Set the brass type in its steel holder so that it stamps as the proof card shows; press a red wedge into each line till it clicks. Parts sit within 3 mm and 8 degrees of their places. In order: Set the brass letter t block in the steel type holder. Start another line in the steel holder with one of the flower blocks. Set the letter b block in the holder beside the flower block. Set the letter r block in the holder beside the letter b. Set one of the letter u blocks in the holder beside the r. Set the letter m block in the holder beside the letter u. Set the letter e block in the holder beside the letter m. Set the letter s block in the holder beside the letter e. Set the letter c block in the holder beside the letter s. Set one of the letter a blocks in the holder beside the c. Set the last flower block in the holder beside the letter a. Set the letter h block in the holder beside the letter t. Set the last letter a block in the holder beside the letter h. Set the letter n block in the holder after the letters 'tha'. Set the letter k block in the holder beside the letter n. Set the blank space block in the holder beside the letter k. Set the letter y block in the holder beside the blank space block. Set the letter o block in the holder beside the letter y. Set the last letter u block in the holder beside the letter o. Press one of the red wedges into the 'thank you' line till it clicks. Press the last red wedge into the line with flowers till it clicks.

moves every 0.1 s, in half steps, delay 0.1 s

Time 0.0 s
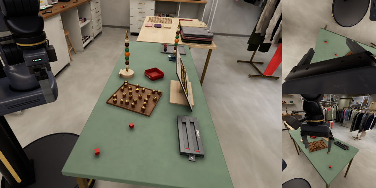C535 R433571356500600499450501586110e380485415

hold
B501499496
B505497486
B510495473
B515492460
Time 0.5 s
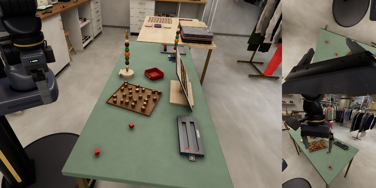C535 R432571353500600499452501588110e381485415

R502500501 B519489448
B521487440
B524485433
B526484426
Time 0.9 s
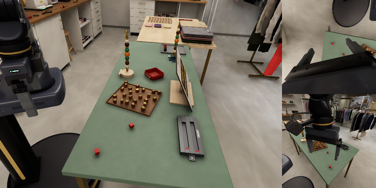C535 R429571341500600499467501594110e388485410

B526484426
B526484427
B525484429
B523486436
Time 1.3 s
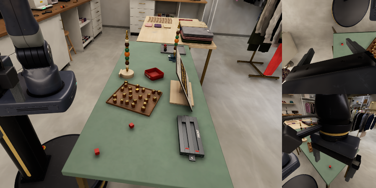C535 R422571325500600499489501599110e398485402

B519489445
B516491455
B512493467
B507496481
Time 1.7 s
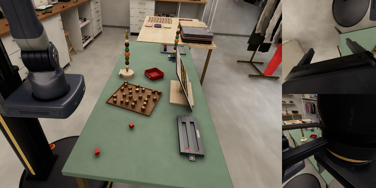C535 R415571315500600499505501600110e403485394

hold
hold
hold
hold
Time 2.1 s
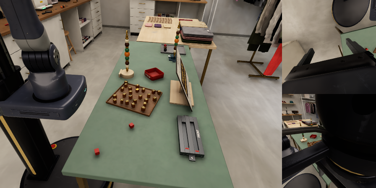C535 R414571314500600499507501600110e404485392

R513500509500506500500
R530498520500516500500
R557498536500530500500
R582498550500544500500
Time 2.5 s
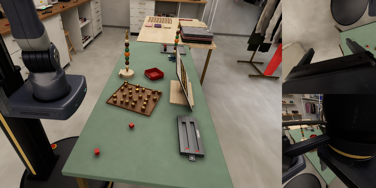C535 R419571317500600499515501599110e405484394

R598498559500552500500
R608496565500556500500
R610498569500558500500
R610498569501560498500
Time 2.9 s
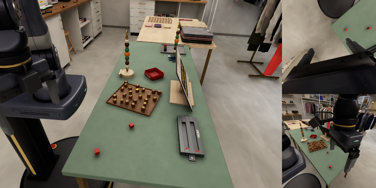C535 R437571328499600499547501588110e407483401

R611498568501560498500
R611498568501560498500
R610498569501558498500
R609498567501558498500
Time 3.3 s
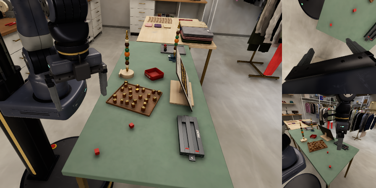C535 R464571345499600499584501554110e411483403

R611498568500558500500
R611498568500558500500
R609498567501558498500
R611498568501560498500
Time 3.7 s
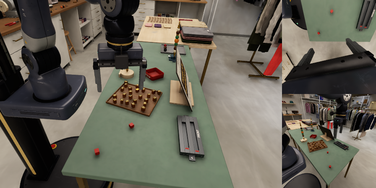C535 R485570358499600499598501518110e420485402

R609498567499558497500
R611500568499558497500
R609500567501558498500
R611498568501560498500
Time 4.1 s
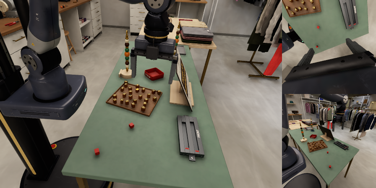C535 R513570375500600499595500468110e434489402

R608498565500558500500
R608498568500558500500
R608500568499560497500
R606500564499558497500
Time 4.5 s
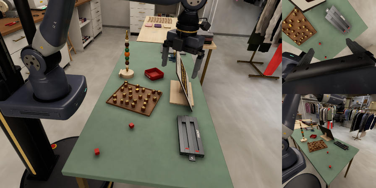C535 R534569388499600500576501435110e453498404

R592500557501550498500
R577500547501542498500
R553498533498530499500
R533498520500520500500
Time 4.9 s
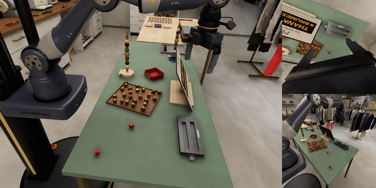C535 R554569400500600500545500411110e471514408

R516498508501510498500
R506498502
hold
hold
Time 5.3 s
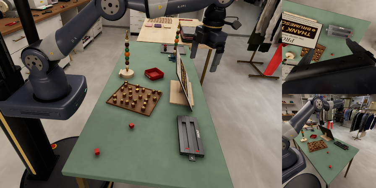C535 R559569403500600500537500407110e476521409

R497500501
hold
hold
R485500504500496500500
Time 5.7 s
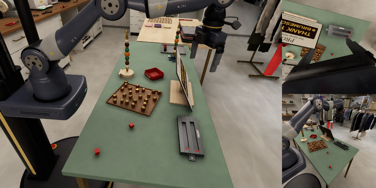C535 R559569404500600500537500407110e476521410

R469502513500488500500
R444508530500476500500
R420516543500468500500
R405522554500460500500
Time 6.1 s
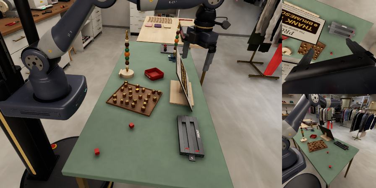C535 R551571408500600500549500413110e469512411

R403528562500456500500
R405538569500456500500
R409542571502456501500
R414546574502454501500
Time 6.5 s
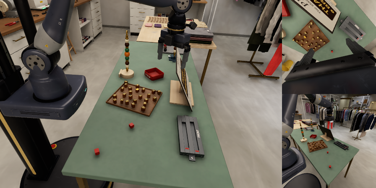C535 R530579422500600499574499433110e452497417

R419552578502454501500
R425556579502456501500
R433558578502458501500
R442554572500460500500
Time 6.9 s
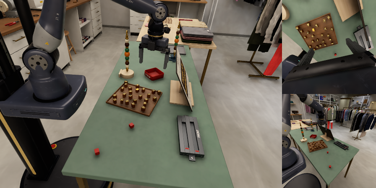C535 R514590439500600500592500462110e442492423

R454546561500466500500
R469534542502478501500
R483522525502486501500
R492510512
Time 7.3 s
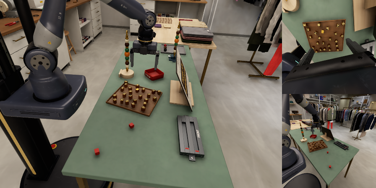C535 R505600451500600500599500483110e441492429

R495502504
R497500501500500500500
R498498499
hold
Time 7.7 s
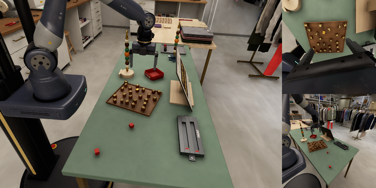C535 R505601453500600500599500485110e441492429

hold
hold
hold
R498498496
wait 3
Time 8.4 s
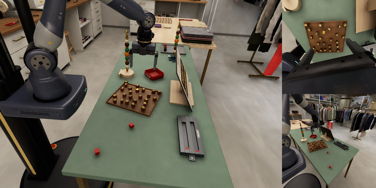C535 R505600452500600500599500485110e441492429

R492512502500492500460
R481528507500482500460
R468554512501468498460
R454578518503454499460
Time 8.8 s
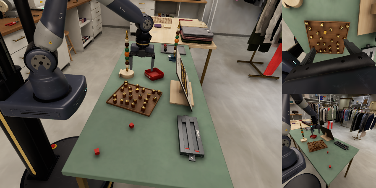C535 R502605453500600499600500495091e442493430

R448596523502444501460
R448600523500440500460
R457582517501450498460
R468562512501462498466
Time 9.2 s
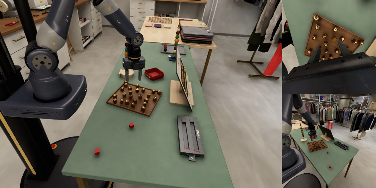C535 R491626458500600500593500536055e448497437

R484536506501478498500
R492518502500490500500
R497506498500496500500
R498500499
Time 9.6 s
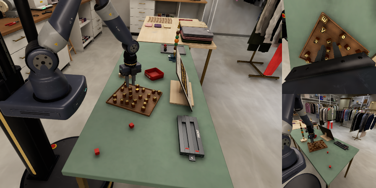C535 R488633460501600500587499549026e451501441

hold
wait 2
R500510500
R502522501500498500500
R500526500
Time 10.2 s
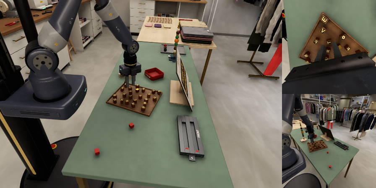C535 R488634460501600500587499549026e452502441

R498522499
R498514499
R498508499500500500474
hold
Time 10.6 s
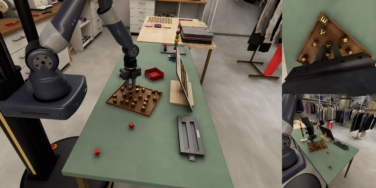C535 R489639460501600500586500550026e455505443

hold
hold
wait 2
R501488498
R500478500
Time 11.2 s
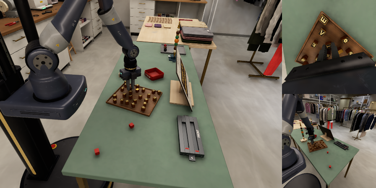C535 R489639460501600500586500550017e456505443

R498468499
R498464496502502501500
R506468487502508501500
R512474475500516500500
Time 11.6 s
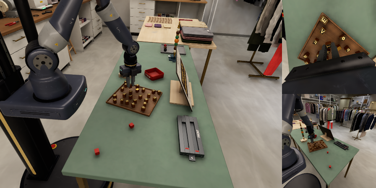C535 R489634460501600500587499550017e452502441

R524470451500528500500
R536464425500542500500
R545462408498552499500
R551462399498554499500
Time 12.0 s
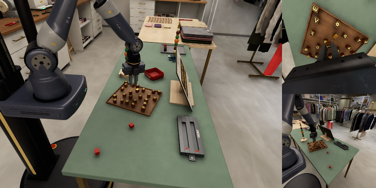C535 R494627450500600501595499530017e450498433

R555464397498556499500
R561464399500556500500
R567464405499552502500
R572466411497548501500
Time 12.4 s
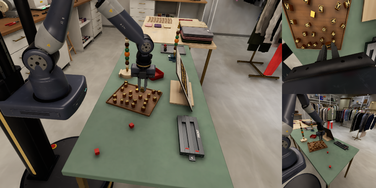C535 R504620431501600500600499493017e451497421

R580470417498544499500
R587476421498536499500
R594492426498520499500
R597512435498504499500
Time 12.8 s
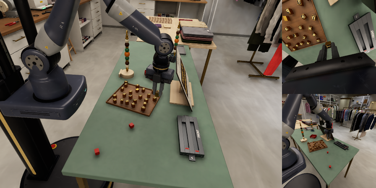C535 R524612410500600500590500457017e458502412

R594540443501482498500
R583562452501466498500
R566568463499460497500
R552564470499462497500
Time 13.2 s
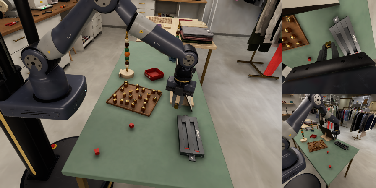C535 R544620397500600500594500466017e473517406

R532544481499472497500
R518528488500482500500
R509512494500490500500
hold
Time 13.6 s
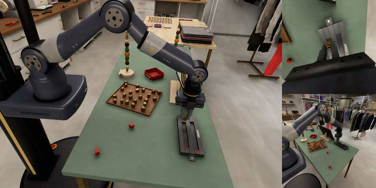C535 R553630392500600500599500487017e481529403

R500500500
hold
hold
R497498501
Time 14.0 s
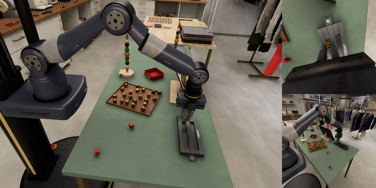C535 R553631392500600500599500488017e481530403

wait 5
R497498501
hold
hold
hold
R497508501
R497518501
R497520501
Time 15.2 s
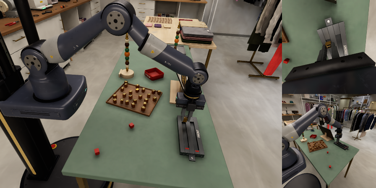C535 R553633392500600500599500488017e481531403

R497518501
R497518501
R498514503
R498510503
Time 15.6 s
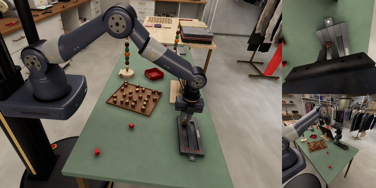C535 R553637392501600500599499488017e482533403

R498506503
R498504503
hold
hold
R497500501500500500510
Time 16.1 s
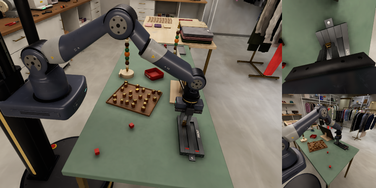C535 R553638393500600499599499488017e483534403

R497498501501500498509
hold
R498494499
R498486499
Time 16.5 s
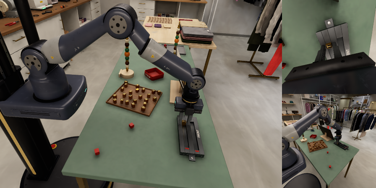C535 R553638393501600500599499488026e483533403

R498478496
R494476491500498500500
R483478482500496500500
R455474470500484500500
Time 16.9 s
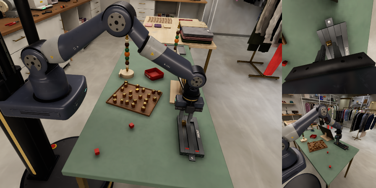C535 R553635392501600500599499489026e482531403

R428468464500470500500
R403474483500456500500
R393486515500448500500
R405494554500454500500
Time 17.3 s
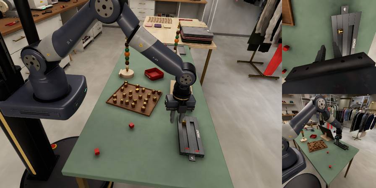C535 R538629386501600500599499510026e473519400

R425496587499462502500
R441498605501472503500
R448496612502478501500
R456496612500482500500
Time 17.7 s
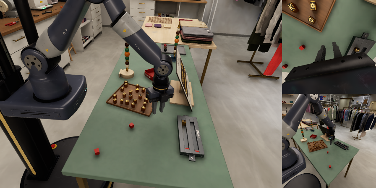C535 R522629400501600499593499537026e465508409

R460496613500484500500
R461496616502484501500
R460498613502484501500
R461502616500482500500
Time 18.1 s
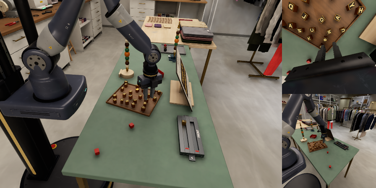C535 R512628428501600500586499551026e460503422

R461504616500482500500
R458510612502482501500
R459516607502482501500
R468518590502484501500
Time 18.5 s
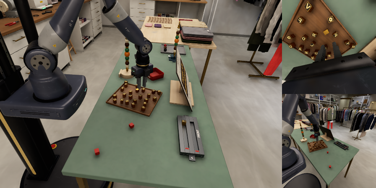C535 R504629450501600499579499561026e456503436

R479516563502488501500
R488512535502492501500
R493506517501496498500
hold
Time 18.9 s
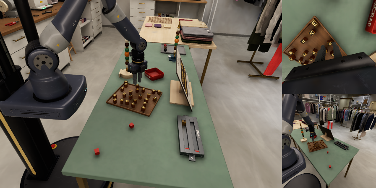C535 R498633469500600500572500570026e455506445

hold
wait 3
R499498497
hold
hold
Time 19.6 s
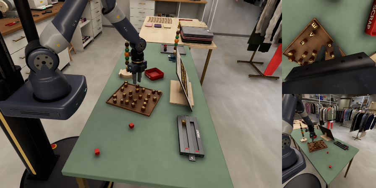C535 R498633469501600500571499570026e455506446

R501510498
R501520498
R499522497
R499518497
R498512499
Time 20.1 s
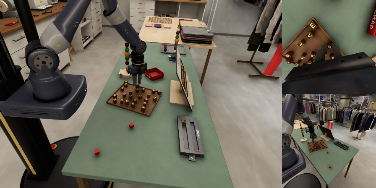C535 R498637469501600500571499570026e457508447

R498506499500500500474
R498502499
hold
hold
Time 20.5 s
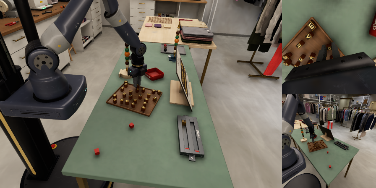C535 R498639469501600500571499570018e458510447

hold
hold
R498490499
R498478499
R499468497
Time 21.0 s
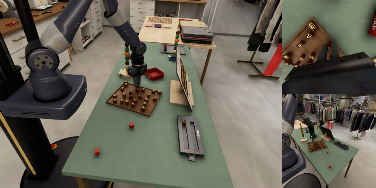C535 R498638469501600500571499570017e458509447

R501464496
R503466488502492501500
R508472474502480501500
R521474447500460500500
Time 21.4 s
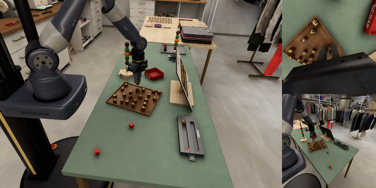C535 R499631467501600500568499573017e455505444

R535474420500444500500
R542480398500434500500
R544488388498428499500
R544496385498428499500
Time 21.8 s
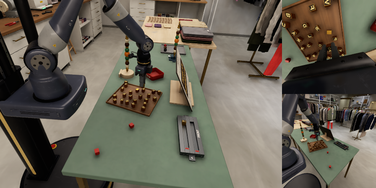C535 R507626449501600501531499595017e456502434

R542500384500430500500
R546502382500428500500
R550502387498428499500
R558502392498426499500
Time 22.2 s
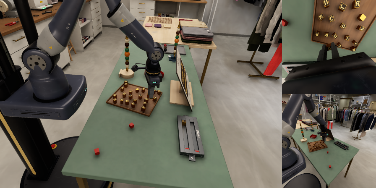C535 R515626427500600501485499599017e461504421

R567502401498424499500
R581500412498424499500
R595500424498424499500
R605502441498426499500
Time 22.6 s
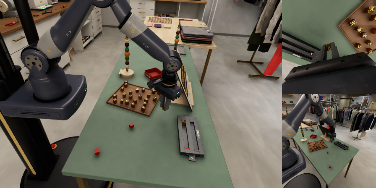C535 R530627406500600500434500575017e469512410

R608506455499430497500
R599512468501438498500
R582514478501448498500
R557514488499464497500
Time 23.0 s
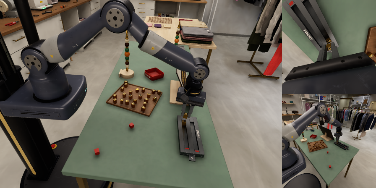C535 R555629394500600500404500528017e481529404

R536512493498476499500
R517506497498488499500
R506500499501494498500
R500498500
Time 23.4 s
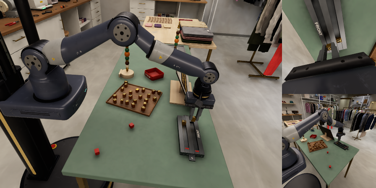C535 R563631392500600499401500512017e486540403

hold
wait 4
R497498501
R496498502
hold
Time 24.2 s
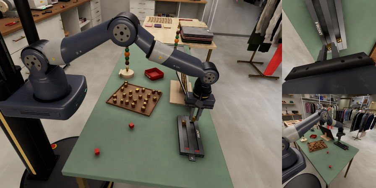C535 R563631393501600500401501511017e486540403

hold
hold
R497508501
R497518501
R497522501
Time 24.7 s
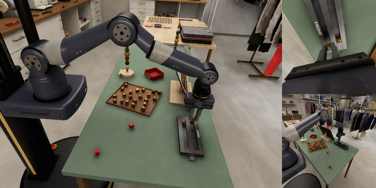C535 R562632393501600500401501511017e486540403

R499518502
R499516502
R498514503
R497510505
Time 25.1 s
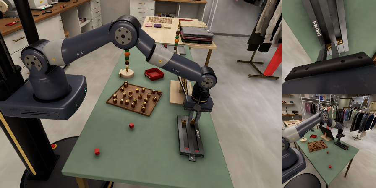C535 R563637393501600500401501511017e487542403

R497506505
R497504505
hold
hold
R496500502502500501510
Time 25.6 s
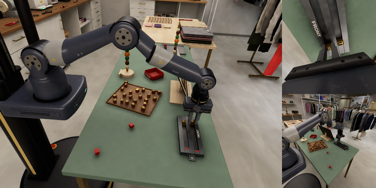C535 R563638393501600500401501512017e487543404

R496500502502500501509
R497498501
R498492499
R498486499
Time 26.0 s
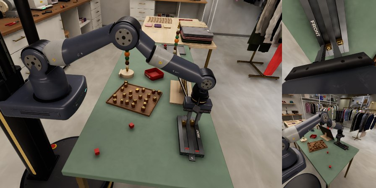C535 R562638394500600500401500511026e487543404

R497480501
R488478504
R471478507500502500500
R440472510500504500500
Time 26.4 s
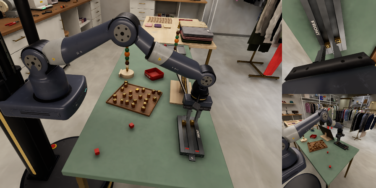C535 R561634394501600500401501512026e486540404

R409468513
R388476519
R378488524499496502500
R374496533499490502500
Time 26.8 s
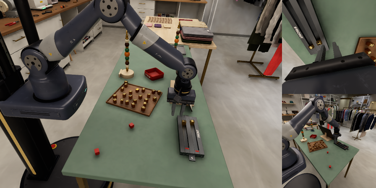C535 R541629398501600500401501513026e476522405

R374500540500484500500
R380502549502476501500
R382502558501470503500
R389500565499464502500
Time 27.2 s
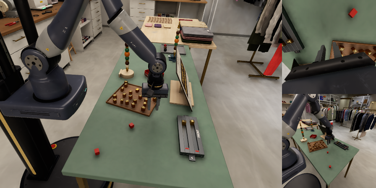C535 R515630407501600500400501498026e464506410

R390496573500458500500
R396496575502454501500
R397496578501450503500
R399502579501450503500
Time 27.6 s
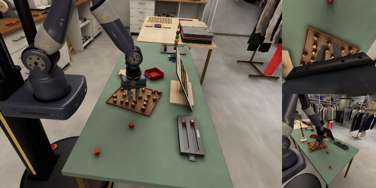C535 R491630423501600500406501466026e453498418

R404508575502452501500
R421514560502460501500
R442516543502470501500
R464514524502482501500
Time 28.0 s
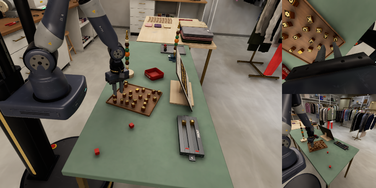C535 R472632438501600500422500438026e445494428

R481508514502490501500
R494504506
hold
hold
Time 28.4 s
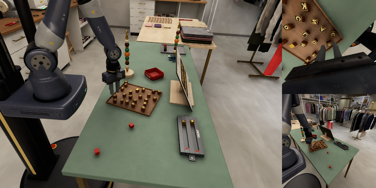C535 R468634441500600500426500432026e445495432

hold
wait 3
R501500498
hold
hold
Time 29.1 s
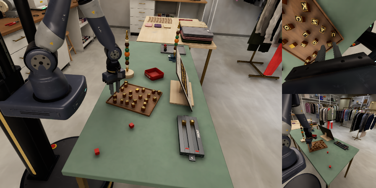C535 R469634441500600500426500432026e445495432

hold
R499510497
R499520497
R499524497
R498520499
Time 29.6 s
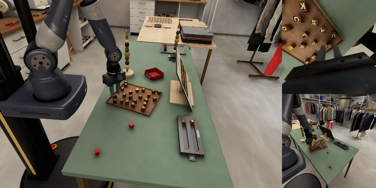C535 R469637441500600500426500432026e448496432

R500514500
R500506500498500499474
hold
R498500499
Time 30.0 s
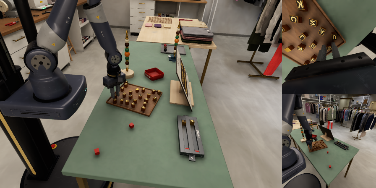C535 R469639441500600500426500433018e451499434

hold
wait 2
R498490499
R498480499
R499468497
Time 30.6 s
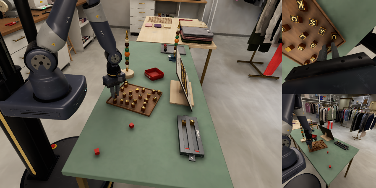C535 R469638441500600500426500433017e450498434

R501464496502502501500
R508468491502506501500
R523476484500512500500
R546474464500522500500
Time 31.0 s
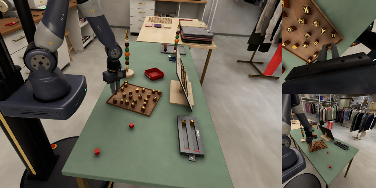C535 R470631440500600500424500435017e444494430

R567472447500530500500
R585476432500538500500
R591486426498540499500
R594496421498540499500
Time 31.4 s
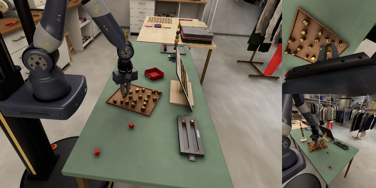C535 R486626427500600501410500456017e445493422

R596502422498540499500
R597504423498538499500
R601502426498538499500
R602500434498534499500
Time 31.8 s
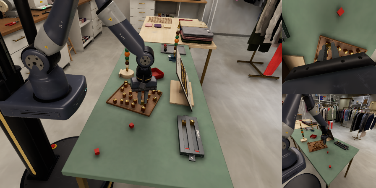C535 R507626411500600500401500484017e456500414

R605500441498530499500
R612500448501526498500
R614500456501520498500
R615504462498514499500
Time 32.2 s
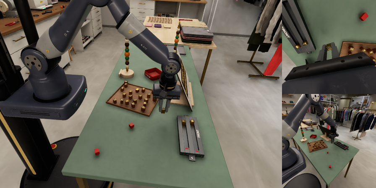C535 R532626398500600501400500506017e467511407

R612510467498510499500
R603514473
R582516478
R557514483
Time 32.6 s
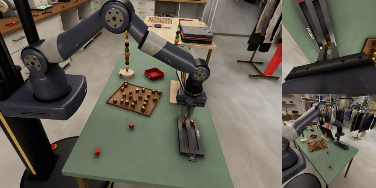C535 R555629391499600500401499512017e480529403

R534512489
R518506495
hold
R500498500
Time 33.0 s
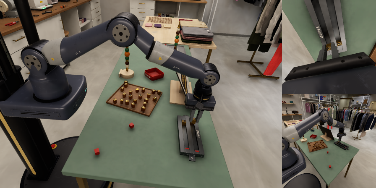C535 R562631389500600500401500512017e485539402

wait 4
R497498501
hold
hold
R497508501
R497516501
R498520499
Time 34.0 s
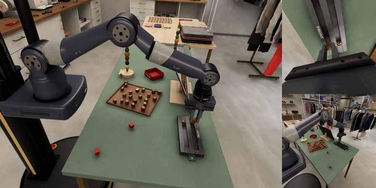C535 R562631389500600500401500512017e485540402

R500518500
R499516502
R498514503
R498512503
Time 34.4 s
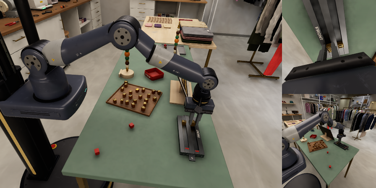C535 R562636390501600500401501512017e486542402

R498506503
R498502503
hold
hold
R497500501503500499510
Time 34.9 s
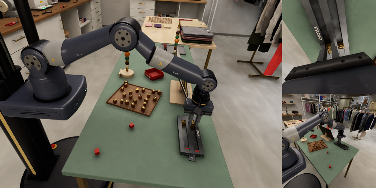C535 R562638390501600499401501512017e487543402

R497498501503500499509
R498496499500500500500
R498492499
R498486499
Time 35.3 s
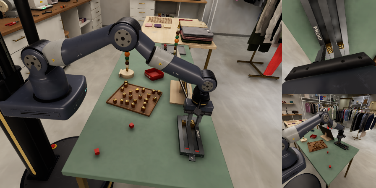C535 R562638390500600500401500512026e487543402

R497480501
R488478507500504500500
R475478512500510500500
R449474521500520500500
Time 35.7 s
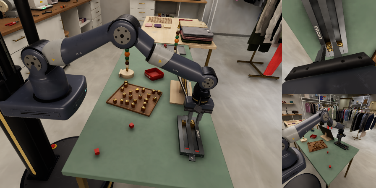C535 R561634391500600500401500513026e486540402

R424472531500532500500
R405478540500538500500
R394488547500538500500
R394498549500532500500
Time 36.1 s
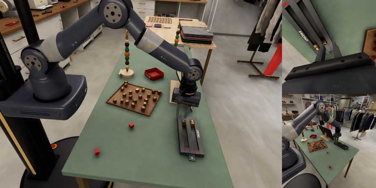C535 R546630397501600500406501534026e477523406

R395502555500526500500
R401502564501516503500
R407500570
R411498578502494501500
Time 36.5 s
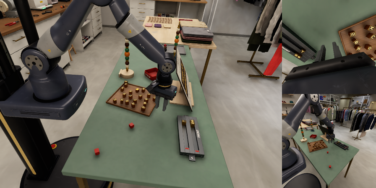C535 R524630409501600500414501551026e467510412

R418494582500484500500
R422494587500474500500
R426498592502468501500
R429504594502462501500
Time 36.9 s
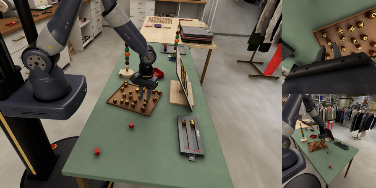C535 R506629427501600500409501542026e458502422

R436508592502458501500
R447514575502464501500
R461516551502474501500
R477512530500484500500
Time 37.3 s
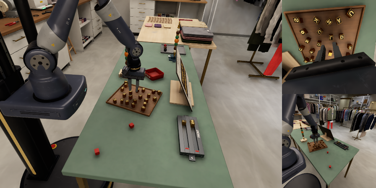C535 R492631447501600500401501515026e453500433

R488506514
R495502504502498501500
hold
hold
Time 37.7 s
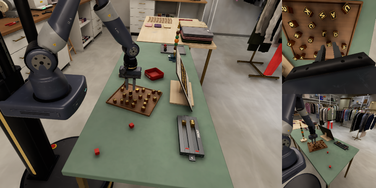C535 R489633451501600500400501508026e453501436

hold
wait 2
R501500498
hold
hold
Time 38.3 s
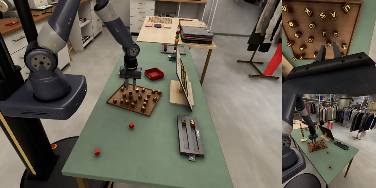C535 R489634451500600501400500508026e453501436

hold
R498510499
R498520499
R498522499
R499518497
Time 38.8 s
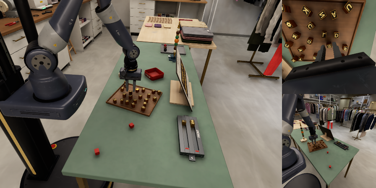C535 R489636451500600501400500508026e455502437

R499514497
R498508499500500500474
hold
hold
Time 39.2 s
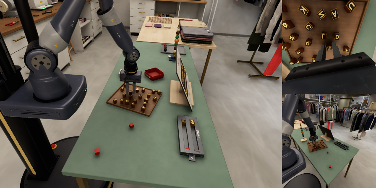C535 R489639451500600500400500508023e457504438

hold
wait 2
R498490499
R498478499
R499468497
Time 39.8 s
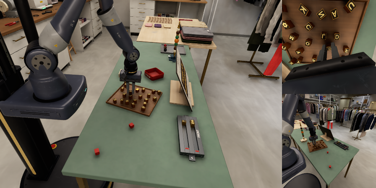C535 R489639451500600500400500508017e456504437

R501464496
R508468488500504500500
R517474475500512500500
R532474449500524500500
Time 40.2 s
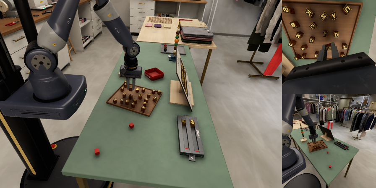C535 R490632450500600500400500509017e452500435

R549472424500536500500
R562482404500544500500
R570494396498544499500
R576502394498536499500
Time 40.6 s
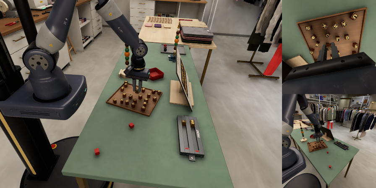C535 R498627438500600501404500529017e454499425

R582504401498526499500
R590504406
R596500415498498499500
R603498422498484499500
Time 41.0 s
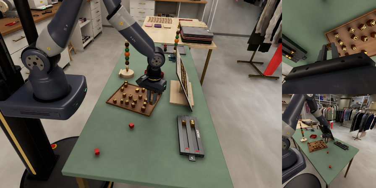C535 R518627413500600500414500552017e463506414

R607498430500476500500
R610500434501468498500
R609504436499462497500
R596510444499464497500
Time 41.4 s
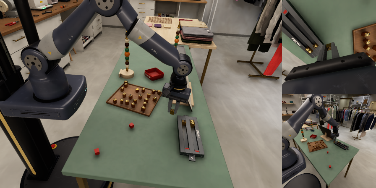C535 R542627397500600500407500537017e475519406

R578514456499470497500
R555514469499478497500
R531512482500486500500
R516506491
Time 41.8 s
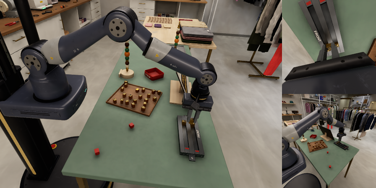C535 R560630387500600500401500515017e484536400

hold
R501498498
hold
hold
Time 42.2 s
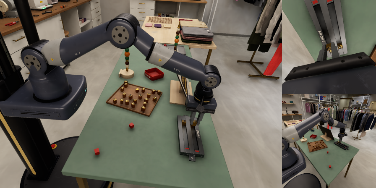C535 R562631386500600500401500512017e485540400

hold
R497498501
hold
R497504501
R499514502498498499500
R499520502
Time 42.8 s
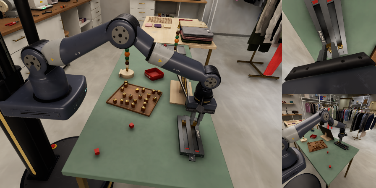C535 R562632386500600500401500512017e485540400

R497518501
R497518501
R499516502
R498512503
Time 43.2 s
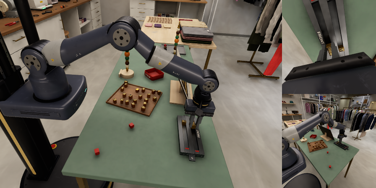C535 R562636386501600499401501511017e486542400

R498508503
R498504503
hold
hold
R497500501502500501510
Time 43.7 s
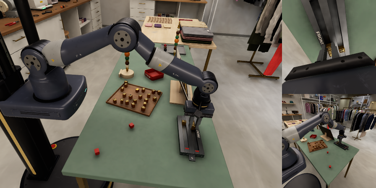C535 R562638386501600499401501511017e487543400

R498498499502500501509
hold
R498494499
R498486499
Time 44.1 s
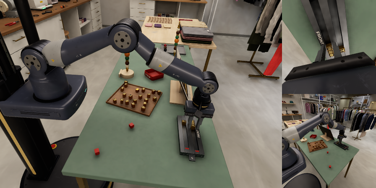C535 R562638386500600500401500511026e487544400

R497478501
R486472507501504498500
R470470516501510498500
R442474529500516500500
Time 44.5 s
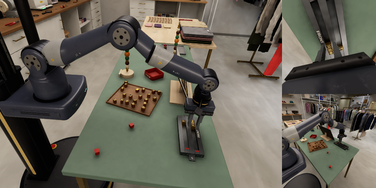C535 R561634387501600500401500513026e485540400

R417482538499524502500
R398488547500530500500
R392494550500532500500
R389498550500532500500
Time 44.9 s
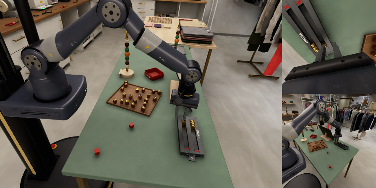C535 R545630395501600500404501529026e477522404

R387500554499532502500
R388498552501532503500
R388498552502532501500
R388498552502532501500
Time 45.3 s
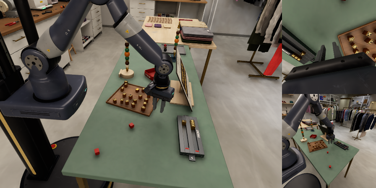C535 R521630406501600500414501552026e466508410

R389498550502532501500
R388498552502532501500
R389498550499532502500
R390500552499532502500
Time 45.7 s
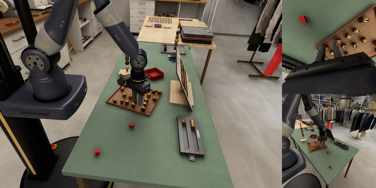C535 R496630418502600500430501571026e454499416

R393504551502532501500
R414510538502526501500
R435516528502518501500
R460514516502510501500
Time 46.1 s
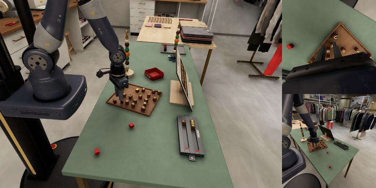C535 R474632428501600500448501585026e446494423

R479508510500506500500
hold
R497500501
hold
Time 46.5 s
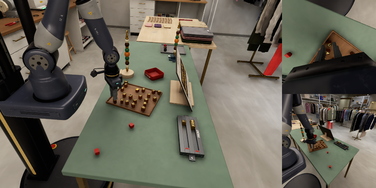C535 R469634431502600500452501588026e446494426

hold
R498510499
R498520499502500501500
R498524499
R500520500500500500500
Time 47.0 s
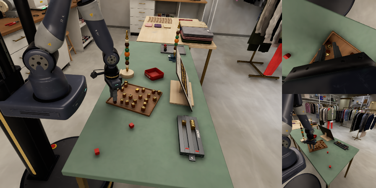C535 R468636431501600500452500588026e449496426

R500514500
R498508499500500500474
hold
hold
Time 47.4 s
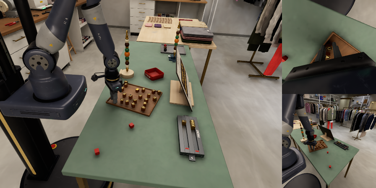C535 R468640431501600500452500588021e452498427

hold
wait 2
R501490498
R501478498
R500468500
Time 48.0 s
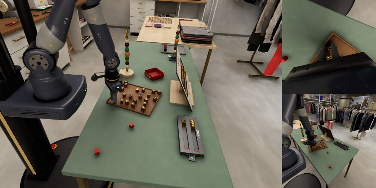C535 R468639431501600500452500588017e452498427

R499464497500498500500
R510462492500496500500
R527466485500492500500
R555478472500484500500
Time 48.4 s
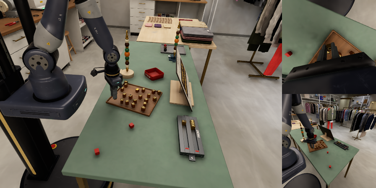C535 R469633431501600500451500587017e444493425

R577490458500478500500
R595496448500472500500
R602498446500470500500
R603500444498470499500
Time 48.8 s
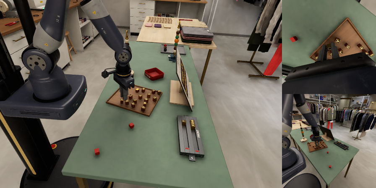C535 R482628424500600501440500580017e448495419

R604500442498470499500
R603500444499468497500
R605500445499468497500
R606500443500470500500
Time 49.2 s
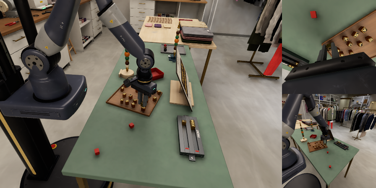C535 R505628412500600500423500564017e458502412

R603500444500470500500
R603500444499470497500
R602500446499470497500
R602500446498468499500
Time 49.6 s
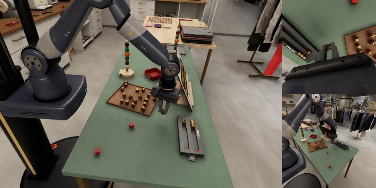C535 R531628398500600500409500542017e470513406

R600500445498470499500
R588500451501474498500
R575500461501478498500
R552506473499484497500
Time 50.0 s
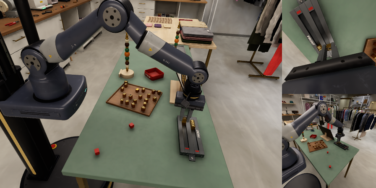C535 R551628388500600500403500522017e480530400

R533514484499490497500
R516512491
R505506496
R501500498
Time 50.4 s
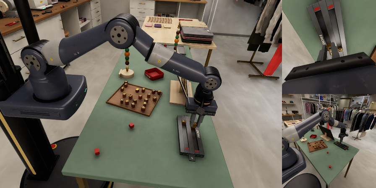C535 R561631382500600500401500512017e485540398

hold
hold
R497498501500498500500
hold
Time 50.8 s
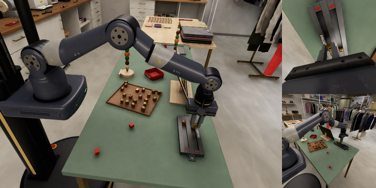C535 R562631382501600500401501512017e485541398

R499502502
R500512500
R498518499
R497520501
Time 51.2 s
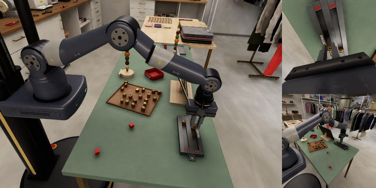C535 R562633382500600500401500511017e485541398

R497518501
R499516502
R499512504
R499508504
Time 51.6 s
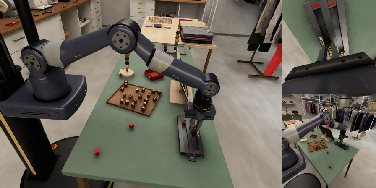C535 R562637382500600500401500511017e486544398

R498504503
hold
hold
R498500499500500500510
R500498500500500500509
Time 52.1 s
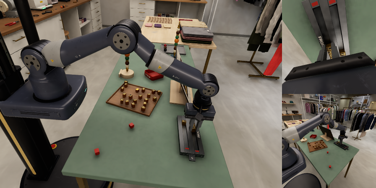C535 R562638383501600500401501511017e486544398

hold
R498494499
R498486499
R497480501500502500500
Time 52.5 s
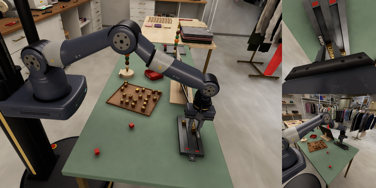C535 R562638383500600500401500511026e486544398

R489478505500512500500
R476478510500526500500
R449472521500548500500
R425468532500570500500
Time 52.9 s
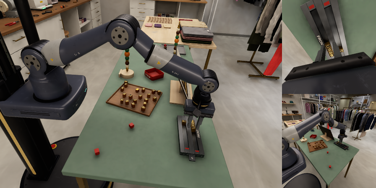C535 R559634384500600500402500521026e485539399

R406474543500584500500
R400486551500590500500
R405492559500594500500
R412496566502596501500
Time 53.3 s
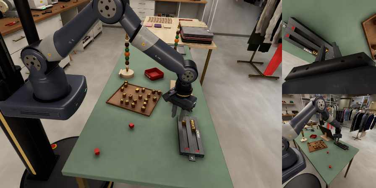C535 R541629393501600500431501573026e474519403

R421500574501598503500
R430500578501596503500
R439500584500598500500
R447502585500598500500
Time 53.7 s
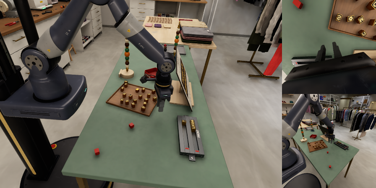C535 R524629409501600500496500600026e466509412

R455506588502596501500
R460512584502594501500
R468514565500578500500
R475514548500558500500
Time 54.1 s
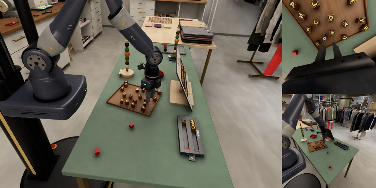C535 R514631428501600500563500578026e463506422

R485512529501536498500
R491508513503518499500
R495502504502508501500
hold
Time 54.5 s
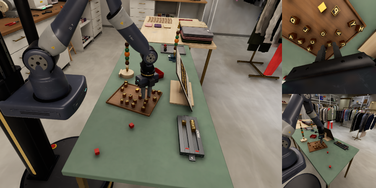C535 R510633435501600499583499555026e462506426

hold
hold
R501510498
R500520500
R498522499
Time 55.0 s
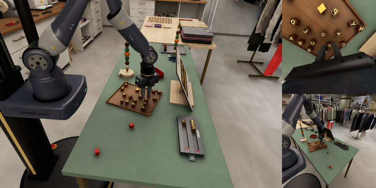C535 R510634435501600500584500554026e463507426

R498518499
R498514499
R498508499500500500474
hold
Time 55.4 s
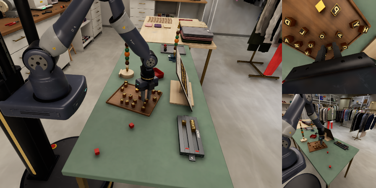C535 R510639435500600500584500554026e466510427

hold
hold
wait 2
R498488499
R498478499
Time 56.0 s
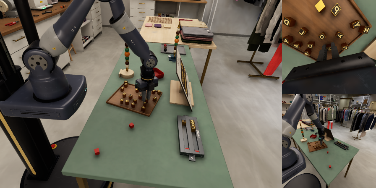C535 R510639435500600500584500554017e466510427

R498468499
R499464497501498498500
R504468491500488500500
R509476480500472500500
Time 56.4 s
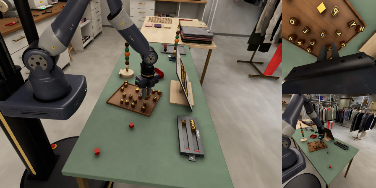C535 R510633435501600500584499554017e462506426

R519476455500446500500
R526476429500422500500
R539486410500406500500
R547496402500398500500
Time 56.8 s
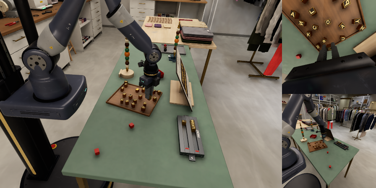C535 R514628426501600500557500582017e461504421

R555502400500394500500
R565502404498392499500
R578502410498392499500
R587500414498392499500
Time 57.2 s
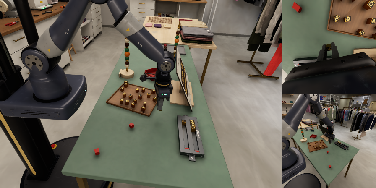C535 R527628405500600500482500598017e467510409

R595498420501394498500
R602498427501394498500
R592504442499408497500
R577510453498422499500
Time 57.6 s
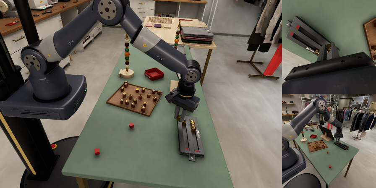C535 R548628387500600501417500556017e478525400

R553512468498444499500
R532512481499464497500
R514506490499482497500
R505502496
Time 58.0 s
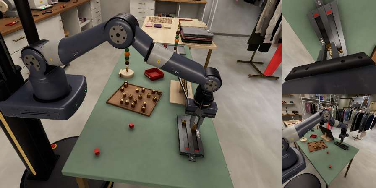C535 R560630379500600500401500517017e484540396

hold
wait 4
R497498501
hold
hold
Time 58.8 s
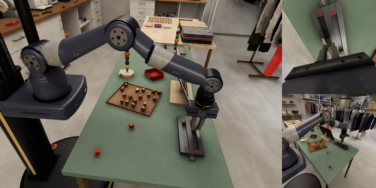C535 R561631379501600499401501512017e485541396

R497508501
R497516501
R497520501
R497520501
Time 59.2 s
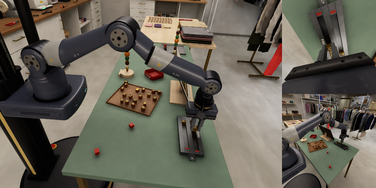C535 R561633379501600499401501512017e485542396

R499518502
R501514503
R498510503
R498506503
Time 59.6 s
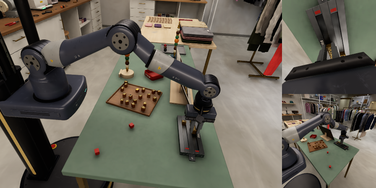C535 R561638379501600499401501512017e486544396

hold
R498500503502498501500
hold
hold
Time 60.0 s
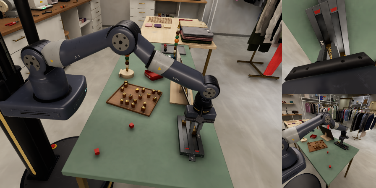C535 R561638379500600500401500511017e486544396

R499500502500500500510
R499498502500500500509
R498496499
R498494499
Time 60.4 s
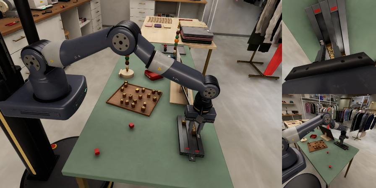C535 R561638380500600499401500511026e486545396

R498488499
R497480501500502500500
R488476507500510500500
R476476515501522498500
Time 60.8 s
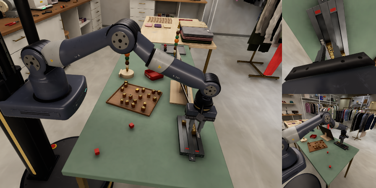C535 R561635380500600500401500513026e486543396

R450472531500544500500
R427468545500564500500
R411472561500578500500
R405482569502584501500
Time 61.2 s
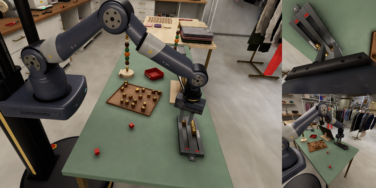C535 R549630387501600500412501548026e480529400

R403490579502590501500
R407496584499590502500
R415500587499590502500
R417502594502594501500
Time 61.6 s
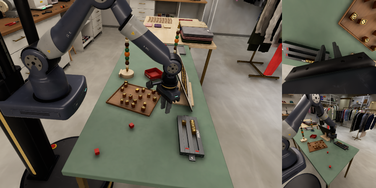C535 R531628402501600500453501589026e469512408

R424500598502594501500
R429498602502594501500
R431496603502598501500
R435496601500596500500
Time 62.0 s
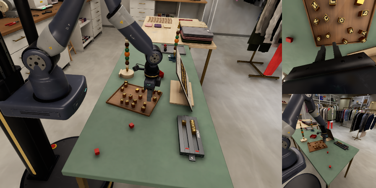C535 R512629427501600500531500595026e462505420

R437496604500596500500
R436498606502596501500
R437500604502596501500
R435502603502598501500
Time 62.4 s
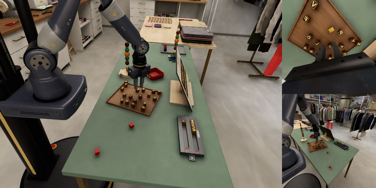C535 R499628450501600500586500551026e454501432

R434508605500598500500
R438514598500594500500
R452518579503578499500
R464518557503558499500
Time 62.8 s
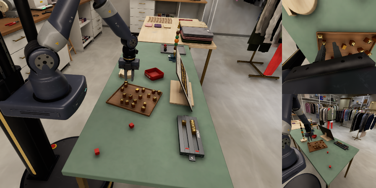C535 R486630470501600499599499490026e448501445

R477514535502536501500
R490508518500520500500
R497502505
hold
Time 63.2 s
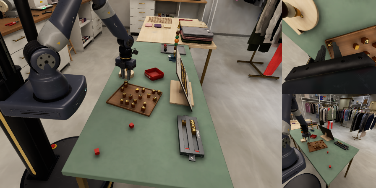C535 R481633479501600500592499460026e447503451

hold
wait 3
R501500496
hold
hold
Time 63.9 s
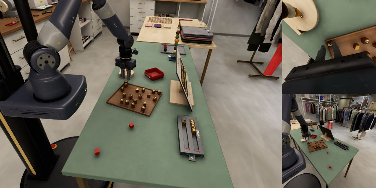C535 R481633479501600500591499460026e447503452

hold
R501508498
R501520498
R499522497
R499520497
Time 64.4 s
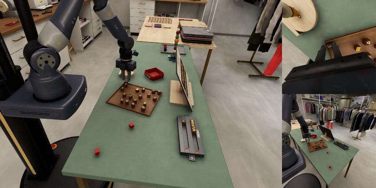C535 R481636479500600500591499460026e448504452

R498512499
R498506499502500501474
hold
R499500497
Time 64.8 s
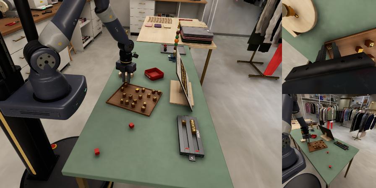C535 R481639479500600500591500460018e450506454

hold
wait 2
R499490497
R498480499
R498468499
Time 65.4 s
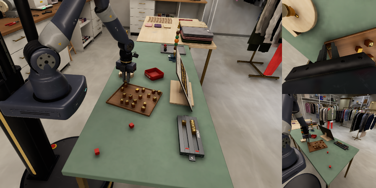C535 R481638478500600500591500460017e450506453

R501464498
R506468487500490500500
R512474475500474500500
R528472451500450500500
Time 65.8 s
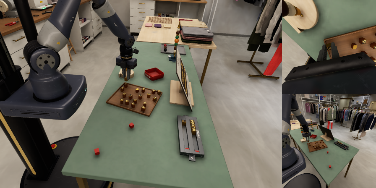C535 R482632478500600500593500462017e447502450

R544470428500430500500
R553478410500418500500
R558486399501410498500
R560494393501406498500
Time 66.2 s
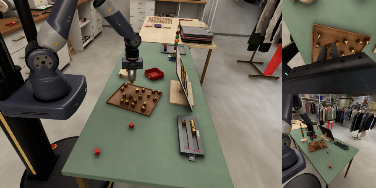C535 R490626463500600500600500509017e448499440

R558500392498406499500
R557504394498408499500
R560506393498408499500
R562506394500408500500
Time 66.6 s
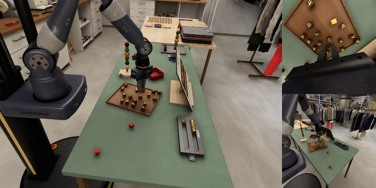C535 R504626440500600501570499571017e455500428

R562504397500408500500
R564502398498408499500
R568500399499406497500
R572498404501408498500
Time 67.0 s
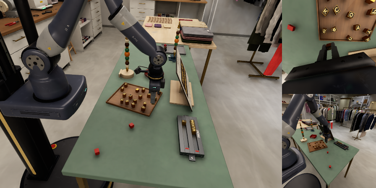C535 R519627415500600500499500600017e462505416

R576498409498410499500
R580498409498410499500
R583498416498412499500
R588502419499414497500
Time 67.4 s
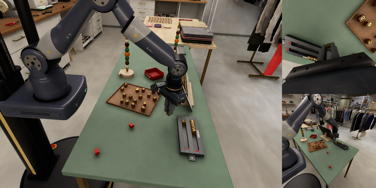C535 R537627395500600500437500578017e471514406

R589506425501416498500
R580512436501426498500
R564516449499440497500
R545514465499458497500
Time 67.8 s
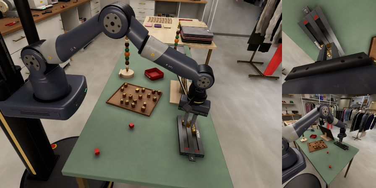C535 R555629379500600501404500530017e481531397

R529510479498472499500
R512504489498486499500
R503500495
R500498500
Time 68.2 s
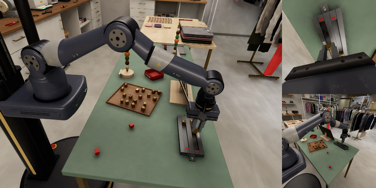C535 R561631375500600500401500512017e484541394

R499500502500500500500
hold
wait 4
R497496501
R496496502
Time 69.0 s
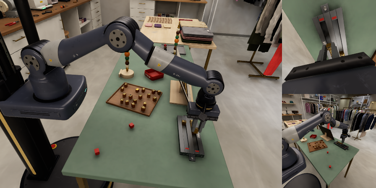C535 R561631375500600500401500512017e485541394

R497498501
hold
hold
R497508501
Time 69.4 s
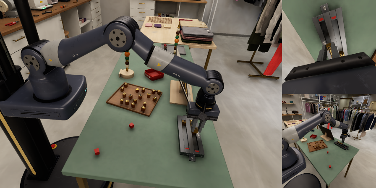C535 R561631375500600500401500512017e484541394

R497516501
R499520502
R500518500
R499516502
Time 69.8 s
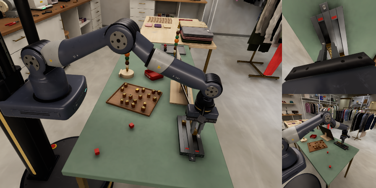C535 R561635376500600500401500512017e485543394

R498514503
R498512503
R498508503
hold
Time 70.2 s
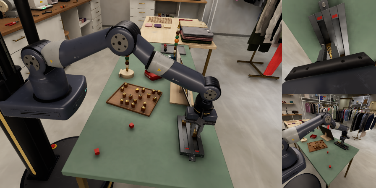C535 R561638376501600500401501512017e486545394

hold
hold
R497500501500500500510
R497500501500500500509
R498496499
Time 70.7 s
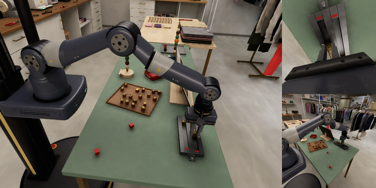C535 R561638376501600500401501512021e486545394

R498494499
R498486499
R496478502
R486470510500502500500
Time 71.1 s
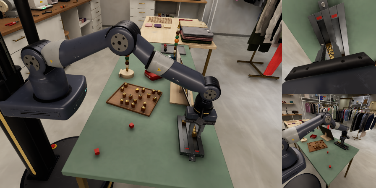C535 R561637376500600500401500512026e486544395

R473468523500506500500
R448474542500512500500
R423484561500518500500
R405490573500522500500
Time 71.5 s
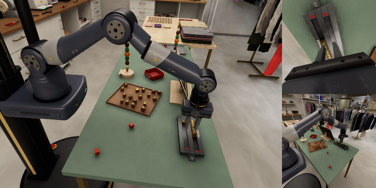C535 R555631381501600500401501517026e482533397

R400494577502524501500
R396498579502524501500
R395498581500524500500
R395500581500524500500
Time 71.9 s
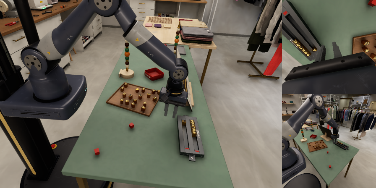C535 R533630398501600500406501534026e471515406

R399502579502524501500
R416510564501520503500
R437514547501514503500
R461512529502508501500
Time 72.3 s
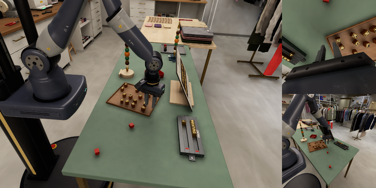C535 R512631414501600500413501549026e462505415

R481506514502504501500
R492504504
hold
R498498499
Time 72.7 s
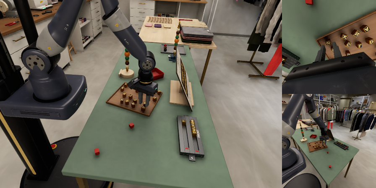C535 R507633419500600500415500553026e462504417

R498498499
R498500499
R498510499500496500500
R498520499500492500500
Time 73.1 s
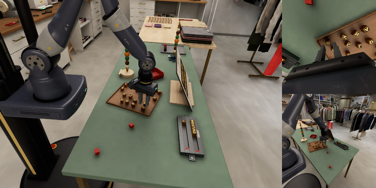C535 R507634419500600500415500552026e462504417

R498522499500492500500
R500518500
R500512500
R498506499498500499474
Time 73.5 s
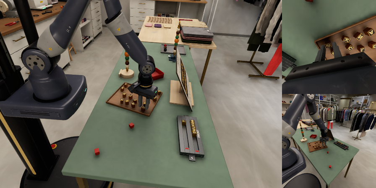C535 R507638419500600500413500549026e465507417

R498502499
hold
hold
hold
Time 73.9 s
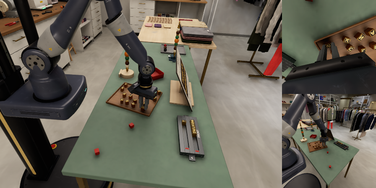C535 R507639419500600500413501549017e465508417

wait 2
R498490499
R498478499
R498468499
R499464497502502501500
R507462493502512501500
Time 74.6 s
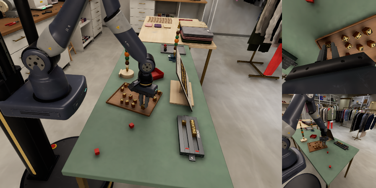C535 R507635419501600500413501549017e463505417

R517464482500526500500
R533476469500552500500
R549488456500576500500
R561496445500590500500
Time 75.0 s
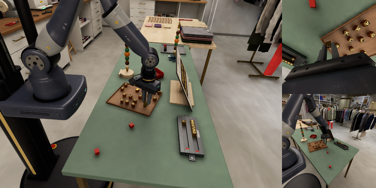C535 R510629416500600500421500561017e460503415

R566500438498598499500
R566500438498602499500
R565500440498600499500
R567498439500602500500
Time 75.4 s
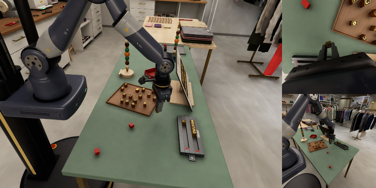C535 R525628402500600500489500599017e467510408

R566498441500602500500
R567500439498602499500
R566500438498602499500
R566500438499602497500
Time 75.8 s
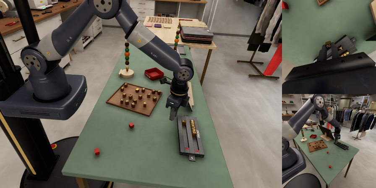C535 R540628389500600500561500579017e474520401

R565498440499600497500
R556498449498588499500
R548500458498574499500
R533508469500552500500
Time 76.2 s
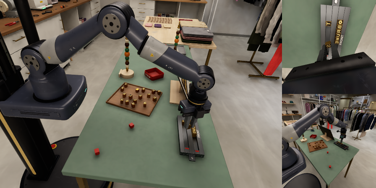C535 R553628378500600500597500525017e481533395

R520514482501532498500
R508512491499516497500
R502506497498508499500
hold
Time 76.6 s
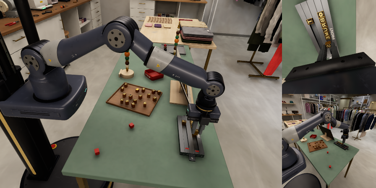C535 R560630372501600500599499490017e484541392

hold
hold
R497508501
R499518502
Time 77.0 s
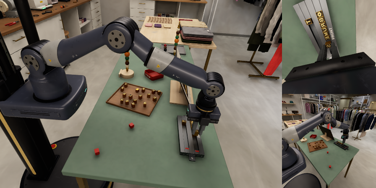C535 R560631371501600499599499488017e484541392

R499522502
R499518502
R499516502
R499514502
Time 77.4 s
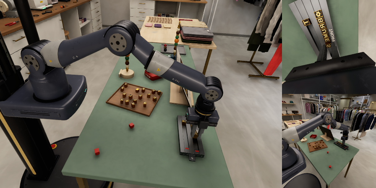C535 R560635372501600499599499488017e485544392

R498512503
R498508503
R498504503
hold
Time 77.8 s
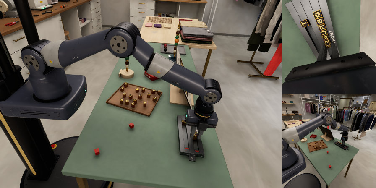C535 R560638372501600499599499488017e485545393

hold
R497500501500500500510
R497498501500500500509
hold
R498494499
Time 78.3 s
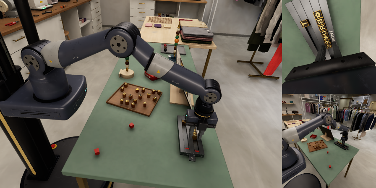C535 R560638372501600499599499488026e485545393

R498486499
R497478501500498500500
R488478507500492500500
R474480514500484500500
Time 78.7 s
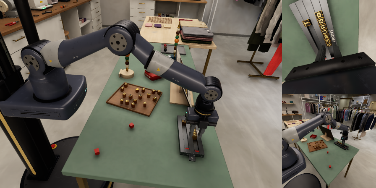C535 R560635372501600499599499490026e485544393

R447472525500472500500
R420468536500458500500
R403472548501452498500
R396484560502454501500
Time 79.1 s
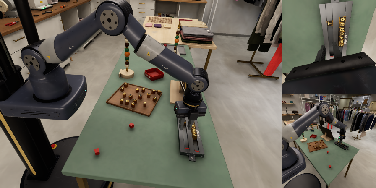C535 R549630378501600499599499510026e479529396

R400494573501462503500
R405498583502472501500
R409498588502482501500
R415500594500490500500
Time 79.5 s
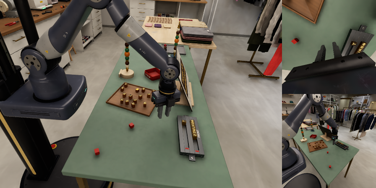C535 R525629396501600500592499540026e468512403

R421502596499500502500
R421502599501506503500
R424506598502514501500
R426512595500520500500
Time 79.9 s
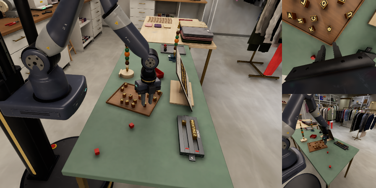C535 R508629417501600500592499540026e460503415

R439516577500518500500
R454516554502514501500
R472512531502510501500
R485508514
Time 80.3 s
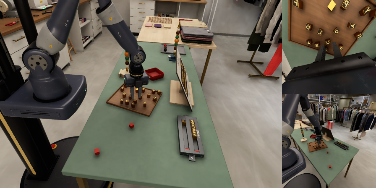C535 R496633432501600499596499528026e456501424

hold
hold
hold
hold
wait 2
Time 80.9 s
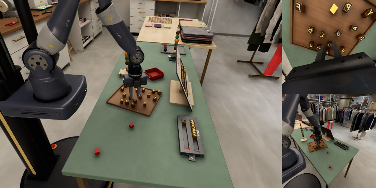C535 R495634433501600500596499527026e456501426

R501500498
hold
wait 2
R498508499500502500500
R500518500500504500500
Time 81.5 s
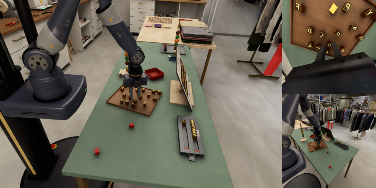C535 R496634433501600500596499527026e456501426

R500522500
R498520499
R498514499
R498506499501500498474
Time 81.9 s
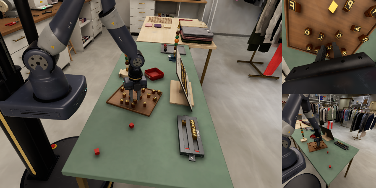C535 R496639433501600500597500525026e460504426

R498502499
hold
hold
hold
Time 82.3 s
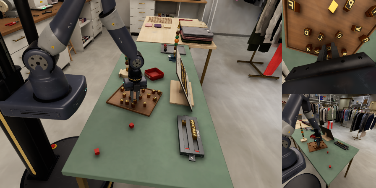C535 R496639433501600500597499525017e460504426

hold
R498490499
R498478499
R498468499
R501464498500498500500
R509462490500488500500
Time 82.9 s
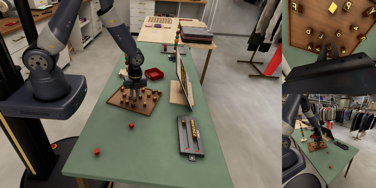C535 R496635433501600500597499525017e457502426

R520466477500474500500
R542476456500448500500
R561488438499424502500
R573496424499410502500
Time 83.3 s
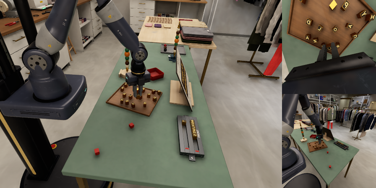C535 R501628428501600500589499546017e455499422

R578498417500402500500
R580500417501398498500
R581500415501396498500
R580500417498396499500
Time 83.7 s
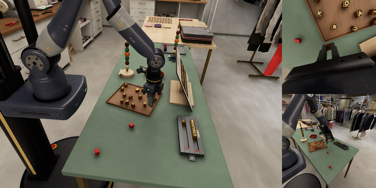C535 R518628411500600501536499593017e463506413

R581500415498396499500
R581500415499396497500
R581500415499394497500
R581498415498394499500
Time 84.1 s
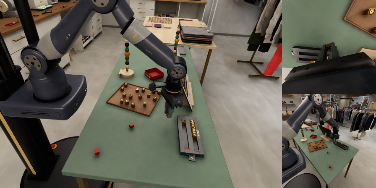C535 R536628393500600500460500592017e472516403

R578498420498400499500
R570500429501412498500
R556502442501426498500
R540508459499446497500
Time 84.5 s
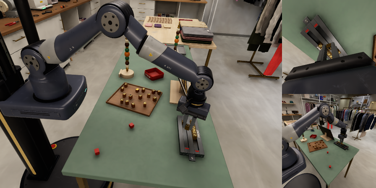C535 R551628377500600500412500547017e480532394

R525514474498466499500
R512510486498482499500
R503504495
R501500498
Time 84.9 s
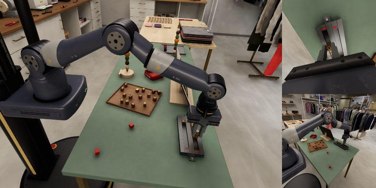C535 R560630368500600500401500512017e484542391

hold
hold
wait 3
R496498502
hold
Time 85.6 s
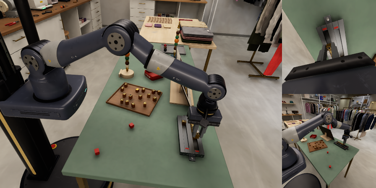C535 R560631368500600500401500512017e484543391

hold
hold
R500508500
R500518500
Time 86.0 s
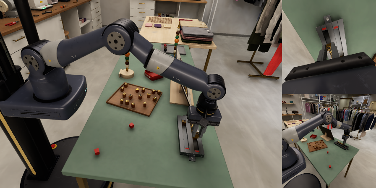C535 R560631368500600500401500512017e484542391

R497520501
R497518501
R499516502
R499514504
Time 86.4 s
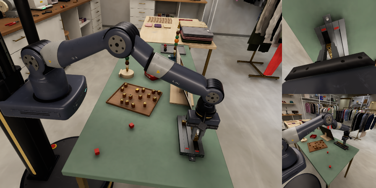C535 R560636368501600500401501512017e485545391

R498512503
R498506503
R498502503
hold
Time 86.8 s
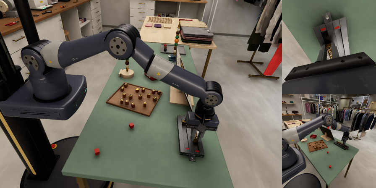C535 R560638369501600499401501512017e485546391

hold
R497498501502498501510
R497498501502498501509
R497496501500500500500
R497494501
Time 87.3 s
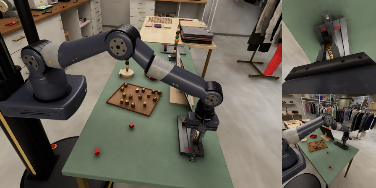C535 R560638369500600500401500511026e485546391

R498486499
R497478501
R487472508501506498500
R474470521500514500500
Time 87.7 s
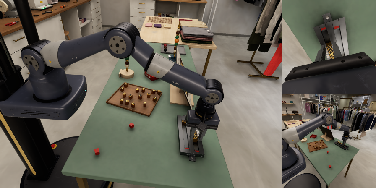C535 R560635369500600500401500511026e485544391

R450474539500526500500
R427484555500536500500
R411490568500544500500
R405494573500548500500
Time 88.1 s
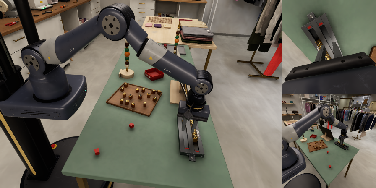C535 R550631377501600500404501530026e479529395

R400498573502550501500
R399498574502552501500
R400498573501550503500
R400498573501548503500
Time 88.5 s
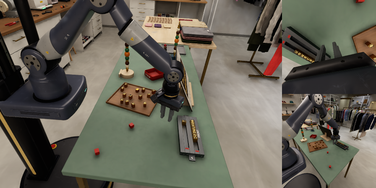C535 R529630393501600500422501563026e469513403

R399498574502550501500
R402498574500550500500
R402498574500550500500
R402498574502550501500
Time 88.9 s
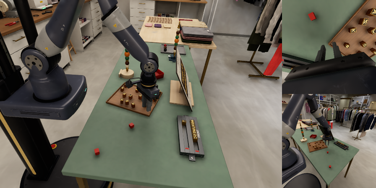C535 R510630407501600500447501585026e459502412

R400500573502552501500
R404504570502550501500
R422510558502540501500
R443516541502530501500
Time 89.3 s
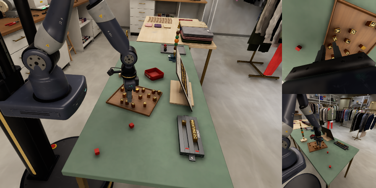C535 R486631425501600500486500599026e450496421

R466514525502518501500
R482506512502508501500
R492502504
hold
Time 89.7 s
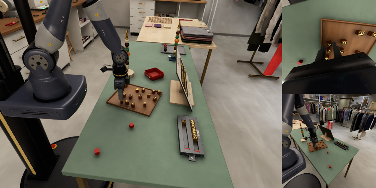C535 R477633432501600500502500600026e449496425

R500500500500500500500
hold
R499498497
R499500497
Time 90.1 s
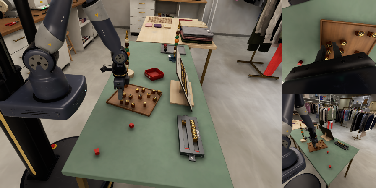C535 R477634432501600500502500600026e449496426

R498510499
R500520500
R501522498
R499520497
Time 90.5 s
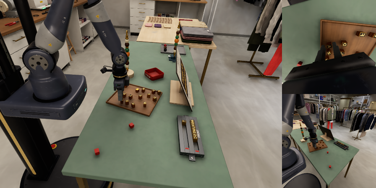C535 R477636432501600500502500600026e451497426

R498514499
R498508499500500500474
hold
hold
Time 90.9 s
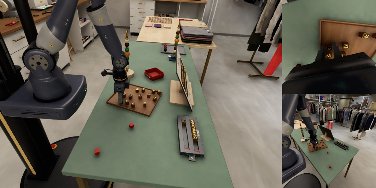C535 R477639432501600500502500600026e455500427

hold
hold
hold
hold
hold
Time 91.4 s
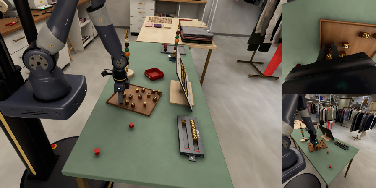C535 R477639432501600500502500600017e455500427

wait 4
R500500500
hold
hold
hold
R499490497
R499480497
R498470499
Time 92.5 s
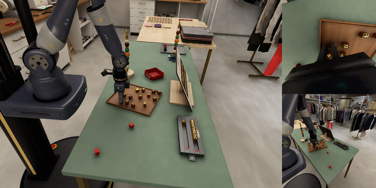C535 R478639432501600500502500600017e454499427

R501464498
R509462490500494500500
R523466480500486500500
R546476461500476500500
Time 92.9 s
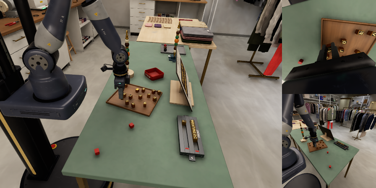C535 R478631431501600500500500600017e448495424

R568486442500466500500
R583494431500458500500
R589500425498454499500
R590502423498452499500
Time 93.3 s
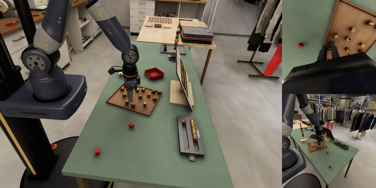C535 R492628420501600501476499597017e451496417

R591500422498452499500
R591500422498452499500
R592500425500452500500
R591500426500452500500
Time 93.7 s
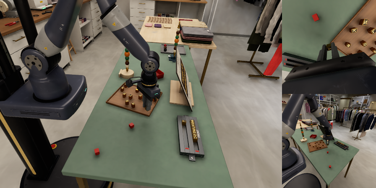C535 R512628403500600500443500582017e460504408

R590500423499452497500
R590500423499452497500
R591500422498452499500
R591500422498452499500
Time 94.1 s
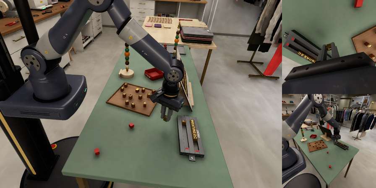C535 R533628387500600500418500557017e470515400

R588500427499454497500
R578498434501458498500
R565500447500464500500
R546508464499476497500
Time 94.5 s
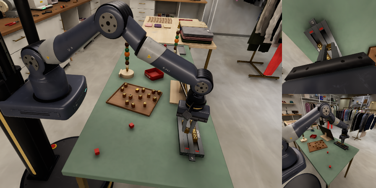C535 R552628370500600500403500525017e480532392

R528514476499486497500
R513510487498492499500
R505506496
hold
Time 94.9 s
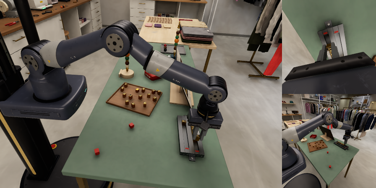C535 R559630364500600500401500512017e484543389

hold
R498498499
hold
hold
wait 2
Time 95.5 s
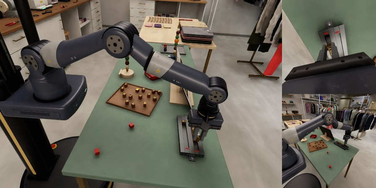C535 R559631364500600499401500512017e484544389

hold
R497498501
hold
R497496501
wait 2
R499508502
R499518502
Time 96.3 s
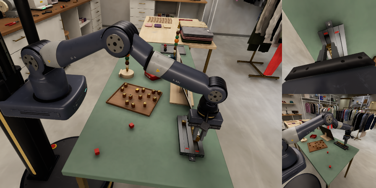C535 R559631364500600499401500512017e484543389

R500522500
R498518499
R496516502
R498514503
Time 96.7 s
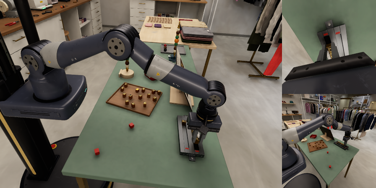C535 R560635364500600499401500512017e485546389

R498512506
R498508503
R498502503
hold
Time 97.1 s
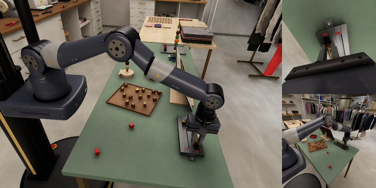C535 R560638365500600499401500512017e485547389

hold
R497500501500500500510
R498498499500500500509
hold
R498494499
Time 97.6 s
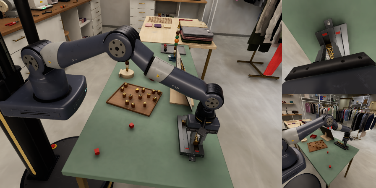C535 R560638365500600499401500512026e485547389

R498486499
R496478502
R489472512501508498500
R478470526501518498500
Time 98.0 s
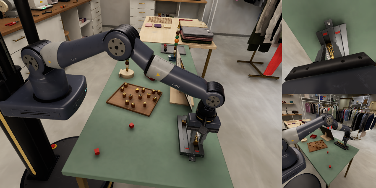C535 R559636365500600499401500512026e485545389

R456474550500532500500
R439482572500548500500
R425488587502558501500
R416494596502564501500
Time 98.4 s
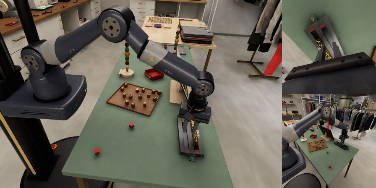C535 R551631375501600500406501535026e480531394

R415498597499566502500
R416498596499566502500
R415498597502566501500
R416498596502564501500
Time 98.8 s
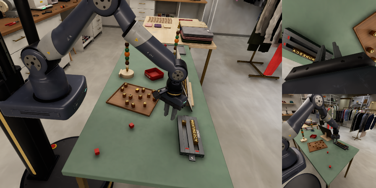C535 R535630394501600499429501571026e471515405

R416500596502566501500
R421502592502562501500
R431510577502552501500
R449514557500540500500
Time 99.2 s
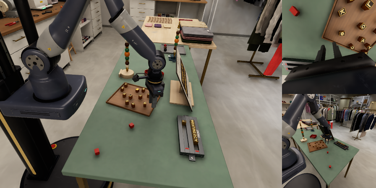C535 R515631417501600500476500597026e463506416

R469512535500524500500
R484506516502512501500
hold
R497500501
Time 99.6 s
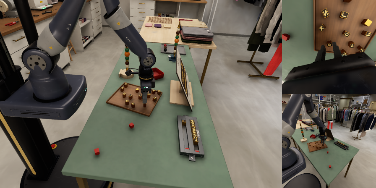C535 R508633426501600500497500600026e461505421

hold
hold
R498510499
R498520499500502500500
R499522497
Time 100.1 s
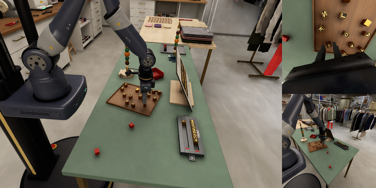C535 R508634426501600500497500600026e462505421

R499520497
R498514499
R498506499500500500474
hold
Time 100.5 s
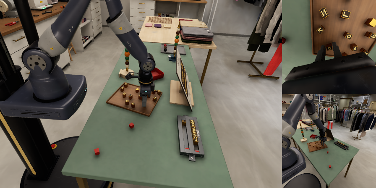C535 R508639426501600500498500600026e465508422

R498500499
hold
hold
hold
R498490499
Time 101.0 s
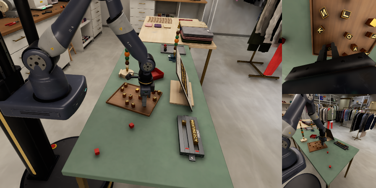C535 R508639426500600500498500600017e465508422

R498478499
R500468500
R501462498
R508462488500492500500
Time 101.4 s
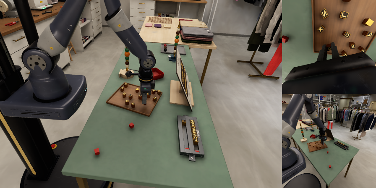C535 R508634426501600500498500600017e463506421

R519466472500484500500
R537478448500468500500
R556488427500454500500
R569494412500446500500
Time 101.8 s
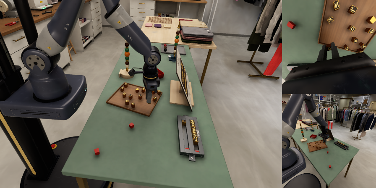C535 R514628418500600500480500598017e461504418

R573498407500442500500
R573500402499438497500
R574500401499438497500
R575500403498438499500
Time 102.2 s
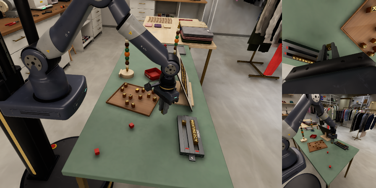C535 R530628398500600501440500580017e468511407

R576500402498436499500
R575500403500438500500
R572500404501440498500
R565500414499446497500
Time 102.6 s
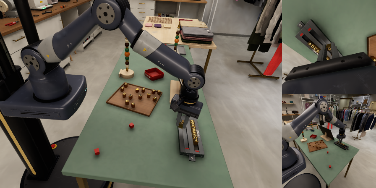C535 R547628376499600500410499544017e476525396

R554500430499454497500
R538508451498466499500
R523514470498480499500
R513512485498490499500
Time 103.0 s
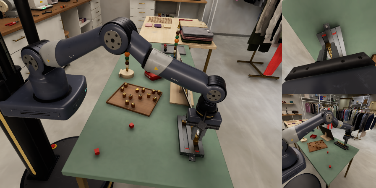C535 R558629362500600500401500515017e482541388

R504506493
hold
hold
hold
R497508501
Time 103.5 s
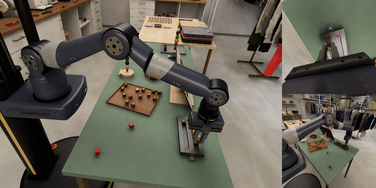C535 R559631361500600499401500512017e484545387

R497518501
R499522502
R500518500501498498500
R499516502
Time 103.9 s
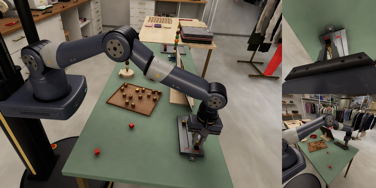C535 R559635361500600500401500512017e484546387

R498514503
R499510504
R498508503
hold
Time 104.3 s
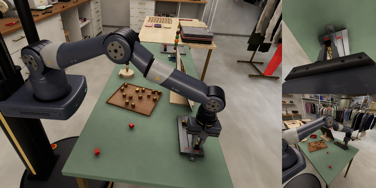C535 R559638362501600500401501511017e485548387

hold
R497500501500500500510
R498498499500500500509
hold
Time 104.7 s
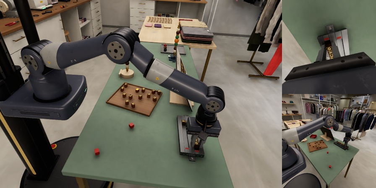C535 R559638362501600500401501511026e485548387

R498494499
R497486501
R496478502500502500500
R491478510500510500500
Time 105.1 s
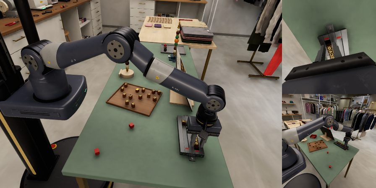C535 R559637361501600500401501511026e484547387

R482480524500518500500
R468472548500536500500
R449466572500552500500
R435468589500562500500
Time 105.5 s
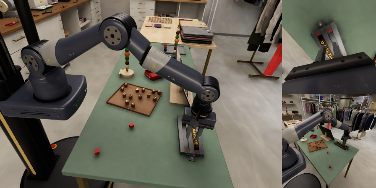C535 R555632367501600500404501527026e482538390

R425478597500568500500
R421488599502568501500
R420494598502566501500
R423498600501568503500
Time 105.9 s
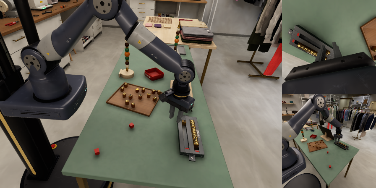C535 R538627390501600500432501573026e473519401

R428500603501570503500
R443500609500570500500
R458500616500570500500
R479500621502572501500
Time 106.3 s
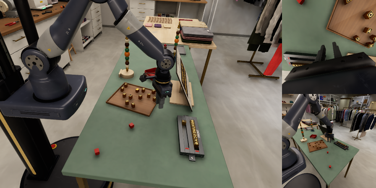C535 R524628414501600499478501598026e466509413

R502498619502572501500
R519498622503570499500
R529500618501566498500
R527500596500554500500
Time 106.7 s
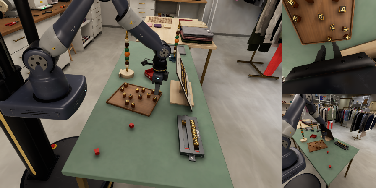C535 R525628440501600500530500595026e466510427

R521498569502540501500
R512498539503524499500
R505498521501512498500
hold
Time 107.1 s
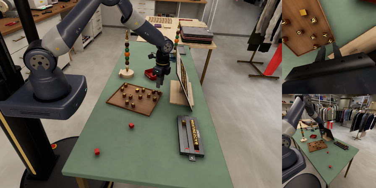C535 R529628453501600500553500585026e468514435

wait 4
R499498497
hold
hold
hold
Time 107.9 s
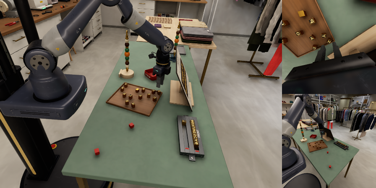C535 R530628454501600500554500584026e468514436

R497502498500486500500
R497506498500468500500
R497514498500440500500
R495520497500416500500
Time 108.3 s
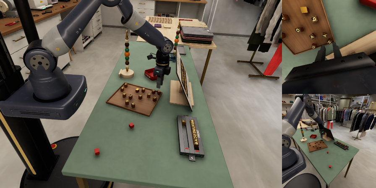C535 R530629454501600500545500590026e469515436

R494518498500418500500
R496512499500436500500
R497508498502458501500
R497504498502476501500
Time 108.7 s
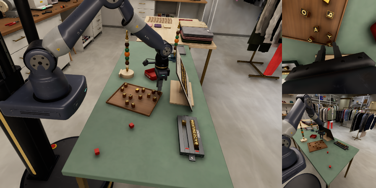C535 R529633454501600500485500599026e470517436

hold
hold
hold
R498510499
R498520499499502497500
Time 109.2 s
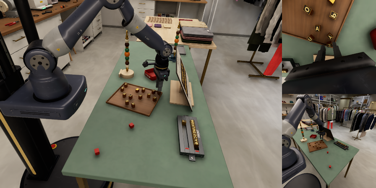C535 R529633454500600500479500598026e470517436

R498522499
R498518499
R498514499
R498508499500500500474
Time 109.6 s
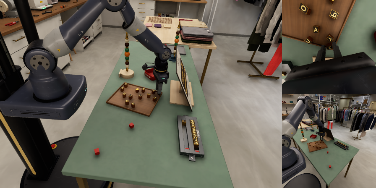C535 R529637454501600500480500598026e472519437

hold
hold
hold
hold
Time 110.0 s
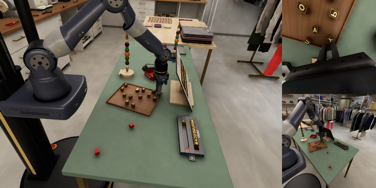C535 R529639454501600500480500598017e472520437

hold
R498488499
R498476499
R498468499
R497464498
R491468489502502501500
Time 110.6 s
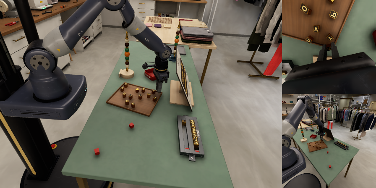C535 R529635454501600500480500598017e471518436

R481474475500504500500
R467476449500502500500
R454478421500494500500
R460488395500478500500
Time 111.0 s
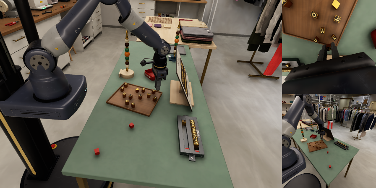C535 R526630450501600500481500598017e467512433

R476498382499460502500
R502500376499444502500
R524496379500434500500
R548492385500430500500
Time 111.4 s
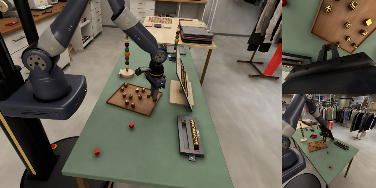C535 R520628424501600501455500589017e464507419

R568490396498428499500
R584496407498428499500
R593504420498430499500
R589512437498438499500
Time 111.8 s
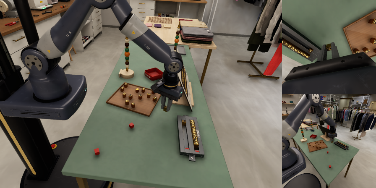C535 R534627401500600501415500553017e471514407

R577518450498448499500
R551516467499464497500
R530512481501476498500
R514504490501488498500
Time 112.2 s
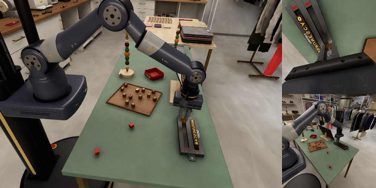C535 R550630390500600500402500518017e480528402

R505502496500496500500
hold
hold
hold
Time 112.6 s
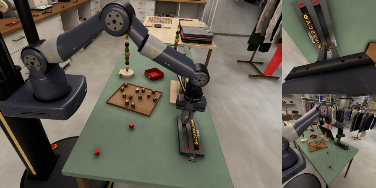C535 R553631388500600500401500512017e481530401

hold
hold
R496498502
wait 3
R500508500
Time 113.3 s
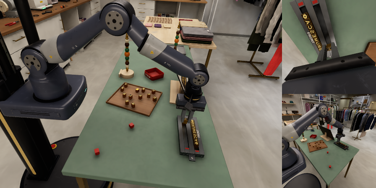C535 R552631389500600500401500512017e481530401

R500518500
R498522499
R497518501
R499516502
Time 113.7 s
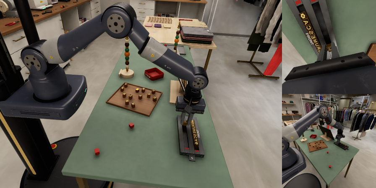C535 R553635389500600500401500512017e482532401

R499514502
R498512503
R498508503
hold
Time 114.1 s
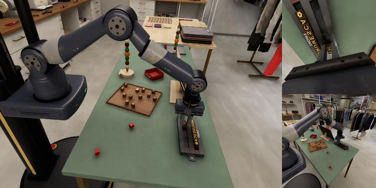C535 R553638389500600500401500512017e483534401

hold
R497500501500500500510
R497498501500500500509
hold
R498494499
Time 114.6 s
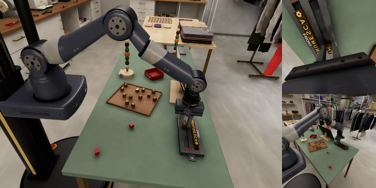C535 R553638389500600500401500512026e483534401

R498486499
R497480501
R488478507500504500500
R477478516500510500500
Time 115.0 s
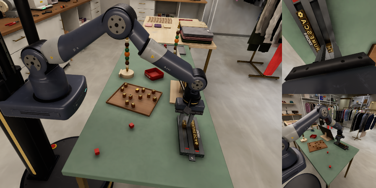C535 R552636389500600500401500512026e482533401

R454470532500520500500
R432466548500532500500
R412474559500538500500
R402486567500540500500
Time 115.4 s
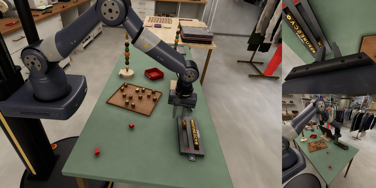C535 R545631395500600500403500523026e476521405

R398498569500538500500
R404504570500530500500
R419504585502508501500
R442500601502486501500
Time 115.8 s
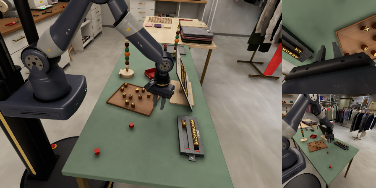C535 R522630411501600499415501552026e466508413

R470502612500468500500
R494506612500456500500
R501512595502458501500
R500516568502470501500
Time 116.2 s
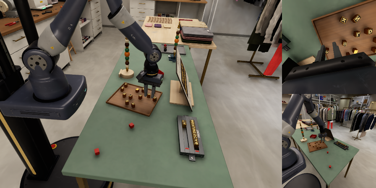C535 R514631435501600500406501534026e463506426

R499512540502482501500
R501506520500490500500
R500502507
hold
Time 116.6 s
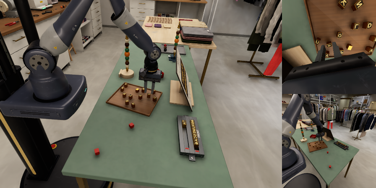C535 R515633445501600500402501518026e464509432

hold
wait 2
R498498496
hold
hold
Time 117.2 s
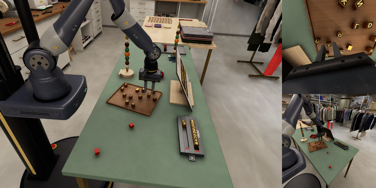C535 R515633445501600500402501518026e464509432

hold
R499510497
R499520497
R500522500
R500520500
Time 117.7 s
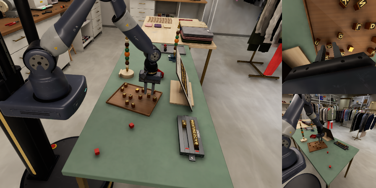C535 R515636445501600500402501518026e465510432

R498514499
R497506498502500501474
hold
R498500499
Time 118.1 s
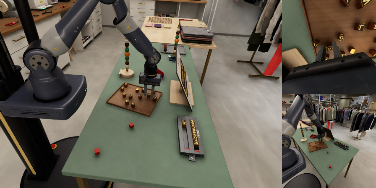C535 R515639445500600500402500518021e467512432

hold
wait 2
R498490499
R498478499
R498468499
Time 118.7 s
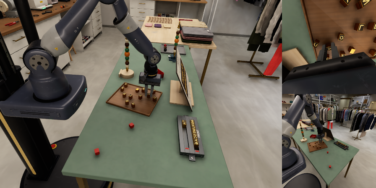C535 R515638445500600500402500518017e467512432

R499464497
R499468487500504500500
R497474472500510500500
R495476443500524500500
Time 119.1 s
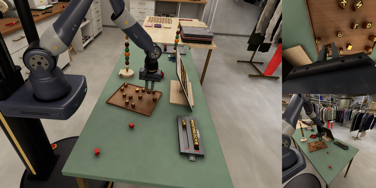C535 R515632444500600500402500519017e463508431

R492474415500534500500
R494484395500538500500
R504498387498538499500
R532502391498522499500
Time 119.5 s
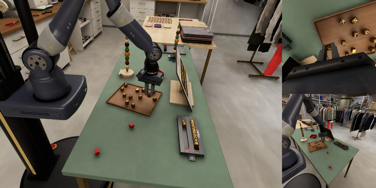C535 R514627427500600501409500541017e461504421

R559498402500504500500
R580496414500488500500
R590496421498476499500
R594498426498468499500
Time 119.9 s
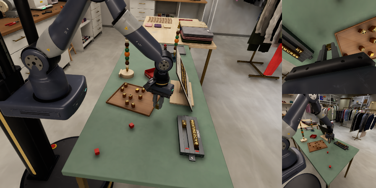C535 R525627406500600501411500546017e466509410

R591502429498464499500
R577510439499466497500
R564514449499472497500
R543514464500480500500
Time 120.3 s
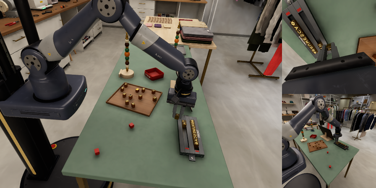C535 R545628390500600500403500522017e476523402

R526510479500488500500
R514506490
R505502496499498497500
hold
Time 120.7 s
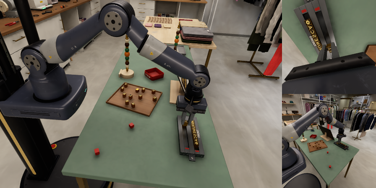C535 R552631385500600500401500512017e481530399

hold
R497498501
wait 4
R497498501
hold
R499498502
hold
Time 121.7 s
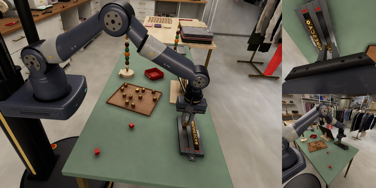C535 R552631385501600500401501512017e480530399

hold
hold
R497508501
R497516501
R497520501
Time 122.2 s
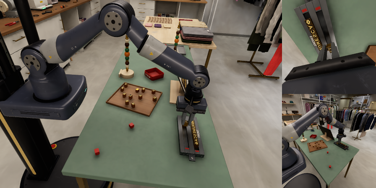C535 R552632385501600500401501512017e481531399

R498520499
R499518502
R498512503
R498510503
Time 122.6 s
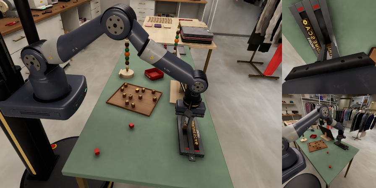C535 R552636385501600500401501512017e482533399

R498508503
hold
hold
R497500501502500501510
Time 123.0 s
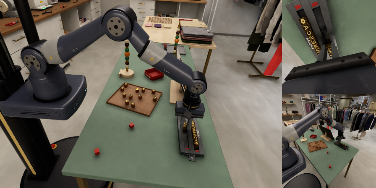C535 R552638386501600500401501512017e482534399

R497500501502500501509
R498498499500500500500
R498494499
R498486499
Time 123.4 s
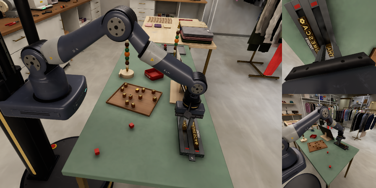C535 R552638386500600500401500512026e483534399

R497478501
R487472508500498500500
R470468519500496500500
R445472535500492500500
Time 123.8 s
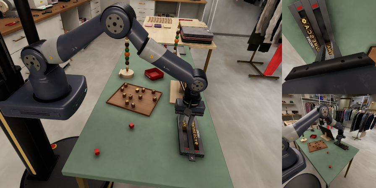C535 R551634386500600500401500511026e481531400

R422482551500490500500
R405490562500488500500
R395494567500486500500
R392498567500486500500
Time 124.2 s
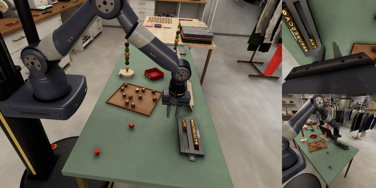C535 R538631395501600500400501505026e473517405

R392498567502486501500
R393498565502486501500
R392498567499486502500
R394500568499484502500
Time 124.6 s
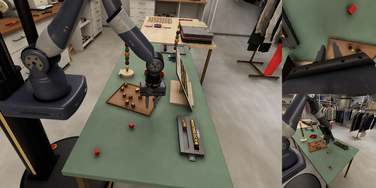C535 R512630411501600500400501493026e462505413

R396502565502486501500
R415510551502490501500
R439514536502492501500
R463512523502494501500
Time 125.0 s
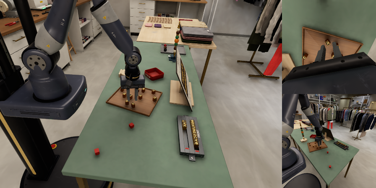C535 R491632425501600500401501483026e453498421

R481506511
R492502504
R497500501
hold
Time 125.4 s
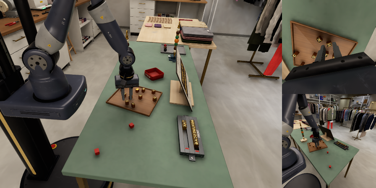C535 R486634429501600500402501480026e452498423

hold
hold
hold
R501500498
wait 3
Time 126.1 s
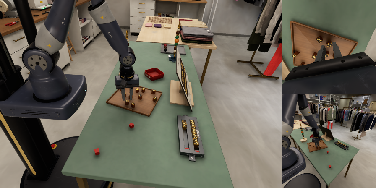C535 R486634429500600501402501481026e453498423

R498510499
R498520499500498500500
R498524499
R498520499
R498512499
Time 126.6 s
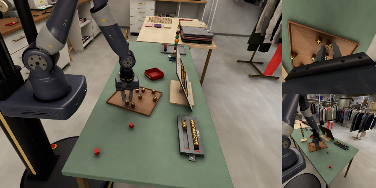C535 R486637429500600500402500480026e456500424

R498506499500500500474
R498502499
hold
hold
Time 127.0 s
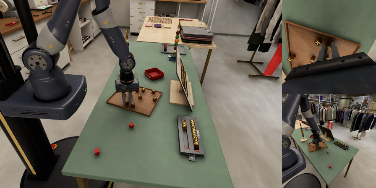C535 R486639429500600500402500480018e458502424

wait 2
R500490500
R500480500
R498470499
R501462496
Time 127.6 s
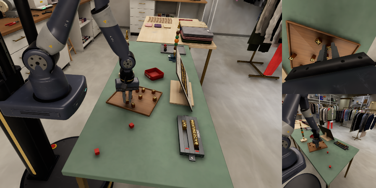C535 R486637429500600500402500480017e456500424

R511460491500502500500
R525466481500504500500
R549478463500506500500
R575488447500510500500
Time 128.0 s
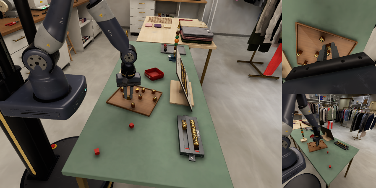C535 R488630427500600500402500481017e450496421

R590496435500514500500
R596500430498514499500
R599500429498514499500
R597500431498514499500
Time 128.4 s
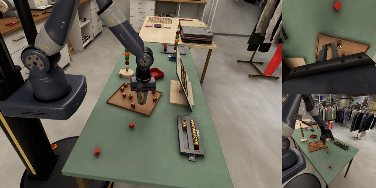C535 R504628415500600501401500489017e458501414

R595500431498512499500
R599500429501512498500
R599500429501514498500
R595500431498514499500
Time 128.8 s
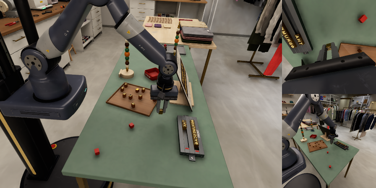C535 R529628398500600500400500500017e469512406

R583500438498512499500
R568500449499510497500
R548508465499508497500
R531514480
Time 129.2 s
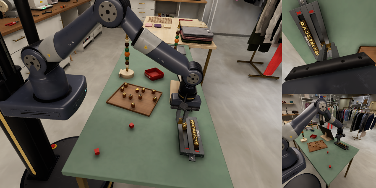C535 R547628385500600500400500509017e478525399

R515512488500502500500
R506506494
hold
hold
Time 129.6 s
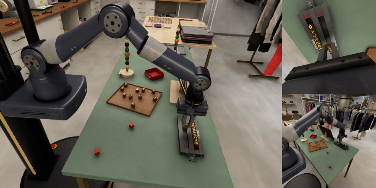C535 R552631381500600500401500512017e481531397

R497498501
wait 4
R497498501
hold
hold
hold
R497508501
R497516501
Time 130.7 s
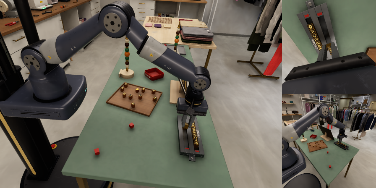C535 R552631382500600500401500511017e480531397

R497520501
R499518502
R499516502
R499514502
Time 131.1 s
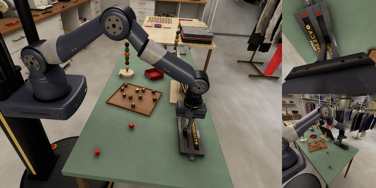C535 R552635382500600500401500511017e482533397

R498512503
R499508504
hold
hold
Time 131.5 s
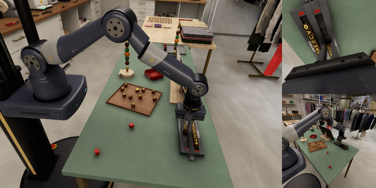C535 R552638382500600500401500511017e482535397

R497500501500500500510
R497498501500500500509
hold
R498494499
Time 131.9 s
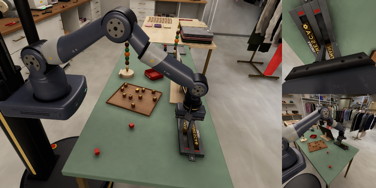C535 R552638383500600500401500511026e482535398

R498486499
R497478501
R487472508501506498500
R476470518500512500500
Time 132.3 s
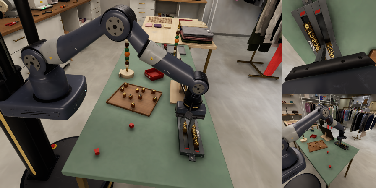C535 R552636383500600500401500511026e482533398

R453474534500522500500
R432482551500532500500
R418488561500540500500
R409494567500544500500
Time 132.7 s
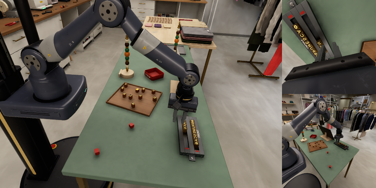C535 R542631390501600500404501527026e476522402

R408498566500544500500
R409498564500544500500
R406498567502544501500
R405498569502544501500
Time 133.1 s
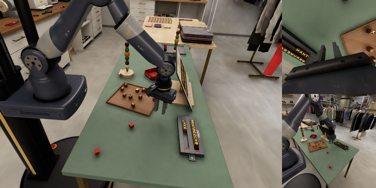C535 R523630404501600500418501558026e466509409

R409500567501544503500
R411502563499542502500
R426510552500536500500
R445516538502526501500
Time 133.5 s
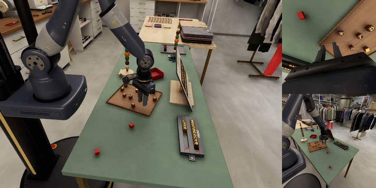C535 R503631419501600499441501581026e458501417

R468512522502516501500
R483506510502508501500
R493502503
R497500501
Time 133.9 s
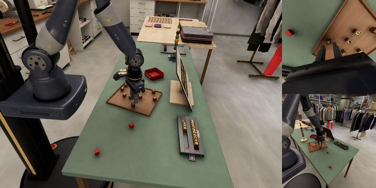C535 R495633425501600500453500588026e456500421

R498500499500500500500
hold
hold
R500508500
R500520500
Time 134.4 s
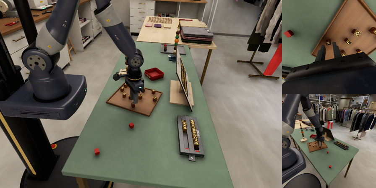C535 R495634425501600500453500588026e456500421

R498524499
R498520499
R498512499
R500506500500498500474
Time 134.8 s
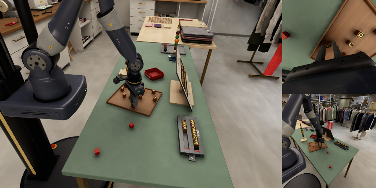C535 R495639425500600500453500588026e460503421

hold
hold
hold
hold
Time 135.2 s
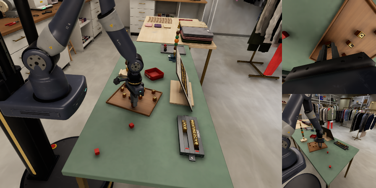C535 R495639425500600500453500588017e461504421

hold
R498490499
R498478499
R498468499
R499464497500502500500
R508468491500512500500
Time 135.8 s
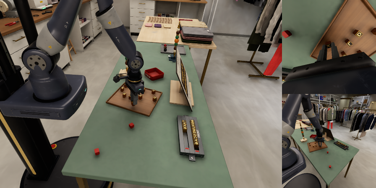C535 R495635425500600500453500588017e458501421

R517476482500526500500
R536476464500548500500
R556474446500568500500
R571480430500584500500
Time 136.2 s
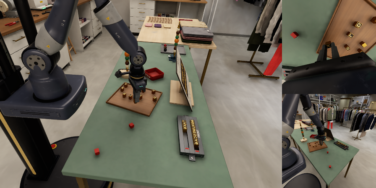C535 R499629421500600500472500596017e455499418

R579488423498590499500
R581494419498592499500
R582498418498594499500
R581502422498592499500
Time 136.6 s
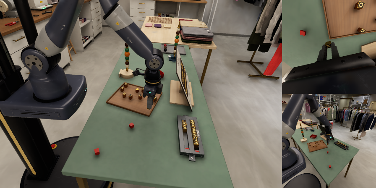C535 R516626405500600500538500593017e461504409

R586504423498594499500
R588506427501594498500
R586508433499592497500
R576512448498582499500
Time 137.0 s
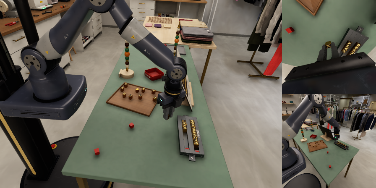C535 R535627388500600500589500546017e471516401

R566514460498570499500
R547514476498550499500
R528510487499530497500
R512504493501514498500
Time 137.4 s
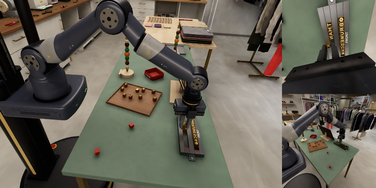C535 R549630379500600499600500496017e479529396

R502500497500506500500
R500498500
hold
hold
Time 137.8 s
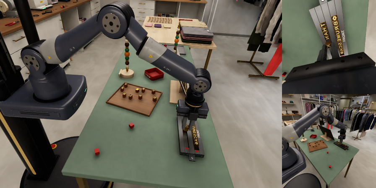C535 R551631378500600499599500488017e480531396

hold
R499508502
R499518502
R499522502
R497518501
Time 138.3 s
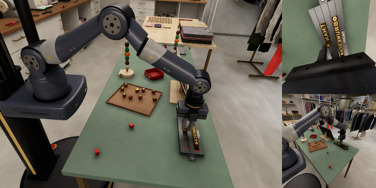C535 R551632378500600499599500488017e481532396

R499516502
R499514502
R499512504
R498508503
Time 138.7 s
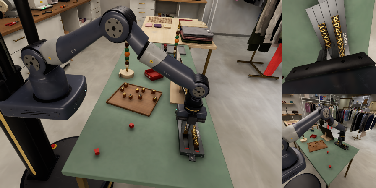C535 R552637378500600499599500488017e482534396

hold
hold
R499500502500500500510
R497498501500500500509
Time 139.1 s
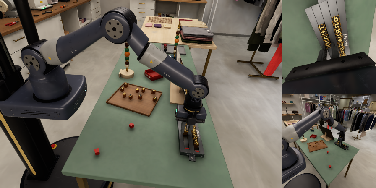C535 R552638379501600499599499488017e482535396

R498496499
R498494499
R498488499
R497480501500498500500
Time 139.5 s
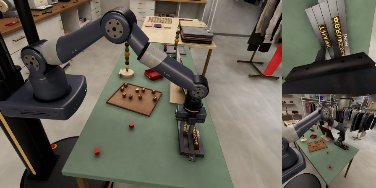C535 R552638379501600499599499488026e482535396

R488478504500492500500
R473478508500482500500
R446472516501466498500
R422468530501450498500
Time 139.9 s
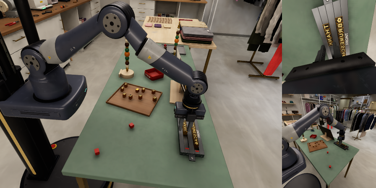C535 R549634380501600499600499495026e480530396

R410472551500446500500
R409484571501446503500
R416492588501454503500
R430498597500464500500
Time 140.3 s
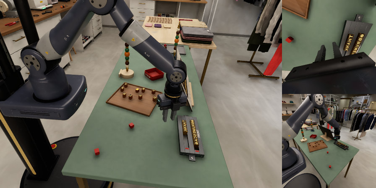C535 R531629390501600500594499534026e469513402

R440498604500470500500
R446498608502476501500
R449500611502480501500
R452500610502480501500
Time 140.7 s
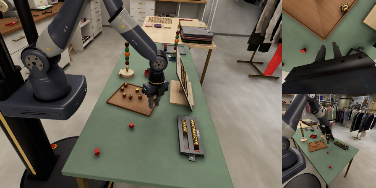C535 R517628413501600500583499555026e463505414

R454502611500480500500
R453504613500482500500
R453508608502482501500
R453514606502480501500
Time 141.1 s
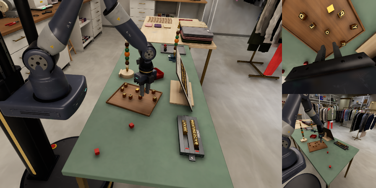C535 R507629437501600499574500567026e458503427

R461520587502482501500
R473518561502486501500
R484514535
R492508516501498498500
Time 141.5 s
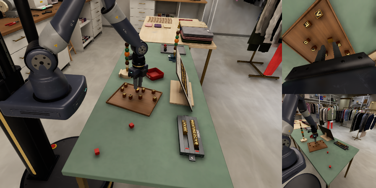C535 R499633457501600500565500576026e456504439

hold
hold
hold
hold
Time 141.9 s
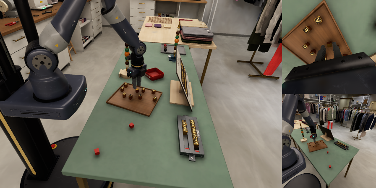C535 R498634459501600500564499577026e456505440

hold
R501498498
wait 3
R499508497
R499518497
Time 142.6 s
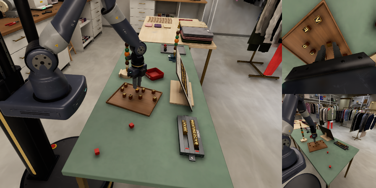C535 R498634459501600500564499577026e456505440

R498520499
R498516499
R498512499
R498506499500500500474
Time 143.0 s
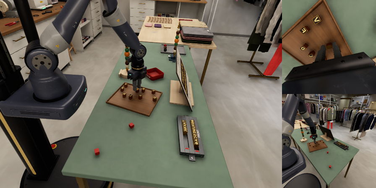C535 R498638459501600500564499577026e459507441

R498502499
hold
hold
hold
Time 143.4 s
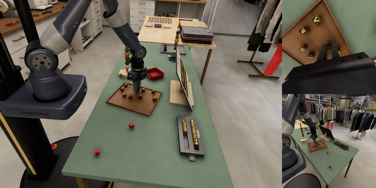C535 R498639459501600500564499577017e459508441

hold
R499490497
R499478497
R498468499
R499462497500498500500
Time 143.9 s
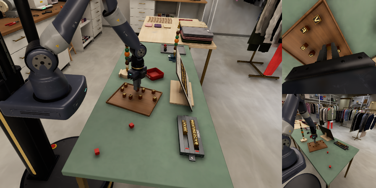C535 R498636459501600500564499577017e458507441

R507462486500490500500
R517464471500480500500
R535478444502460501500
R549490420499442502500
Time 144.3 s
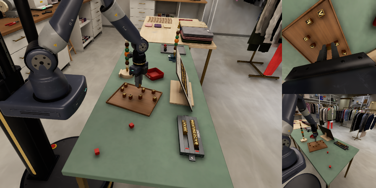C535 R500629456501600500558499582017e455502437

R560496400500430500500
R565498392500422500500
R568498389500420500500
R567500391498418499500
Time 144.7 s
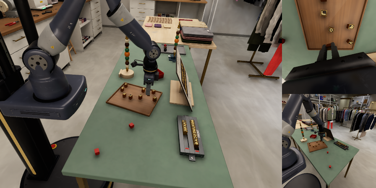C535 R515628433500600501504499600017e461504426

R567500391498418499500
R568500389498418499500
R567500391501420498500
R565500392501420498500
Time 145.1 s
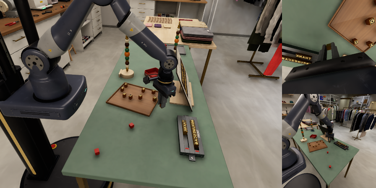C535 R530628409500600500446500584017e468511413

R567498393498420499500
R566498395498422499500
R558500407498430499500
R548502419499440497500
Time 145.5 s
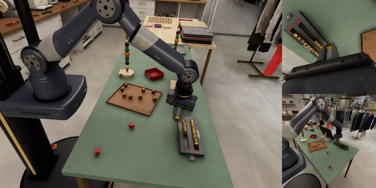C535 R544628386500600500408500540017e475521401

R532508445499458497500
R520514467500474500500
R510512485500488500500
R504506493498494499500
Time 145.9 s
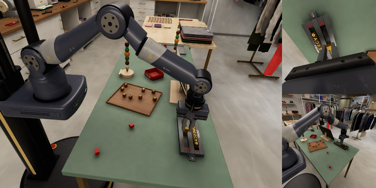C535 R551631375500600500401500513017e480531394

hold
hold
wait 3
R496498502
hold
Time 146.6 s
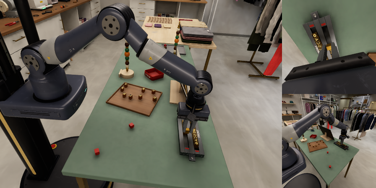C535 R551631374500600499401500511017e480532394

hold
hold
R498508499
R497518501
R497520501
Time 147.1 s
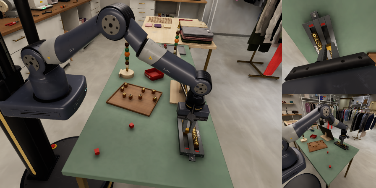C535 R551632375500600499401500511017e480532394

R499518502501500498500
R499516502
R499514502
R498512503
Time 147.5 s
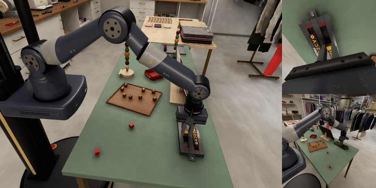C535 R551636375501600500401501511017e481534394

R499508504
hold
hold
R497500501500500500510
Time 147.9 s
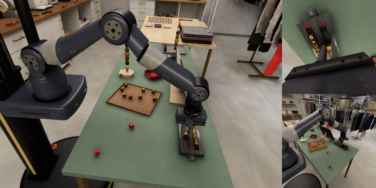C535 R551638375501600500401501511017e482535394

R497500501500500500509
R498498499
R498492499
R498486499
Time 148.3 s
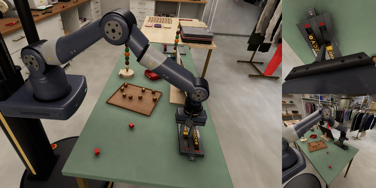C535 R551638375501600500401501511026e482535394

R498480503500502500500
R491478510500510500500
R482478524500524500500
R464470543500546500500
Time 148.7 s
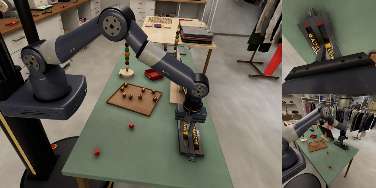C535 R550635376501600500401501515026e481532394

R444464566500566500500
R430470583500578500500
R423482593500586500500
R424492598502588501500
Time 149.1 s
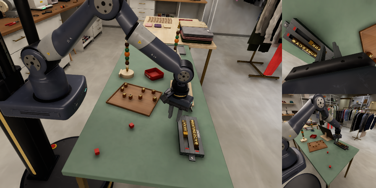C535 R537629392501600499423501563026e474519402

R429496602502586501500
R441500610502588501500
R456500612500588500500
R470502620500590500500
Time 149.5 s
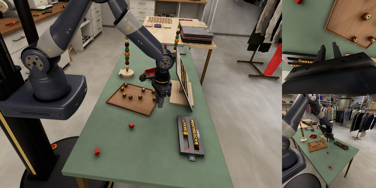C535 R523628415501600500478500597026e466509414

R482504623502590501500
R495508622502588501500
R503514620502586501500
R503518599501572498500
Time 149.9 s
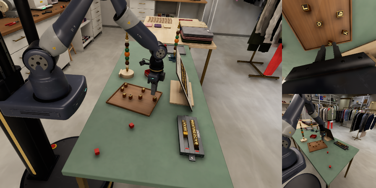C535 R521630442501600499543500590026e465509428

R503516567501550498500
R502510540503532499500
R499506519502516501500
R498502506
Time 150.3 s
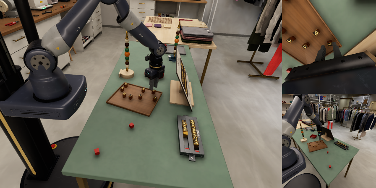C535 R521633456501600500571500571026e467513437

R497500501501502498500
hold
hold
hold
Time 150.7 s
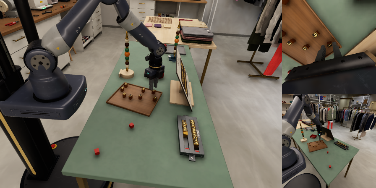C535 R521633456501600500572499570026e467513438

hold
R499498497
R501498496
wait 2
R498498499
hold
R498504499
R498514499
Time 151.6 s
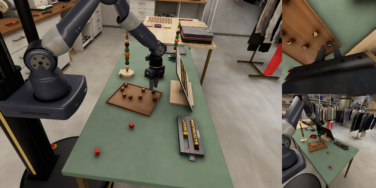C535 R522633456501600500572499570026e467513437

R498520499
R498520499
R498516499
R498510499
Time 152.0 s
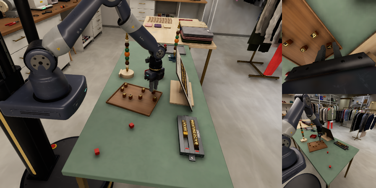C535 R522637456501600500572499570026e469516438

R498504499500500500474
hold
hold
hold
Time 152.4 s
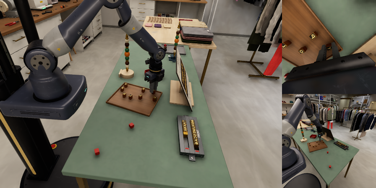C535 R522639456501600500572499570020e469517438

hold
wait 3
R498490499
R498478499
R498468499
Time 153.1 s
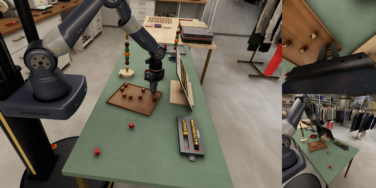C535 R522638456501600500572499570017e469516438

R498462496500498500500
R499468487500490500500
R500474471500478500500
R497474440500458500500
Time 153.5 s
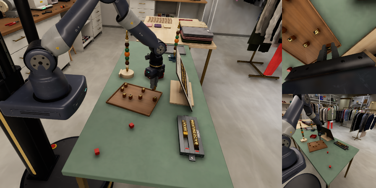C535 R522631455501600500568499574017e466512437

R494470412500440500500
R493474392500426500500
R496484381499418502500
R505494378499416502500
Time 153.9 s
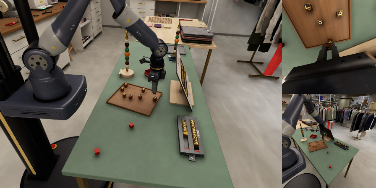C535 R521626435501600500526499596017e463507427

R517498379500416500500
R530500380500416500500
R541502385498416499500
R554502392498414499500
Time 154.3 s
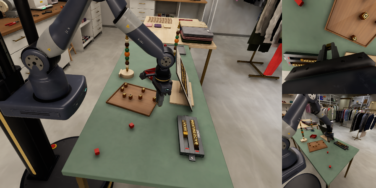C535 R526626409500600501464499593017e465508413

R562504394498416499500
R568506399500418500500
R570508403500418500500
R560514418499426497500
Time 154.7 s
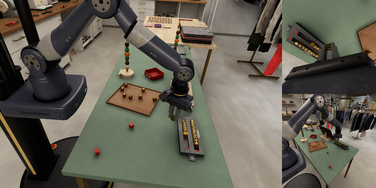C535 R538627388500600500420499560017e473518401

R549516431499438497500
R532514452499456497500
R520510470498472499500
R507504486498486499500
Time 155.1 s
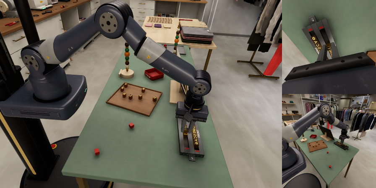C535 R550630372500600500401500516017e479530393

R502502494
hold
hold
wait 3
R498498503
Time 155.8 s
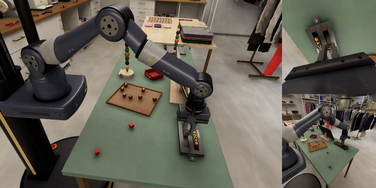C535 R551631371500600499401501512017e480532392

hold
hold
hold
R498508499502498501500
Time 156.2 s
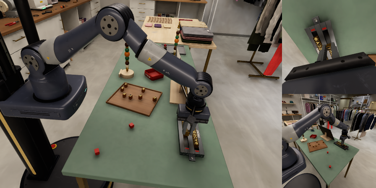C535 R551631371500600499401501512017e480532392

R498516499
R498520499
R499518502
R499518502
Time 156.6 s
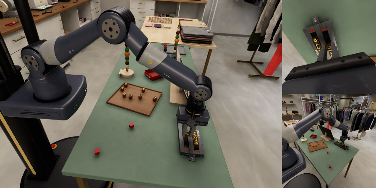C535 R551634371500600500401500511017e481534392

R498514503
R498510503
R498506503
hold
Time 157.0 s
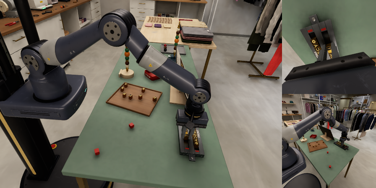C535 R551638372500600500401500511017e481535392

hold
hold
R499498502500500500510
R500498500500500500509
R498496499
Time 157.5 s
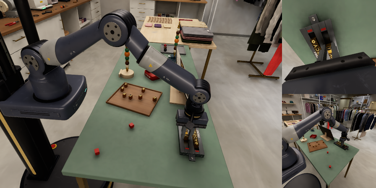C535 R551638372500600500401500511017e482536392

R498494499
R497488501
R497480501
R490478508501496498500
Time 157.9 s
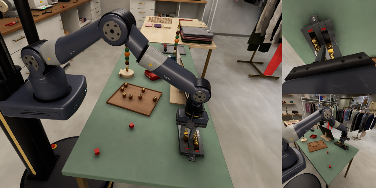C535 R551636372500600500401500511026e481535392

R479478520500488500500
R458474537500476500500
R439470555500468500500
R424476569500462500500
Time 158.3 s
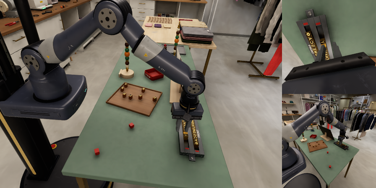C535 R544631378501600500400501499026e478527394

R419488581500458500500
R422496587500460500500
R426498592500462500500
R432500594502464501500
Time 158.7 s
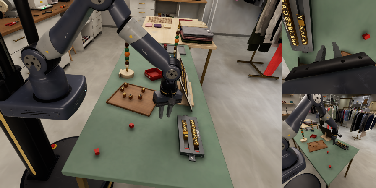C535 R528629396501600500405501469026e469513404

R435500601502464501500
R442498603500464500500
R448498602500466500500
R450504606502466501500
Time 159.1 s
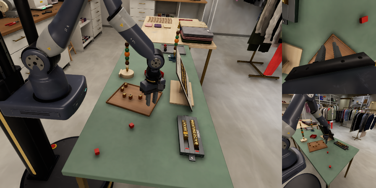C535 R514629418501600500417501444026e463505415

R452508603502466501500
R461512582502472501500
R472514559500478500500
R482512534500486500500
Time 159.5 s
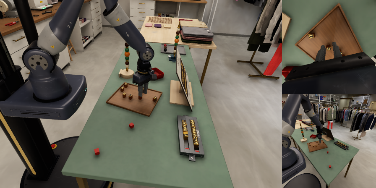C535 R505632438500600500432500427026e459503427

R492508516
R497504505503498499500
hold
hold
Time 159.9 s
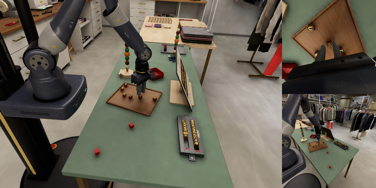C535 R504633442501600500436501423026e459504430

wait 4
R499500497
hold
hold
hold
R498508499
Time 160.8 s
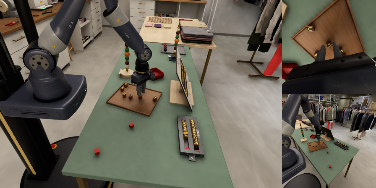C535 R504634441501600500436501423026e460504430

R498518499500502500500
R500522500
R500520500500500500500
R498514499
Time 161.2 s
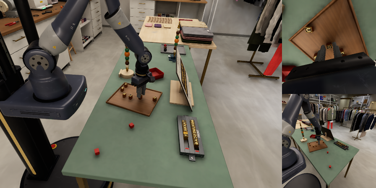C535 R504637441501600500435501424026e462506430

R498506499500500500474
hold
hold
hold
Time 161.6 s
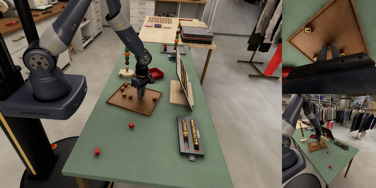C535 R504639441500600500435500424018e463508431

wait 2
R498490499
R498478499
R498468499
R499464497
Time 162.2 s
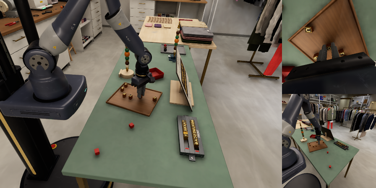C535 R504637442500600500435500424017e462506431

R505468489500504500500
R510474475500508500500
R519476450500516500500
R530474424500526500500
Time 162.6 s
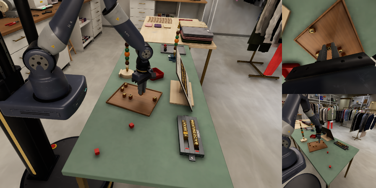C535 R505631440500600500434500425017e458503428

R538482408500532500500
R543492397500534500500
R547500394500534500500
R550502397498534499500
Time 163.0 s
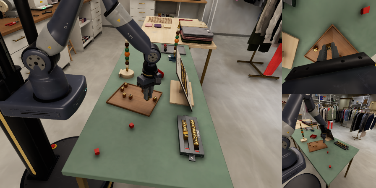C535 R513627420500600501418501443017e460503417

R555502397497536501500
R556500403498534499500
R563500403498536499500
R565500407498538499500
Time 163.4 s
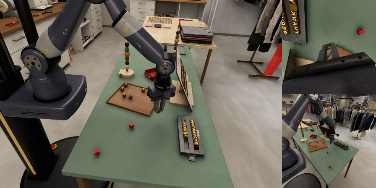C535 R523627400500600500407500463017e466509406

R570502410500538500500
R571502416500538500500
R565508425498534499500
R553512439498528499500
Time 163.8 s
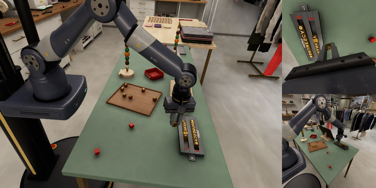C535 R541628378500600500400500494017e474521396

R538512458498520499500
R522510474499512497500
R509504487499506497500
R503502495500502500500
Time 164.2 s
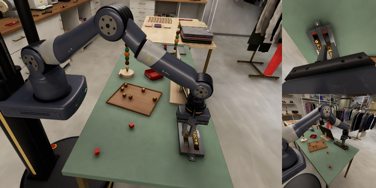C535 R550630368500600500401500510017e479532390

hold
hold
R497496501
hold
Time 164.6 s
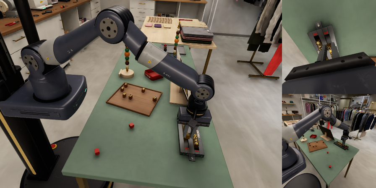C535 R550631367500600500401500511017e480533390

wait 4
R497498501
hold
R497498501
hold
hold
R499508502
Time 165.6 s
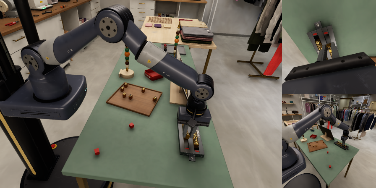C535 R550631367500600500401500511017e479532390

R499518502
R497520501
R497518501
R499518502
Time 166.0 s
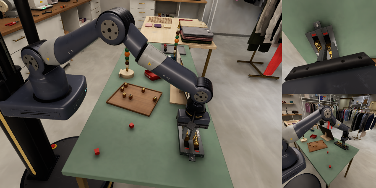C535 R550634368500600500401500511017e480534390

R501516503
R498512503
R498506503
R498504503
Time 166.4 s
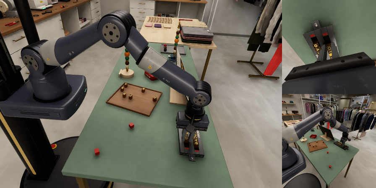C535 R550638368500600500401500511017e481536390

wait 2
R497500501500500500510
R497498501500500500509
hold
R498494499
R498486499
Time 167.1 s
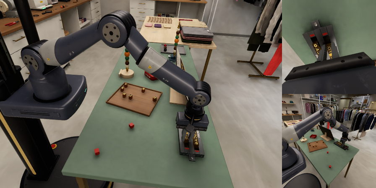C535 R550638368500600499401500511017e481536390

R496478502
R491476510500496500500
R480476523500490500500
R460474545500478500500
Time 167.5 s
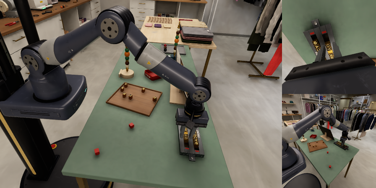C535 R550634369500600500401500510026e480533391

R440470568501470498500
R423478586500466500500
R413490596500466500500
R416498603502466501500
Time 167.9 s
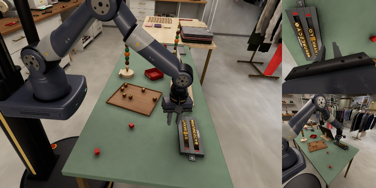C535 R535629386501600499401501487026e473519398

R424502606502468501500
R438502613500470500500
R453500620500470500500
R482500623502470501500
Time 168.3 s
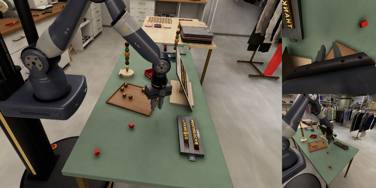C535 R520630410501600499407501463026e466508411

R505504624502470501500
R518510599502478501500
R520514571500484500500
R515514539
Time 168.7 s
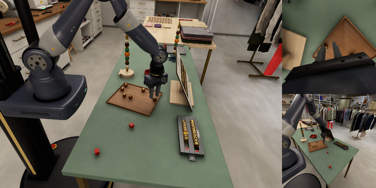C535 R521632433501600500416500446026e466509424

R507508519502496501500
R503502507
hold
hold
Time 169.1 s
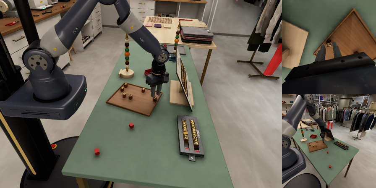C535 R523633438500600500418500443026e468512427

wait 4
R499500497
hold
hold
hold
R498508499
R498518499
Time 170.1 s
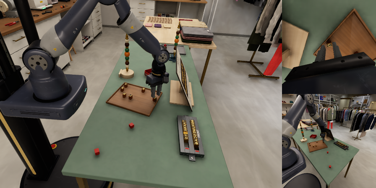C535 R523633438500600500418500443026e468512427

R498522499
R498518499
R498512499
R498508499501498498474
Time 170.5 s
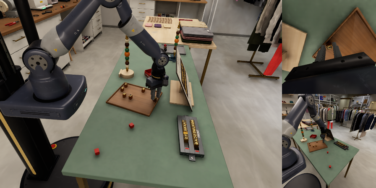C535 R523638438500600500418500443026e470515428

hold
R498500499500500500500
hold
R498498499
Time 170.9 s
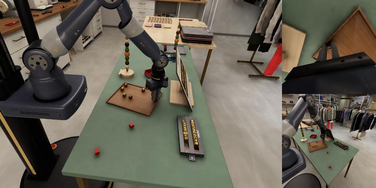C535 R523639438500600500418501443017e471515428

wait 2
R498488499
R498478499
R498468499
R497464498
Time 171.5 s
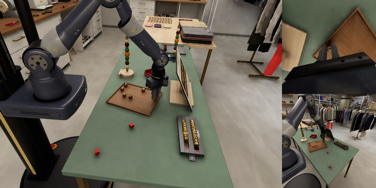C535 R523638438500600500418501443017e470514428

R493466488
R487474472500504500500
R477476441500508500500
R471476411500512500500
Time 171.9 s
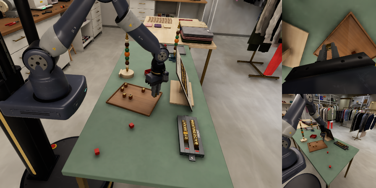C535 R522630435501600500417501444017e466510426

R480486390500520500500
R500498379500526500500
R527502378499530502500
R549498381497532501500
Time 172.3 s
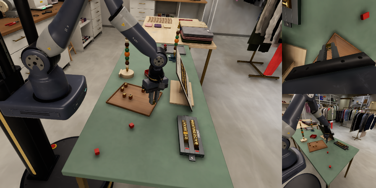C535 R519628413501600501410501456017e463506413

R562494390498532499500
R570494396498534499500
R576498394498536499500
R575502399500536500500
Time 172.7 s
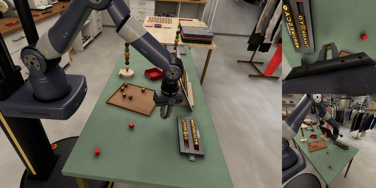C535 R532627388500600500402500480017e469514401

R565510411500534500500
R552516427498530499500
R536516450498520499500
R523512470499512497500
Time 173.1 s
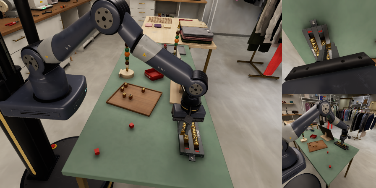C535 R546629368500600500400500505017e477528390

R512506486499508497500
R503500495
hold
hold
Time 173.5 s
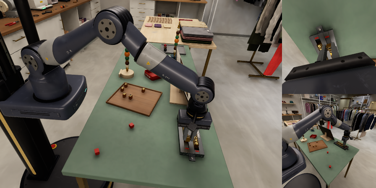C535 R550631364501600500401501512017e479533388

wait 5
R498508503
R498518503
R497522501
R497520501
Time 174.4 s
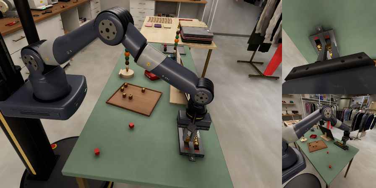C535 R550633364501600500401501512017e480534388

R499516502
R499514504
R498512503
R498508503
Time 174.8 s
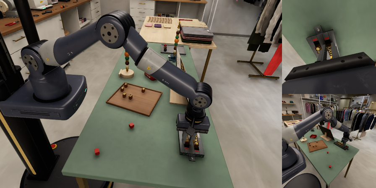C535 R550637365501600500401501512017e481536388

hold
hold
R497500501500500500510
R497498501500500500509
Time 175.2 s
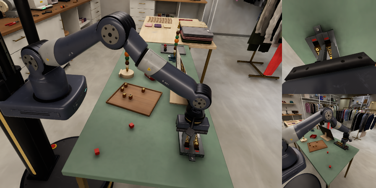C535 R550638365501600500401501512017e481537388

hold
R500494500
R500486500
R497478501
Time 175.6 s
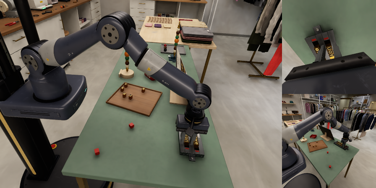C535 R550638365501600500401501512026e481536388

R484472506500496500500
R469468513500488500500
R444472525500478500500
R419482535500468500500
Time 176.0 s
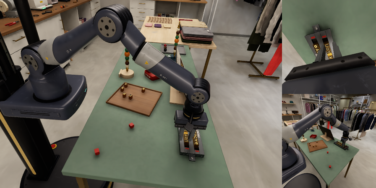C535 R547632366501600500400501508026e478530389

R403490541500462500500
R393494544502458501500
R390496544502458501500
R390498544499458502500
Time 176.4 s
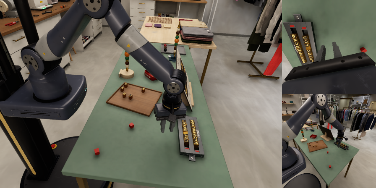C535 R527630375501600500402501480026e468514394

R389504546499458502500
R392508545502458501500
R412514537502466501500
R436516527500476500500
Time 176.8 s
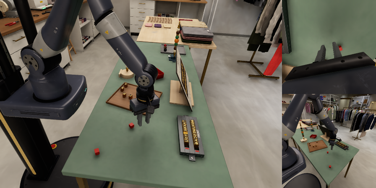C535 R503631385501600500413501450026e458503398

R460512516500484500500
R480506508
R492502502
hold
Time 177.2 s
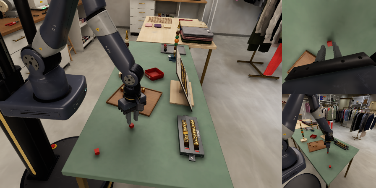C535 R494634389501600500421501439026e456501400

hold
hold
R500500500500498500500
R500502500500500500500
R498510499500506500500
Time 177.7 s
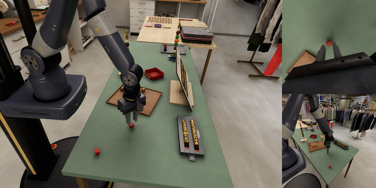C535 R493634389501600500421501439026e456501399

R498520499500508500500
R498524499500506500500
R500522500
R500514500
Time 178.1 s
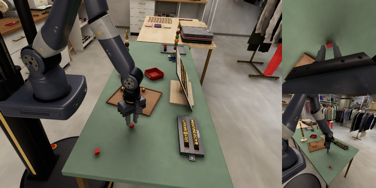C535 R493638389501600500418500442026e459504399

R498508499500500500474
R498502499
hold
hold
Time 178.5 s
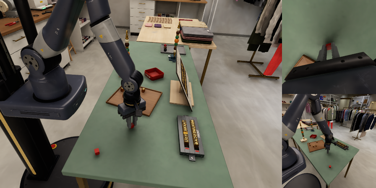C535 R493640389500600500418500442018e460505398

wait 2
R500488500
R500474500
R497462501
R498458499
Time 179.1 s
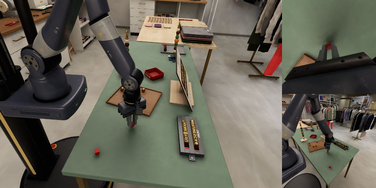C535 R494638389501600500418501442017e458504399

R512460493500504500500
R526466486500510500500
R551478474500520500500
R573488463500528500500
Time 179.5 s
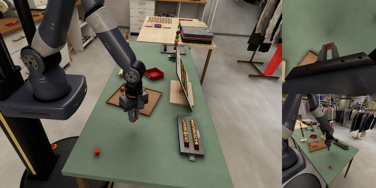C535 R496629387501600500416501445017e453500400

R588496456500532500500
R595500453500536500500
R598500451500538500500
R601500450500538500500
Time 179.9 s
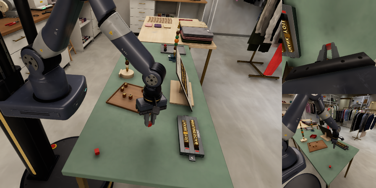C535 R512628380500600500407500463017e461507395

R600500452498538499500
R596500454498536499500
R587500457499532497500
R570502465499526497500
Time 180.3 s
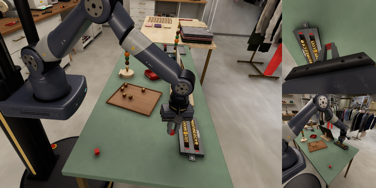C535 R534628369500600500400500492017e472521390

R550508473499520497500
R530514484500512500500
R514512493500506500500
R506506499
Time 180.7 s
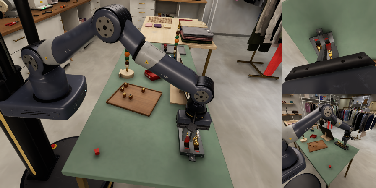C535 R549630362500600500401500511017e478532387

R500500500
hold
hold
R497508501
R497518501
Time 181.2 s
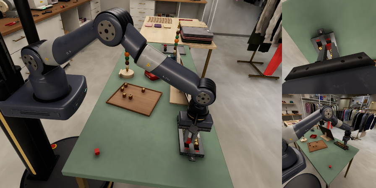C535 R549631361500600500401500511017e479534387

R498522499
R500518500
R500516500
R497516501
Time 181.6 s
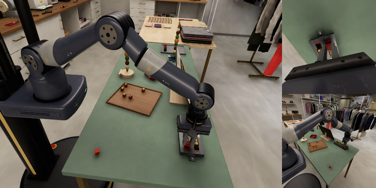C535 R550635361500600500401500511017e480536386

R497514501
R497510501
R497508501
R497512501
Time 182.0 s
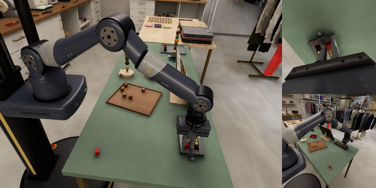C535 R550638361500600500401500511017e481538386

hold
hold
R497516501
R497518501
hold
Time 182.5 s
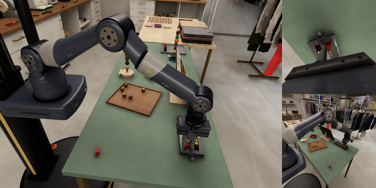C535 R550638361501600500401501511017e481538386

hold
R497508501500500500510
R499502502500500500509
R500494500
R500492500
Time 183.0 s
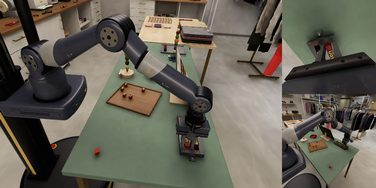C535 R549638361500600500401500511026e481538386

R497484501
R496478499
R484478499500502500500
R468482498
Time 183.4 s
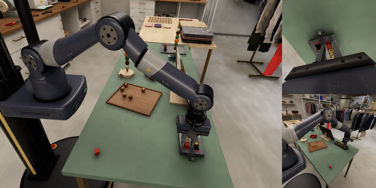C535 R549636361501600500401501511026e480536386

R441476494500502500500
R415474493500504500500
R395480492500506500500
R386492491500506500500
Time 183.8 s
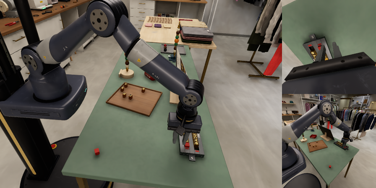C535 R538631360501600500401501514026e473525386

R386498491500506500500
R386498491500506500500
R384498489502506501500
R386498491501506503500
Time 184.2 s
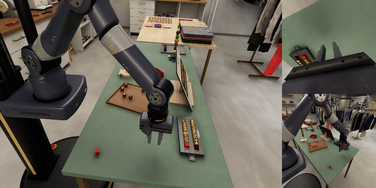C535 R513630358501600500402501518026e461511384

R386498491499504502500
R386498491500504500500
R383498491500506500500
R387498492499506502500
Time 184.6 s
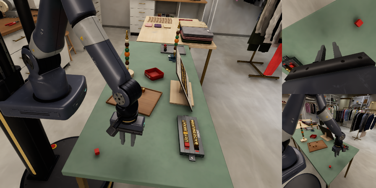C535 R491630356501600500402501521026e449502382

R402498492499504502500
R418500493502504501500
R443500495
R463500497499502502500
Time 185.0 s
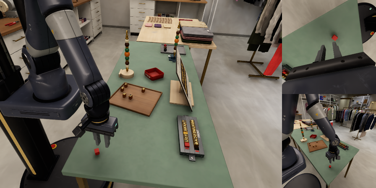C535 R468630354501600500403501525026e438497380

R481500499
R493502500
hold
R500500500
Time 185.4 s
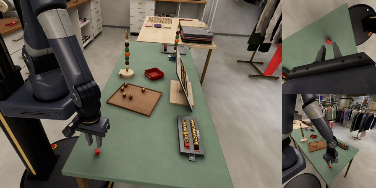C535 R461631354501600500404501526026e436496379

hold
hold
R498502499500510500500
R498504499500524500500
R498508499500546500500
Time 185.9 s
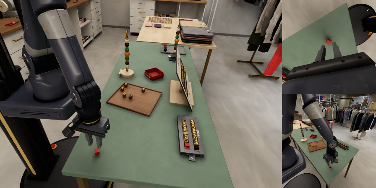C535 R461631354500600500404500529026e436496379

R498512499500564500500
R498516499500578500500
R498518499500582500500
R497514501500568500500
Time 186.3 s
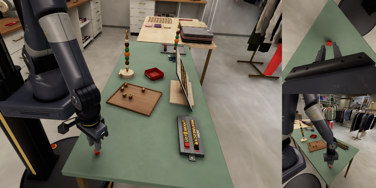C535 R461633353500600500421501562026e438498377

R497508501500550500500
R497506501500532500500
R500504500500516500500
R500508500500506500500
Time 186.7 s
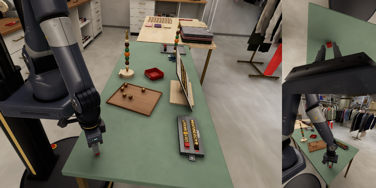C535 R460636353500600500459500591026e439499376

R500514500
R500516500
R500514500
R499510502
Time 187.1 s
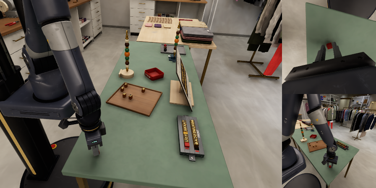C535 R460638353500600500462500593026e441501374

R499506502500500500474
hold
hold
hold
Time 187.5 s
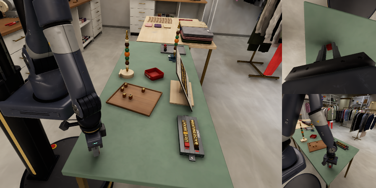C535 R460640353500600500462500592022e442502373

hold
hold
R498488499
R498476499
R499464502
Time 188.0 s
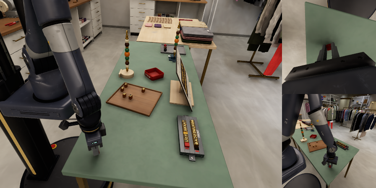C535 R460639353500600500462500592017e441502374

R502458501
R516458501500496500500
R533466501500490500500
R565476503500480500500
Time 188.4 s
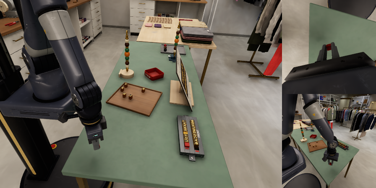C535 R463630353500600500460501592017e437497379

R593488505500470500500
R614496507500464500500
R624498506501462498500
R626500506501460498500
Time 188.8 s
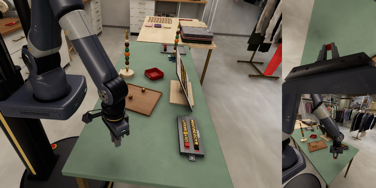C535 R484628354500600499440500580017e444499382

R626500506501460498500
R624500506501462498500
R625500507499460497500
R623502508498460499500
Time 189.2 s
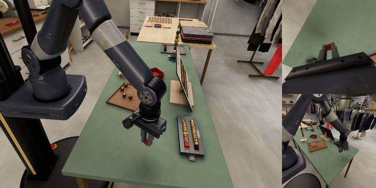C535 R512628356500600500419500559017e458508384

R626500506498462499500
R626500506501462498500
R622500505501462498500
R608500505499466497500
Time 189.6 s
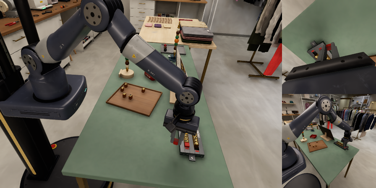C535 R539628357500600500405500532017e472523385

R589502504499472497500
R563508504499480497500
R539514502501488498500
R519510501501494498500
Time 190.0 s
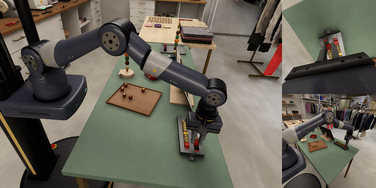C535 R557629358500600500401500514017e482541386

R507506500
R501500498498498499500
R498500499
R497498501500500500500
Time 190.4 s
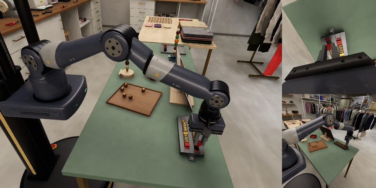C535 R559631358501600500401501511017e483545385

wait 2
R498508499
R498518499
R498520499
R498518499
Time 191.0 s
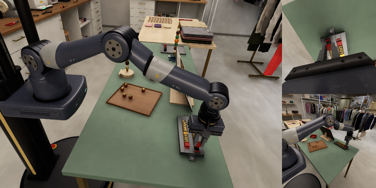C535 R559633358500600500401500511017e484546385

R497518501
R499516502
R500512500
R497510501
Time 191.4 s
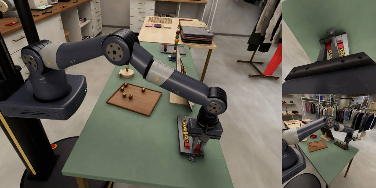C535 R559637358500600500401501512017e484549385

R499510502
R499512502
R499514502
hold
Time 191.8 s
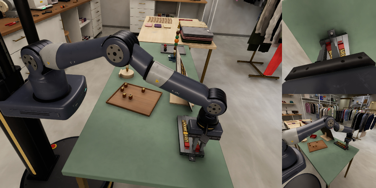C535 R559637358500600500401500512017e485550385

hold
R497516501
R497518501
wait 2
R499508502500500500510
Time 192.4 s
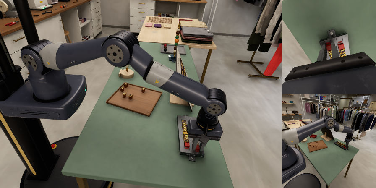C535 R559638358501600500401501511017e485550385

R499502502500500500509
R500494500
R498492499
R498482499
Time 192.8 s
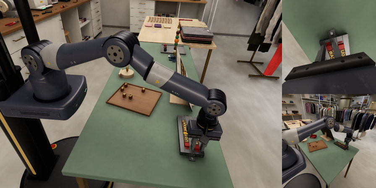C535 R559638358500600500401500511026e485550385

R497474501500500500540
R498470503500500500540
R497466508500502500540
R493446522500502500540
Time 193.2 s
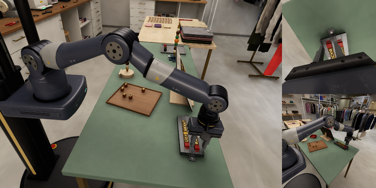C535 R559634358500600500401500511039e484547385

R488424535500500500540
R487418544500500500540
R488428547500500500540
R489448538500500500535
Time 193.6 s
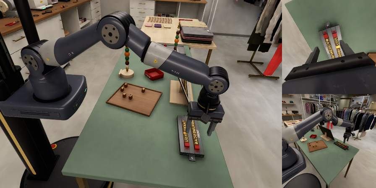C535 R557619365501600500401501512075e480535390

R492466526
R495484514
R496492507
hold
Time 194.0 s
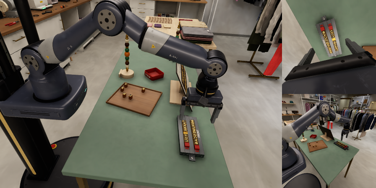C535 R555612371501600499401501512110e478528393

hold
hold
hold
hold
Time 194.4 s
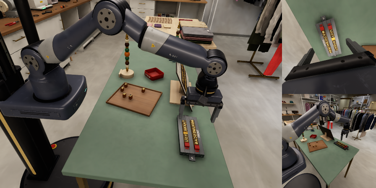C535 R555611371501600500401501512110e478527393

hold
hold
hold
hold
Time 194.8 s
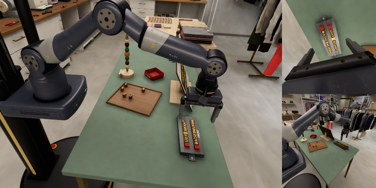C535 R555611371500600500401501512110e478528393

done
